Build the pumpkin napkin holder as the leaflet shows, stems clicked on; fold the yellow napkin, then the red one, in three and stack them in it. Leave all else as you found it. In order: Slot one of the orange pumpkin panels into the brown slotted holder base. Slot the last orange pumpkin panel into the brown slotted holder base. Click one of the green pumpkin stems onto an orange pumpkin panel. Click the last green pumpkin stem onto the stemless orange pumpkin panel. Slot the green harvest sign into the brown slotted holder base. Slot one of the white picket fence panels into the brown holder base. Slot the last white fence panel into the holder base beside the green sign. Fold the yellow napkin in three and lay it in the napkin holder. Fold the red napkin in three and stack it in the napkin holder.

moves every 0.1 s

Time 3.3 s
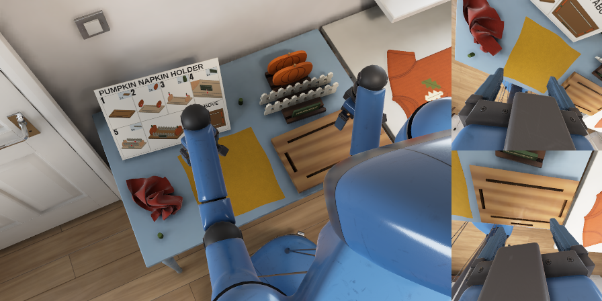C568 R603802402500600500575500566094e594766327 L483798372500600500575500566094e500752295

hold
R498501503500498500500 L498503493501501500500
R494503507500494500500 L493507483502502501500
R490504512500489500500 L488512472503503502500
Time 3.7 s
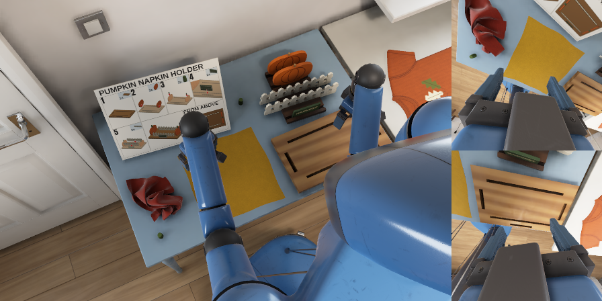C568 R601803405500600500571500570094e594766328 L481800368499600502577499564094e501754291

R486506516500485500500 L484516462504504502500
R484507519500484500500 L482519457505505502500
R484508520500483500490 L481519456505505503500
R485508521500483500500 L482519456505505503500
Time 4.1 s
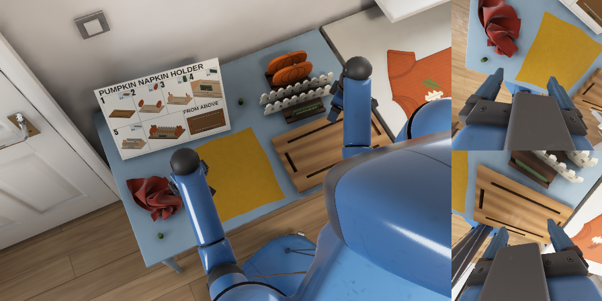C568 R595806413500600499551501586084e593765335 L473808349496599510581498558094e503763272

R485508521501483500482 L482519456505505503500
R485507520501483501500 L482519456504504503500
R484507520500483501478 L482519456504504503500
R484507520500483500500 L482519456505505504500
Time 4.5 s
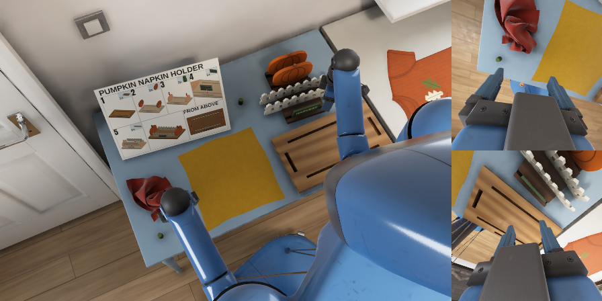C568 R588810422500600499527501596048e592763343 L465816329493598518585497552094e508766253

R484508520501483500488 L482519456505505504500
R485508520500483500500 L482519457504505503500
R485508520500483500500 L482519456504505504500
R484507520501483500500 L482518457504504504500
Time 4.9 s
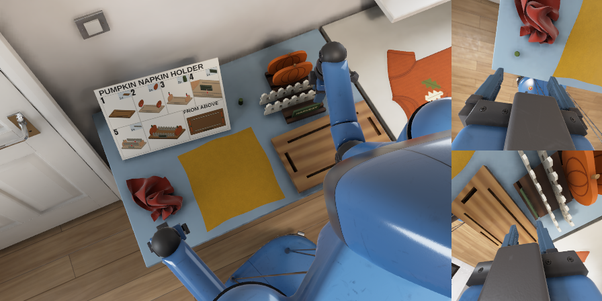C568 R582813430500600499504501600040e589760351 L458824312490596525589498545094e518766240

R484507520501483500500 L482518457504504504500
R485508520500483500500 L484516463504504504500
R485508520500483500500 L488513471503503503500
R487506517500486500500 L493507483
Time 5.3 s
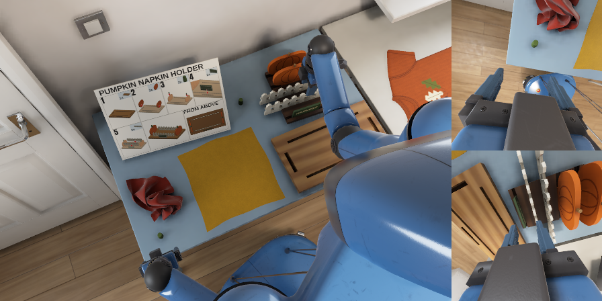C568 R575817439500600499478501597040e586756361 L451831296487594531592499540094e527765238

R490504513500490501500 L497502494
R494503507500494501500 L500501499
R498501503501497500500
hold
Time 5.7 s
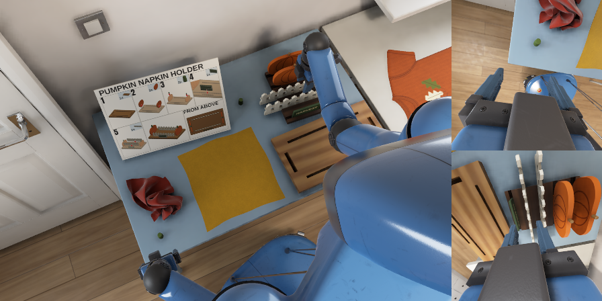C568 R572818443500600500467500594040e585753365 L450831295487594531592500540094e527765238

hold
hold
B503499500
B509495500
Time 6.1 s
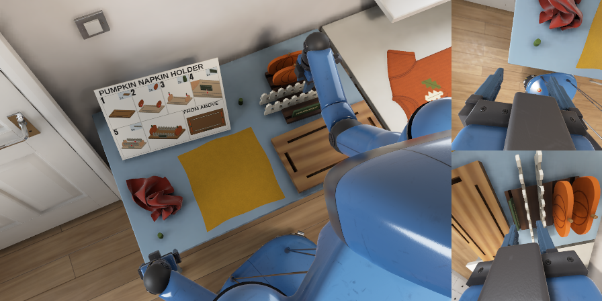C568 R572818443500600500467500594040e585754365 L450831295486594531592500540094e527765239

B517490500
B524486500
B530483500
B531482500
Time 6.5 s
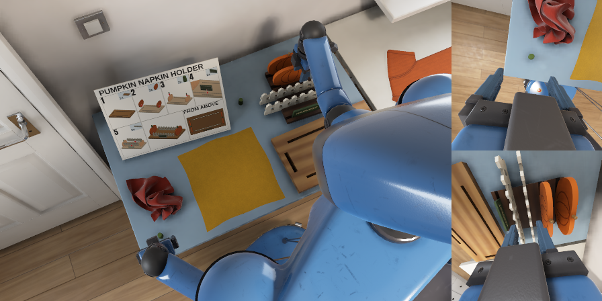C568 R569818456500600500467500594040e583754376 L447831308486594531592500540094e525765250

B529483500
B524486500
B518490500
B509495500
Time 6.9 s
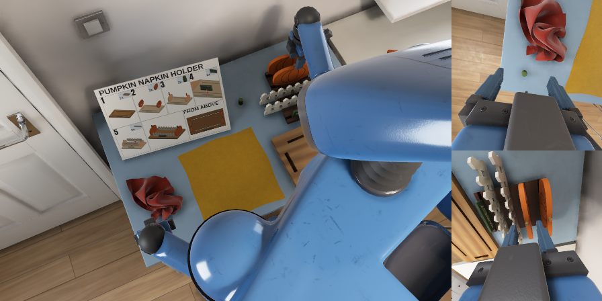C568 R567819468500600499467501594040e580754388 L445832320487594531592500540094e523765262

hold
hold
hold
hold
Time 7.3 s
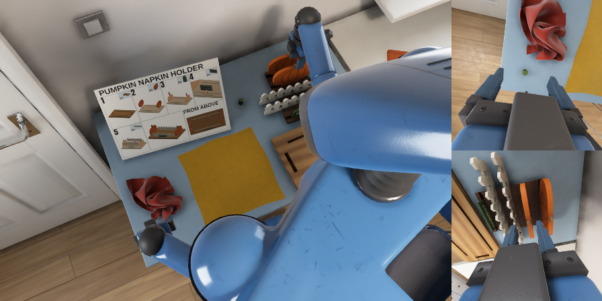C568 R567818467500600500467500594040e580754389 L445831319487594531592500540094e522765263

hold
hold
R499508503 B500500500
R498516504
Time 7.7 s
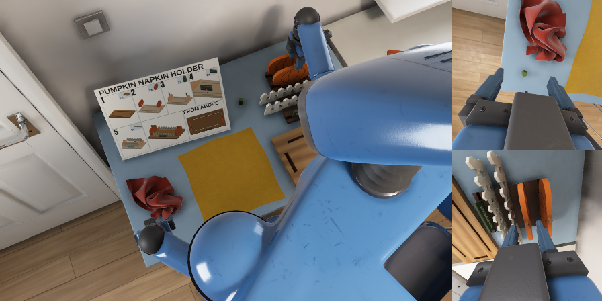C568 R567820468500600500467500594040e580753389 L445832319487594531592500540094e522765263

R499525503
R500532501
R500534500
R500529501
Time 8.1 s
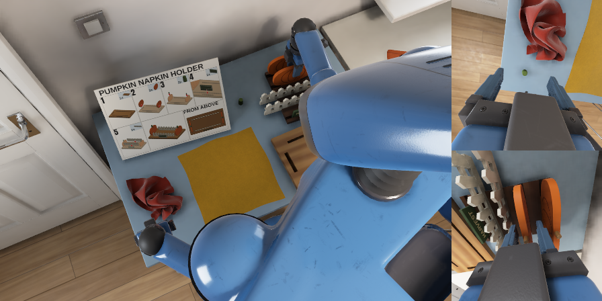C568 R567834469500600500467500594040e579750394 L445831319487594531592500540094e523765263

R500522501
R500514500
R500506499
hold
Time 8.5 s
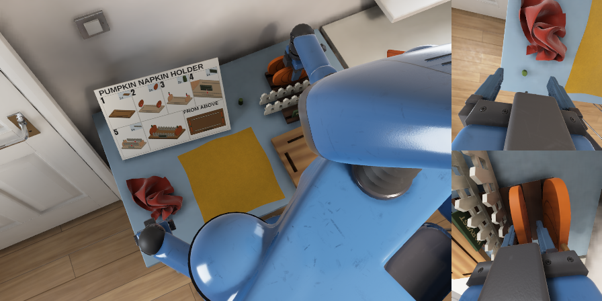C568 R567840469500600500467500594040e579748397 L445831319487594531592500540094e522765263

hold
R500500500500500500460
R500500500
hold
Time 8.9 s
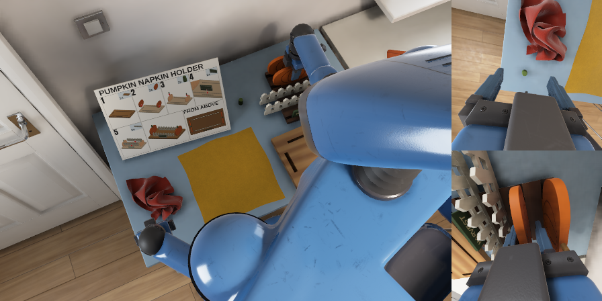C568 R567840469500600500467500594028e579748397 L445831319487594531592500540094e522765263

hold
hold
hold
hold
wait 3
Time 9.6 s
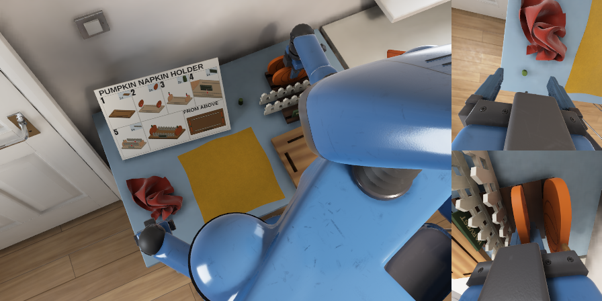C568 R567840469500600500467500594016e579748397 L445831319487594531592500540094e522765263

hold
hold
R500499501
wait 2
R501486500500501500500 L500492500
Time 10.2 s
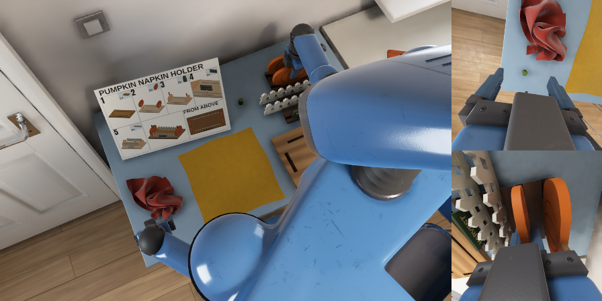C568 R567839469500600499467501595016e579748397 L445831319487594531592500540094e522765263

R504473499500504500500 L501484500
R510466497501510500500 L501483499
R516462493500515500500 L501485499
R521463491500518500500 L500491499
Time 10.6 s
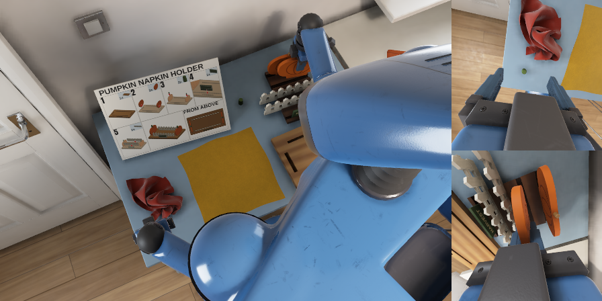C568 R572823467500600500484500599016e581753389 L445824319486594531592500540094e523765262

R525468488499519500500 L500497500
R529476484499518500500
R534483480499518500500
R539491476500519500500
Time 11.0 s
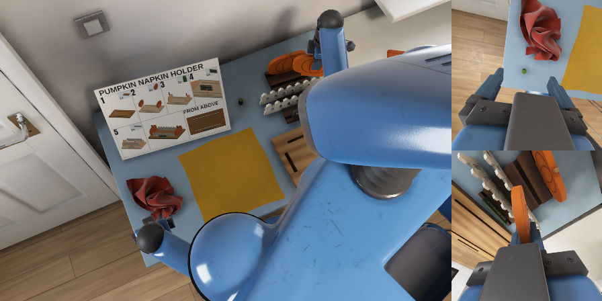C568 R586814460500600500512500599016e586758381 L445824319487594531592500540094e523765262

R541497473500519500500
R540501472499518500500
R537504474499518499500
R534506476500518499500
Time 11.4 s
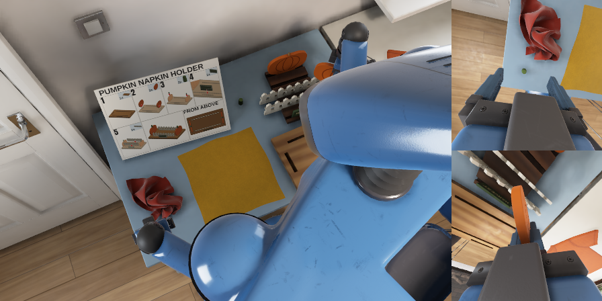C568 R603815448500600500540500592016e591762370 L446824319487594531592500540094e523765262

R532508477500518500500
R531510477500518500500
R531511477500518499500
R531511477500518499500
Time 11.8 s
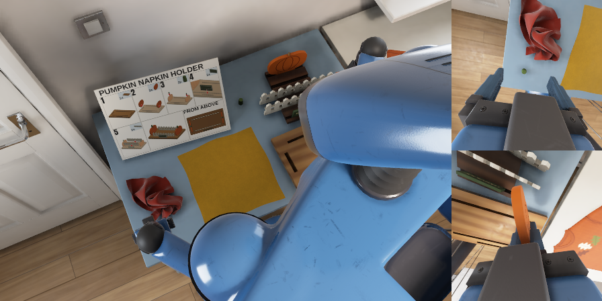C568 R616819438500600500563500577016e593764362 L445824319487594531592500540094e523765262

R531512476500518500500
R532514475500518500500
R533516474500518500500
R535517474500518499500
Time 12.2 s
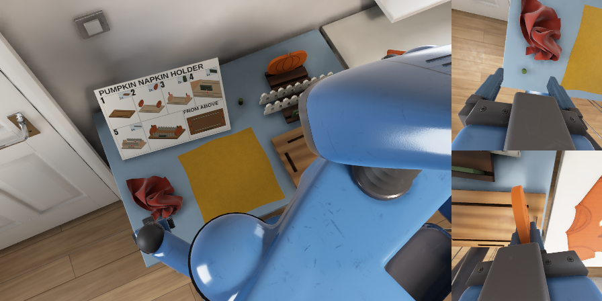C568 R631826426499600500582500557016e594765356 L445824319487594531592500540094e523765262

R534517474499517499500
R528514478499514500500
R520510485500510500500
R510505492500505499500
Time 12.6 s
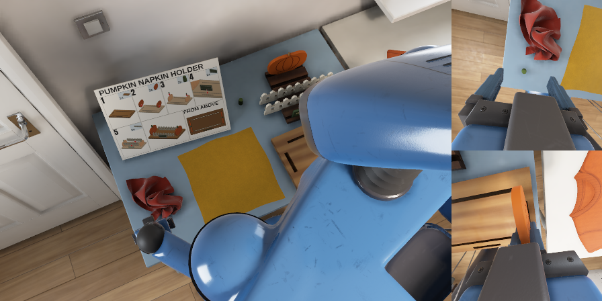C568 R642832418500600500592500540016e596766353 L446824319487594531592500540094e523765262

hold
R500499500500500500500
hold
hold
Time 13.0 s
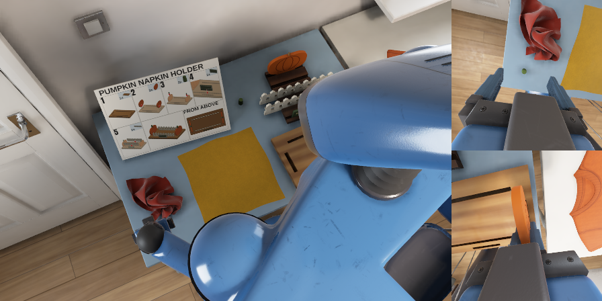C568 R642832418500600500592500540016e595766353 L445824319487594531592500540094e523765262

R500501500
R500504500
R500505500
R499505500
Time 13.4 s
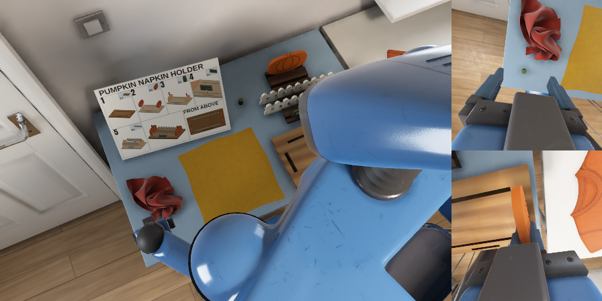C568 R642834418500600500592500540016e596766353 L446824319487594531592500540094e523765262

R499505500
R500505500
R501504500
R500504500
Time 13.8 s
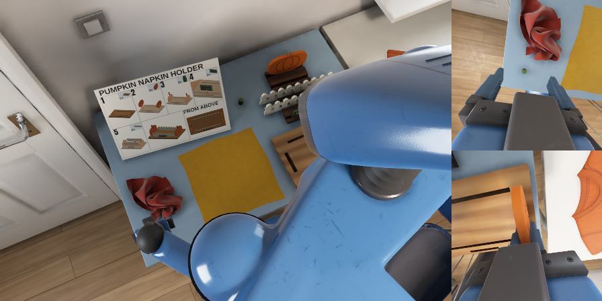C568 R642836418500600500592500540016e596766354 L445824319487594531592500540094e523765262

R500505500
R500505500
R500505500
R500505500
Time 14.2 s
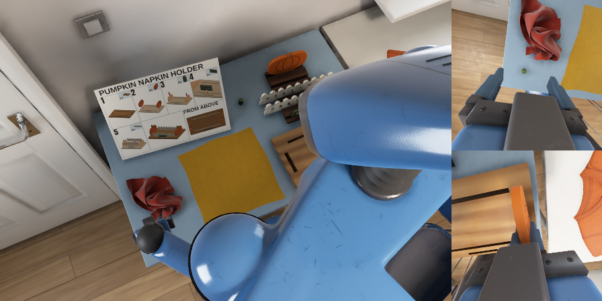C568 R642839418500600500592500540016e596765354 L445824319487594531592500540094e523765262

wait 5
R500501500
hold
hold
R500501500500500500516
hold
hold
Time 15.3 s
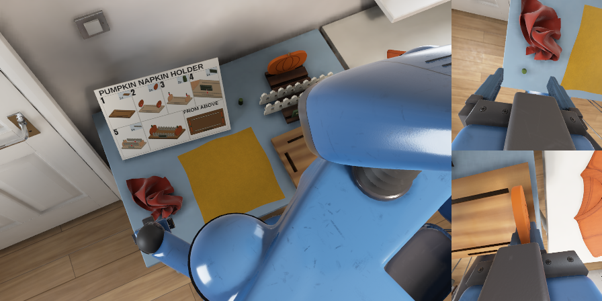C568 R642839418500600500592500540016e596765354 L445824319487594531592500540094e523765262

hold
hold
hold
hold
hold
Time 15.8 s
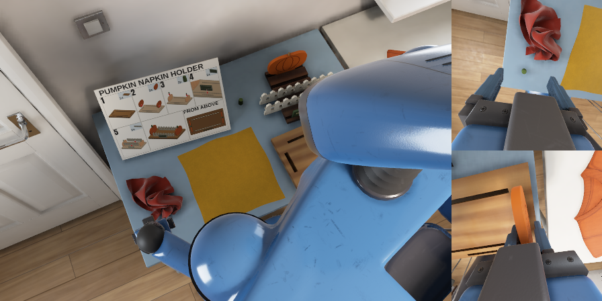C568 R642840418500600500592500540032e596765354 L446824319487594531592500540094e523765262

R499488499
R500474499
R500462500
R499457501
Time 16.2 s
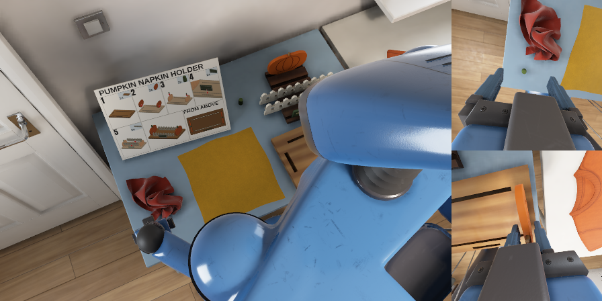C568 R642832418500600500592500540032e595766353 L446824319487594531592500540094e523765262

R494464504500497500500
R488476509500494500500
R479486517500489501500
R472490523500484501500
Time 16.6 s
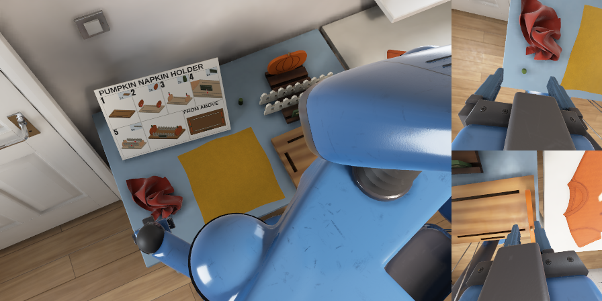C568 R636818422500600500587500549032e595766354 L446824319487594531592500540094e523765262

R468491526500482500500
R466491527500482500500
R466492526500482500500
R467491526500483500500
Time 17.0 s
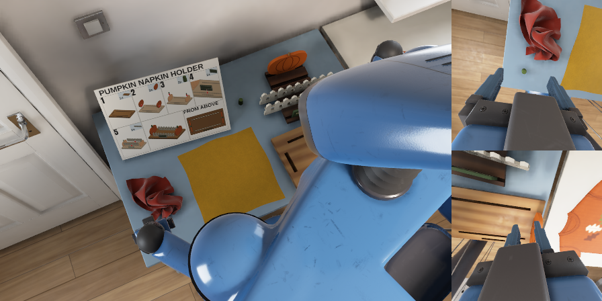C568 R622814434500600500571500571032e594765359 L445824319487594531592500540094e523765262

R467491525500483501500
R467491526500482501500
R467492526500482500500
R467491526501482500503
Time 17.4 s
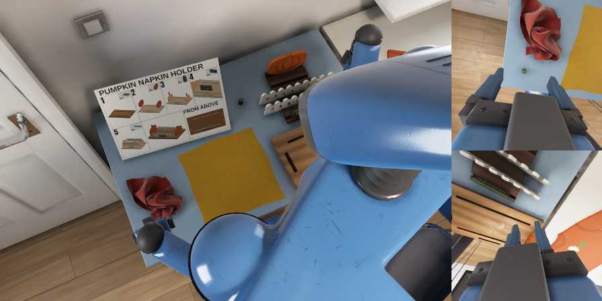C568 R607810445500600500549500587032e592763368 L446824319487594531592500540094e523765262

R467491526501482501500
R467491526500482501506
R467491526500483500500
R467491526500483500506
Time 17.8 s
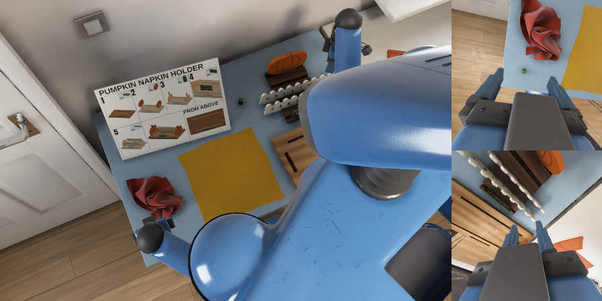C568 R593806457500600500524500597038e589759378 L445824319487594531592500540094e523765262

R467491526500482500500
R468491526501482500500
R468491526501482501500
R467491525500482501500
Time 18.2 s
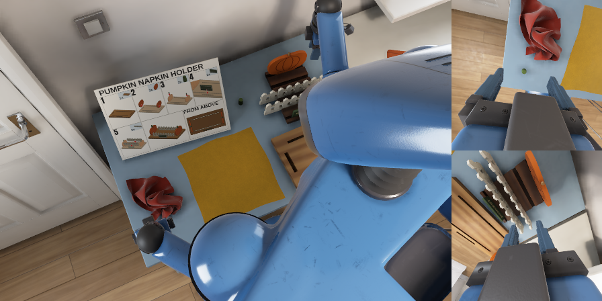C568 R578803469500600500496500600040e584753389 L445824319487594531592500540094e523765262

R467491525500483500500
R469491525501484500500
R475493520501486500500
R482495514500490500500
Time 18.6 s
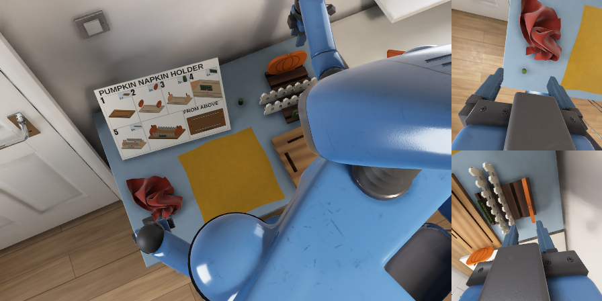C568 R565799479500600500472500596040e578745400 L445824319487594531592500540094e523765262

R491497507
R498498502501499501500
hold
R501500499500500500500
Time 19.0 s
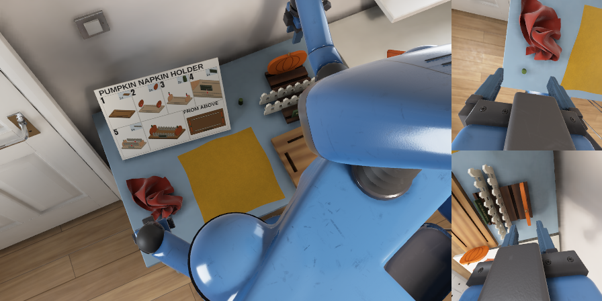C568 R563798481500600501468499595040e577744402 L445824319487594531592500540094e523765262

hold
R499500500
hold
hold
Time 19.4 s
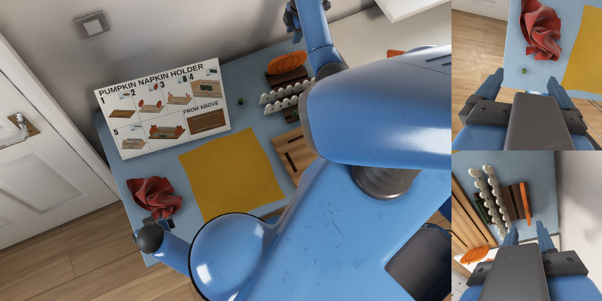C568 R563799481500600500468500595040e577743402 L445824319487594531592500540094e523765262

R501502500 L500502499
R501508500e500509500 L500508499e501508500
R500516500e500518500 L500516500e501517500
R500523499e500522499 L500522500e500522500
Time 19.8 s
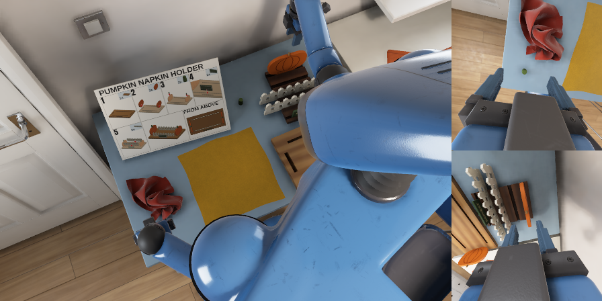C568 R563803481500600500468500595040e577747402 L446828319487594531592500540094e523768262

R499526500e500521499 L500526501e500521500
R500524500e500521500 L500524500e500520500
R500520500e500520500 L500520500e501520500
R500518500e500520500 L500519500e501520500
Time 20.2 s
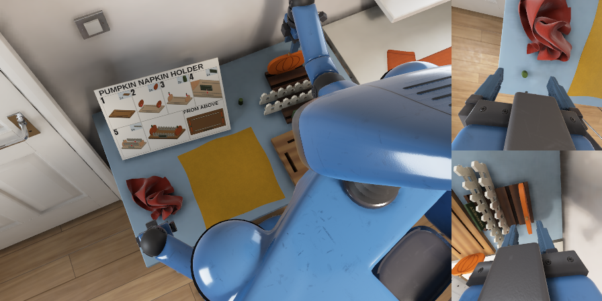C568 R563813481500600500468500595040e577756402 L445839319487594531592500540094e523777262

R500515500e500520500 L500516500e501520500
R500508500e500516500 L500508500e501515500
hold
hold
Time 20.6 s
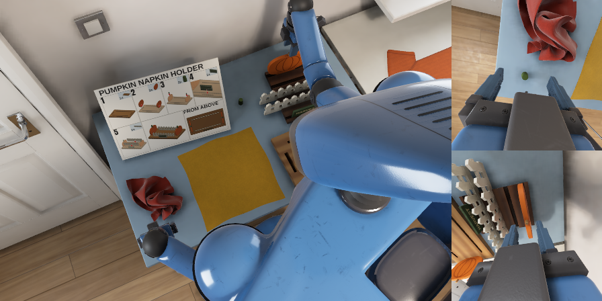C568 R563817481500600500468500595040e577763402 L445843319486594531592500540094e523784262

hold
hold
R500508499
R500518500
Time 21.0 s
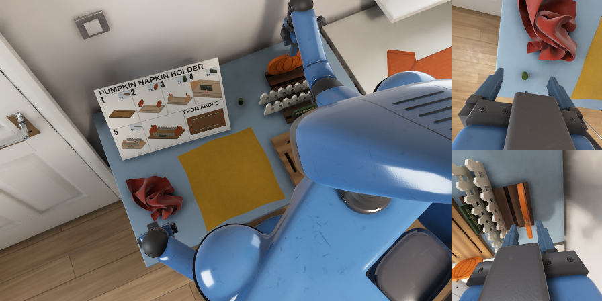C568 R563819481500600500468500595040e577762402 L445843319487594531592500540094e523784262

R499528500499499500500
R500534500
R500534500
R500529500
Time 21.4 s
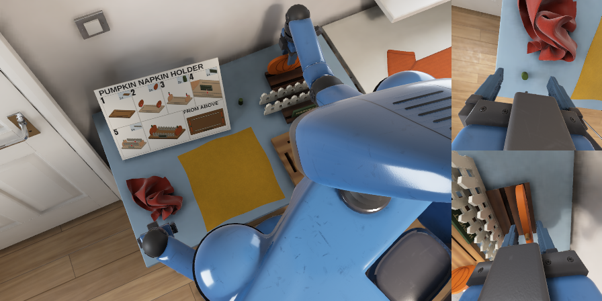C568 R563833481500600499467501594040e577761404 L445843319487594531592500540094e523784262

R500520500
R500513499
R500506500
R500502500
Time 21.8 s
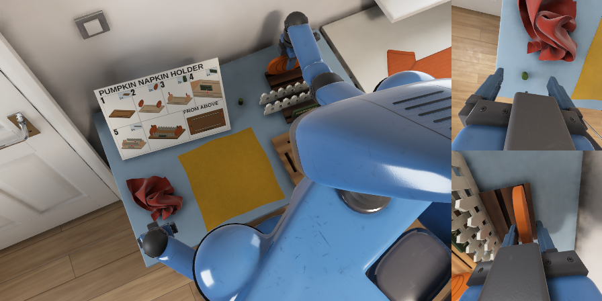C568 R563839481500600499467501594040e576760405 L445843319487594531592500540094e523784262

hold
R500500500501500500460
hold
R500499500500500500500
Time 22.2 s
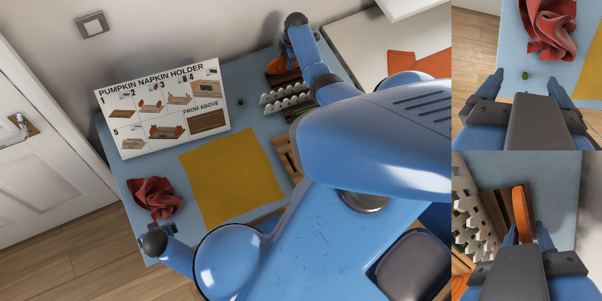C568 R563839481500600500467500594040e576760405 L445843319487594531592500540094e523784262

hold
hold
R500500499
hold
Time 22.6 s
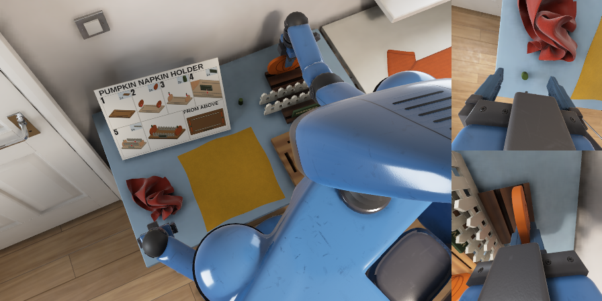C568 R562839481500600500467500594016e576760405 L445843319487594531592500540094e523784262

hold
hold
hold
R500489498500501500500
R499477494500503500500
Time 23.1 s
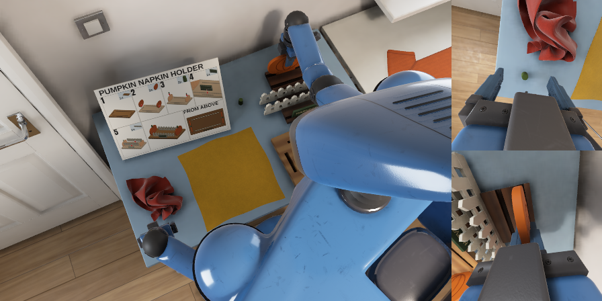C568 R562836480500600500468500595016e577761404 L445843319487594531592500540094e523784262

R496472483501509500500
R494471473502514501500
R493469466502516501500
R492468464501518501500
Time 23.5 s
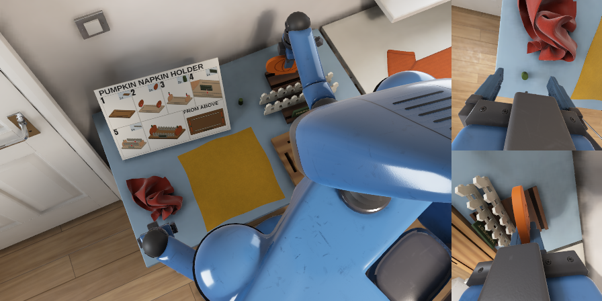C568 R560823468499600504489496599016e577771390 L445843319487594531592500540094e523784262

R492470463501519501500
R493473463502519502500
R495480462502519503500
R496487460502519503500
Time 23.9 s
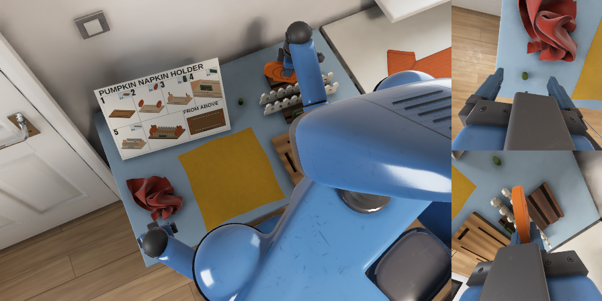C568 R557812452497600507517493598016e578779376 L445843319487594531592500540094e523784262

R498496458502518503500
R500502457502518503500
R501507455501519503500
R501510454499518502500
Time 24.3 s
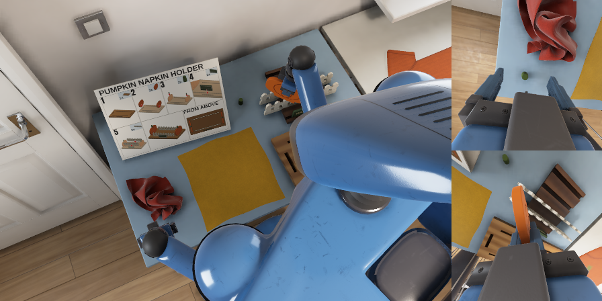C568 R557814432496599511545492589016e583784358 L445843319487594531592500540094e523784262

R503513453497518501500
R503514453496518501500
R504515453496518501500
R504516453495518500500
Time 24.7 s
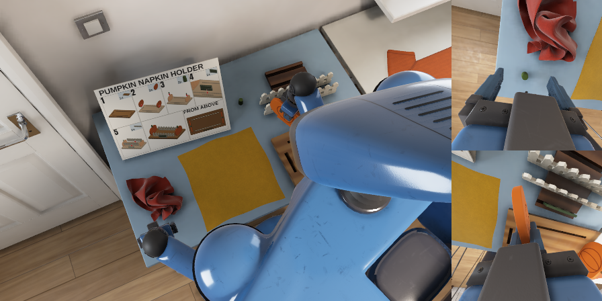C568 R558820411498600507567497574016e589786339 L445843319487594531592500540094e523784262

R504517455496518500500
R504517456496518500500
R505517457497519500500
R505517459497518500500
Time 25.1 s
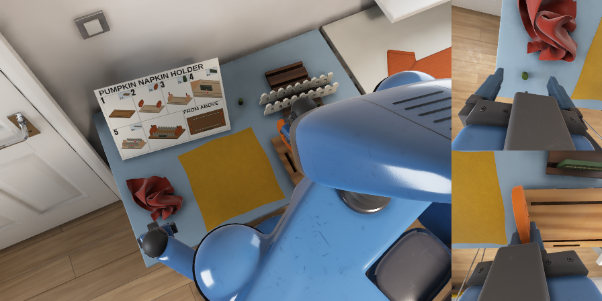C568 R560828392499600502585499552016e598783324 L445843319487594531592500540094e523784262

R504514466497515500500
R503511475498511499500
R501506487499506499500
R500502496 L500500500
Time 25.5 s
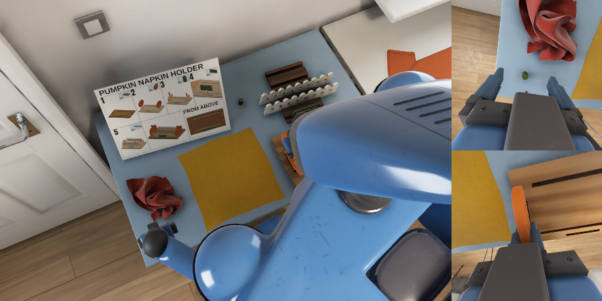C568 R561832383500600500592500540016e605780317 L445843319487594531592500540094e523784262

hold
hold
hold
R501501499
R502503499
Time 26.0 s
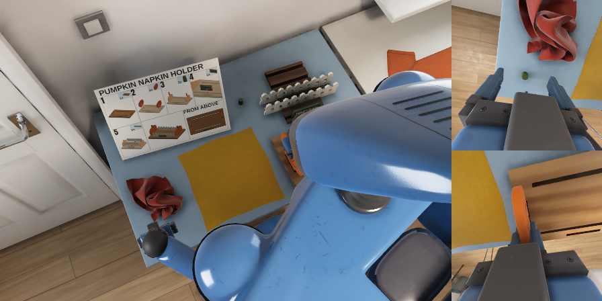C568 R561832383500600500592500540016e605780317 L445843319487594531592500540094e523784262

R502505499500500501500
R501505500
R501505500
R500504500
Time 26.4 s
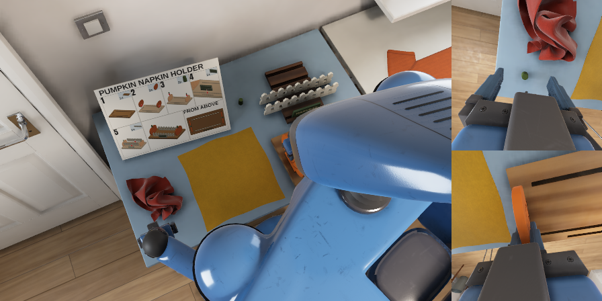C568 R561835382500600500592501540016e605780316 L445843319487594531592500540094e523784262

R500504500
R500504500
R500505500
R500505500
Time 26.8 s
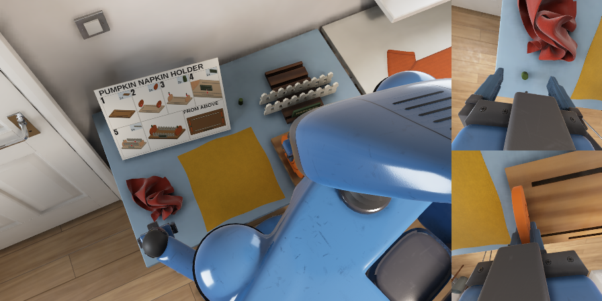C568 R561837382500600500592501540016e605780316 L445843319487594531592500540094e523784262

R500504500
R500504500
hold
hold
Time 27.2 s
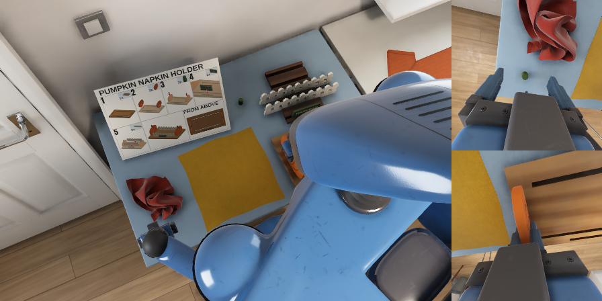C568 R561839382500600500592500540016e605780316 L445843319487594531592500540094e523784262

R500500500
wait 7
R500499500500500500516
R500500500
hold
hold
hold
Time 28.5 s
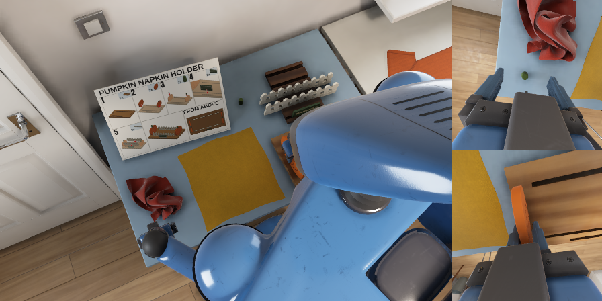C568 R561839382500600500592500540032e605780316 L445843319487594531592500540094e523784262

hold
hold
hold
hold
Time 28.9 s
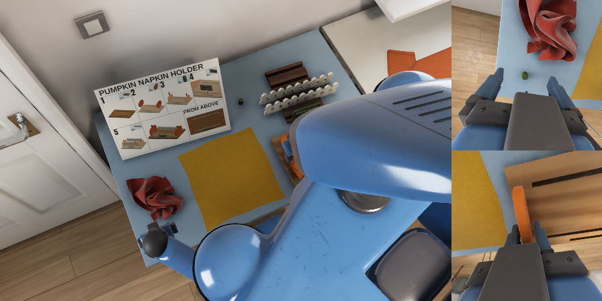C568 R561839383500600500592500540032e605780316 L445843319487594531592500540094e523784262

hold
hold
hold
hold
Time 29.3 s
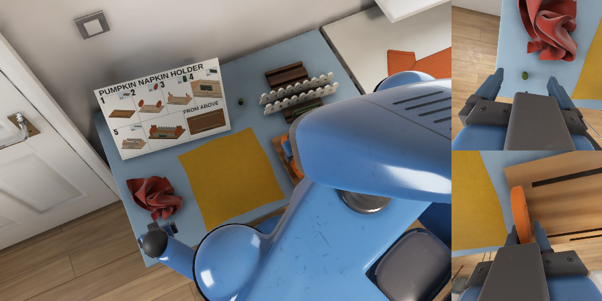C568 R561839383500600500592500540032e605780316 L445843319487594531592500540094e523784262

R500487500
R500474500
R500463500
R499458501
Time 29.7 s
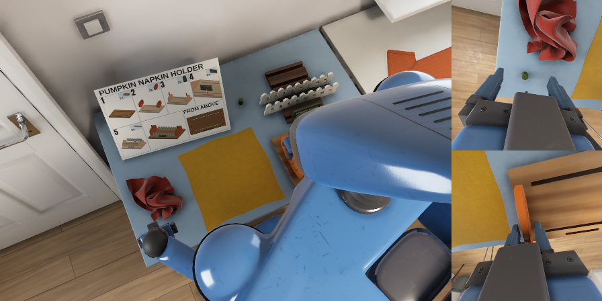C568 R561829382499600500592501540032e605780316 L445843319487594531592500540094e523784262

R494467508502499501500
R487481517503497503500
R477496528504493504500
R470508537505490505500
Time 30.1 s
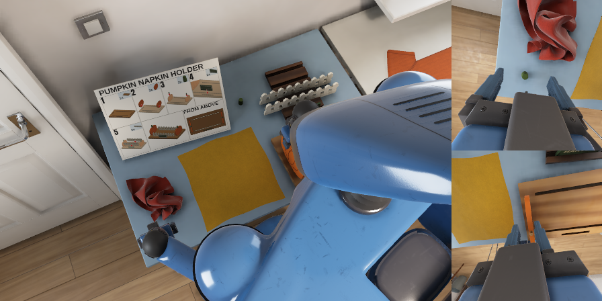C568 R556819390495600504589502545032e600783323 L446843319487594531592500540094e523784262

R466513541505489505500
R466513542506488505500
R467513542506488505500
R468515541506489505505
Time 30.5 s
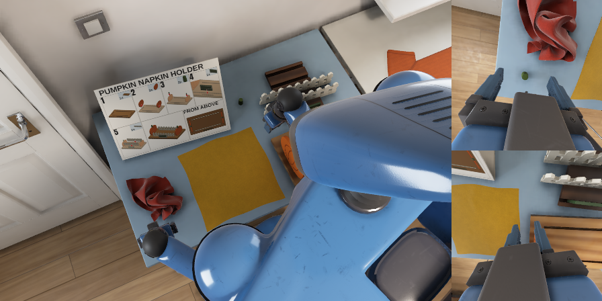C568 R541825408487599510580504560032e591785337 L445843319487594531592500540094e523784262

R470517542506490505500
R473518543505491504510
R474519543505492503500
R475520543505492503500
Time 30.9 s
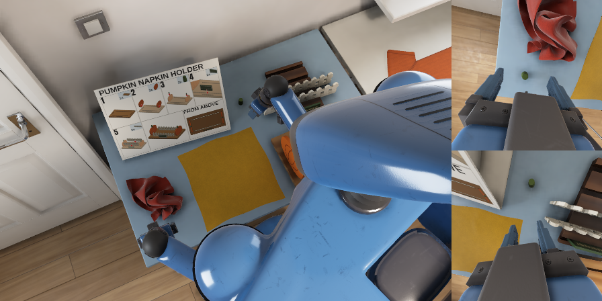C568 R528833427480597515570503571042e582785351 L445843319487594531592500540094e523784262

R475521543505491503500
R476520541505492503500
R481516533505494502500
R486511523504496502500
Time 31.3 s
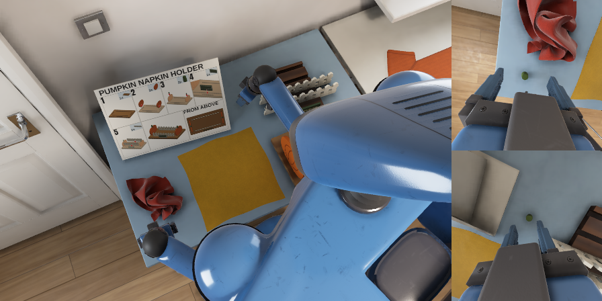C568 R518842444474595519561501579042e574782365 L445843319487594531592500540094e523784262

R493505512
R498501503501499500500
hold
hold
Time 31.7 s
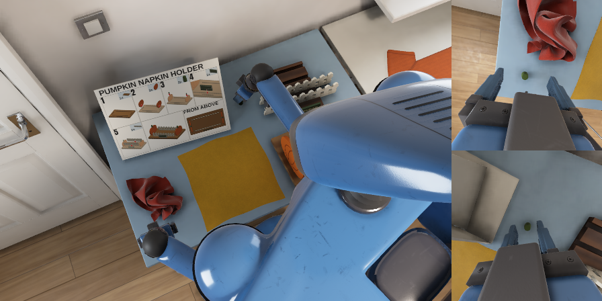C568 R516843447473594520559500580042e573781367 L445843319487594531592500540094e523784262

R501507500500500501500
R500515500
R500520499
R500521499
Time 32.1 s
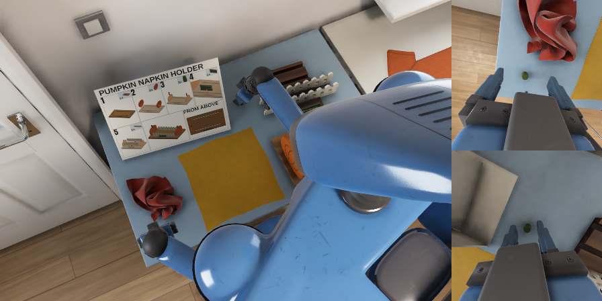C568 R516849447472594520559500580042e573781367 L445843319487594531592500540094e523784262

R500518499
R500512500
R500506500
hold
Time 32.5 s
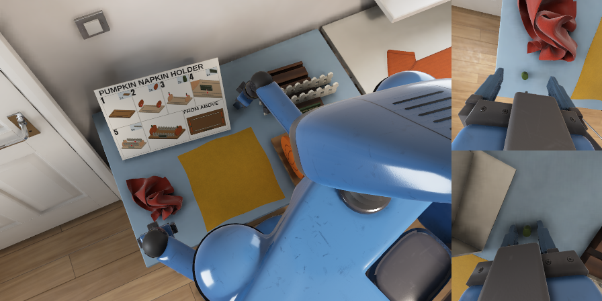C568 R516855447472594520559500581042e572780368 L445843319487594531592500540094e523784262

hold
R500499500500500500460
R500499500500500500460
R500500500500500500460
hold
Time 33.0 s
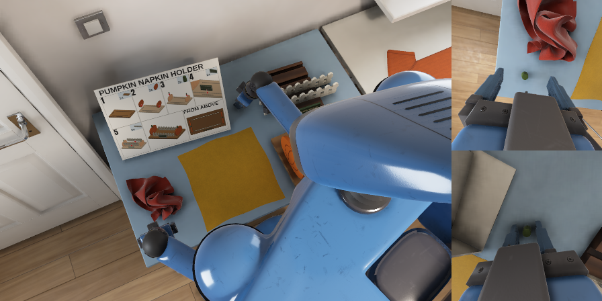C568 R516855447472594520559500581037e572780368 L445843319487594531592500540094e523784262

R500500500500500500463
R500499500
hold
hold
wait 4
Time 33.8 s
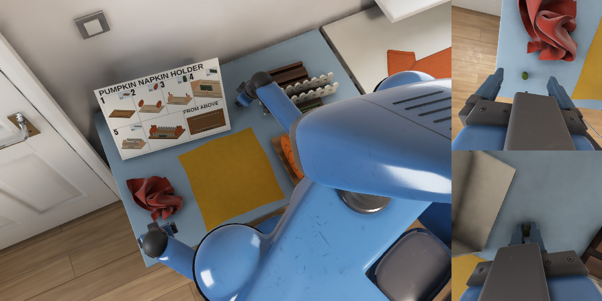C568 R516855447472594520559500581017e572780368 L445843319487594531592500540094e523784262

R502491498499501499500 L500499500500501501460
R503481495498502498500 L500499500500501501460
R506471489495504495500 L500500499500500500460
R508466482492506492500 L500500499500500500460
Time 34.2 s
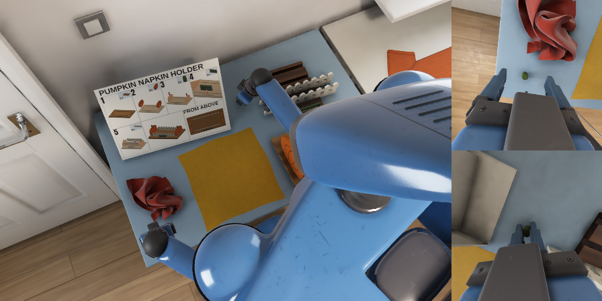C568 R518847445476596518562501578017e573781367 L445843319486594531592500540075e524783262

R504464476491508491500 L500499500501500500468
R498466473491508490500
R494468471491508490500 L500500500500500500500
R492471471491507491500
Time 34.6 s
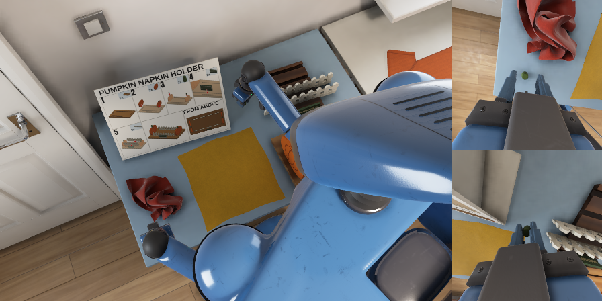C568 R518832434491599507571501570017e570781366 L446843319486594532592500540043e524783262

R493477476493506492500
R495484484496504494500
R498492492
R500497497
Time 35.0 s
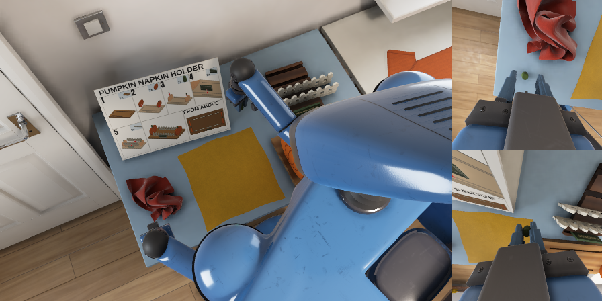C568 R516825426500600501575499566017e567780366 L445843319486594532592500540043e524783262

R500500499499500500500
hold
hold
L499507500
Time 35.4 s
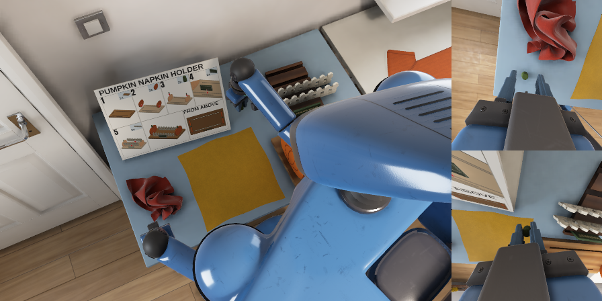C568 R516825426500600500575500566017e567780366 L445843319486594532592500540043e524783262

L498515500
L499520500
L500521500
L500518500
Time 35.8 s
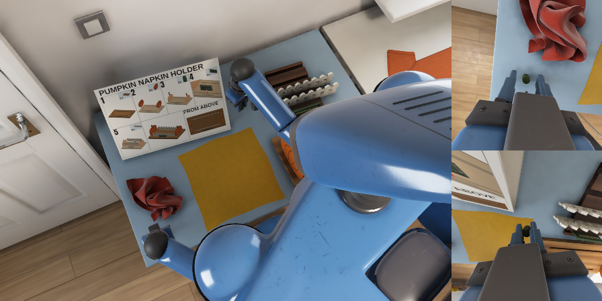C568 R516825426500600500575500566017e567780366 L445851319486594532592500540043e523784263

L500512500
L500506500
hold
hold
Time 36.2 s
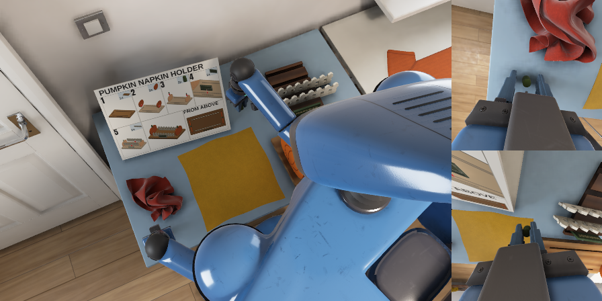C568 R516825426500600500575500566017e567780366 L445854319486594532592500540043e522784263

L500500500499500500460
L500500500499500500460
L500499500500500500460
L500499499500500500466
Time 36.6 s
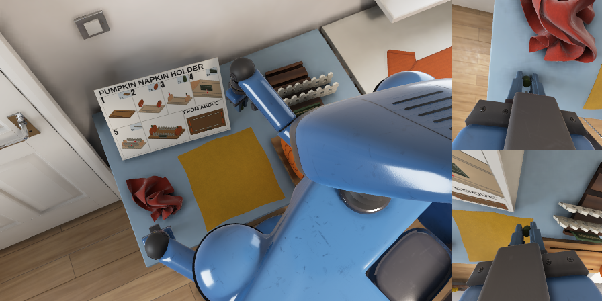C568 R516825426500600500575500566017e567780366 L445854319486594531592500540017e522784263

R500499500
L500500500
hold
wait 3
L503493503
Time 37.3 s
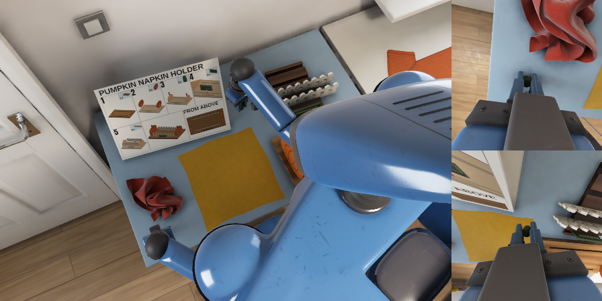C568 R516825426500600500575500566017e567780366 L445854319486594531592500540017e522784263

L508485506500502500500
L518480513500505499500
L527477520500507499500
L531476523500509500500
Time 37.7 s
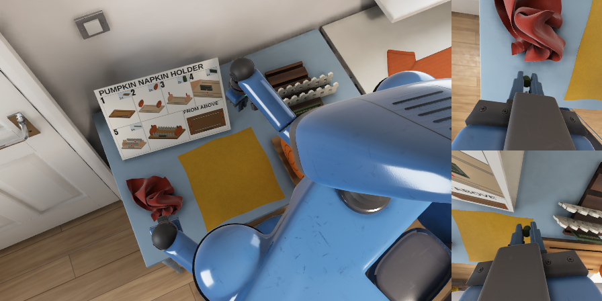C568 R516825426500600500575500566017e567780366 L454845326489594531595501532017e523783259

L531477523500509500500
L525481519500507499500
L518487514500505499500
L509493508
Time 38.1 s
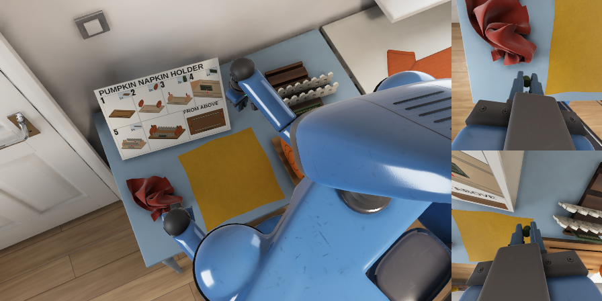C568 R516825426500600500575500566017e567780366 L464838333492594532597500523017e522783255

hold
hold
hold
hold
B498495497
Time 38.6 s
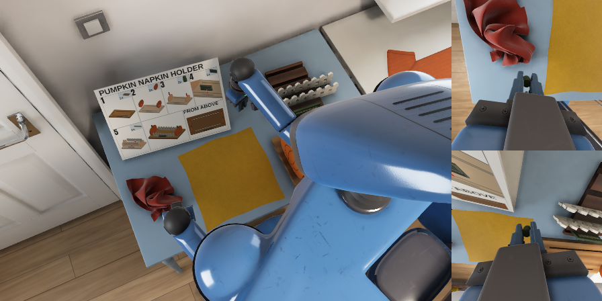C568 R516825426500600500575500566017e567780366 L464838333492594532597500523017e521783255

B494486491
B490476484
B486468479
B483463475
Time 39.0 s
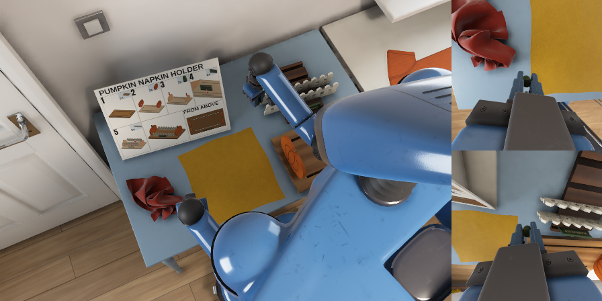C568 R534825432501600500579500562017e579780369 L477838342494594532598500518017e529783259

B481459472
B482459472
B483461474
B484466476
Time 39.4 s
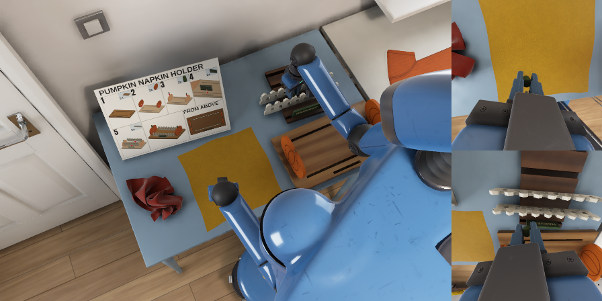C568 R566825439500600500584500555017e605780373 L502837354497594533600500509017e546783268

B487472480
B491480486
B495488492
hold
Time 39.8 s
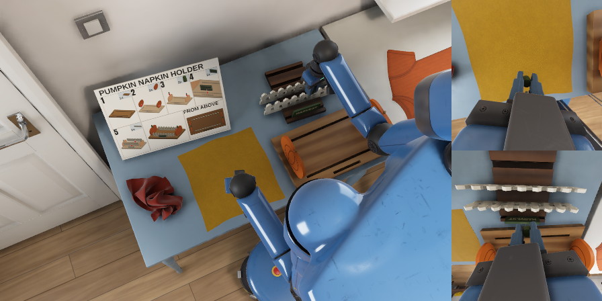C568 R580825441500600500586501552017e619780373 L513837359498594533600501506017e555783271

hold
hold
hold
hold
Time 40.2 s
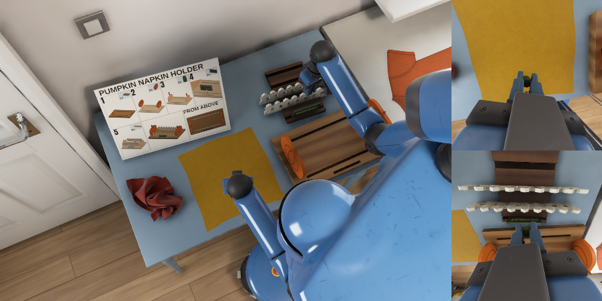C568 R578825441500600500586500552017e619780373 L511838359498594533600500506017e554783271

hold
L512494505500503500500 B500500500
L522488511500507500500
L532483517500510500500
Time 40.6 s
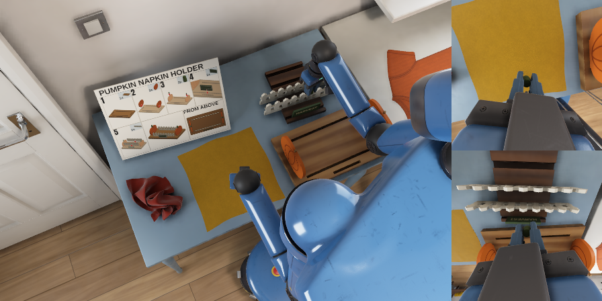C568 R579825441500600500586500552017e619780373 L518834362500594533600501499017e553783270

L540480521500511499500
L545478523500512499500
L546477523500512500500
L545478523500511500500
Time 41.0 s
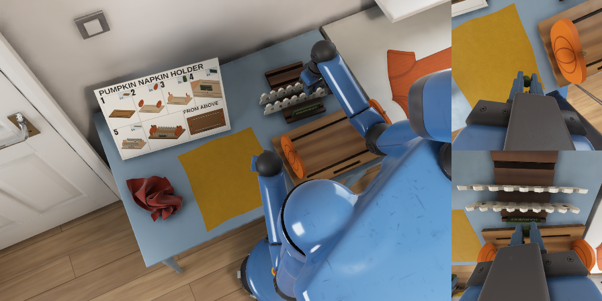C568 R579825441500600500586500552017e619780373 L538824372505595532598501482017e545784274

L545478523501511499500
L545479523501511499500
L543482522501510499500
L536490519501508499500
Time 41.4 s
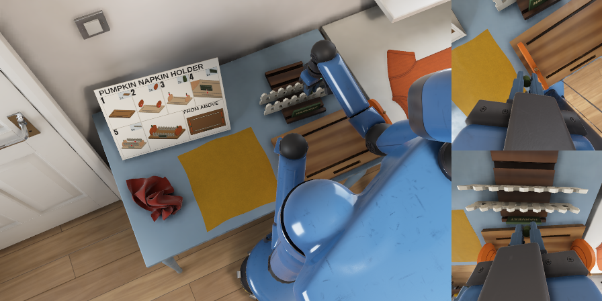C568 R578825441500600500586500552017e619780373 L557816381510594532594501467017e542785285

L527498514500505499500
L515501507
hold
hold
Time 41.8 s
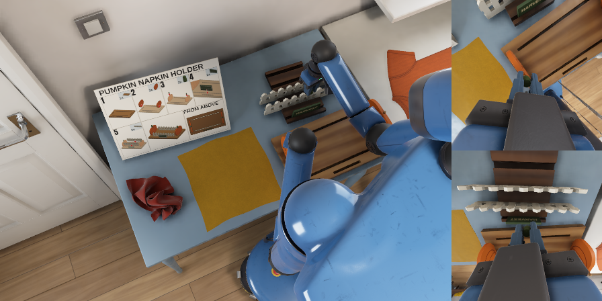C568 R579825441500600500586500552017e619780373 L562817384512594532593500464017e543786290

hold
L500499500
hold
L500501501
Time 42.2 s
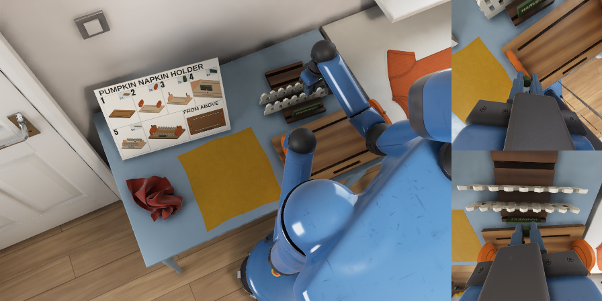C568 R579825441500600500586500552017e619780373 L562816384512594532593500464017e543786290

L499503501
L499505501
L499506500
L499505500
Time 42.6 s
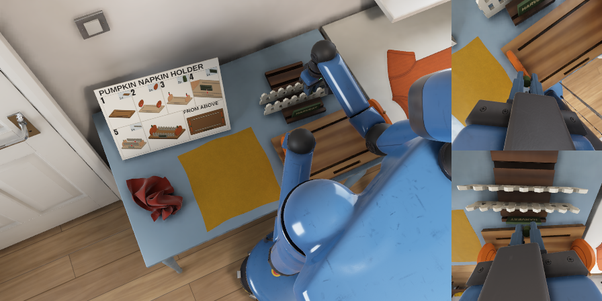C568 R578825441500600500586500552017e619780373 L562819384512594531593500464017e543786290

L499504501
L500503500
L500503500
L500504500
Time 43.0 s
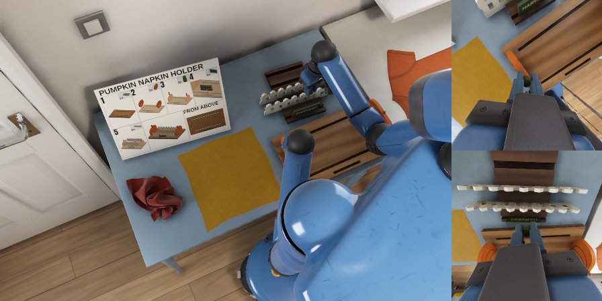C568 R579825441500600500586500552017e619780373 L562820384512594532593500464017e543786289

L499505500
L500499500
hold
hold
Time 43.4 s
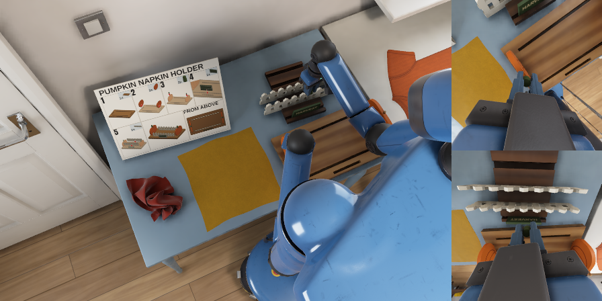C568 R578825441500600500586500552017e619780373 L562820384512594532593500464017e543786289

hold
hold
hold
L499493500
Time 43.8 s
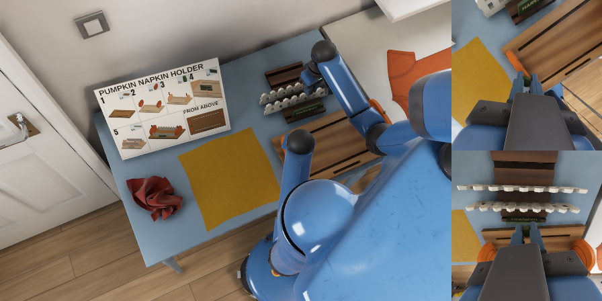C568 R579825441500600500586500552017e619780373 L562820384512594532593500464017e543786290

L499488500501500500500
L500491500
hold
hold
hold
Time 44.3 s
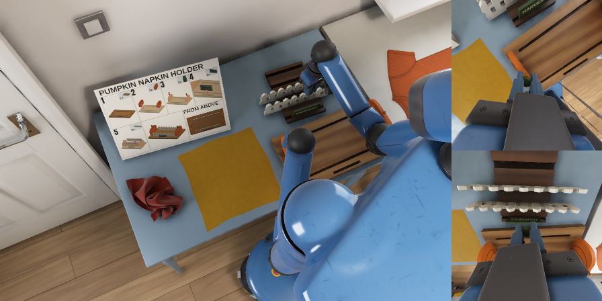C568 R579825441500600500586500552017e619780373 L562817384512594532593501464017e543786290

L500501499
L500503499
L501505499
L501505500
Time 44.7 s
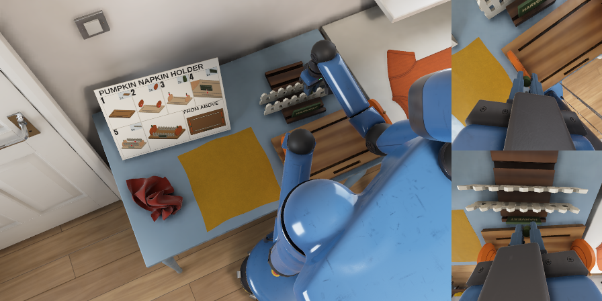C568 R578825441500600500586500552017e619780373 L562818384512594532593500464017e543786289

L500505500
L500504500
L500504499
L500504499
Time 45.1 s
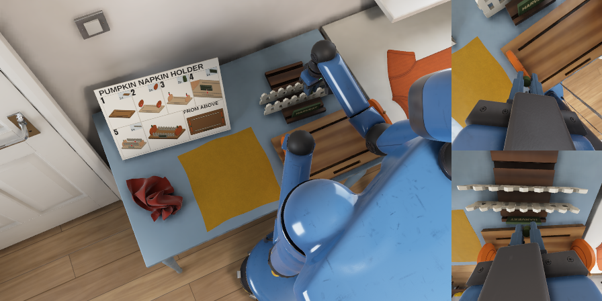C568 R579825441500600500586500552017e619780373 L562820384512594532593501464017e542786289

L500504500
L500504500
L499504499
L499505499
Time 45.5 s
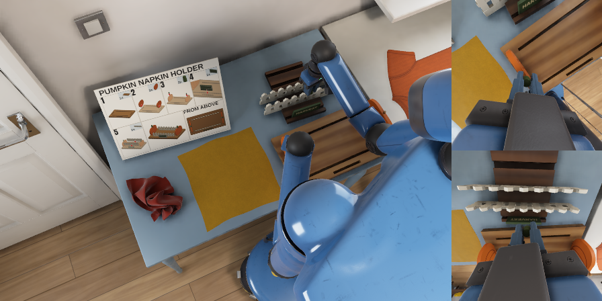C568 R579825441500600500586500552017e619780373 L562822384512594532593500464017e542786288

hold
L500501500
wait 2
L500505500
L500509499
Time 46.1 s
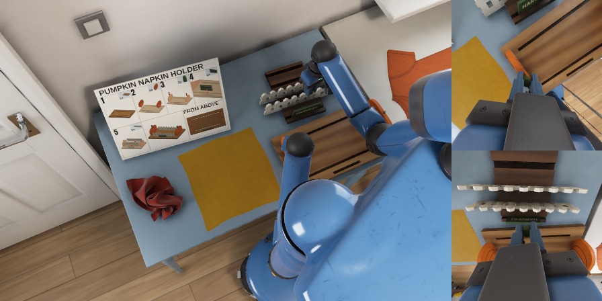C568 R579824441500600500586500552017e619780373 L562823384512594533593501464017e542786288

L499513499
L499515499
hold
hold
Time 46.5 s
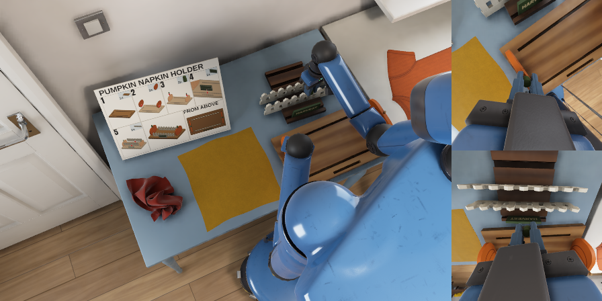C568 R579824440500600500586500552017e619780373 L562823384513593534593500464017e542785287

hold
L499507499
L499502499498500501520
L499500499
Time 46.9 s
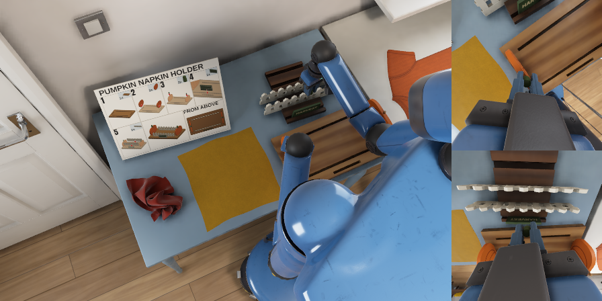C568 R579825441500600500586500552017e619780373 L562823384513594533593500464017e542786287

hold
hold
hold
hold
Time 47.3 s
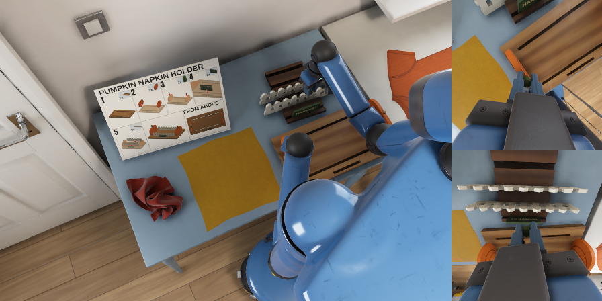C568 R579824441500600500586500552017e619780373 L562823384512594533593500464017e542786288

hold
hold
hold
hold
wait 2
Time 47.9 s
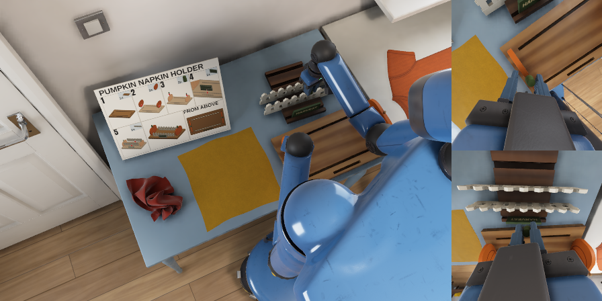C568 R579825441500600500586500552017e619780373 L561823384512594532593500464036e542786288

R505499498501504499500 L500489500
R511498496501508499500 L499478500
R517496494502512498500 L493476499500502501500
R521495493503516497500 L485482497499504502500
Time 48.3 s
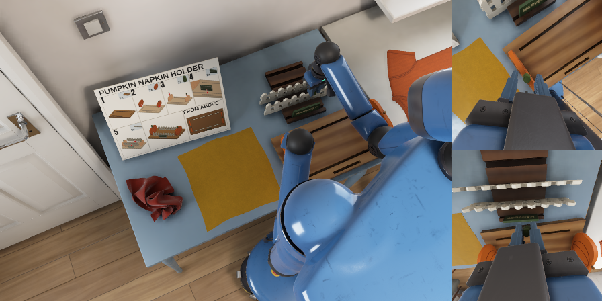C568 R583824439502600502591498542017e621781371 L560816384512594532593501463037e543786289

R522496492503517497500 L470491496498507503500
R522495493503517497500 L457501494497510505500
R523495492503517497500 L451509493496512506500
R523495492504517498500 L449513494496513506500
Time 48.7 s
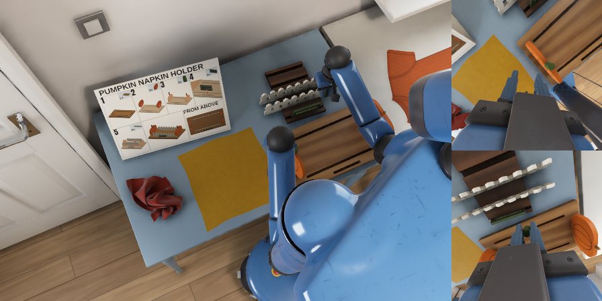C568 R593821436507600505598492516017e625783365 L543815381510596527586505450037e543786290

R524495492504517498500 L449515494496513506500
R525495492504517498500 L450515494496513506500
R524495491504517498500 L450515494496513506500
R524495492505517498500 L449515494496513506500
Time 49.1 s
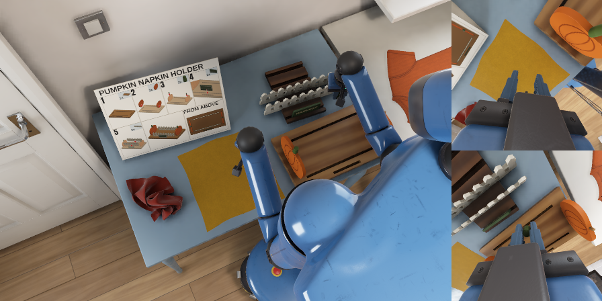C568 R603819432512599509599489490017e629785358 L521822379507598519574508433037e541785295

R524495492505516498500 L449516494496513505500
R525495492505516498500 L449515495496513505500
R524495492505517499500 L449515495495513505500
R523496492505517499500 L449515494494513505500
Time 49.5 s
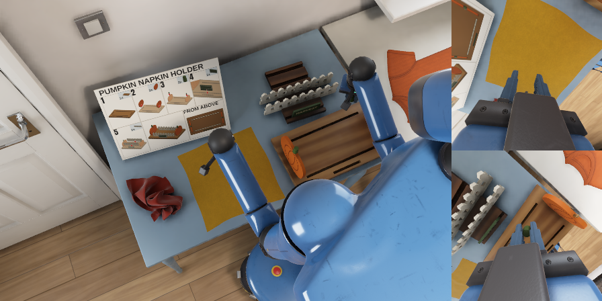C568 R613817429516598513594489467017e633785351 L502828377504599513561508421037e536785302

R523497492506516499500 L449514495493514504500
R524497492506516499500 L451513495493514503500
R526498491506516499500 L460510496494512502500
R529499490506516499500 L472507497496508502500
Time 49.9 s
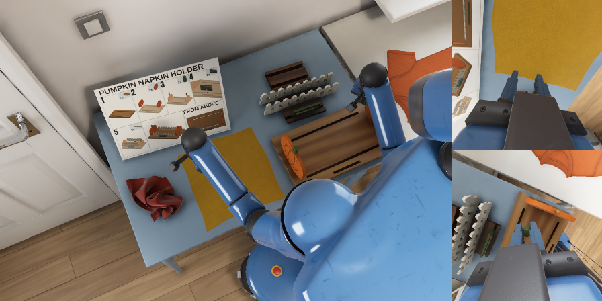C568 R625816425522596517581493441017e636786343 L479834375502600502541501409037e527782311

R535501488506516500500 L486504499498504502500
R538502487507516500500 L496501499
R533502489506512500500
R523501492504508500500 L501499500500500500500
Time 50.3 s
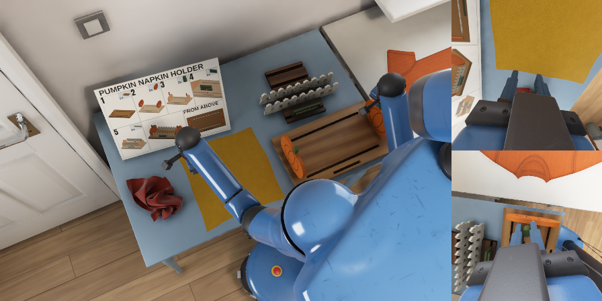C568 R638816420525595521567498425017e637784332 L475835374500600500538500407037e525781312

R512500496502505499500 L500500501
R503500499500502499500
hold
hold
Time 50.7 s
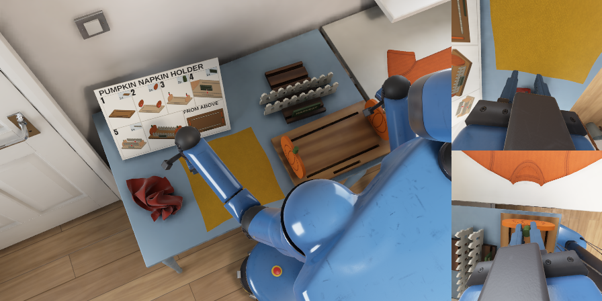C568 R643817419527594521562500422017e637784330 L475835374500600500538500407037e525781312

hold
R500502499
R499505499
R499506500
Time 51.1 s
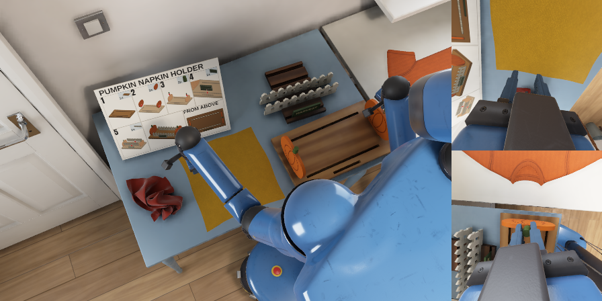C568 R643818418527594521562500422017e637784330 L475835374500600500538500407037e525781312

R499505500
R500504500
R500504500
R500504499
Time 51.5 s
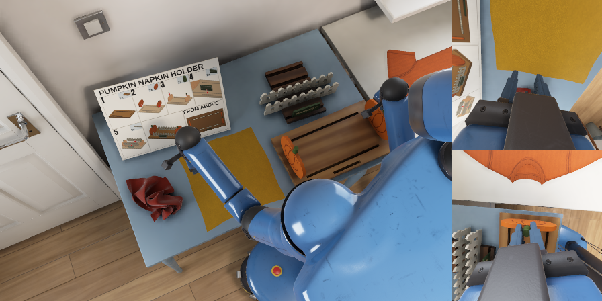C568 R642820419527594521562500422017e637784329 L475835374500600500538500407037e525781312

R500504499
R500504500
R500505500
R500505500
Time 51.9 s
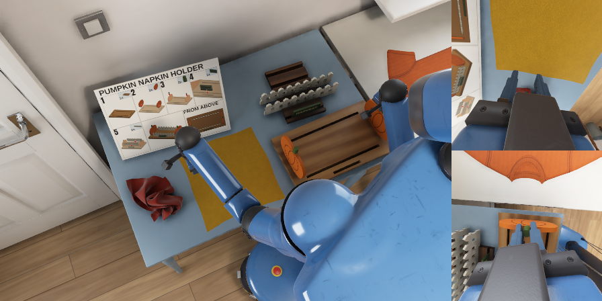C568 R642822418527594521562500422017e638784329 L475835374500600500538500407037e525781312

R500504500
R500502500
R500501500
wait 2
R501504500
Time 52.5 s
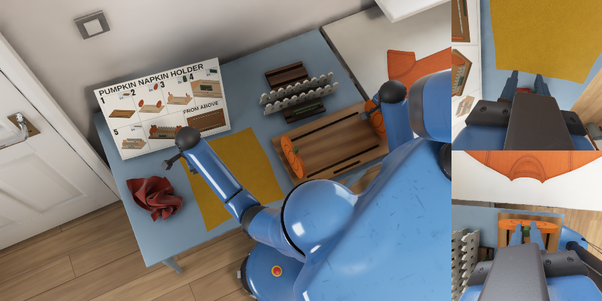C568 R642823418527594521562500422017e638784328 L475835374500600500538500407037e525781312

R501508500
R500511500
R500513500
R501513500
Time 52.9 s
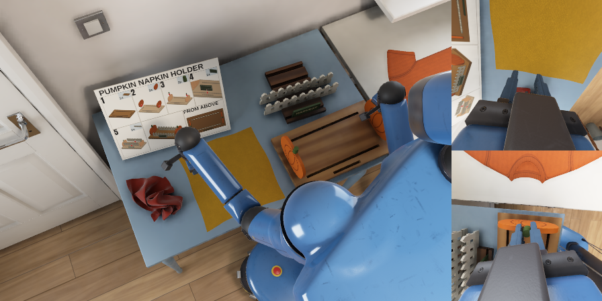C568 R642824418528594522562500422017e638784329 L475835374500600500538500407037e525781312

hold
hold
R501506500
R501501500500500501519
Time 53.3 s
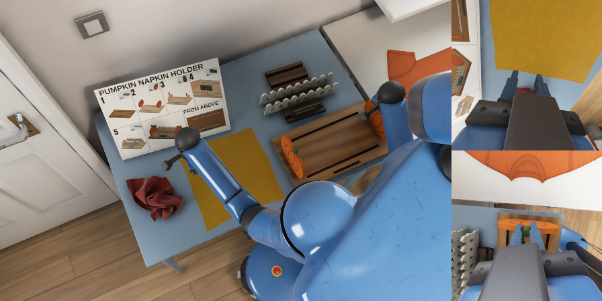C568 R642824418528594521562499422017e638784329 L475835374500600500538500407037e525781312

R501500501
hold
hold
hold
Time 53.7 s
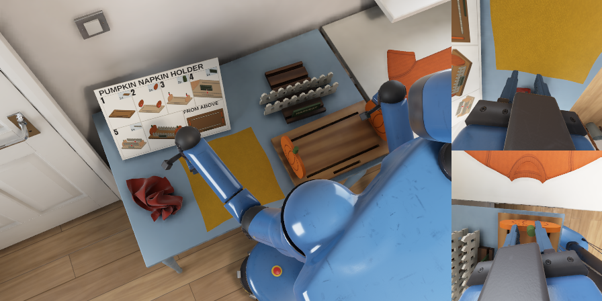C568 R642823419527594521562500422035e638784329 L475835374500600500538500407037e525781312

hold
R501501500
hold
hold
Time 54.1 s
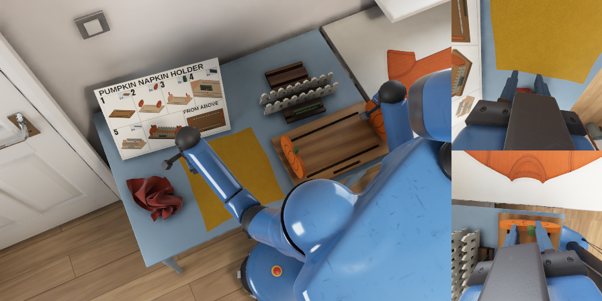C568 R642823419527594522562500422036e638784328 L475835374500600500538500407037e525781312

hold
R500489499
R499478500
R493475503
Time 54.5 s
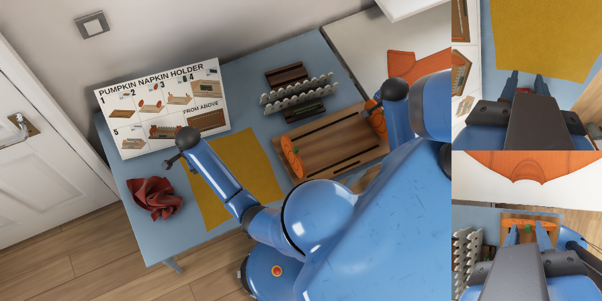C568 R642817419527594522562500422036e638784329 L475835374500600500538500407037e525781312

R484481505499501501500
R469492508498503504500
R457502512498506506500
R451510513496508508500
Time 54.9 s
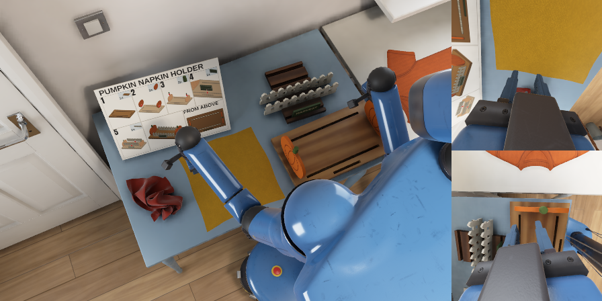C568 R627815423522596518557502418036e637785339 L475835374500600500538500407037e525781312

R450515512495509510500
R449517511495509510500
R450518510495509509494
R450518510496509508500
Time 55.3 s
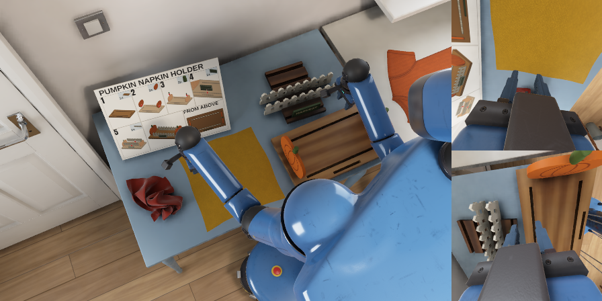C568 R607821427512599509546502411036e632785352 L475835374500600500538500407037e525781312

R450518510496508508500
R451518510496507507500
R453518510496506506500
R461514508497505506500
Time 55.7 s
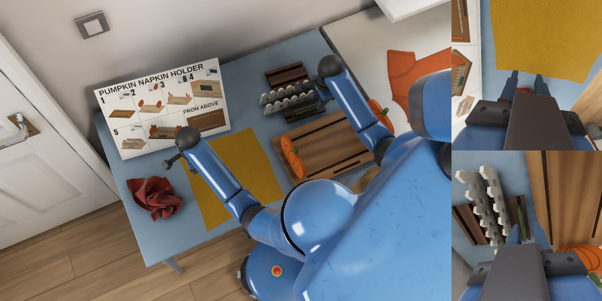C568 R584830432503600501535500406030e625783363 L475835374500600500538500407037e525781312

R472510506498504505500
R486505503
hold
R500500500
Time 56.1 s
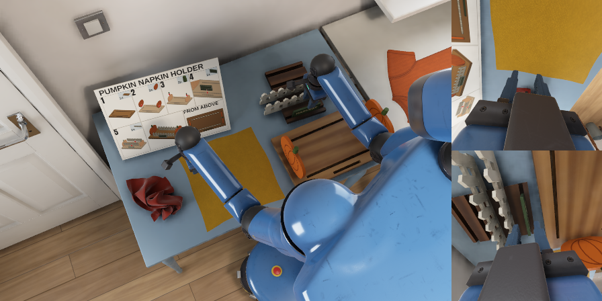C568 R579832433500600500533500406030e622782367 L475835374500600500538500407037e525781312

hold
R500502500
R501511501
R502522502
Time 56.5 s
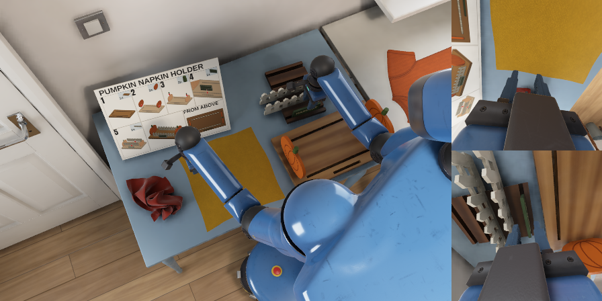C568 R579835434500600500533500406030e622782367 L475835374500600500538500407037e525781312

R501532501
R500537500
R500530500
R500519500
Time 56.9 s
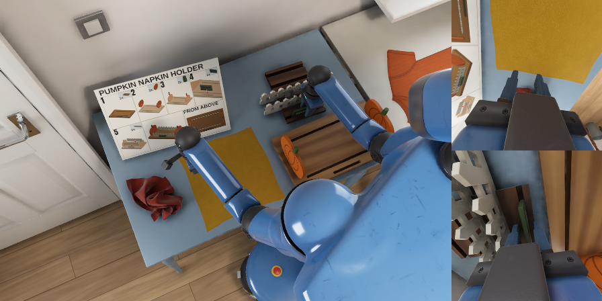C568 R579848434500600500533500406030e622782367 L475835374500600500538500407037e525781312

R500509500
R500502500500501500500
hold
R500499500500500500470
hold
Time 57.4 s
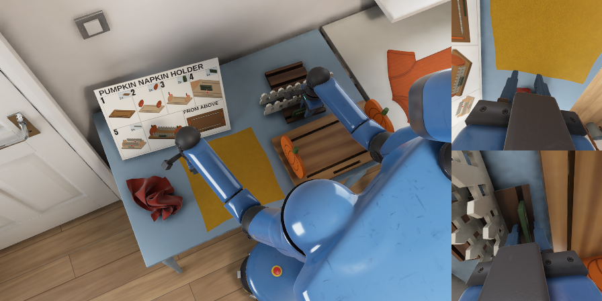C568 R579851434500600500532500405030e622782367 L475835374500600500538500407037e525781312

hold
hold
hold
hold
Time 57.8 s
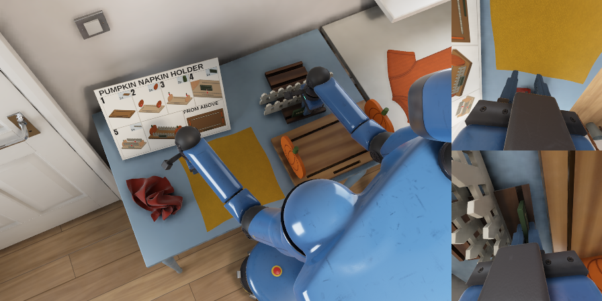C568 R579851434500600500532500405012e622782367 L475835374500600500538500407037e525781312

hold
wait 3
R501491499
R503482496
R509483485500499500500
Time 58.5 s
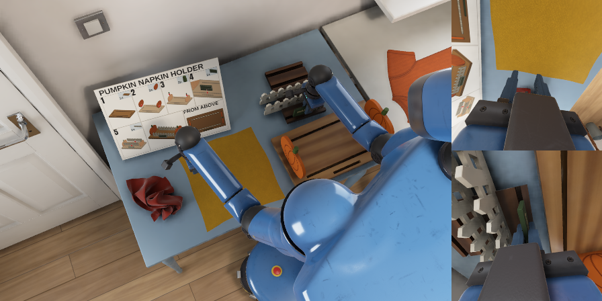C568 R580846433500600500532500405012e622782366 L475835375500600500538500407037e525781312

R515487473
R519491464500498500500
R521493459
R523495457
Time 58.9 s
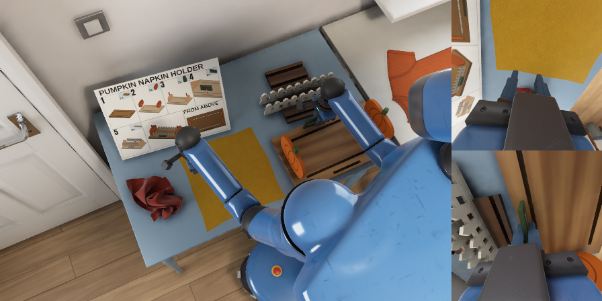C568 R588842416500600500535501406012e631785352 L475835374500600500538500407037e525781312

R523497458499498500500
R524499459
R525501459500498499500
R525502459500498499500
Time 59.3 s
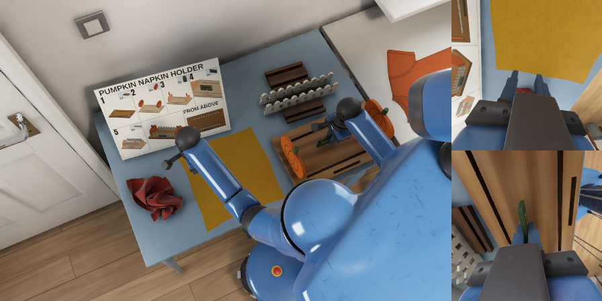C568 R599842398500600500537500407012e643785335 L475835374500600500538500407037e525781312

R525503459500498500500
R525503460500498500500
R524503462500498500500
R519503470
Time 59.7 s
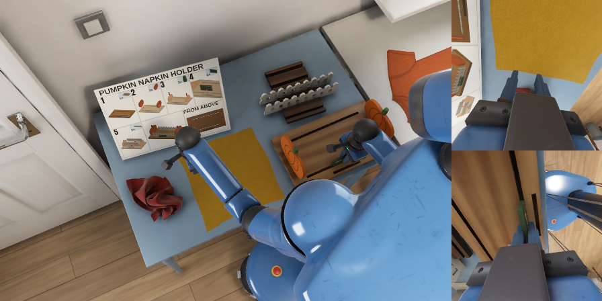C568 R609843381500600500540500408012e656779318 L475835374500600500538500407037e525781312

R513502479
R506501490
hold
R500500500
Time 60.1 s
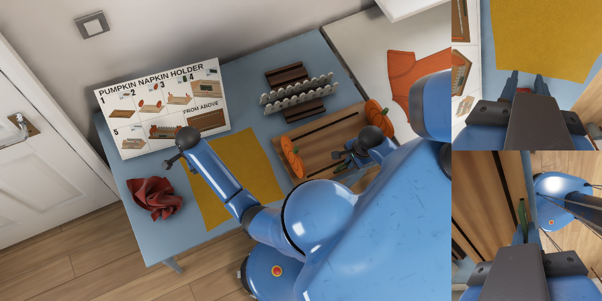C568 R612843377500600500540500408012e660776314 L475835374500600500538500407037e525781312

hold
R500501500
R500502500
R500504500
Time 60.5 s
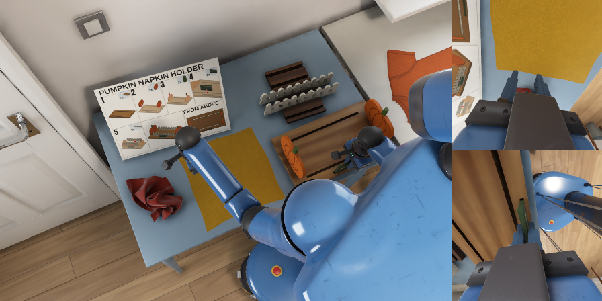C568 R612844377500600500540500408012e660776314 L475835374500600500538500407037e525781312

R500505500499500500500
R500506500
R500505500
R500505501
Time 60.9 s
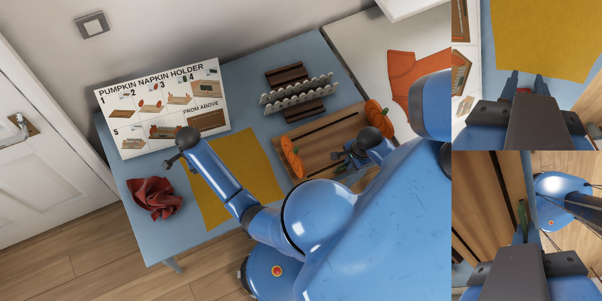C568 R612847377500600499540499408012e659776314 L475835374500600500538500407037e525781312

R500505500
R500505500
R500505500
R500504500
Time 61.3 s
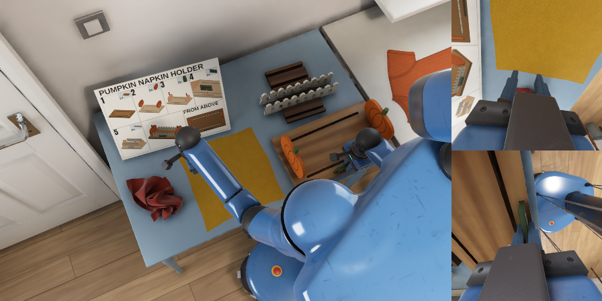C568 R612849377500600499540499408012e659777314 L475835374500600500538500407037e525781312

R500504500
R500505500
hold
R500500500
hold
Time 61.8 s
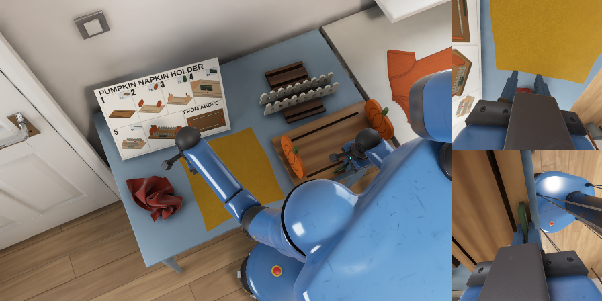C568 R612850377500600499540499408012e658777315 L475835374500600500538500407037e525781312

hold
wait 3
R500500500500500500512
hold
hold
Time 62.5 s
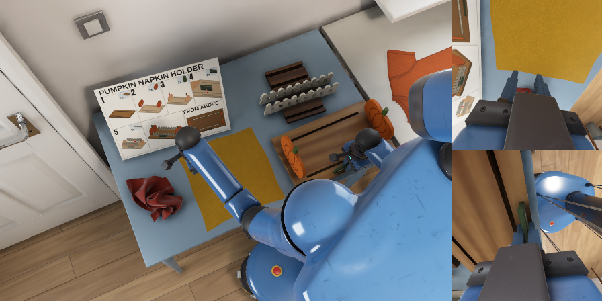C568 R612850377500600499540499408012e658777315 L475835374500600500538500407037e525781312

hold
hold
hold
hold
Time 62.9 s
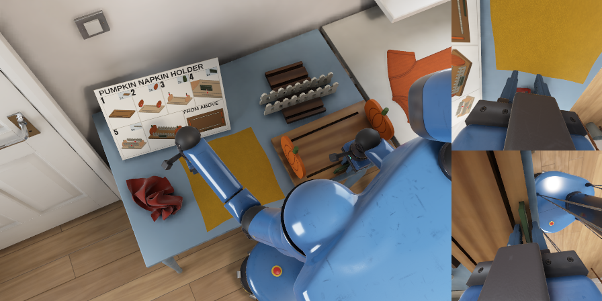C568 R612850377500600499540499408024e658777315 L475835374500600500538500407037e525781312

hold
hold
hold
R501487499
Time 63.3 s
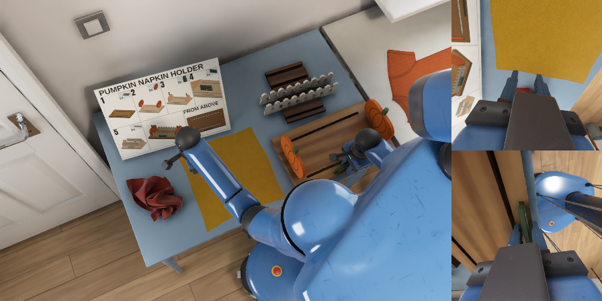C568 R612850377500600499540499408024e658777315 L475835374500600500538500407037e525781312

R500475500
R498472504
R496474510
R489481525500501500500
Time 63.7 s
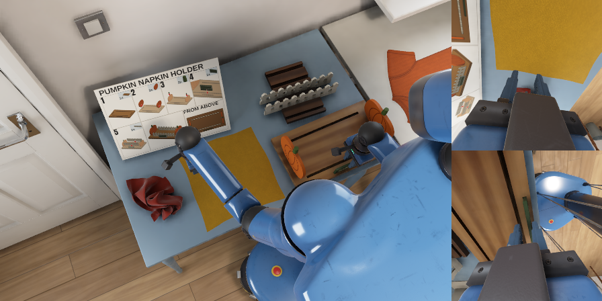C568 R611839379500600500540500408024e657777315 L475835374500600500538500407037e525781312

R483488538
R479492545500501500500
R478493547500502500500
R477494547
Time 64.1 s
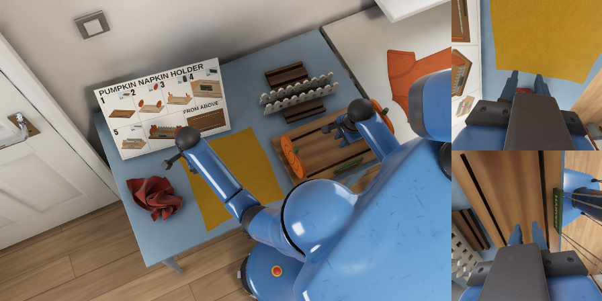C568 R602835398500600499538500407024e645784331 L475835374500600500538500407037e525781312

R477495547500501500503
R477495547501502500500
R477496547501502500506
R476496547
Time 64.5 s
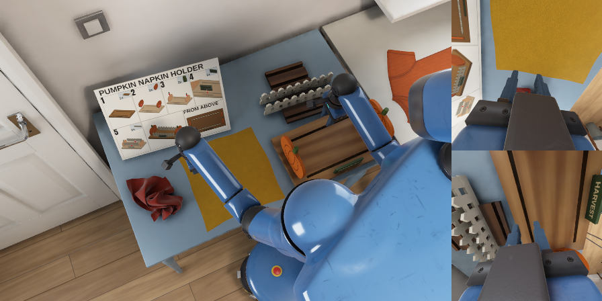C568 R592833419500600500536500407030e632785351 L475835374500600500538500407037e525781312

R476496547500501500500
R477496546
R478496544501502500500
R482496536
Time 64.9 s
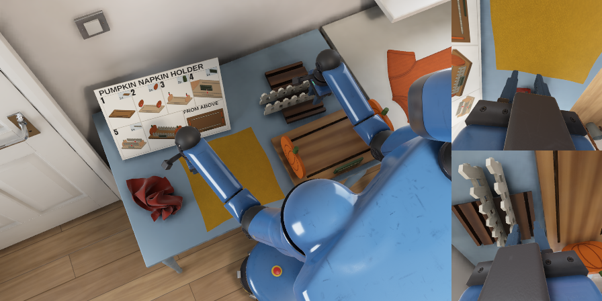C568 R582831439500600499534499406030e621781371 L475835374500600500538500407037e525781312

R487497525
R493498513
hold
hold
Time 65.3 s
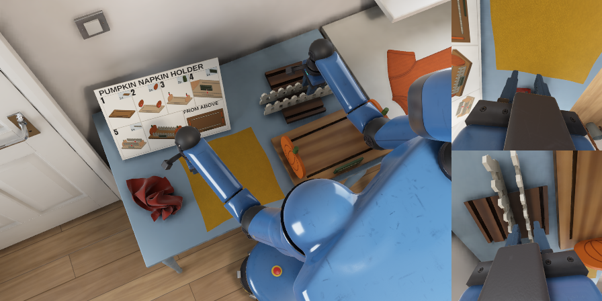C568 R579831447500600500533500406030e617778377 L475835375500600500538500407037e525781312

hold
hold
hold
R500510500500501500500
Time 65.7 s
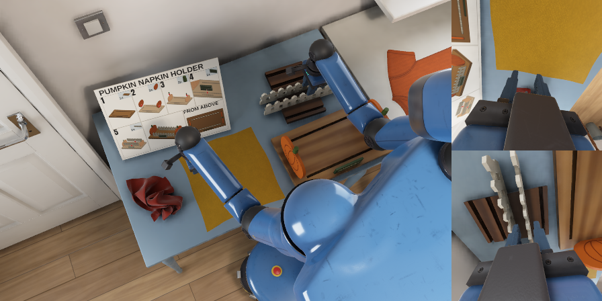C568 R579831447500600500533500406030e618778377 L475835374500600500538500407037e525781312

R501521501
R501530500
R500533500
R500527500500500501500
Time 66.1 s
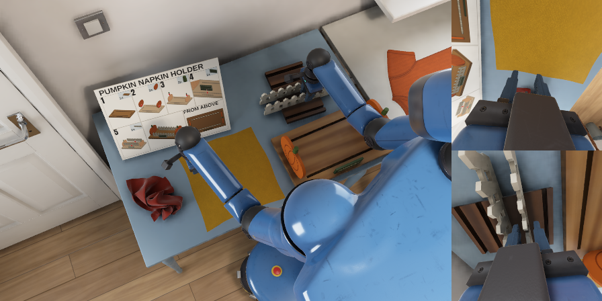C568 R579844447500600500532500405030e618778377 L475835374500600500538500407037e525781312

R500517500
R500508500
hold
hold
R500500499500500500470
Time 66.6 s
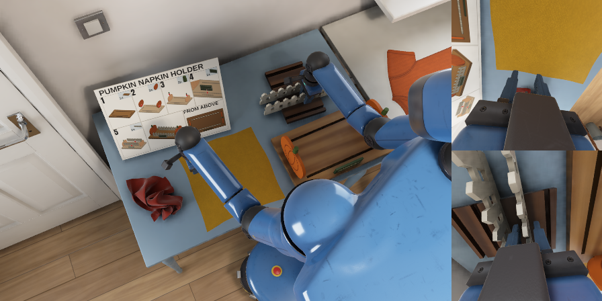C568 R579847447499600500532500405030e618778378 L475835374500600500538500407037e525781312

hold
hold
hold
hold
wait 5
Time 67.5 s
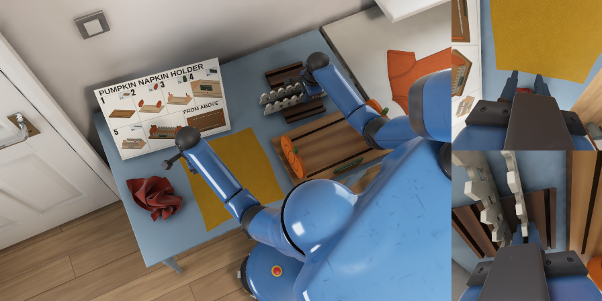C568 R579848447499600500532500405012e618778377 L475835374500600500538500407037e525781312

R501490499
R503482496
R510483487
R517488476500499500500
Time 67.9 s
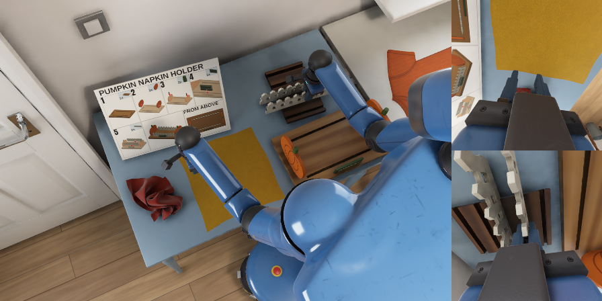C568 R581842444499600500532500405012e620780374 L475835375500600500538500407037e525781312

R523492467500497499500
R527495462500496499500
R528498461500496500500
R526500463500497500500
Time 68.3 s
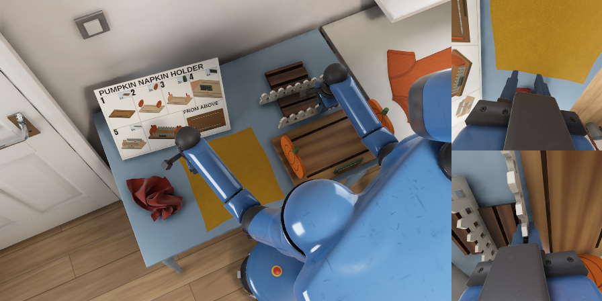C568 R590840430500600501537501407012e629785357 L475835374500600500538500407037e525781312

R520501471499498499500
R514501480499498499500
R507501490
hold
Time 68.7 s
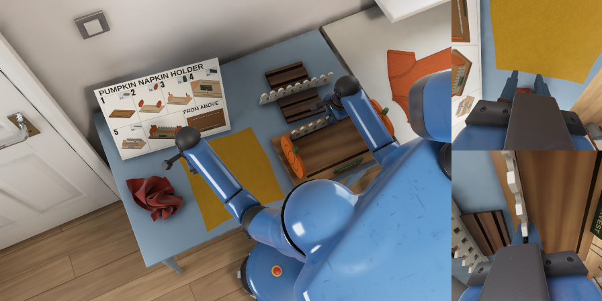C568 R598840419500600500540500408012e634786348 L475835374500600500538500407037e525781312

hold
hold
hold
R501501500
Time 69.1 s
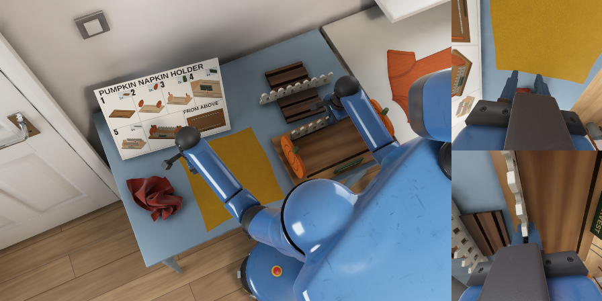C568 R598840419500600500540500408012e634786348 L475835374500600500538500407037e525781312

R501503500501500499500
R501505500502500498500
R501505500
R501505500500500499500
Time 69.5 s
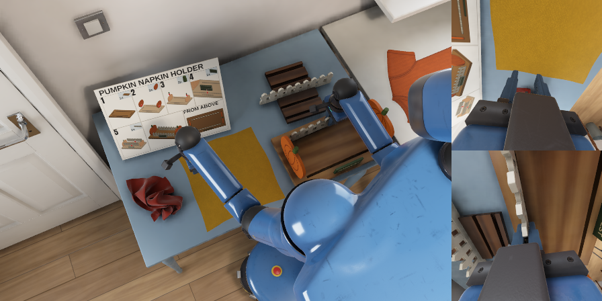C568 R598842419503600501540500408012e634786347 L475835374500600500538500407037e525781312

R499503500
R498502500
R498502499500500501500
R498502499500500502500
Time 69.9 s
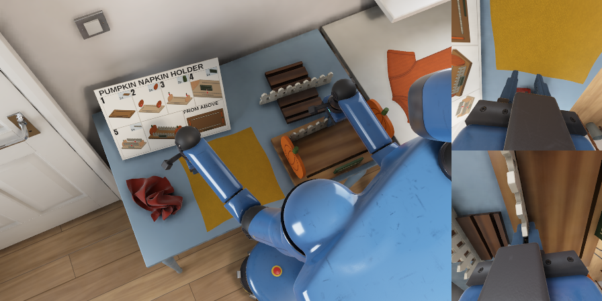C568 R598844419502600501540500408012e634786348 L475835374500600500538500407037e525781312

R499503499499500502500
R501504500499500502500
R501505500
R500504500
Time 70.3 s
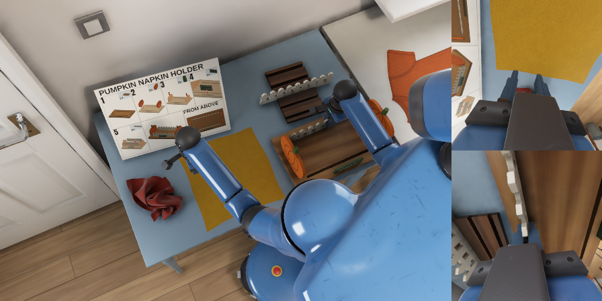C568 R598846419500600500540500408012e634786347 L475835374500600500538500407037e525781312

R500504500
R500504500
R501503500
hold
hold
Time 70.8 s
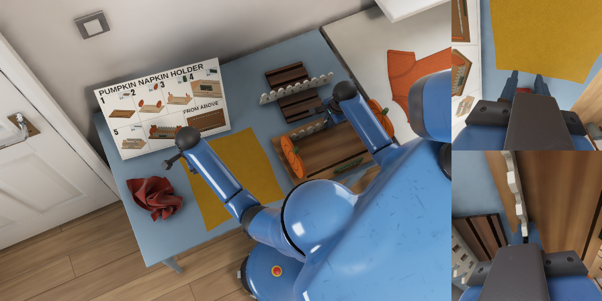C568 R598847419499600500540500408012e634786347 L475835374500600500538500407037e525781312

R501501500500500500512
hold
hold
hold
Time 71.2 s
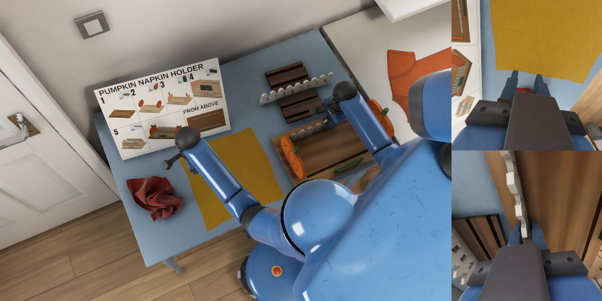C568 R598847419499600500540500408024e634786347 L475835374500600500538500407037e525781312

hold
hold
hold
hold
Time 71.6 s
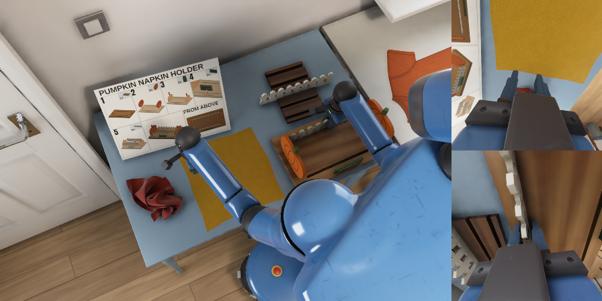C568 R598847419499600500540500408024e634786347 L475835374500600500538500407037e525781312

R500488500
R500476500
R499469500
R498467503
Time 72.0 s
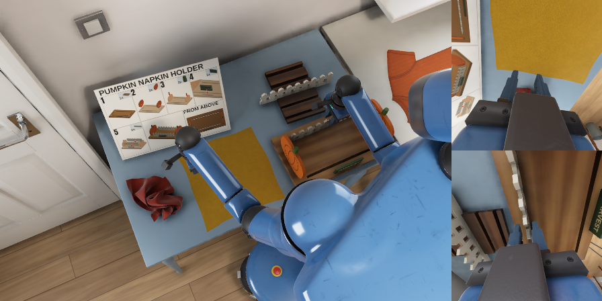C568 R598839419499600500540501408024e634786347 L475835374500600500538500407037e525781312

R492474513
R485485525499501499504
R479494535499502499500
R475498540500503500506
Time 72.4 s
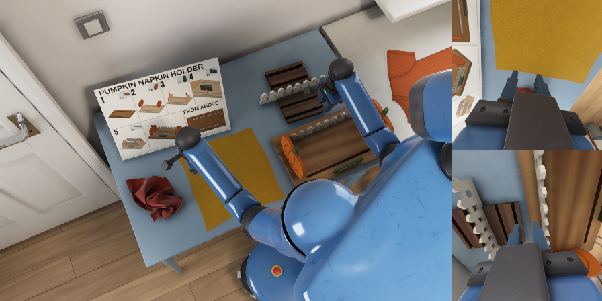C568 R591831431500600500538500408030e628784359 L475835374500600500538500407037e525781312

R474499542500503500500
R475499542500503500500
R475499541500503500500
R476499539501502500500
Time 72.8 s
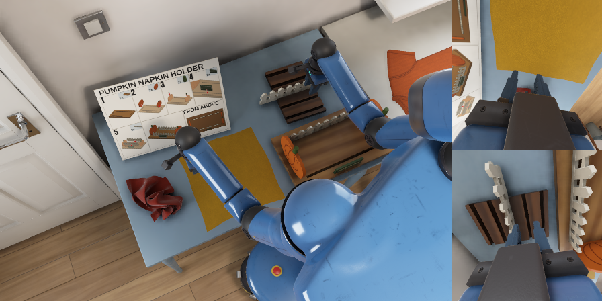C568 R579831450501600499534499406030e618778378 L475835374500600500538500407037e525781312

R481499532501502500500
R487499522
R494499511
hold
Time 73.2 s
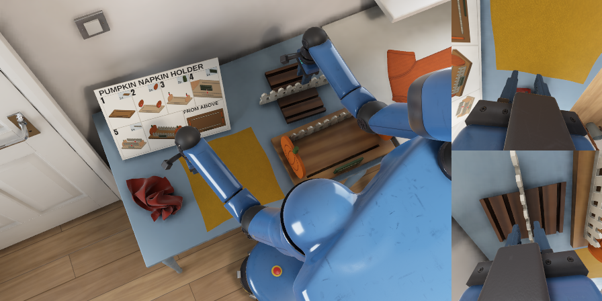C568 R575831458501600499532499405030e612772388 L475835375500600500538500407037e525781312

hold
hold
R500500500
hold
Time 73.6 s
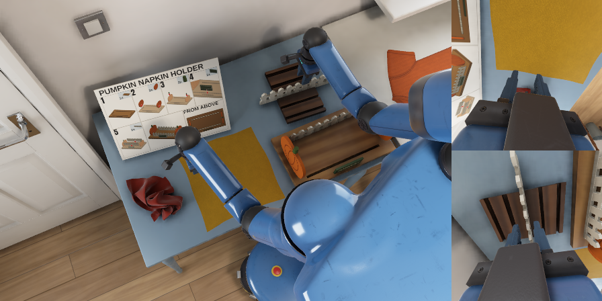C568 R575831458501600500533500405030e613772388 L475835374500600500538500407037e525781312

R500501500
R500510500500500501500
R501520500
R501529500
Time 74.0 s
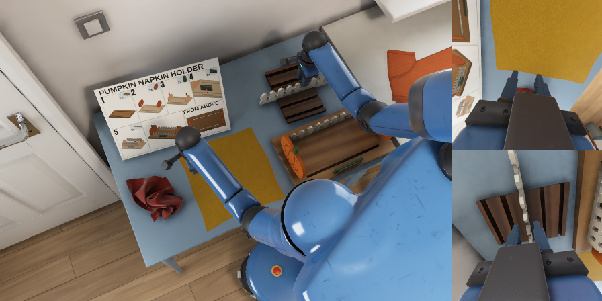C568 R575835458500600500533500405030e613772388 L475835374500600500538500407037e525781312

R500533500
R500527500
R499517500
R500507500
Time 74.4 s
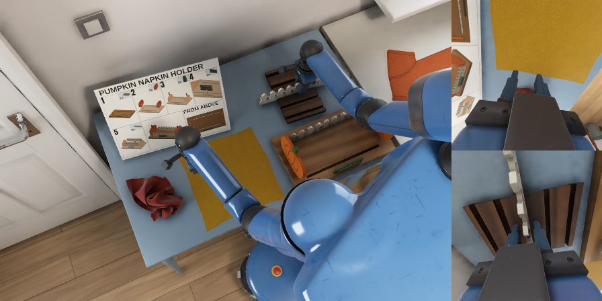C568 R575847458500600500532500405030e612771389 L475835375500600500538500407037e525781312

R500502499
hold
R500500499500500500470
R500499500
hold
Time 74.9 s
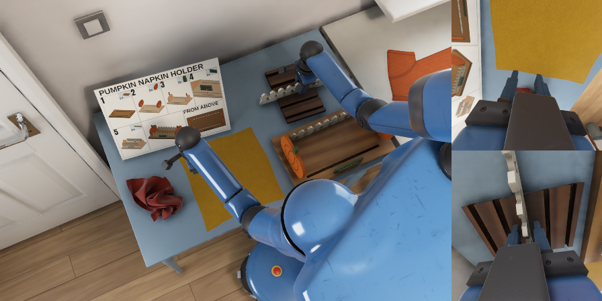C568 R575847458500600500532500405030e612771389 L475835374500600500538500407037e525781312

hold
hold
hold
hold
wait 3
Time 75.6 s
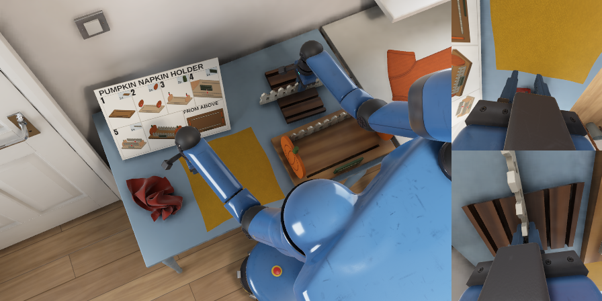C568 R575847458500600500532500405012e612771389 L475835374500600500538500407037e525781312

R501489499
R503479496501500501500
R507474485504499502500
R512472474506499503500
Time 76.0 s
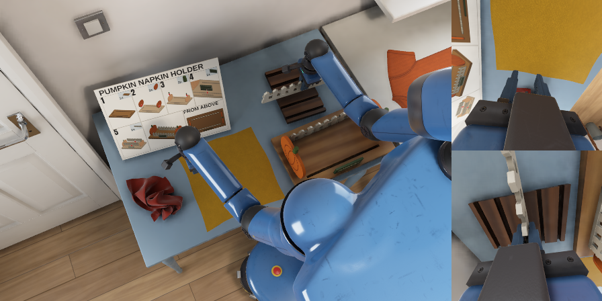C568 R577839454498600504533505406012e615775383 L475835375500600500538500407037e525781312

R516471467506499504500
R519472464506499503500
R522477463504499502500
R524481461
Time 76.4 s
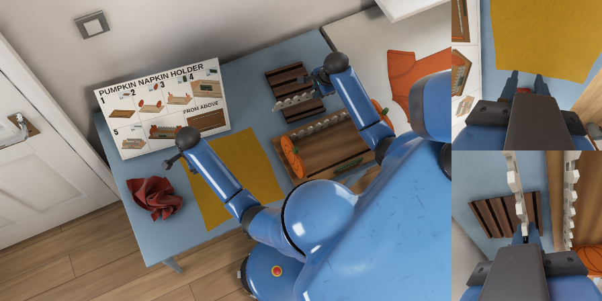C568 R585827438493599512534514407012e625783364 L475835374500600500538500407037e525781312

R525484461499499499500
R526486460
R527492458498499499500
R527498457497499498500
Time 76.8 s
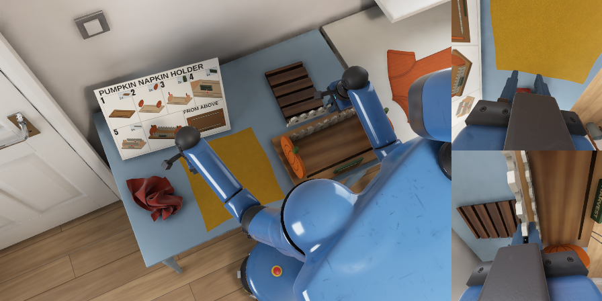C568 R597822420494599510536511407012e634786348 L475835374500600500538500407037e525781312

R524507457497499498500
R521515458497498498500
R519522459496497498500
R518525460496498498500
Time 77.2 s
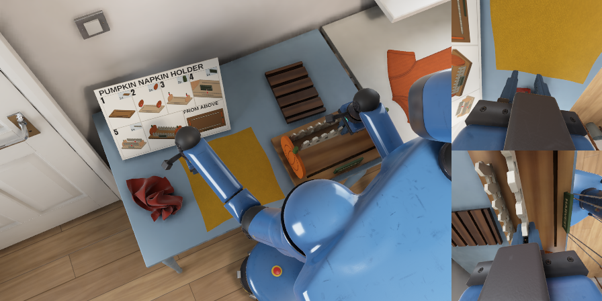C568 R606830401497600505539505408012e643784331 L475835374500600500538500407037e525781312

R518526461497499498500
R518524463497499498500
R514519470497499498500
R509513479
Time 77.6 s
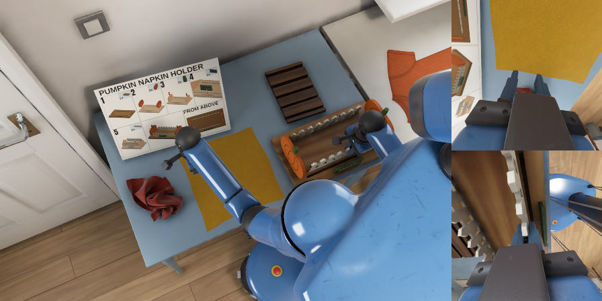C568 R612838388500600501540501408012e651780317 L475835374500600500538500407037e525781312

R505507489499500500500
hold
hold
hold
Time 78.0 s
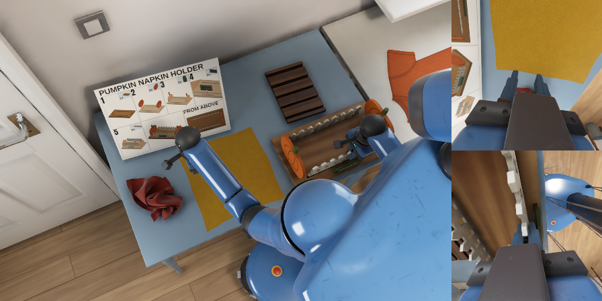C568 R613840385500600500540500408012e652778315 L475835374500600500538500407037e525781312

hold
hold
R500502500501500498500
R499504500501500497500
R499505500501500498500
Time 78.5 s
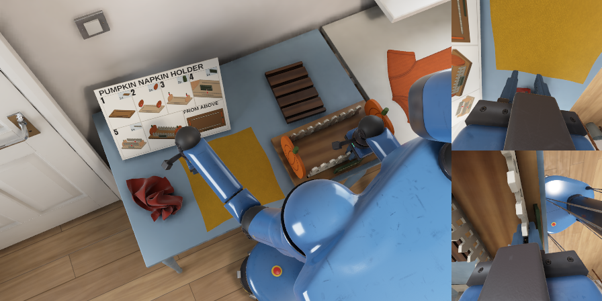C568 R613841385502600501540500408012e653779316 L475835374500600500538500407037e525781312

R500504500
R500504499
R498503498
R498502499
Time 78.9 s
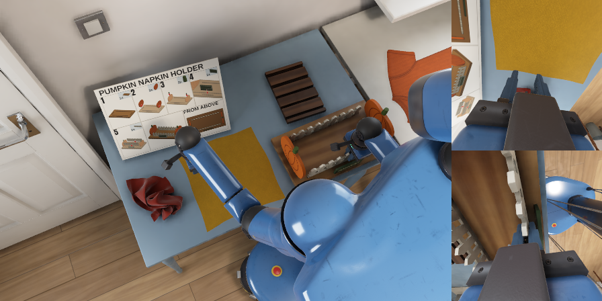C568 R613843385503600501540500408012e654779317 L475835374500600500538500407037e525781312

R498502499499500501500
R499503500499500502500
R500504500499500502500
R500504500
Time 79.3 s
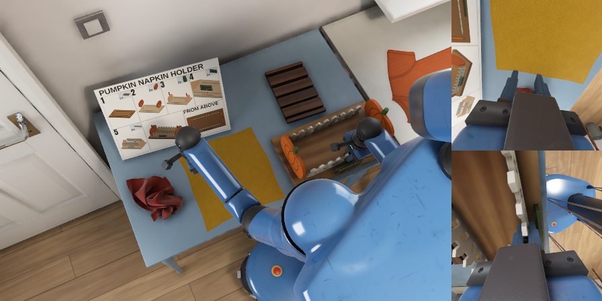C568 R612845385501600500540500408012e653779316 L475835375500600500538500407037e525781312

R500504500500500501500
R500504500
R500505500
R500503500
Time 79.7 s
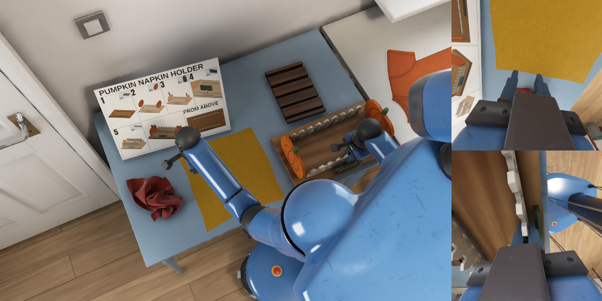C568 R612847385500600500540500408012e652779316 L475835374500600500538500407037e525781312

hold
hold
R500501500500500500510
R500501500500500500505
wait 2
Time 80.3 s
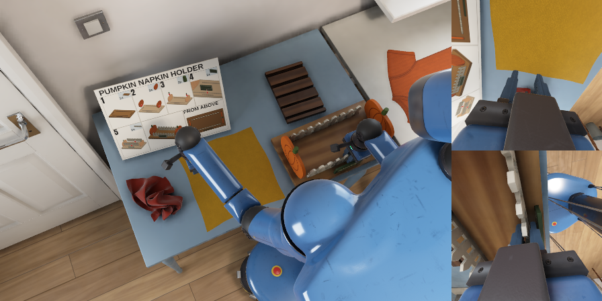C568 R612847385500600500540500408017e652779316 L475835374500600500538500407037e525781312

hold
hold
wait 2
R500488499 L500499499500500500506
R500475500 L500499498
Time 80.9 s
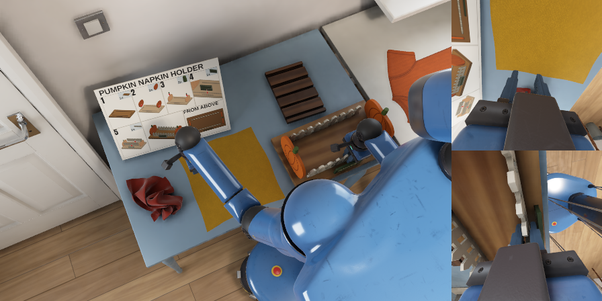C568 R612845385500600500540500408017e653779316 L475835374500600500538500407037e525781312

R499467501
R495465501
R481471505501500501500 L499499500
R467479510502500502500
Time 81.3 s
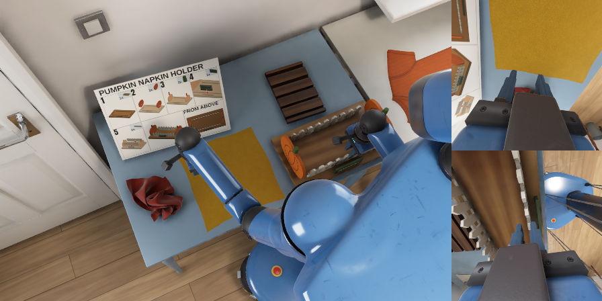C568 R609831386499600501540502408017e653780319 L475835374500600500538500407043e525781312

R458482513502501502500
R454483514502501503500
R452485514
R452487514
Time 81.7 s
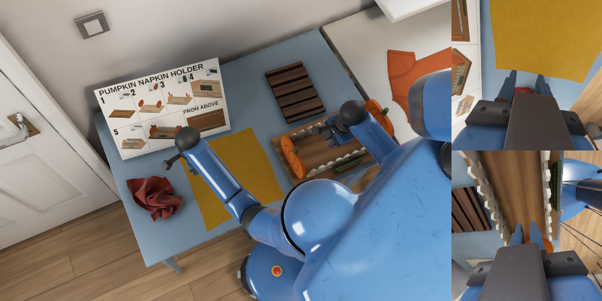C568 R589824392496600504539505408017e647784335 L475835374500600500538500407043e525781312

R452489515500500501500
R452490515
R452491513
R451493511499500500518
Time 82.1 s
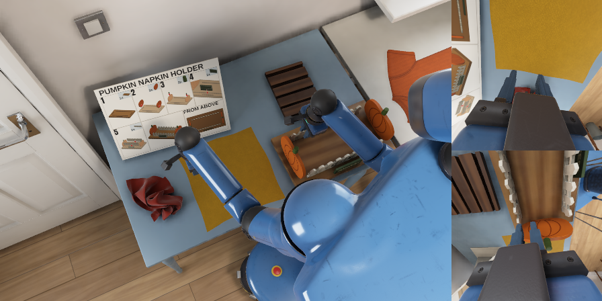C568 R568820398496600504539506408017e631785349 L475835374500600500538500407043e525781312

R451500504498500498500
R452508498497500497525
R454515494497500498500
R455520492498501499500
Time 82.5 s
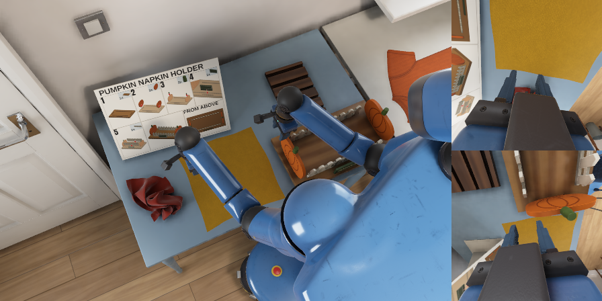C568 R546823399500600500539500408042e614782359 L475835374500600500538500407043e525781312

R457524492
R460526493
R468522495
R478516496
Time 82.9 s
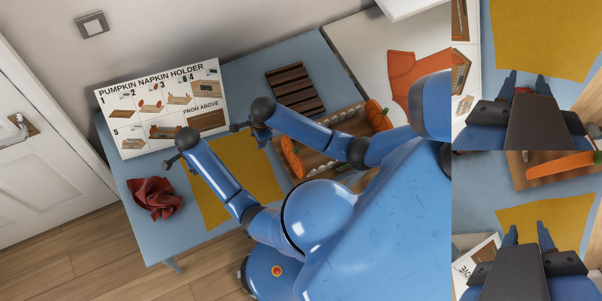C568 R529833396501600500538499408042e601777362 L475835374500600500538500407043e525781312

R489508498
R497502499
hold
R501500500500500500500
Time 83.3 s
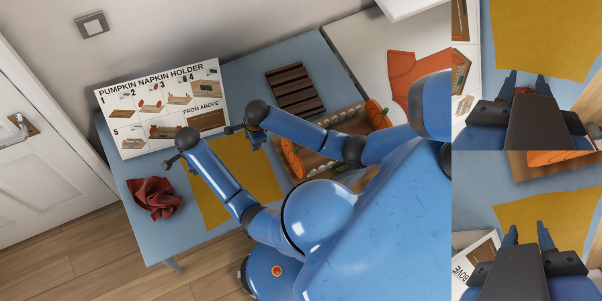C568 R526835395500600500538500408042e599776362 L475835374500600500538500407043e525781312

hold
R500502500 L500501500
R501509501 L502509501
R503518501 L504518502500499501500
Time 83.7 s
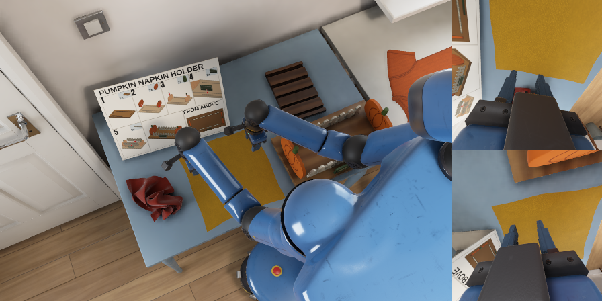C568 R526837395500600500538500408042e599776363 L475836374500600500538500407043e525781312

R503528502 L504529502
R503535502 L503536502
R501533501 L502533501
R500526500 L501526500
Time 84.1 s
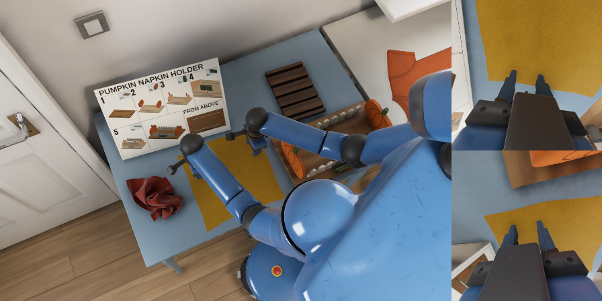C568 R528849396501600499538499408042e598776363 L476849375500600499539500408043e525781313

R500518500 L500518500
R500512499 L500511500
L500505499
R501502499500499500490 L501502499500500500490
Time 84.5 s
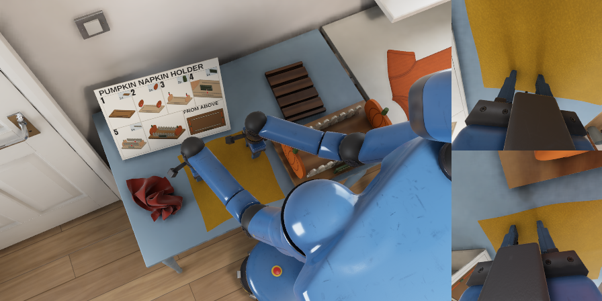C568 R527856396500600500538500408042e597775364 L476856375499600500539500408043e525781313

R501502500500500500490
R501502500500500500490 L500502499500500500490
hold
R501502500500500500490
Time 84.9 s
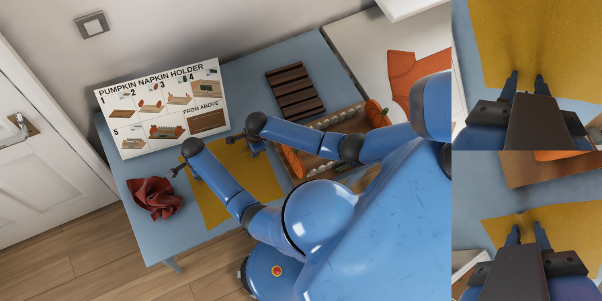C568 R527856396500600500539500408032e597775364 L476856375499600500539500408033e525781313

R500502500500500500490 L500502500500500500490
R500502500500500499490 L500502500500500500490
R500502500500500499490 L500502500500500500490
R501502500500500500494 L500502500500500500490
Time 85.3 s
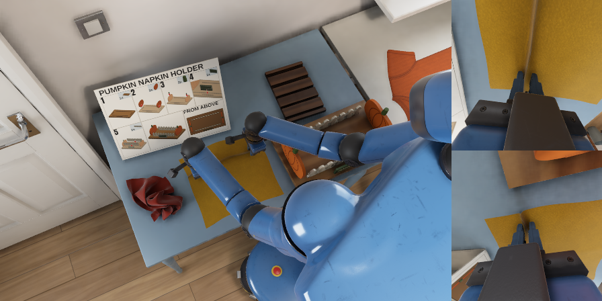C568 R527856396501600500538500408012e596775364 L476856375499600500539500408013e525781313

R501502500500500500494 L500502500500500500493
R501502500500500500494 L500502500500500500493
hold
hold
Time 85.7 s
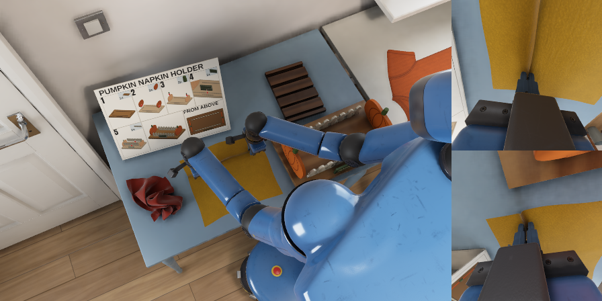C568 R527856396500600500538500408004e597775364 L476856375499600500539500408004e525781313

R500502500500500500495
hold
R501502500
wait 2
R501490500 L500491499
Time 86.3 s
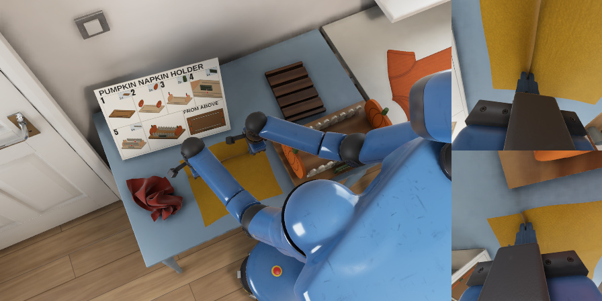C568 R527856396500600500538500408002e597775364 L476856375499600500539500408003e525781313

R501477500 L500477499
R500463500 L500462500500500500495
R501455500 L501453500
R503453502502499501500 L504451501502499501500
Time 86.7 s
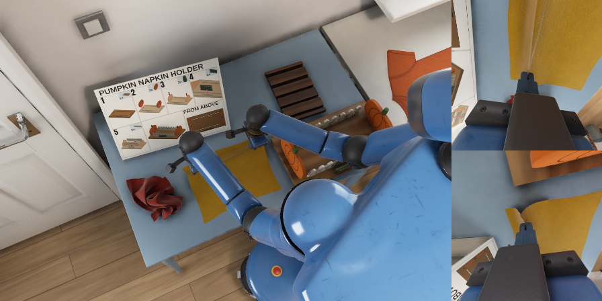C568 R527841396499600500539501408002e600777362 L476841375499600500539501408002e526781312

R507454506504498502500 L508454503504498503500
R513456511508497505500 L516457506508497506500
R518458516512496508500 L522457509512496508500
R521458518514496509500 L525458509514495509500
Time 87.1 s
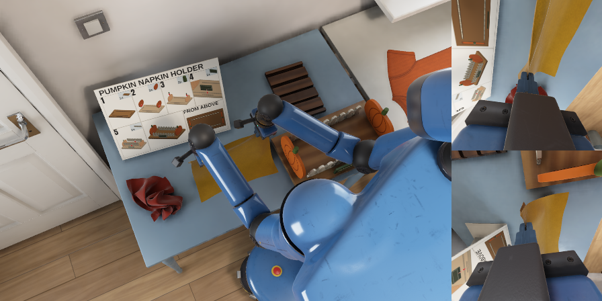C568 R532822401491599512542514410002e608780359 L482821377491599512542515411002e532784306

R522457519515495509500 L526458510514495509500
R521458519515495508500 L526458510515496509500
R520459519515496508500 L525458510515496508500
R519458519515496508500 L524458510515496508500
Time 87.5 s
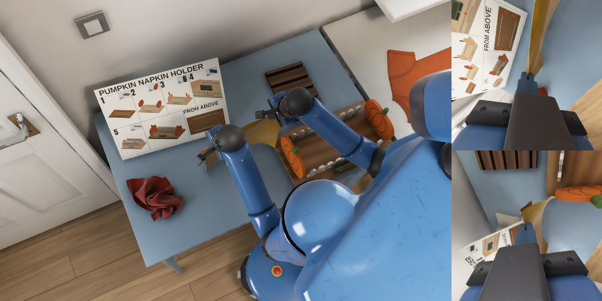C568 R542803409477592532544539419002e618784355 L494803381476592532544540420002e539785298

R519458519515496508500 L524458511515496508500
R520458519516496508500 L525459511515496508500
R520458518516496507500 L525459510515496508500
R520458518516496507500 L525458510516496508500
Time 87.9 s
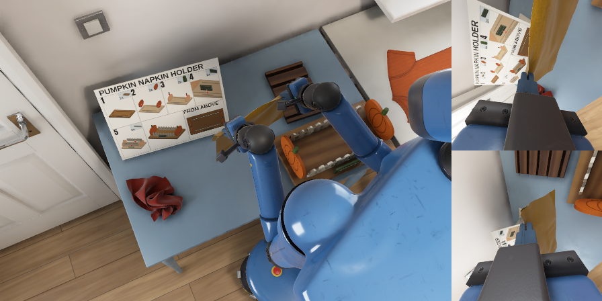C568 R550784417464579550543562434002e626785352 L505784386463578550543562434002e542786294

R519458518516497507500 L525458511516496507500
R519459518516497507500 L525459511516497507500
R518461517515497507500 L523461510515498507500
R515468513512498506500 L519469508512498505500
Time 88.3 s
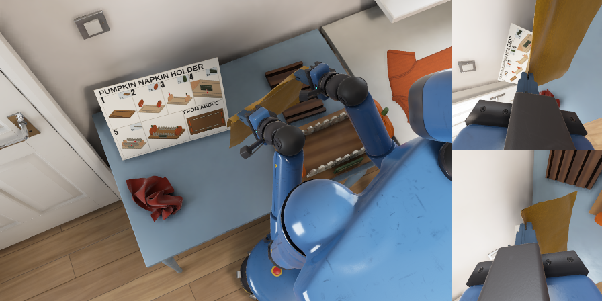C568 R559766424453561564539579453002e631785350 L516766390453560565538580454002e543786294

R510477509509499504500 L513478505508498503500
R505488505 L506488503504499502500
R501497502502500500500 L501496501502500501500
hold
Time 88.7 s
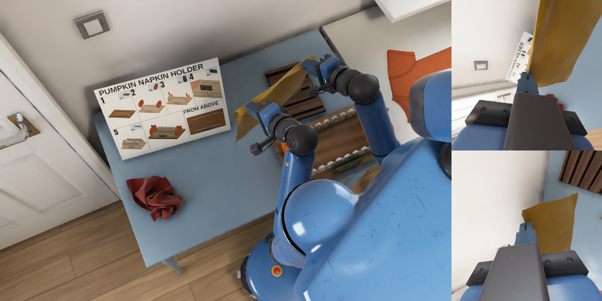C568 R562760427451554569536584460002e632786349 L519760392450553568536585461002e543785296

hold
hold
L501500500
hold
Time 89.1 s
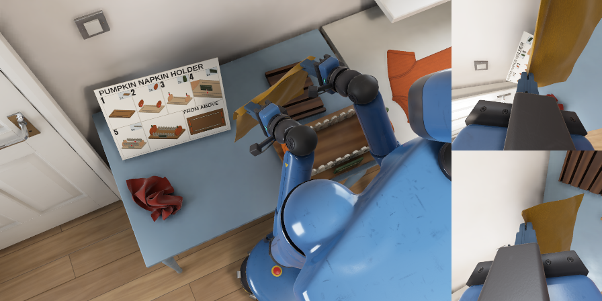C568 R561760427451553569536584460002e632786349 L519760392450553568536585461002e543785295

hold
B495498495
B485493486
B473488476
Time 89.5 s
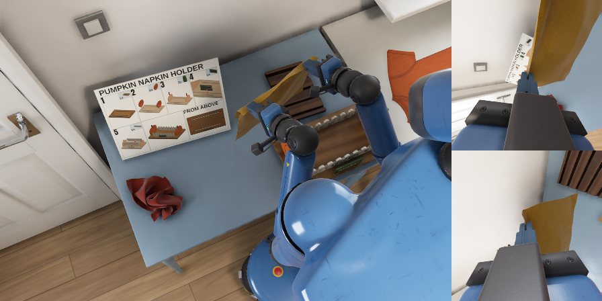C568 R565761427453554569536584459002e635786346 L522761392451554569536584460002e546785295

B463484468
B456481461
B452479456
B451479455
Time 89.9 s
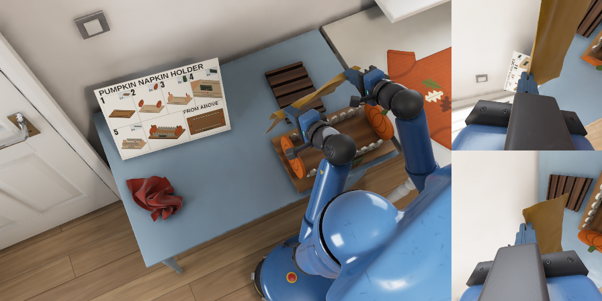C568 R597760417460553575531584456002e656786330 L551760388459553574530585456002e561785289

B453480457
B459483462
B466486468
B475489476
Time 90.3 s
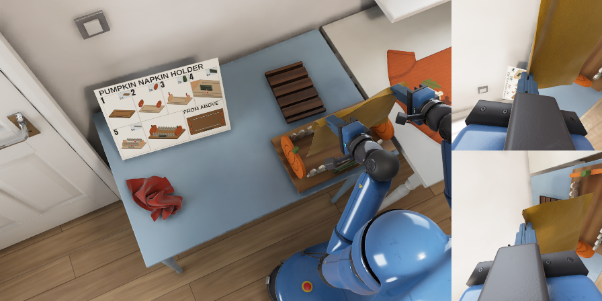C568 R627760403469553579525584453002e676786311 L578760380468553579525585453002e576785281

B485493486
hold
hold
hold
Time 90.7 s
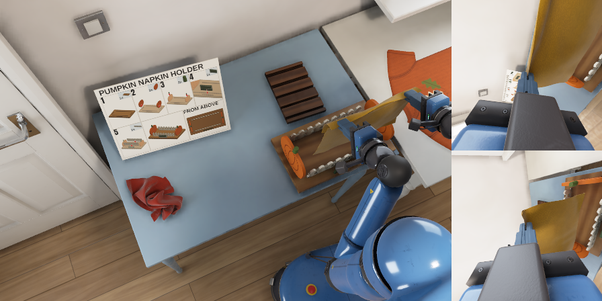C568 R634760400471553580524585452002e679786306 L584760378470553580524585453002e579785279

hold
hold
hold
B500500500
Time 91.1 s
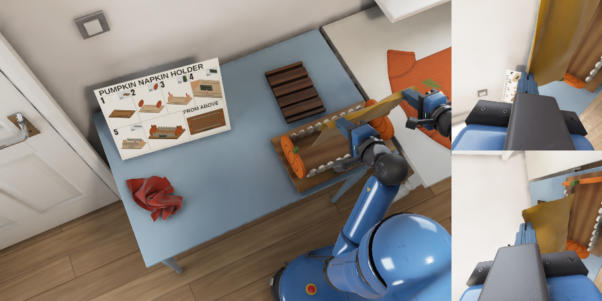C568 R633760401472554580524584452002e679786307 L583760379470553580524585453002e579785280

hold
hold
hold
hold
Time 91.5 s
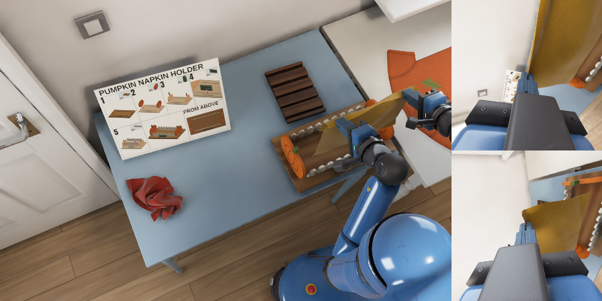C568 R632760401472554579524584452002e679786307 L582760379470553579524585452002e579785280

hold
hold
hold
hold
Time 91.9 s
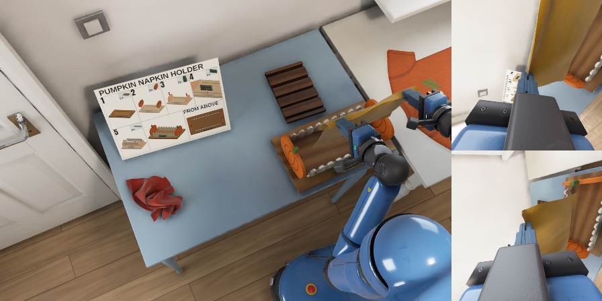C568 R633760401471553580524584452002e679786307 L583760379470553580524585453002e579785280

hold
hold
hold
hold
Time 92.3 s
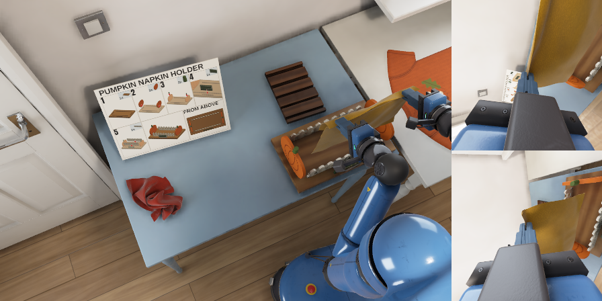C568 R632760401471554579524584452002e679786307 L582760379470553579524585452002e579785280

hold
hold
hold
hold
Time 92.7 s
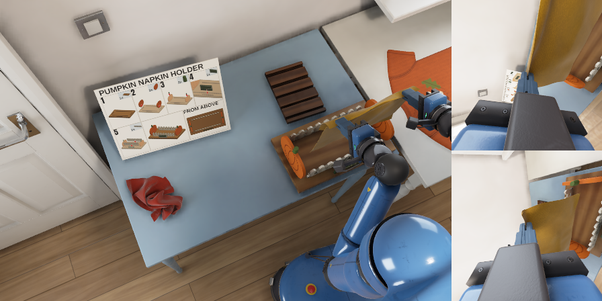C568 R633760401471554580524584452002e679786307 L582760379470553579524585453002e579785280

hold
hold
hold
R500508499497500499500 L500508499497500499500
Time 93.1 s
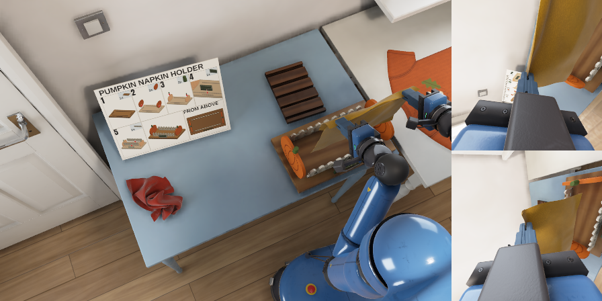C568 R633760401471554580524584452002e679786307 L582760379470553579524585453002e579785280

R500517499494500499500 L500517499494500498500
R501525499491499498500 L500525499490500498500
R501530498488499497500 L500531498487499497500
R501531498486499497500 L500531498487499497500
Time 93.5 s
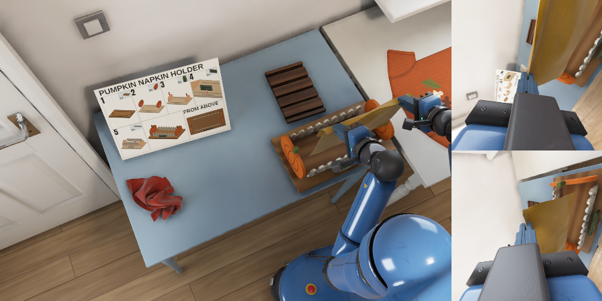C568 R633769401472562573527578444002e679786307 L582769378472562573526578443002e579785280

R502528498487499497500 L501529498487499497500
R502523499490499498500 L502524499489500497500
R502517500493500499500 L502518500493500498500
R502509499496500499500 L501509500
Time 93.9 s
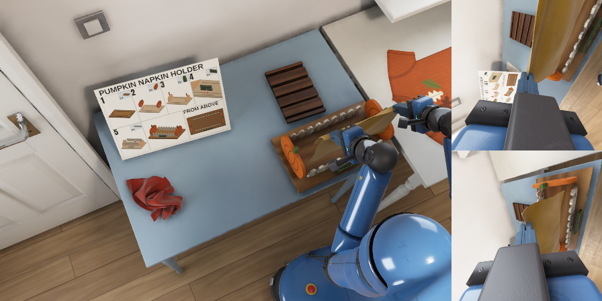C568 R633781400474576560530566431002e678785309 L583781378474576560530565430002e579785282

R501503499 L501502499499500500500
hold
hold
hold
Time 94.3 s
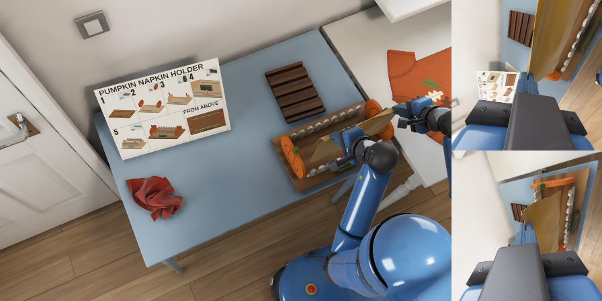C568 R634782400474576559530564430002e678785309 L583782378474576559530565430002e579785282

hold
hold
hold
hold
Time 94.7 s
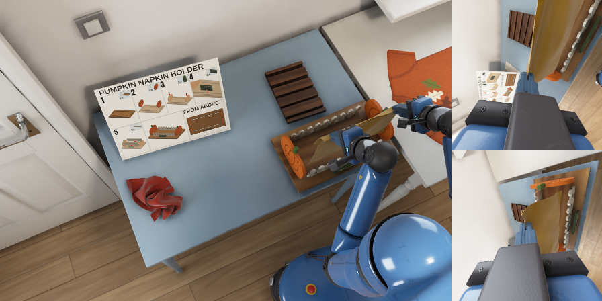C568 R634782400474576559530565430002e678785309 L583782378474576559530565430002e579785282

hold
hold
hold
R500511500497500499500 L499512500497500499500
R499524501493500497500 L499524501493500497500
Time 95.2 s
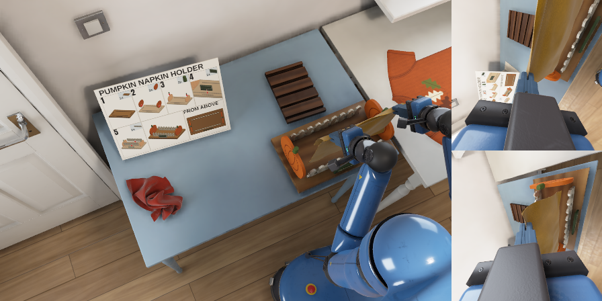C568 R634782400474577559531564430002e678785309 L583782378474577559530564430002e579785282

R498532501491500496500 L498531501491500496500
R498534502491500496500 L498534502491500496500
R497530506492500497500 L497532506492500496500
R495525510494500497500 L495526510494500497500
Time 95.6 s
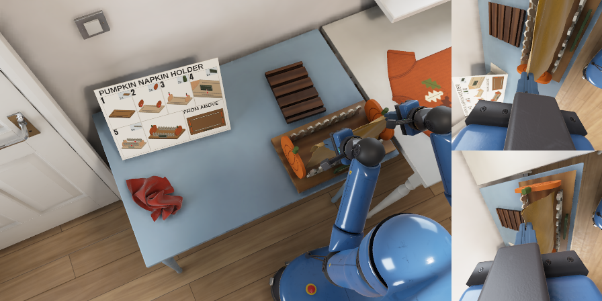C568 R633798401479586547534551421002e677785311 L582798380479586547534551421002e579785283

R494521513495500497500 L494520513494500497500
R493518516494500498500 L493518516494500497500
R492519517491500497500 L492520518492500496500
R492522518489500495500 L492522518489500495500
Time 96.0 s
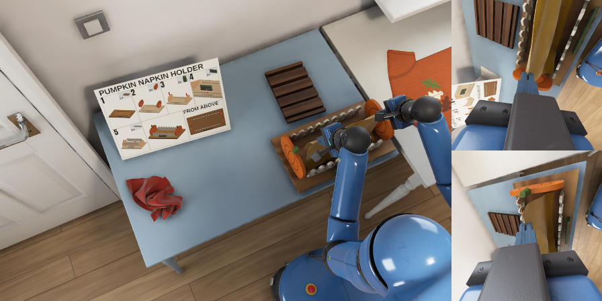C568 R630807408483591538536541416002e673784320 L579807386484591538536541417002e579784291

R492523518488500494500 L492522518487500495500
R493522518487500494500 L492522517487500495500
R493522518487500495500 L492522517488500494500
R492522517488500495500 L492522517488500494500
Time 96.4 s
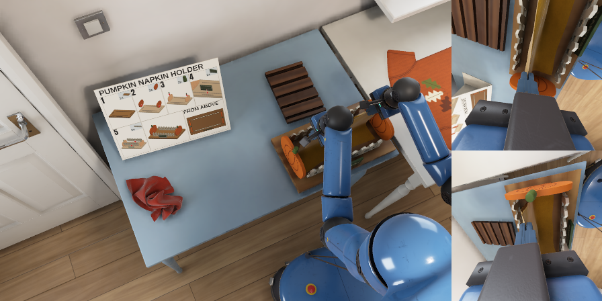C568 R627816415490597522539524411002e666778335 L576816393490597522539524411002e578780306

R492521517488500494500 L492521517488500495500
R492521517488500494500 L492521516488500495500
R495522512491500496500 L494522512491500496500
R498522505495500498500 L498521506495500497500
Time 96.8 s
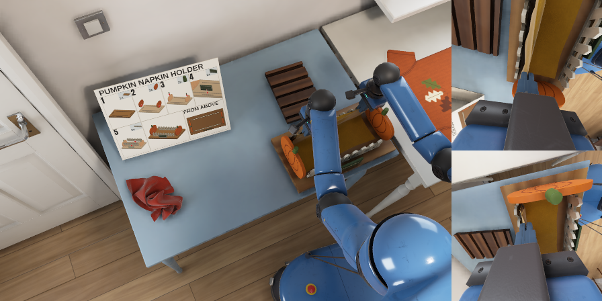C568 R623827423499600502540502408002e659769350 L572828401499600502540502408002e576774320

R502519495499500500500 L502519496
R505515487502500501500 L505515487502500501500
R508514481504500502500 L508513480505500503500
R509513479506500502500 L510512478506500503500
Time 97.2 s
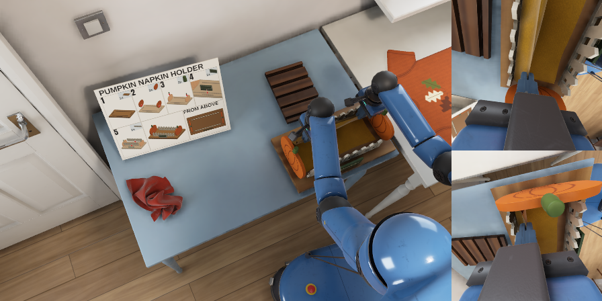C568 R625835419498600503540504408002e661773345 L574835397498600504540504408002e577776315

R510513479506500502500 L510513479505500502500
R509514479505500502500 L509515480505500502500
R508515481505500503500 L508516481506500503500
R508515481506500503500 L508515481506500503500
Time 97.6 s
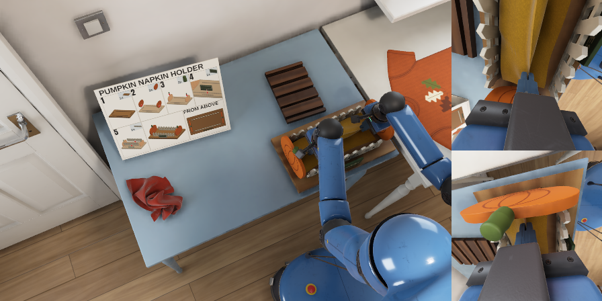C568 R629841410494599512539513409002e667780331 L578842388494599513540514409002e578782301

R508514482506500502500 L508513482505500502500
R507511485505500502500 L506512484504500502500
R505506491 L503507489
hold
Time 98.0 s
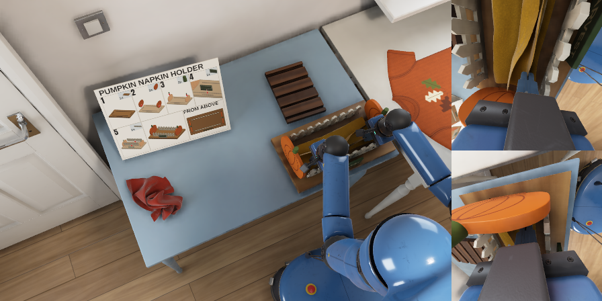C568 R631846404491598519539521410002e672783322 L581846382492598519539520410002e579784292

L500500501
R500501501
hold
hold
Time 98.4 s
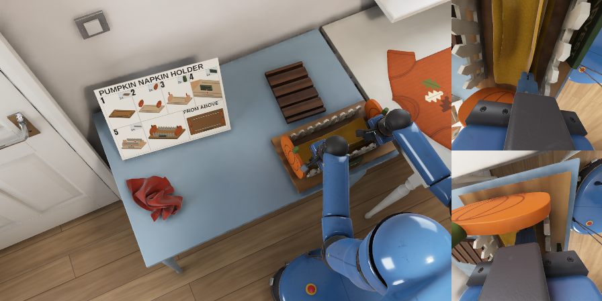C568 R631846404491598519539521410002e672783322 L581847382492598518539520410002e579784292

hold
hold
hold
R500500500500500500512 L500500500500500500512
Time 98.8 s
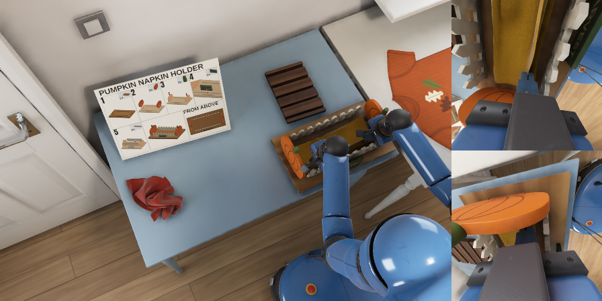C568 R631846404491598519539521410002e672783322 L581846382492598518539520410002e579784292

hold
hold
hold
hold
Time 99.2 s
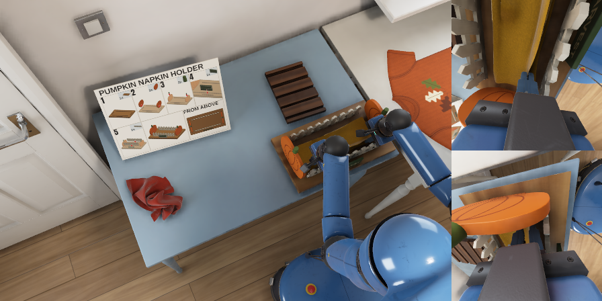C568 R631846404491598519539521410014e672783322 L581846382492598518539520410002e579784292

hold
hold
hold
hold
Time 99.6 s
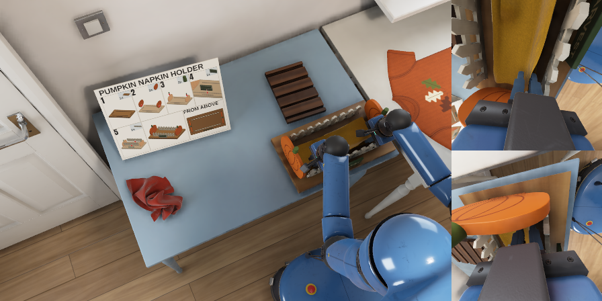C568 R631846404491598519539521410014e672783322 L581846382492598518539520410014e579784292

hold
R501497499 L500497499
R502492497 L501492496
R502487495 L502487495
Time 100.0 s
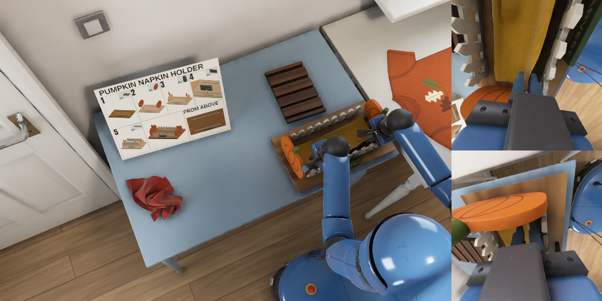C568 R632844403491598519539521410014e673783321 L581844381492598518539520410014e579784291

R501483496 L502483496
R501477498 L501477497
R500469499 L501469499
R500467500 L501468500
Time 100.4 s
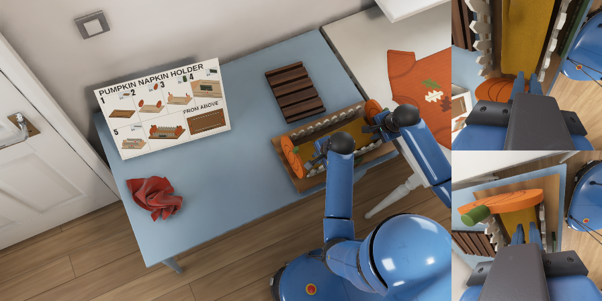C568 R632833402491598519539521410014e673784320 L582832380492598519539520410014e579784290

R500473500 L500473500
R500483500 L500483500
R500492500 L500493500
L500498500
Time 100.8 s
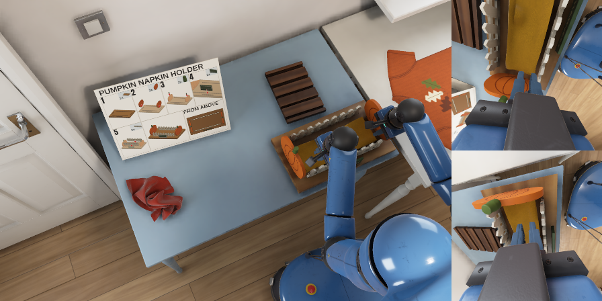C568 R632826402491598519539521410014e673784321 L582826380492598518539520410014e579784291

hold
hold
R496499501500496499500 L498493502499503500500
R491499501499492498500 L495485503498506501500
R487498501498488496500 L493477504497510501500
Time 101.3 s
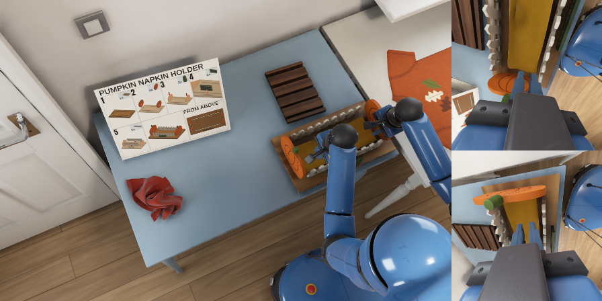C568 R630826402492598518544520413014e671783322 L581823381492598518535519408014e579784293

R484498502498485495500 L492474504496512500500
R483497502497483496500 L493476504496510500500
R483497502497483496500 L494484503497507500500
R483497501497484496500 L497491501499504500500
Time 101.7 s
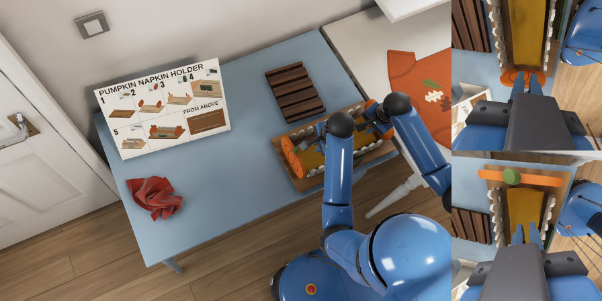C568 R623825403495599512566513426014e666781328 L578814383494599513521514403014e578782299

R484497501497484497500
R487498501498487498500
R491499501499491499500
R495499500499496499500
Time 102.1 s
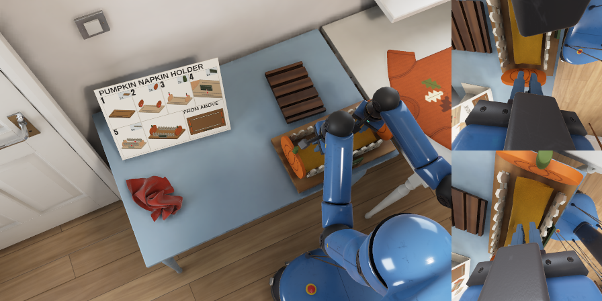C568 R618824404496600508578508438014e662779333 L577813382494599513519514403014e578782299

hold
R500499500500500500500
hold
hold
B502503503
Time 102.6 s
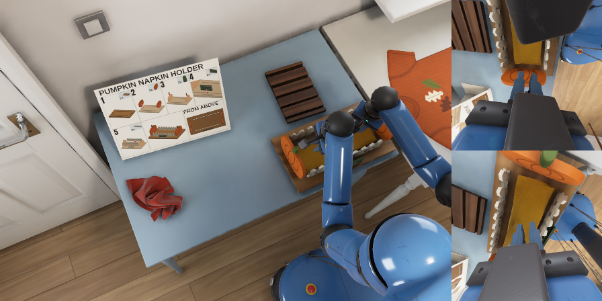C568 R617824404497600507580507440014e662778333 L578813382494599513519514403014e578782299

B506507508
B510513514
B514518519
B517523525
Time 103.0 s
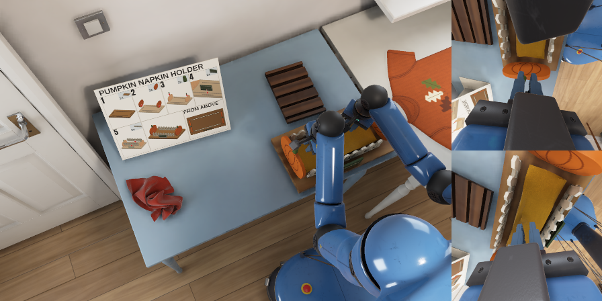C568 R607824405496600507582507443014e653778337 L568813382493599513523514404014e571782300

B521527530
B524531534
B526535538
B528538542
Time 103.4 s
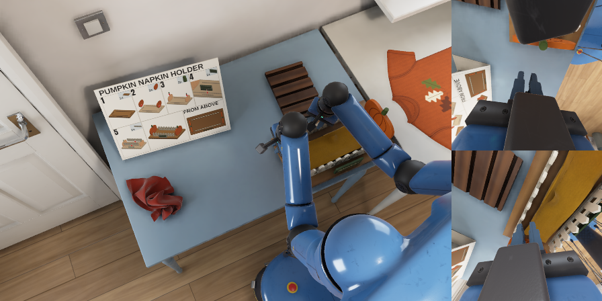C568 R576824408496600507587507452014e631778344 L540813381492599512533514407014e552782299

L499500500 B530541545
B532544547
B533546549
B534546551
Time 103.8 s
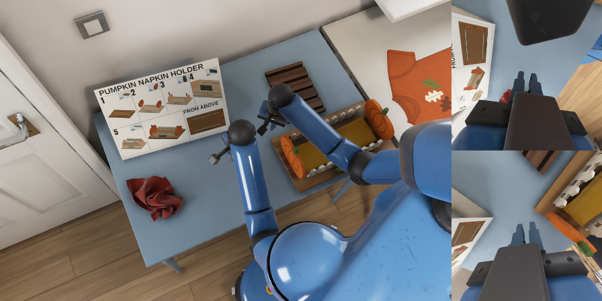C568 R535824406495600506593507465014e597778351 L503813374491599511546514412014e527782295

B534547551
B534547551
B533546550
B532544549
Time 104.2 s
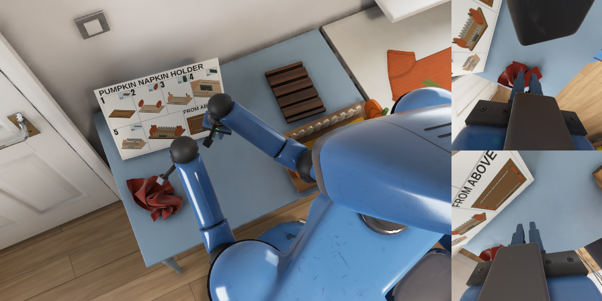C568 R490824397494600505598507480014e561778352 L464813361489599510559514421014e500782286

B531542546
B530540544
B528537541
B525534537
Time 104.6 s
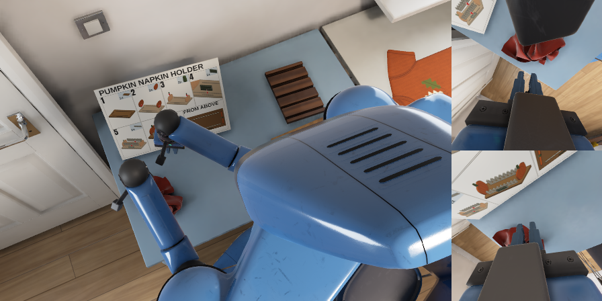C568 R453824383494600504600507494014e529778349 L432813344488599508570514430014e478782275

B522530533
B519525528
B516520523
B513516517
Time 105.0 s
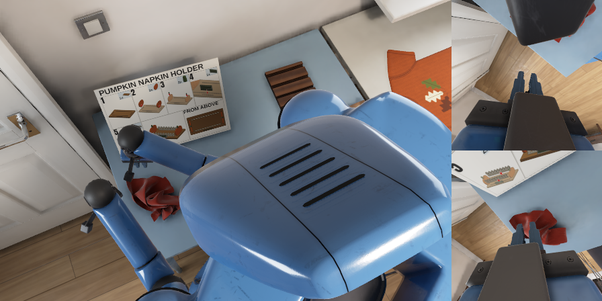C568 R432824373493600504600507502014e509778345 L414813332488599507575514436014e465782266

B509511512
B504505506
hold
hold
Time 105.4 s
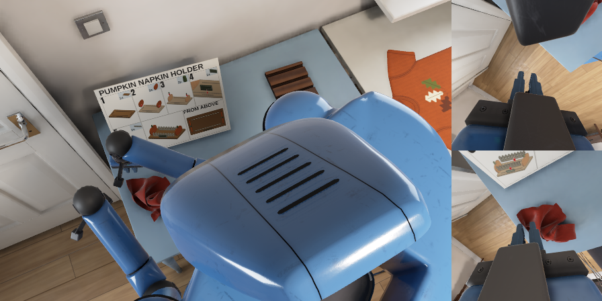C568 R424824369493600504600507505014e504778343 L407813327487599507577514438014e461782264

R499503498500497500500 L500503500499504500500
R494509495500493498515 L494510498498508498504
R489515493499488497500 L489516497497511497500
R487518491499486497528 L487519497497514497526
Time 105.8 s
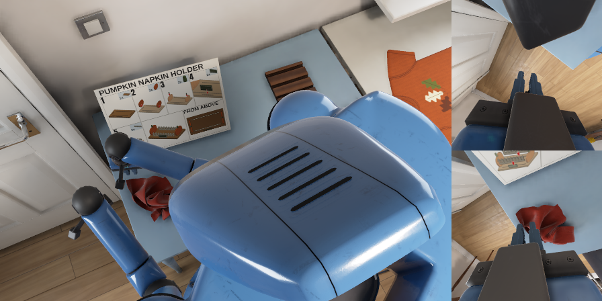C568 R422828367495600502599505515019e501777343 L406817327490599505570511430014e460782265

R487519491499485497500 L487520497497516497500
R489518491499485497500 L488519497497516497528
R492514493499488498500 L489519498497516496500
R495509495499492499500 L490518497497515496500
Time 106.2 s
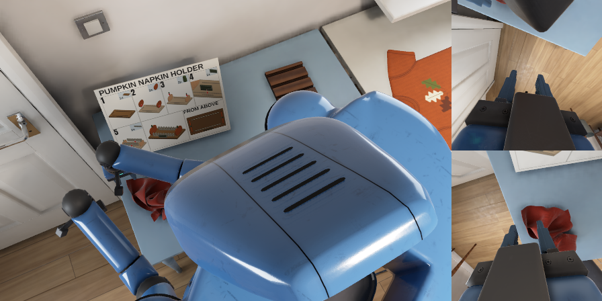C568 R417836363499600500593501536042e495774344 L400826326497600502551503414042e456780267

R497504497 L491514497498512497500
R499501499500499500500 L493510498499508498500
L497505499500504500500
L500501500
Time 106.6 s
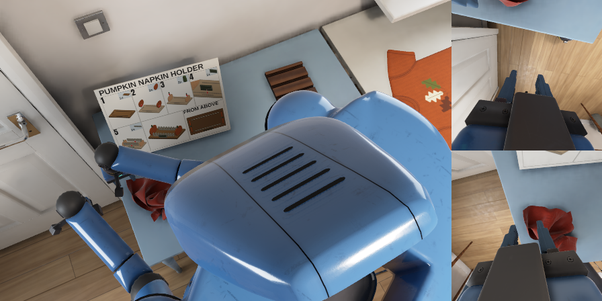C568 R416837363500600500592500539042e494773344 L397831325500600500540500408042e453779268

hold
L501499500500500500500
R499502500
R498511499
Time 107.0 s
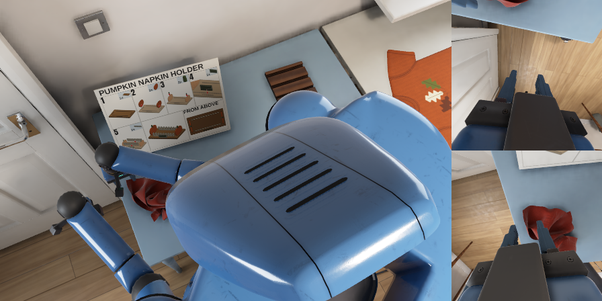C568 R416838363500600500592500539042e494773344 L397831325500600500539500408042e453779268

R497521498500500500497
R497532498500500500497
R498537499500500500497
R499530500
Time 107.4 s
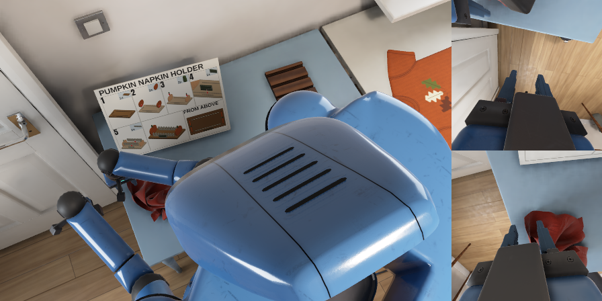C568 R415848362500600500592500539042e490771344 L397831325500600500539500408042e453779268

R499518500
R500508500
R500502499500500500493
hold
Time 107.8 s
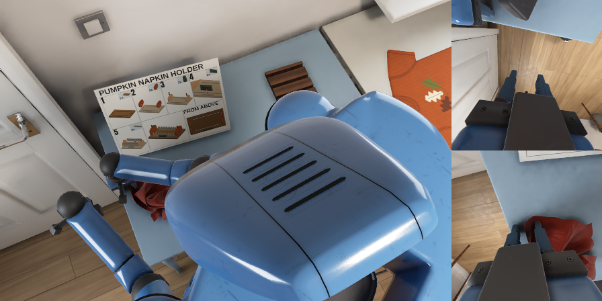C568 R415856362500600500592500539032e488769345 L397831325500600500539500408042e453779268

R500499500500500500492
hold
R501500500500500500492
hold
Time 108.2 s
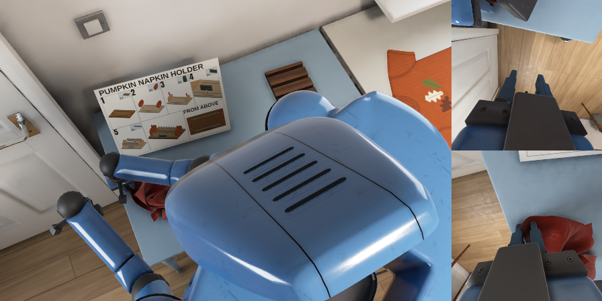C568 R415856362500600500592500539016e488770345 L397831325500600500539500408042e453779268

R500500500500500500492
hold
R500499500500500500495
hold
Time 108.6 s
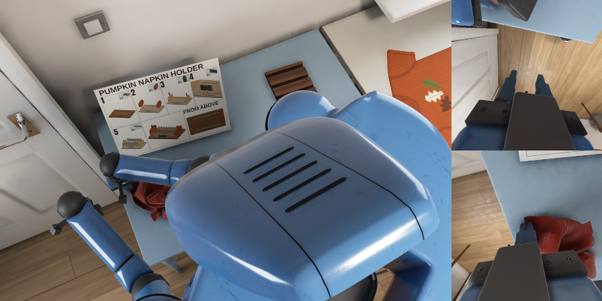C568 R415856362500600500592500539002e488769345 L397831325500600500539500408042e453779268

hold
hold
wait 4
R500487501
R499473502
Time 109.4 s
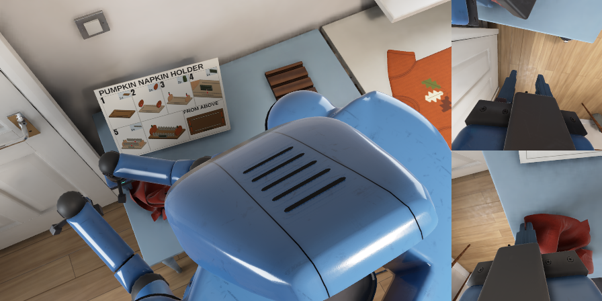C568 R415852362500600500592500539002e489770345 L397831325500600500539500408042e453779268

R498463503
R497458504
R496456505500501500500
R495455506500503500500
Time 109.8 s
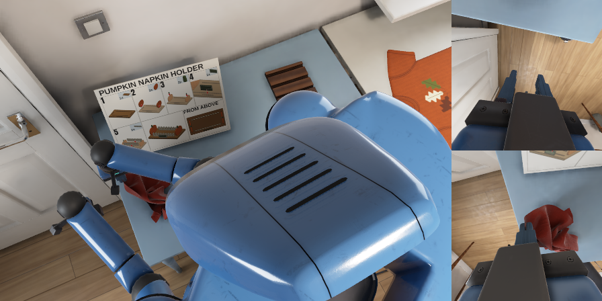C568 R413833364499600500593501538002e491772345 L397831325500600500539500408042e453779268

R494456508500505499500
R494457509500507499500
R499461512500511500500 L500500501
R506468514500515500500 L501500502
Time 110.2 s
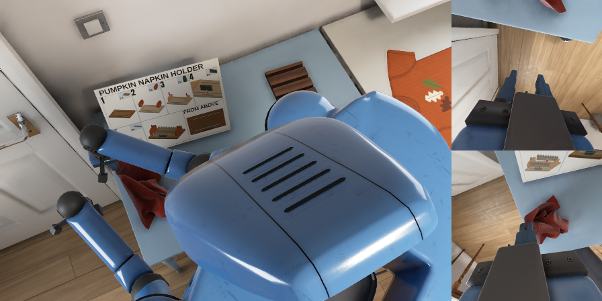C568 R412815369500600500597500525002e488769347 L397831325500600500539500408042e453779268

R516480514499517500500 L504500505
R522491514500518500500 L507501507
R527499513500519499500 L508501507
R529503513500519499500 L507501507
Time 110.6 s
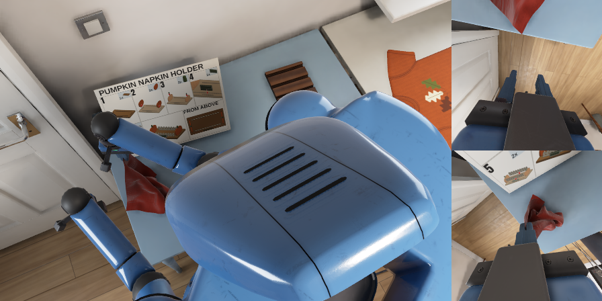C568 R422812375500600500600500497002e494772348 L400831328500600500539500408042e454779269

R529505512500519500500 L507501507
R529506512500519500500 L506501506
R529506512500518500500 L506501506
R529507511500518500500 L507501508
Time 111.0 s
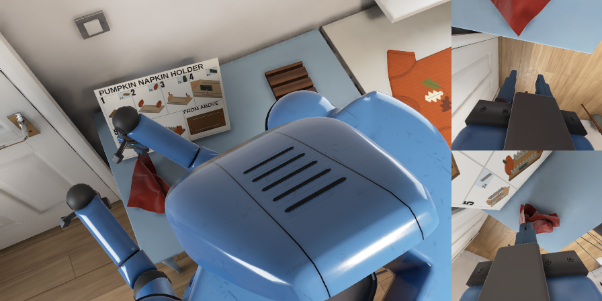C568 R435814380499600500595500469002e504777348 L403832331500600500539500408042e455779270

R530509510500519499500 L511501511
R530510509500519499500 L515502515
R529510508500518500500 L520504521
R529511508500518500500 L524504525
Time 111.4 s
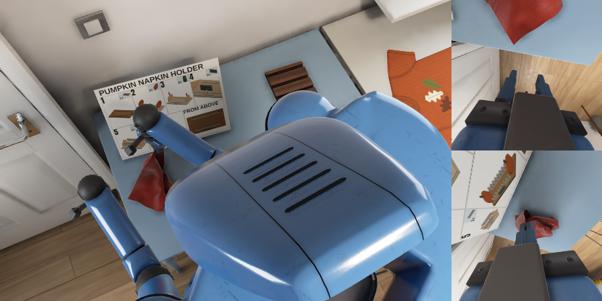C568 R447818384500600499584500446002e514781346 L409833337500600500539500408042e456779272

R529513507500519500500 L526504527
R529513506500519500500 L525504528
R529514505500518499500 L525504528
R529515505501518499500 L526505527
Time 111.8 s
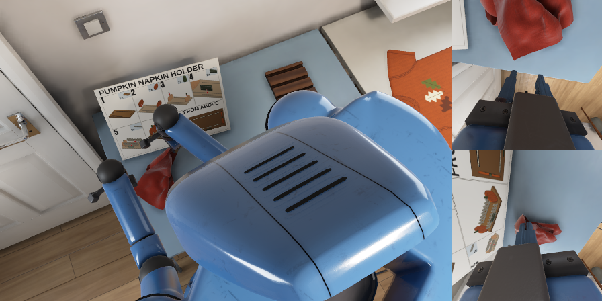C568 R461825386500600499563499422002e524784343 L422835351500600500539500408042e458777279

R529514505501518500500 L525505527
R528514505500518500500 L525504525
R522511504500515500500 L520502521
R516508503500510500500 L514502515
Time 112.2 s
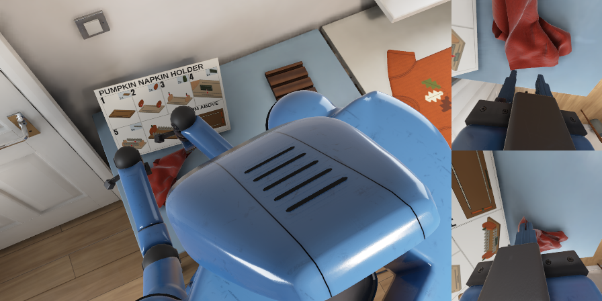C568 R472831388500600500542500409002e532785338 L431837361499600500539500408042e460774286

R508504501500505500500 L507501508
hold
hold
hold
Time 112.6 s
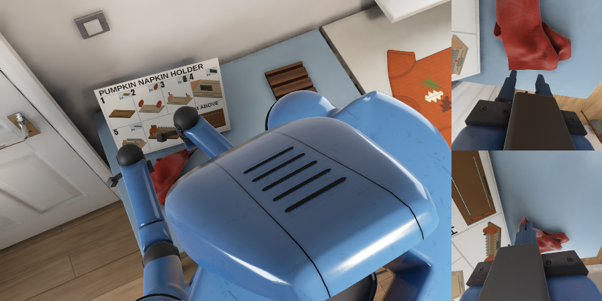C568 R473831389500600500540500408002e533785337 L433837362500600500539500408042e461773287

R500500500
hold
L499500500
hold
hold
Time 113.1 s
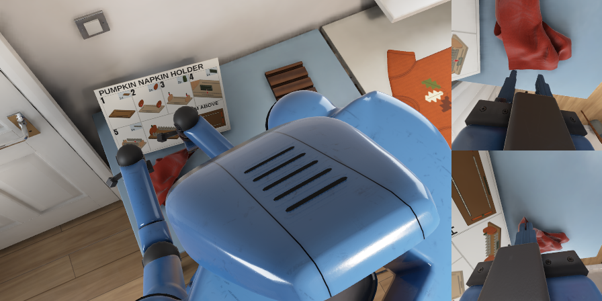C568 R473831389500600500540500408002e533785337 L432838362500600500539500408042e460773287

L500499499
hold
L500503502500499500500
L498508505500496500500
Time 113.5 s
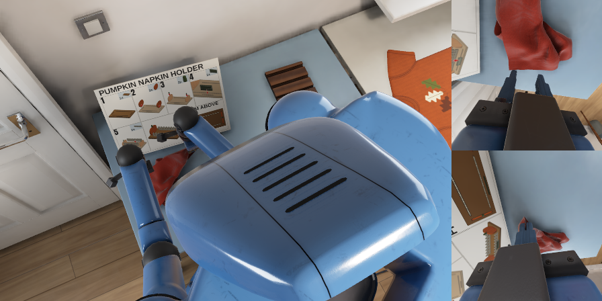C568 R473831389500600500540500408002e533785337 L432838362500600500541500409042e460773287

L496516509500492500500
L495525512500488500500
L496530511500489500500
L498529506500494500500
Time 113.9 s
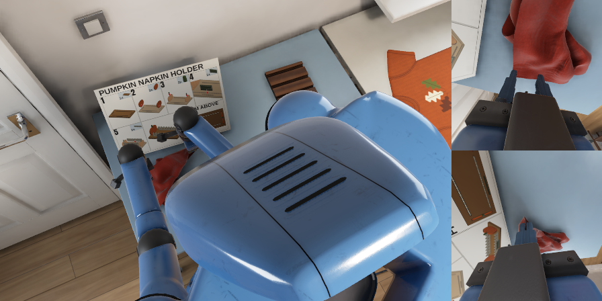C568 R473831389500600500540500408002e533785337 L430850367500600500554500416042e458768295

L500523502
L500516500
L500509499
hold
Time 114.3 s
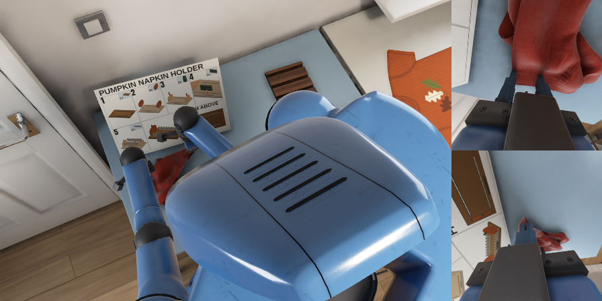C568 R473831389500600500540500408002e533785337 L430856367500600500554500416042e456765299

L500502499500500500490
L500502499500500500490
R499500501 L500502499499500500490
L500502499499500500490
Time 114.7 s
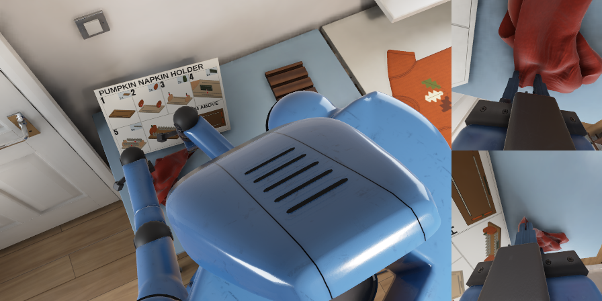C568 R473831389500600500540500408002e533785337 L430856367500600500554500416032e456764299

L500502499500500499490
L501502499500500499490
L501502499500500500490
L501502499500500500490
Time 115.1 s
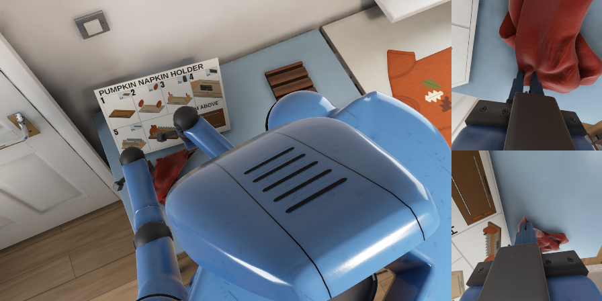C568 R473831389500600500540500408002e533785337 L430856367500600500554500416017e456764299

L501502498499500500491
L500502498499501500494
hold
hold
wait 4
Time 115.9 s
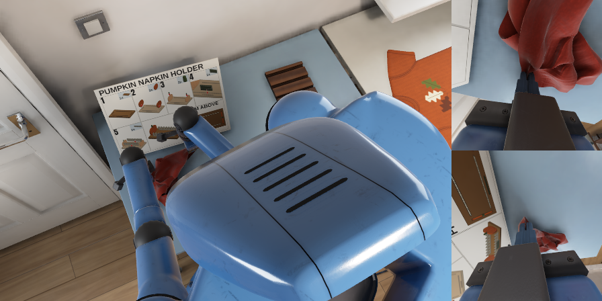C568 R473831389500600500540500408002e533785337 L430856367500600500554500416005e456764299

R498490500502499502500 L499490498501498503500
R496480500504497505500 L498477496502497506500
R494470499506495508500 L497463495504497509495
R493463499507495510500 L496453494504496511500
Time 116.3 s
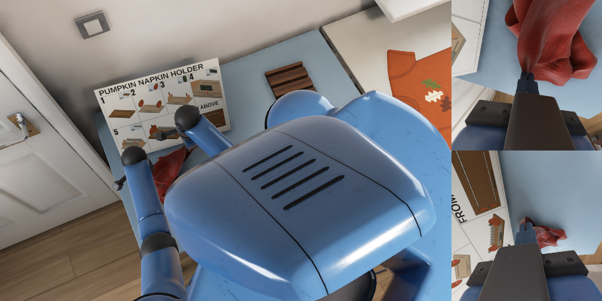C568 R472826389495600504543506410002e535786336 L429849367494600502556505417003e460771290

R492460500508494511500 L496449493505495512500
R491460501509494511500 L495448494505494513500
R489460501510493511500 L494448492506494513500
R487460501510493512500 L494449491507494514500
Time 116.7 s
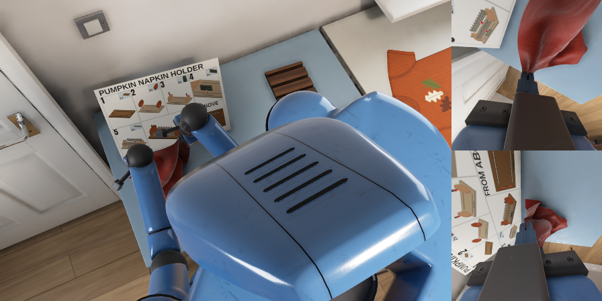C568 R467806389475595517549527417002e537786334 L427824363473596510560525424002e465777281

R486462500510493512500 L493452488507494514500
R486464498511492511500 L493453487507494514500
R485466498512492511500 L493456486508494514500
R484468499513493511500 L493459485508493513500
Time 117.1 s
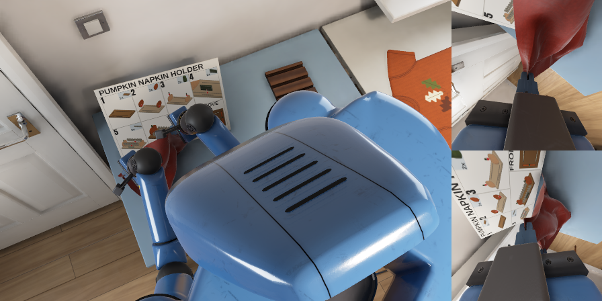C568 R461789389457586528551549430002e538786333 L424804358453586518559546434002e469780274

R484470499513493511500 L492461484508494513500
R483471499513493510500 L492463484509494513500
R483471498514493510500 L493465483510494513500
R483472498514494510500 L493467483510495513500
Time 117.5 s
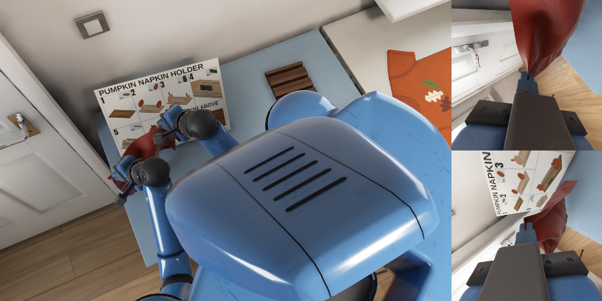C568 R453776388441571539549569447002e540786332 L421788351436573524554565446002e472782268

R483473497514494509500 L492467482510495513500
R483474497514494509500 L492467482510495513500
R483474497515495509500 L493467482510495512500
R483473498515496509500 L493467483510496512500
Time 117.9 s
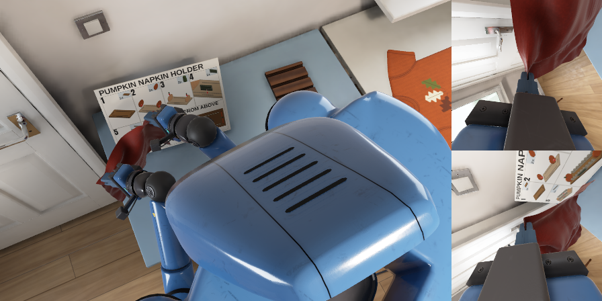C568 R446765387429553547542585468002e541786331 L417773343422555529544581462002e474784260

R483473498515496509500 L493467483511496513500
R484473498515496509500 L494468482511496512500
R484473497516496509500 L494468482511497512500
R484473496516497508500 L494467482511498512500
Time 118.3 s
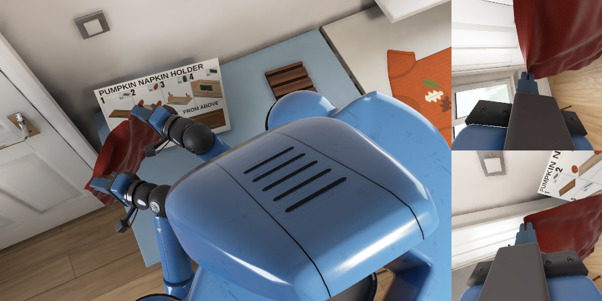C568 R439754386422534552533594488002e541786331 L415761336413538532531592476002e475785253

R484473497516498508500 L494467482512498512500
R485473497515498508500 L494468483512498512500
R488479497512499507500 L495474486509499510500
R492485498509499505500 L497482490506499507500
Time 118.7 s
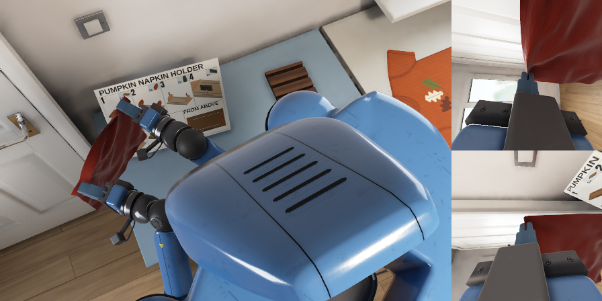C568 R432742385417510555521597513002e540786332 L412745328407515534514599495002e476786245

R496491499 L499490495
R499497500502500501500 L500497498501500501500
hold
L500500500
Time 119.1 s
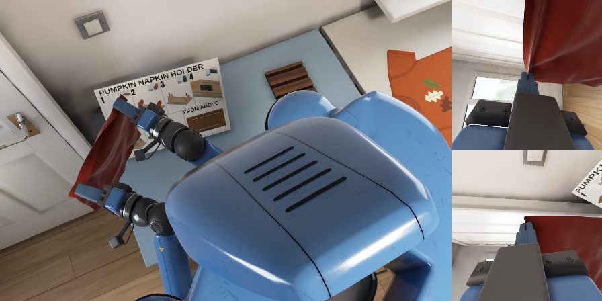C568 R431740385417506555518597518002e539786332 L412743327407511534511599498002e476786244

hold
R500500500
hold
hold
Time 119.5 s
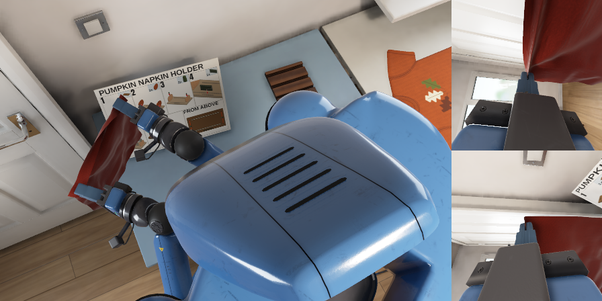C568 R431740385417506555519597518002e539786332 L411743327407511534511599498002e476786244

hold
hold
B498498496
B494494489
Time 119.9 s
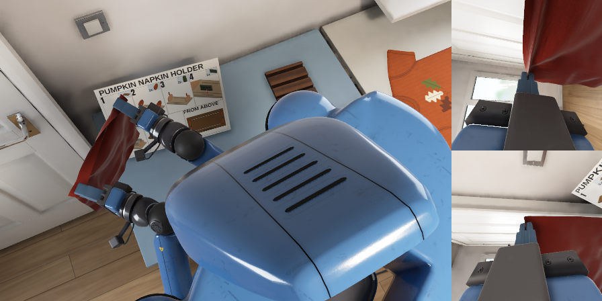C568 R431740385417506555519597518002e540786332 L412743327407511535511599498002e477786244

B490489482
B486484475
B483480468
B479476462
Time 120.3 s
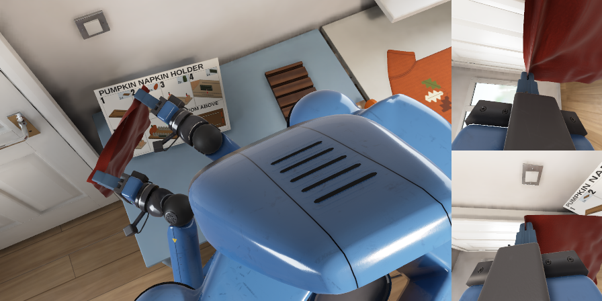C568 R448740393421506561520597517002e552786333 L424743337410511542511599497002e483786250

B476474457
B473471452
B470469447
B468467443
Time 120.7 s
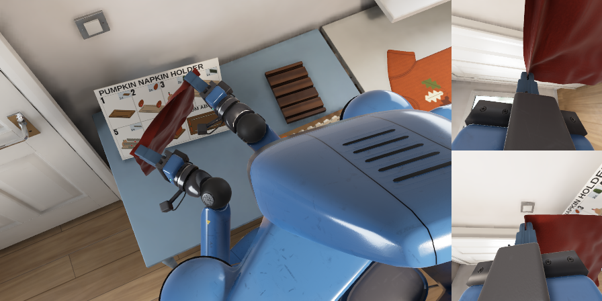C568 R483740407431506572522597513002e577786331 L451743354417511554510599495002e496786259

B466465441
B465464439
B465463438
B465463437
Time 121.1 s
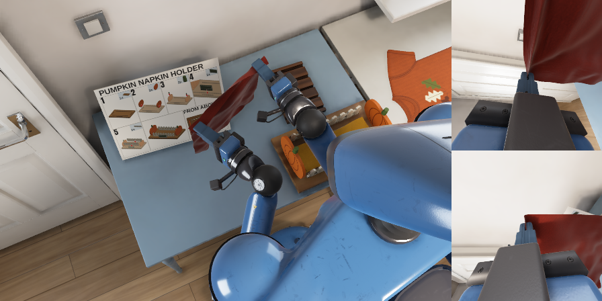C568 R530740415446506584524597509002e608786324 L489743370428511569509599493002e515786268

B465464438
B466465439
B467466441
B469467445
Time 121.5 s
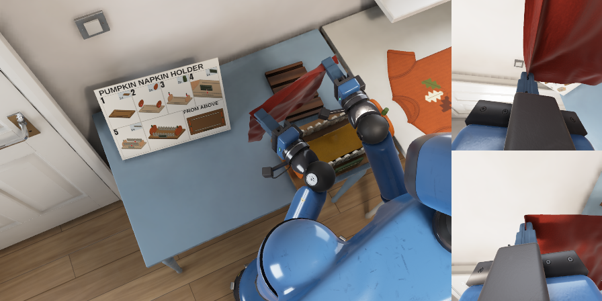C568 R578740415462506592526597504002e637786310 L529743378443511581507599492002e535786274

B471469449
B474472453
B477475457
B480478463
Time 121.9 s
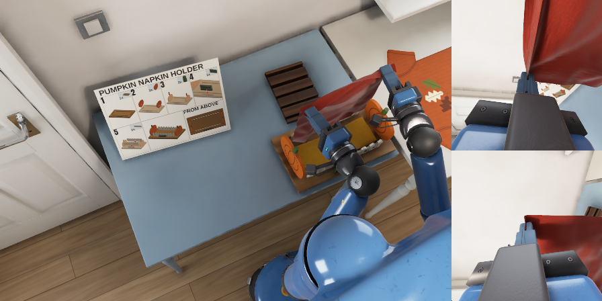C568 R615740408476506597526597501002e658786296 L561743379455511589506599491002e552786275

B483482470
B487486477
B492490484
B496494490
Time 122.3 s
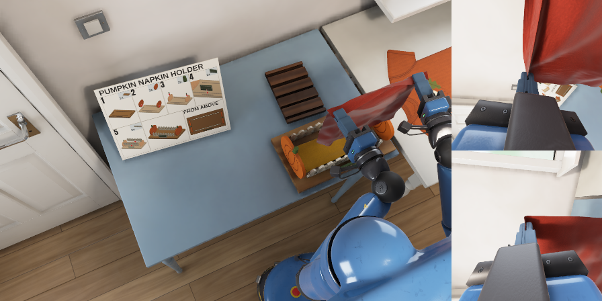C568 R633739403484505598526597499002e668786288 L577743378462511592505599491002e560786274

hold
hold
hold
hold
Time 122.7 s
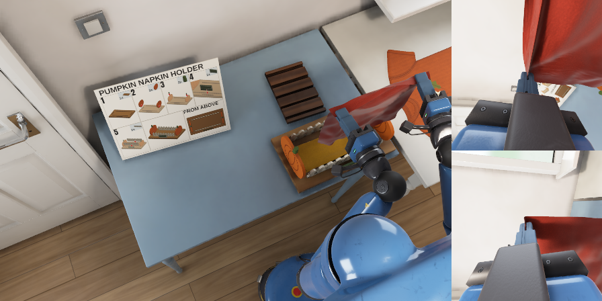C568 R634740403484506599526597499002e668786287 L578743378463511592506599490002e561786275

hold
hold
hold
hold
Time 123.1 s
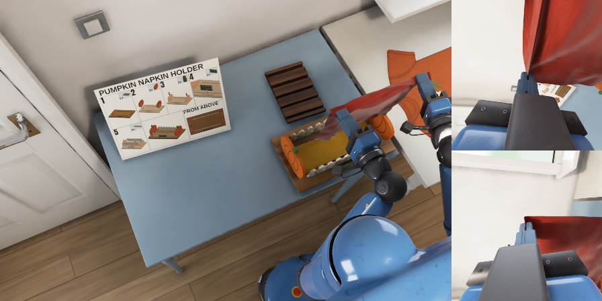C568 R634740403484506599526597499002e668786287 L578743378463511592505599491002e561786275

hold
hold
hold
hold
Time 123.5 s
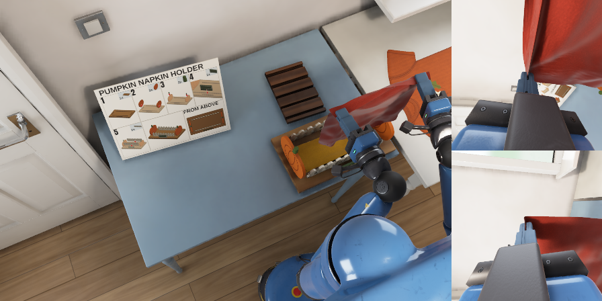C568 R634740403484506599526597499002e668786287 L578743378463511592506599490002e561786275

hold
R500500500 L500500500
R500504500496500500500 L499505500497499499500
R500509500492500499500 L499510500493498498500
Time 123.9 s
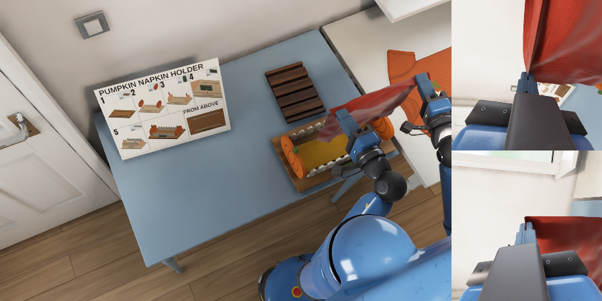C568 R634741403484508598526597496002e668786288 L578744378462513592506599489002e561786275

R500514500489500498500 L500515500488497498500
R500518500485499498500 L500519499485497497500
R501520500483499498500 L500520499484497497500
R500520500483499498500 L500521499484497497500
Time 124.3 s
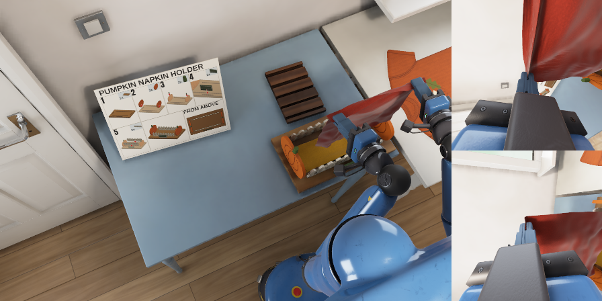C568 R634748403484528595529593477002e666785293 L578752378459532585511595469002e565785280

R500521499483499498500 L500521500484497497500
R500521499483500499500 L499520500484496498500
R500520499484500499500 L499520499484496498500
R500519500485499498500 L500519499485497498500
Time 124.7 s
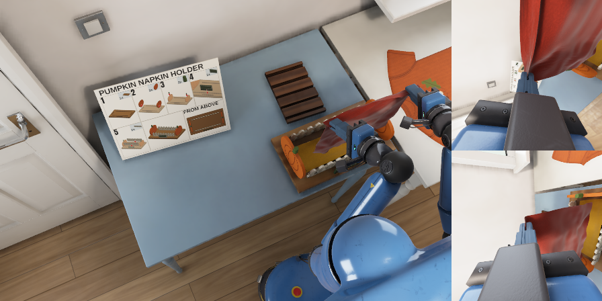C568 R634757402484551584531584455002e663785301 L578761378456553573516584448002e570784287

R500515499487499499500 L500515499488498498500
R500510499491500499500 L500509500491498498500
R500504499495500499500 L500505500
hold
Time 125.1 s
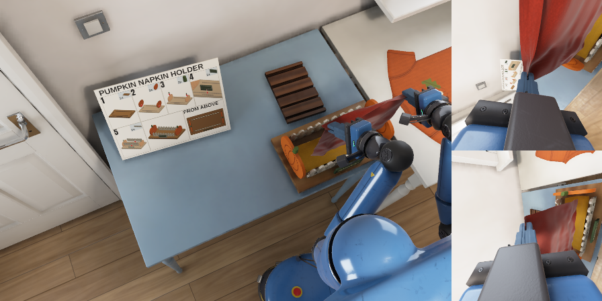C568 R634762402484562576532577444002e661784306 L578765378456563564519576438002e572783292

hold
L500499499
hold
hold
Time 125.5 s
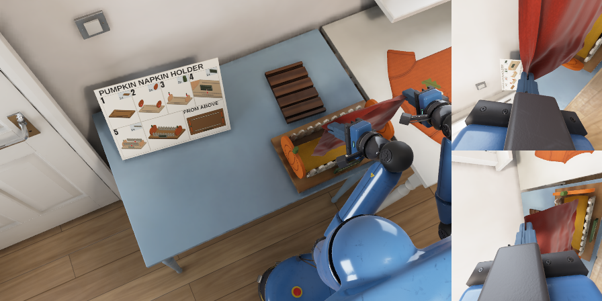C568 R634762402484563576532576444002e661784307 L578766378456563564519576438002e572783292

L501500500
R501500500
L501500500
hold
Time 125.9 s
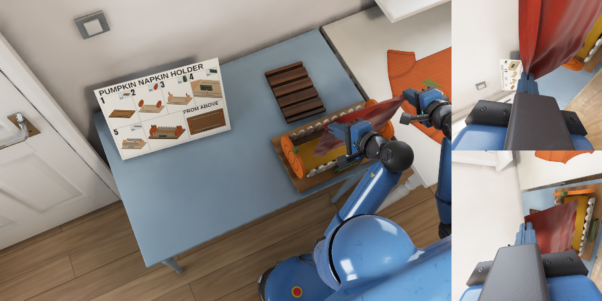C568 R634762402484563576532576444002e662784306 L578766378456563564519576438002e572783292

R500500500
hold
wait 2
R500512500496500499500 L499512499496500499500
R500525500492500497500 L499525499492499497500
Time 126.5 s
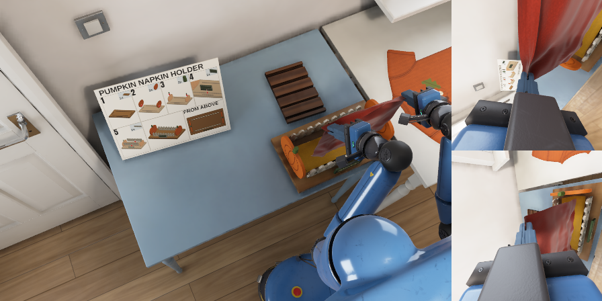C568 R634766402485566573533573441002e662784306 L578770378456566561520573435002e572783291

R499532501490501496500 L499532501490499495500
R498533502489501496500 L498533503489499495500
R496528508491501497500 L495528508491499496500
R493522515494501497500 L493522514494500497500
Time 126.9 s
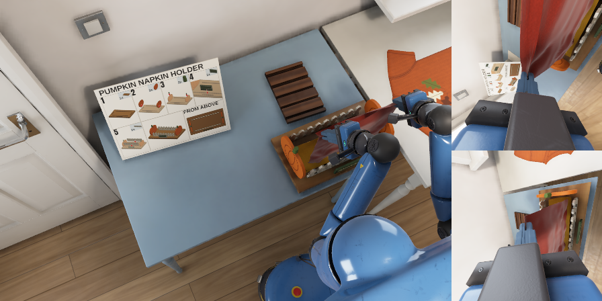C568 R633779405489577564536563431002e661783308 L577783380460577550526562426002e570783292

R492521518494500497500 L492521518495500497500
R491522519493500497500 L492523519493499497500
R491525519492501497500 L491525519491499496500
R491526519491501496500 L491525520491499495500
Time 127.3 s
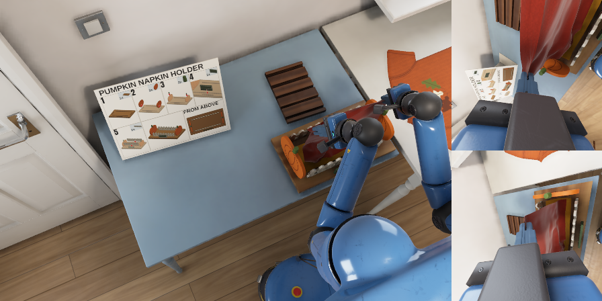C568 R629790413494584554538552424002e658781316 L573793389464584540530551420002e570782298

R492526520490501496500 L491526520491499495500
R492526520490501496500 L491526519491499496500
R491526519491501496500 L492526518491500496500
R492526516491501496500 L493526517491500496500
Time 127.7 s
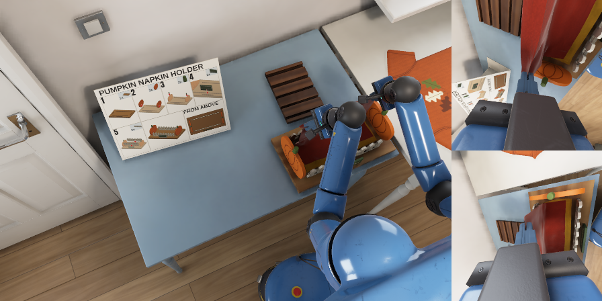C568 R625802422500591541540538416002e653776327 L569805397469591527533537413002e569779307

R496525508494500497500 L496526509494499497500
R500524499496500498500 L500524499496499498500
R506521486494501497500 L506520486494500497500
R510517476490501496500 L510516476490499495500
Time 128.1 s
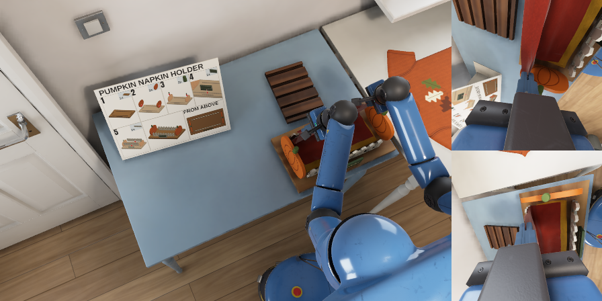C568 R626811421504594534540529413002e652774329 L569815397472594520535529411002e569778309

R512517473489501496500 L512516472489499495500
R512518474490501496500 L512519473490499495500
R511520474491501496500 L511521474491499496500
R511521474491501496500 L511521475492499496500
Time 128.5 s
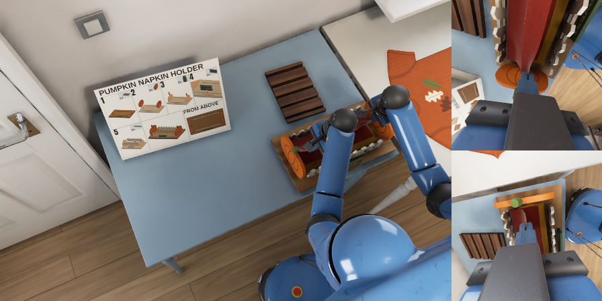C568 R631820408511598518540512409002e653777325 L575824384479598503539511408002e568780306

R511521474492500496500 L511521474492499496500
R511521476492500496500 L511520476492499497500
R507521486 L507521485495500498500
R502521497 L501522496
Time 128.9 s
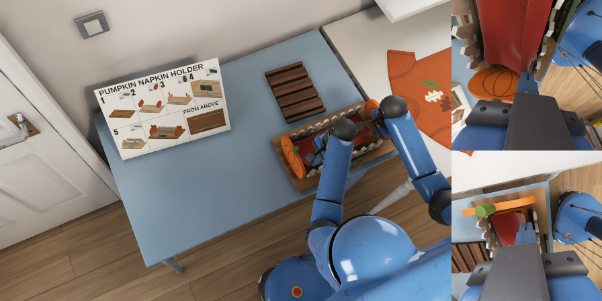C568 R635830400515598509540502409002e655779321 L579834375483598494539502408002e568781302

R497521506501500501500 L497520505501500500500
R494520512503500502500 L495518511504500501500
R493518516505500502500 L494515513506500502500
R492516517507499503500 L494511513506501503500
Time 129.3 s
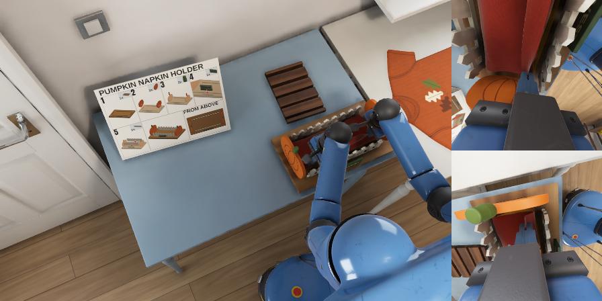C568 R633838405513598512540506409002e654778323 L577841379481598499540507408002e568781302

R492515517507499503500 L495509513507501503500
R492514517507500503500 L495510512507501503500
R492513517507500503500 L494510511506501503500
R493512515506499503500 L495508511505501503500
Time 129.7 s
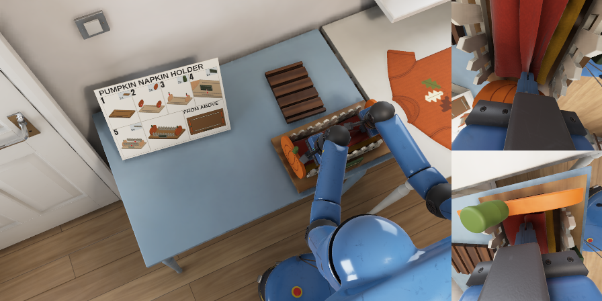C568 R629845413508597524540518410002e653776325 L574846385477597510537518409002e568781302

R496507509 L497504507504500502500
hold
hold
hold
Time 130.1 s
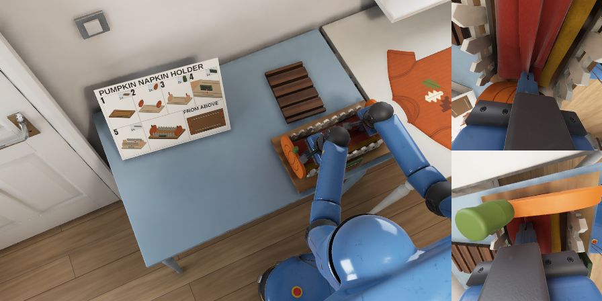C568 R628846415507596525541520411002e653776326 L574846386475596512537521410002e568781302

R500500499
hold
hold
hold
R500500499
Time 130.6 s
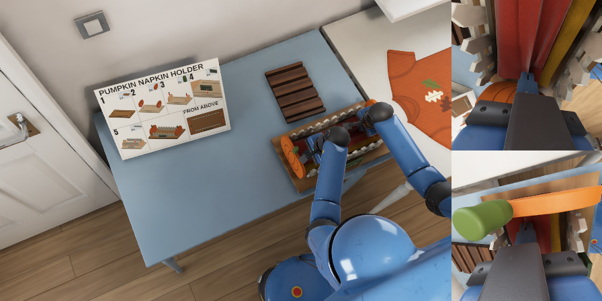C568 R628846415507596525541520411002e653776326 L574846386475596512537521409002e568781302

hold
R500500500501500500500
hold
R500500500500500500512 L500500500500500500512
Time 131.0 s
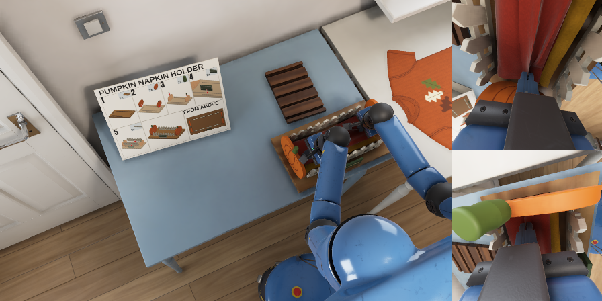C568 R628847414507596526541521411002e653776326 L574846386475596512537521409002e568781302

hold
R500499500
hold
hold
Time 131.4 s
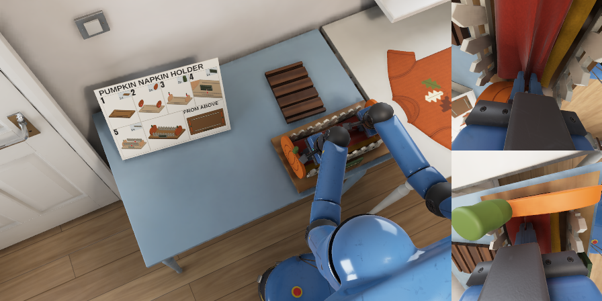C568 R628846414507596526541521411002e653776326 L574846386475596512537521409014e568781303

hold
hold
hold
R499500502 L499500502
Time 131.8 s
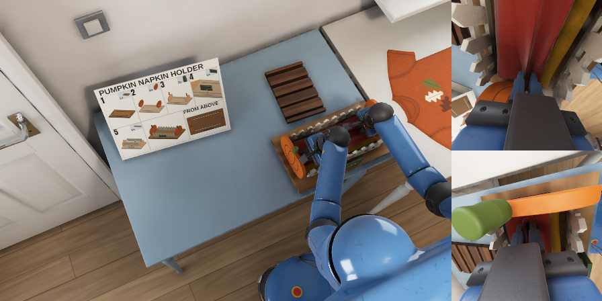C568 R628846414507596526541521411014e653776326 L574846387475596512537521409014e568781303

R497499507 L497499507
R495497510 L495498511
R495496511 L495496511
R496490509 L497489509
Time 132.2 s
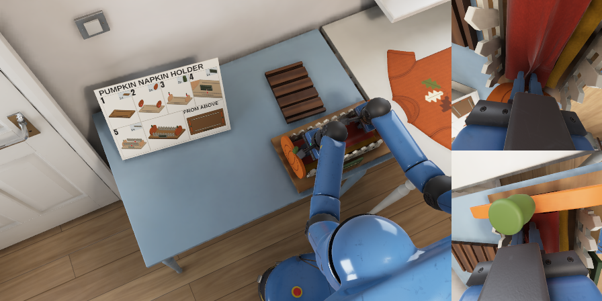C568 R626845419507596526541521411014e651774330 L572845391475596512537521409014e568780306

R498479504 L498480504
R499470501 L499470501
R500466499 L500465499
R501468499 L500468499
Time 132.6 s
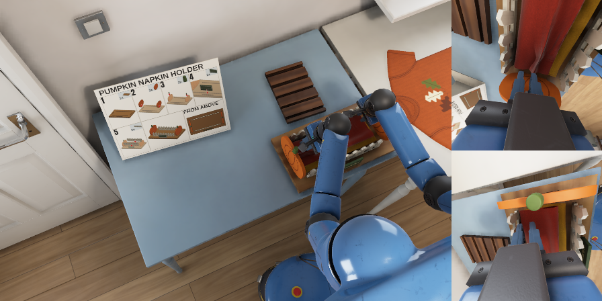C568 R626832419507596526541521411014e651774330 L571832391476596512537521410014e568780306

R500475499 L500476500
R500485500 L500485501
R500494500 L500493501
hold
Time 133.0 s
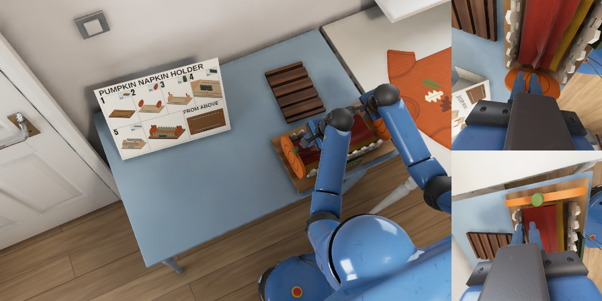C568 R626826419507596526541521411014e651774330 L571826392475596512537521409014e568779307

hold
hold
R500489500 L500489499
R500477498500500501526 L501477498501500499526
R503472488502499504500 L507472492504501498500
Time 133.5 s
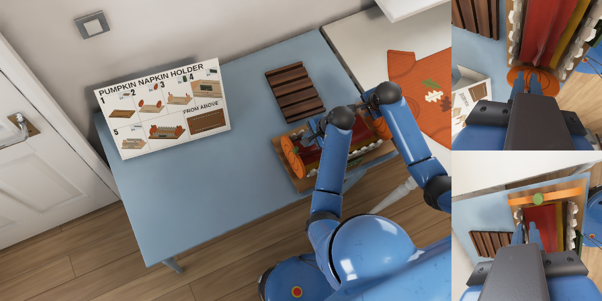C568 R626822419506596526541521411014e651774330 L572822391476596513537521410014e568779307

R506472476503499507540 L513472485508501497540
R508473466504499511540 L518473478511501496540
R509476463505498512540 L521476475512502495540
R508482468504498510540 L517482479510501496540
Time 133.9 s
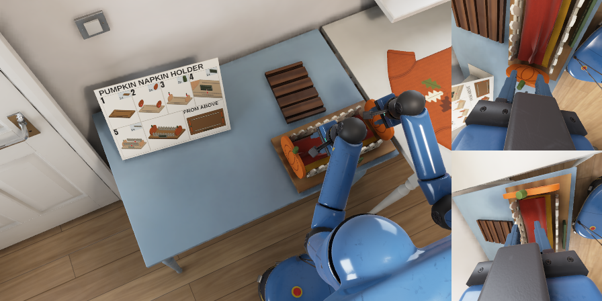C568 R629810406492594532539533414039e658781316 L579810383482595527537532413048e567783295

R505488478503499507540 L512488487507501497540
R502495490501500504540 L506495495504501498532
hold
hold
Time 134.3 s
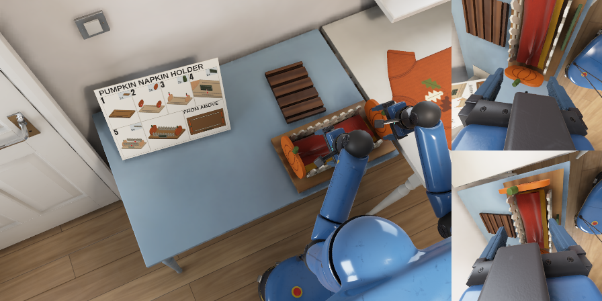C568 R630807400485593535537538415089e661783309 L582807379485593535537537415094e566784290

L500500500
R500499499
hold
R500499499 L500499499
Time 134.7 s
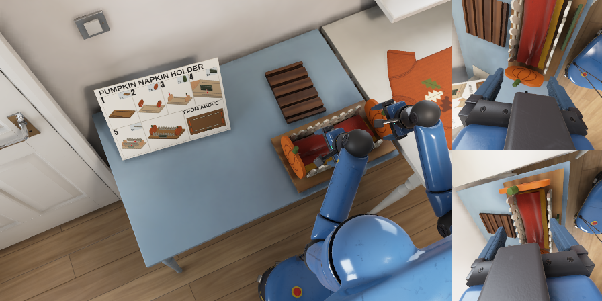C568 R630807400485593534537537415093e661783310 L582807379486593534537537415094e566784290

R500499500 L500499499
R500499500
hold
hold
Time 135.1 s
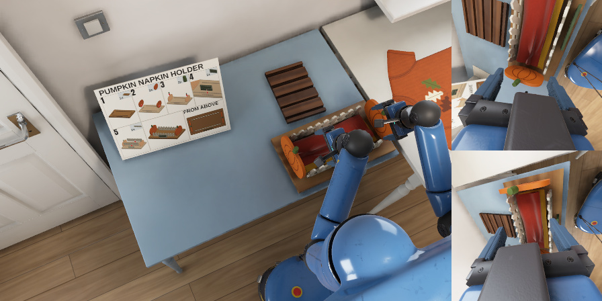C568 R630806400485593534537537415093e661783310 L582807379486593534537537415094e566784290

L496509504497499500483
L491520510495499500460
L486530515493499499460
L483538517491499499460
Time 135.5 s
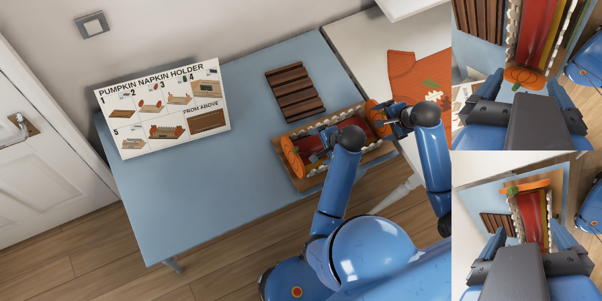C568 R630806400485593534537537415093e661783310 L579815383486595527538531413094e566783294

L484543515490499500500
L486544510491499500500
L490536506493500500500
L494524503496500501460
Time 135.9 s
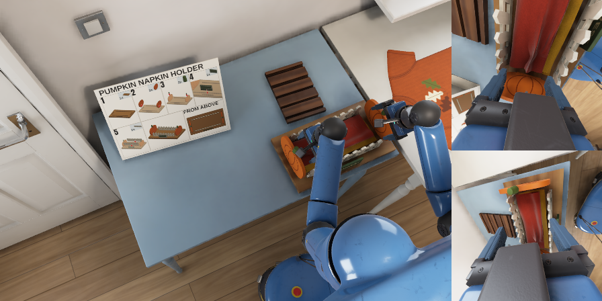C568 R630806400485593534537537415093e661783310 L572833388485598514539518410075e566781302

L497512501498500501460
L499503500500500500468
hold
hold
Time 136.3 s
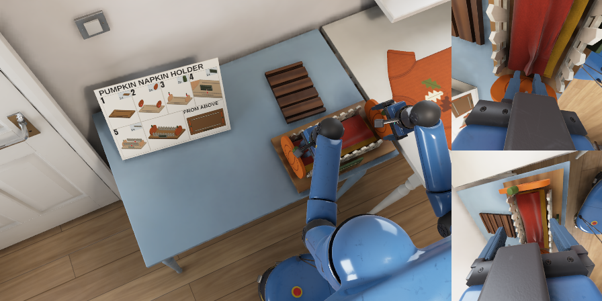C568 R630806400485593534537537415093e661783310 L572836388485598512539517410028e566781302

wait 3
L500500500
L500500501
L500500502
hold
hold
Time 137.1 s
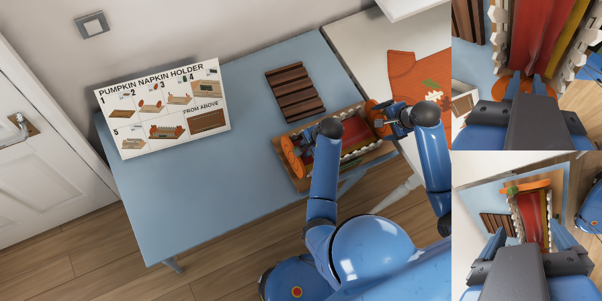C568 R630806400485593534537537415093e661783310 L572836389485598512539517410028e566781303

hold
L500505499
L500510499
L500513500
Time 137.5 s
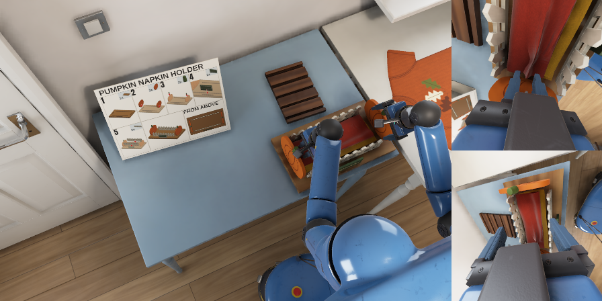C568 R630806400485593534537537415093e661783310 L572839389485598512539517410028e566781303

L501513501
L501512501
L501511500
L500506500
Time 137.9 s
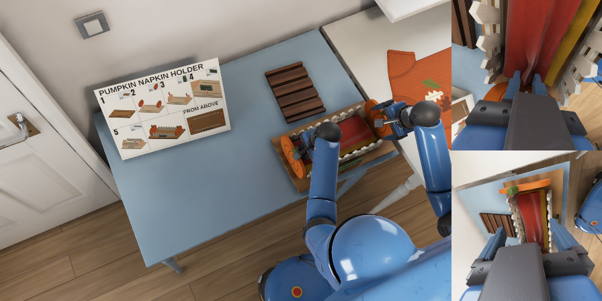C568 R630806400485593534537537415093e661783310 L572845389485598512539517410028e566781303

hold
hold
L500500499499500500472
hold
hold
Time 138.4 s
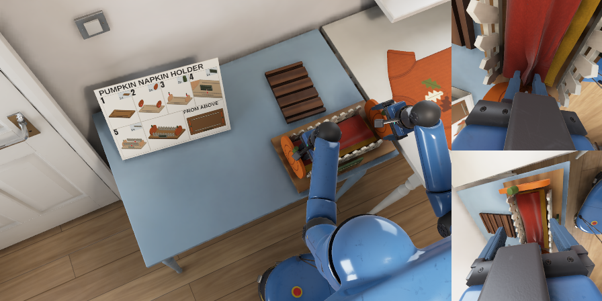C568 R630806400485593534537537415093e661783310 L572845389485598512539517410028e566781304

hold
L500499500
hold
hold
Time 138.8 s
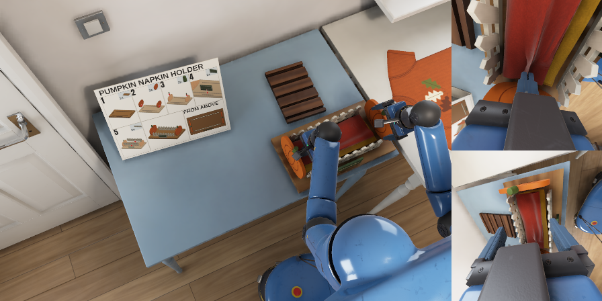C568 R630806400485593534537537415093e661783310 L572844389485598511539517410002e566781304

hold
hold
L500498500503500501500
L501495499507500502500
L501492498510500504500
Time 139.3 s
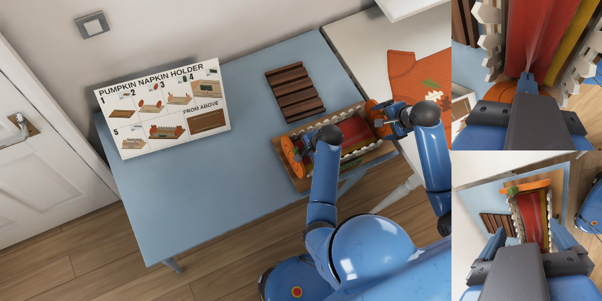C568 R630807400485593534537537415093e661783310 L572843389483597518539524411002e566782301

L501489498512500505500
L501490499510500504500
L501494499507500503500
L501497500
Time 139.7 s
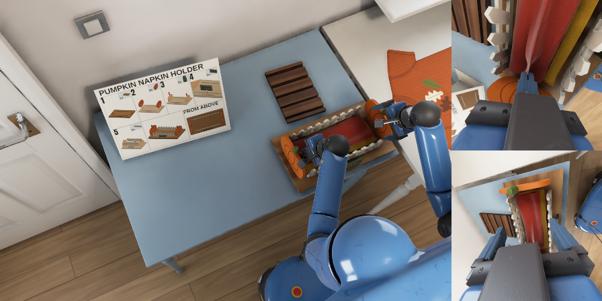C568 R630806400485593534537537415093e661783310 L573840388477592531537537415002e566784293

hold
hold
hold
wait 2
L500500499
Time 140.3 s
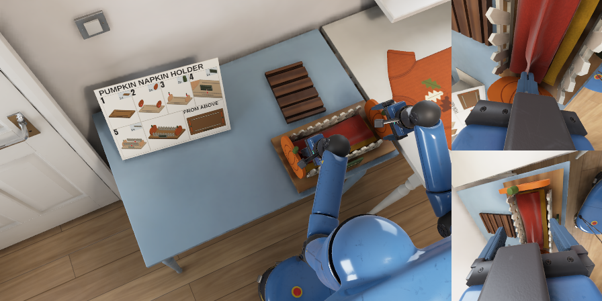C568 R630806400485593534537537415093e661783310 L572839388477592531537537415002e566784293

L500501499
hold
hold
hold
L499500500501500500540
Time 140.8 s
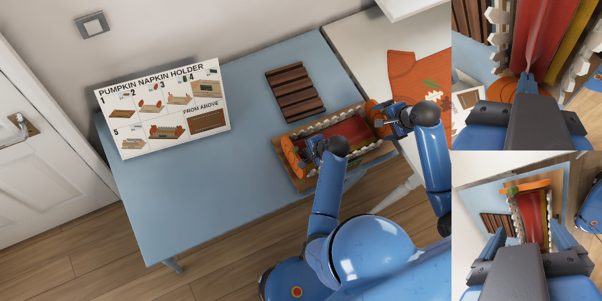C568 R630806400485593534537537415093e661783310 L572840388477592531537537415002e566784293

L499500500501500500540
L500499500500500500540
L500499500500500500540
L500500500500500500529
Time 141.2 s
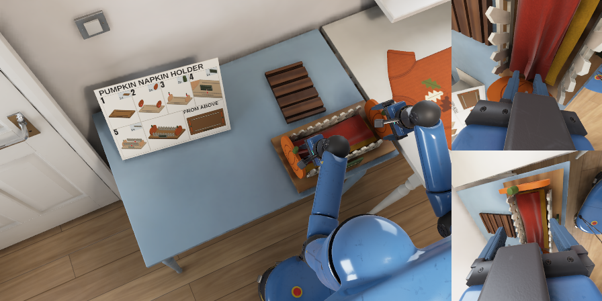C568 R630806400485593534537537415093e661783310 L572840388477592531537538415039e565784292

hold
hold
hold
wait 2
L500500499496500498496
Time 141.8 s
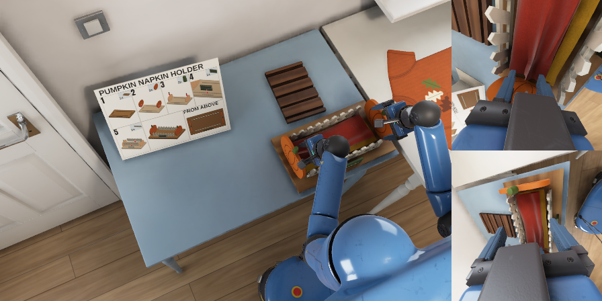C568 R630806400485593534537537415093e661783310 L572840388478593530537537415046e565784292

L500501499492500495489
L500501499489500492500
L499501498487501490490
L499502498486501489500
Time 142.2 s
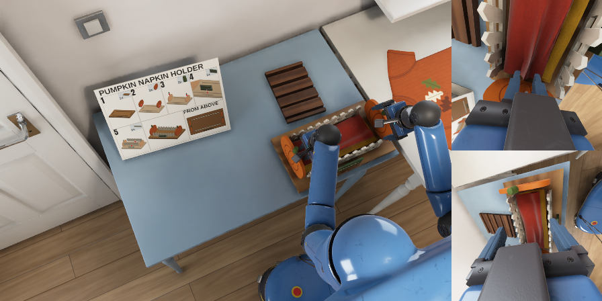C568 R630806400485593534537537415093e661783310 L572840388488598516540520410028e565782299

L500502498486501490500
L500503499490501493500
L500506499494500495500
L500509498
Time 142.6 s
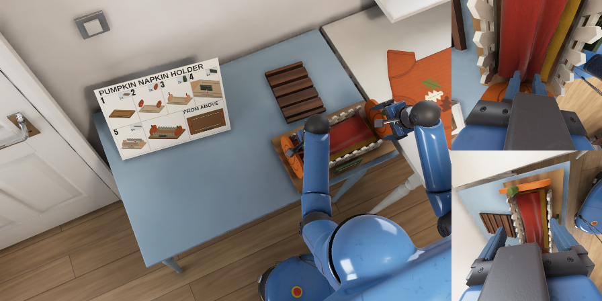C568 R630806400485593534537537415093e661783310 L572843387500600500540500408028e564780307

L500511498499500500500
L501510498
L501508498
L501507498
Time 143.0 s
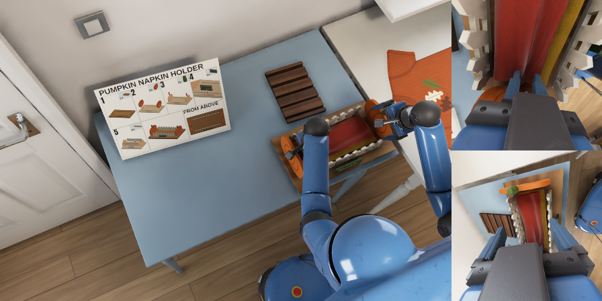C568 R630806400485593534537537415093e661783310 L572847386500600500540500408028e564779307

L501506498
L501503498500500500497
L500501499
hold
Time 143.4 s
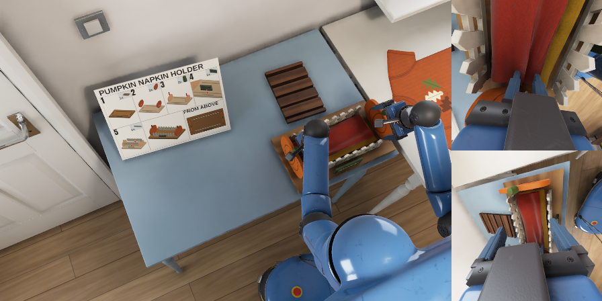C568 R630806400485593534537537415093e661783310 L572849386500600499540500408025e564780307

L500499500500500500508
hold
L500500500
hold
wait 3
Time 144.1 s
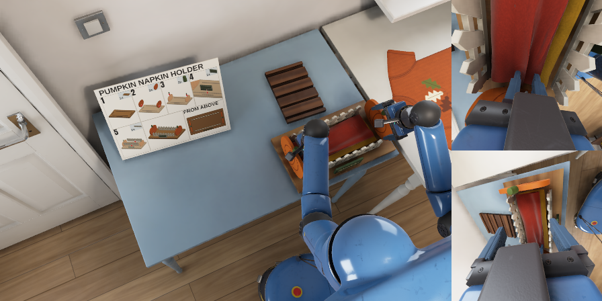C568 R630806400485593534537537415093e661783310 L572849386500600499540500408026e564780307

L500500500501500500505
L500500501501500500509
L499500501
L499500502500500500505
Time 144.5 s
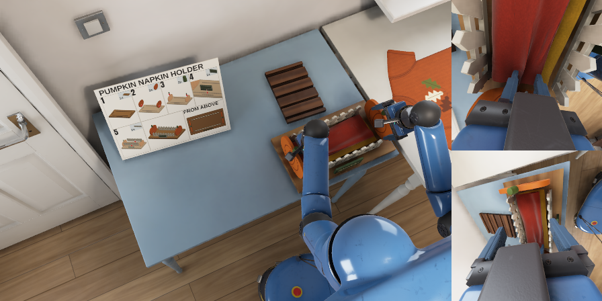C568 R630806400485593534537537415093e661783310 L572849386500600500540500408035e564780307

L499500503
L499500503500500500505
L499500502
L499500502500500500504
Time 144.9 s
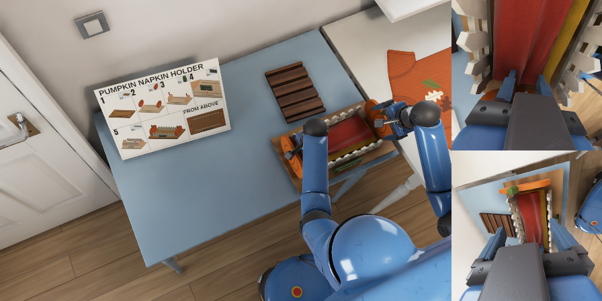C568 R630806400485593534537537415093e661783310 L572849387500600500540500408045e564779308

L499499502
L499499502500500500505
L499500502
L499500503
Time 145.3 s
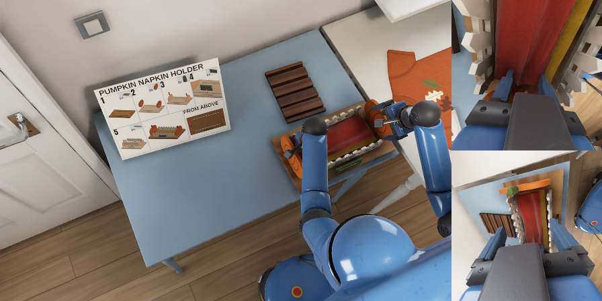C568 R630806400485593534537537415093e661783310 L571849388500600500540500408054e564779309

L499500502
L499500501
hold
L500499501
hold
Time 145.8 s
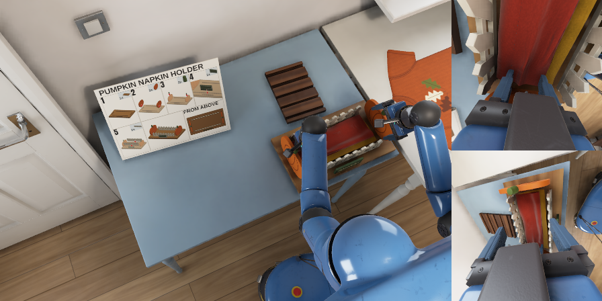C568 R630806400485593534537537415093e661783310 L571849389500600500540500408054e564778310

hold
hold
L500491499
L500483499
L501479499503500502500
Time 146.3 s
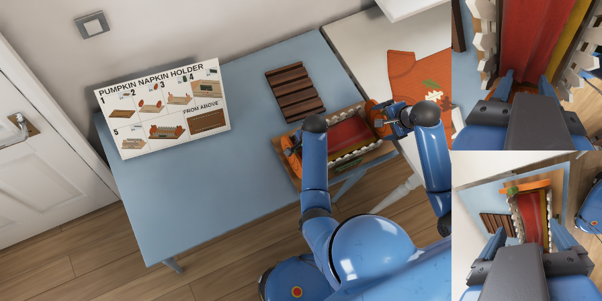C568 R630806400485593534537537415093e661783310 L571845389500600500540500408054e564779309

L503478498507500504500
L504478498510500506500
L505478498511500507500
L505482498510500506500
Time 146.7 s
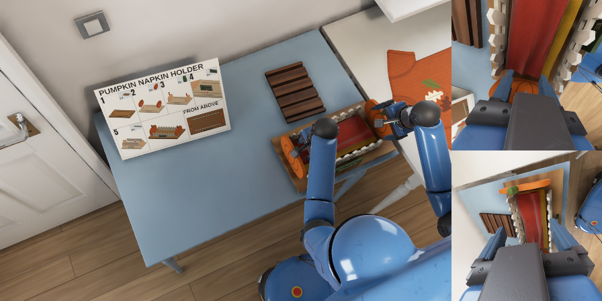C568 R630806400485593534537537415093e661783310 L573835388492599514539516410054e565782301

L503488499507500504500
R500500500 L501494500504500502500
L500498500501500501500
hold
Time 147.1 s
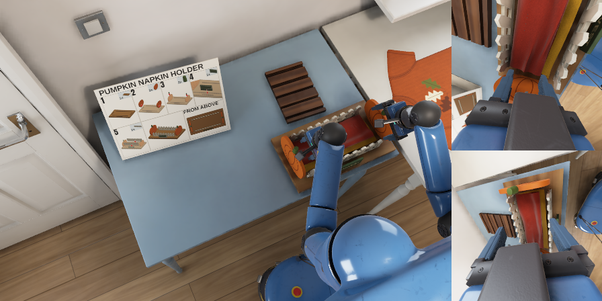C568 R630806400485593534537537415093e661783310 L574832388488597521538524411054e565783297

hold
L503492497501500500507
L507482493503500501521
L510471490505500501500
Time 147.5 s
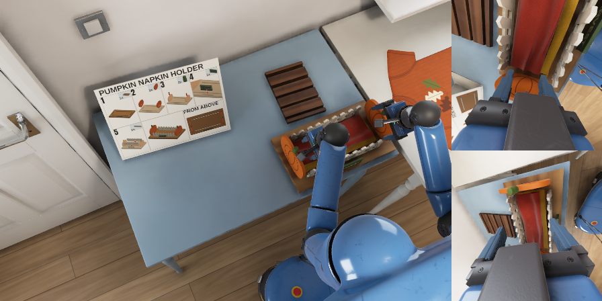C568 R630807400485593534537537415093e661783310 L575828387487596523538526411054e565783296

L512464488506500501534
L513463487506500501500
L512464488505500502528
L510472490504501501500
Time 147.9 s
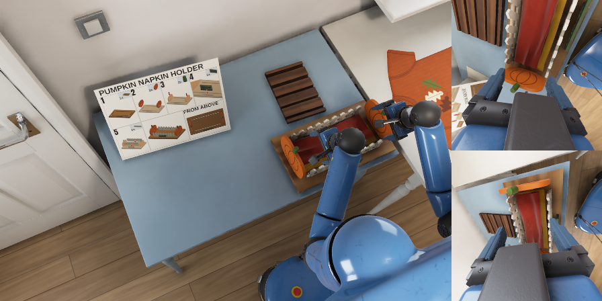C568 R630806400485593534537537415093e661783310 L580812381485594532538535414094e566784291

L507481494503501501500
L503490497
hold
hold
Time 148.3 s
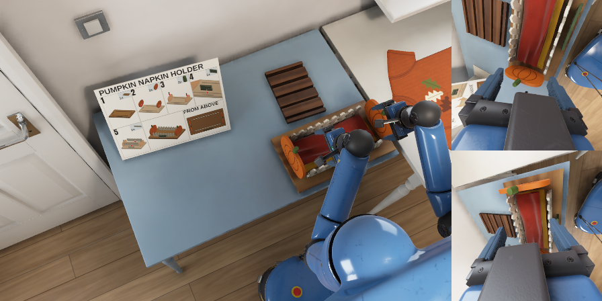C568 R630806400485593534537537415093e661783310 L582807379485593534537538415094e566784290

hold
hold
hold
hold
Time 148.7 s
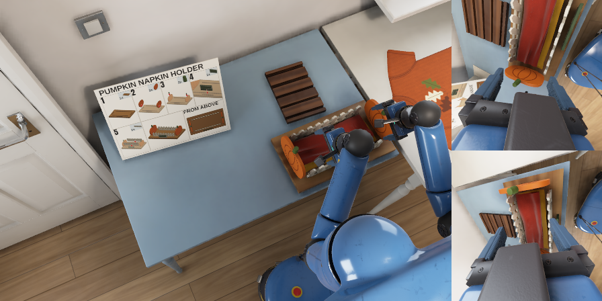C568 R630806400485593534537537415093e661783310 L582807379485593534537537415094e566784290

hold
hold
hold
hold
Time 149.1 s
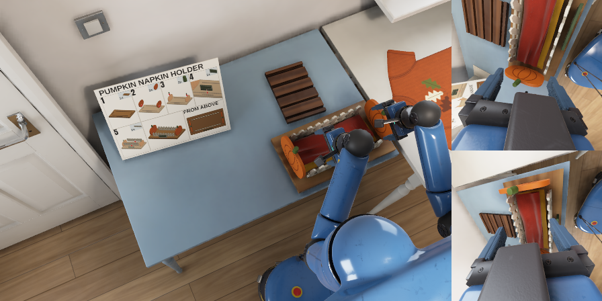C568 R630806400485593534537537415093e661783310 L582807379485593534537537415094e566784290

done
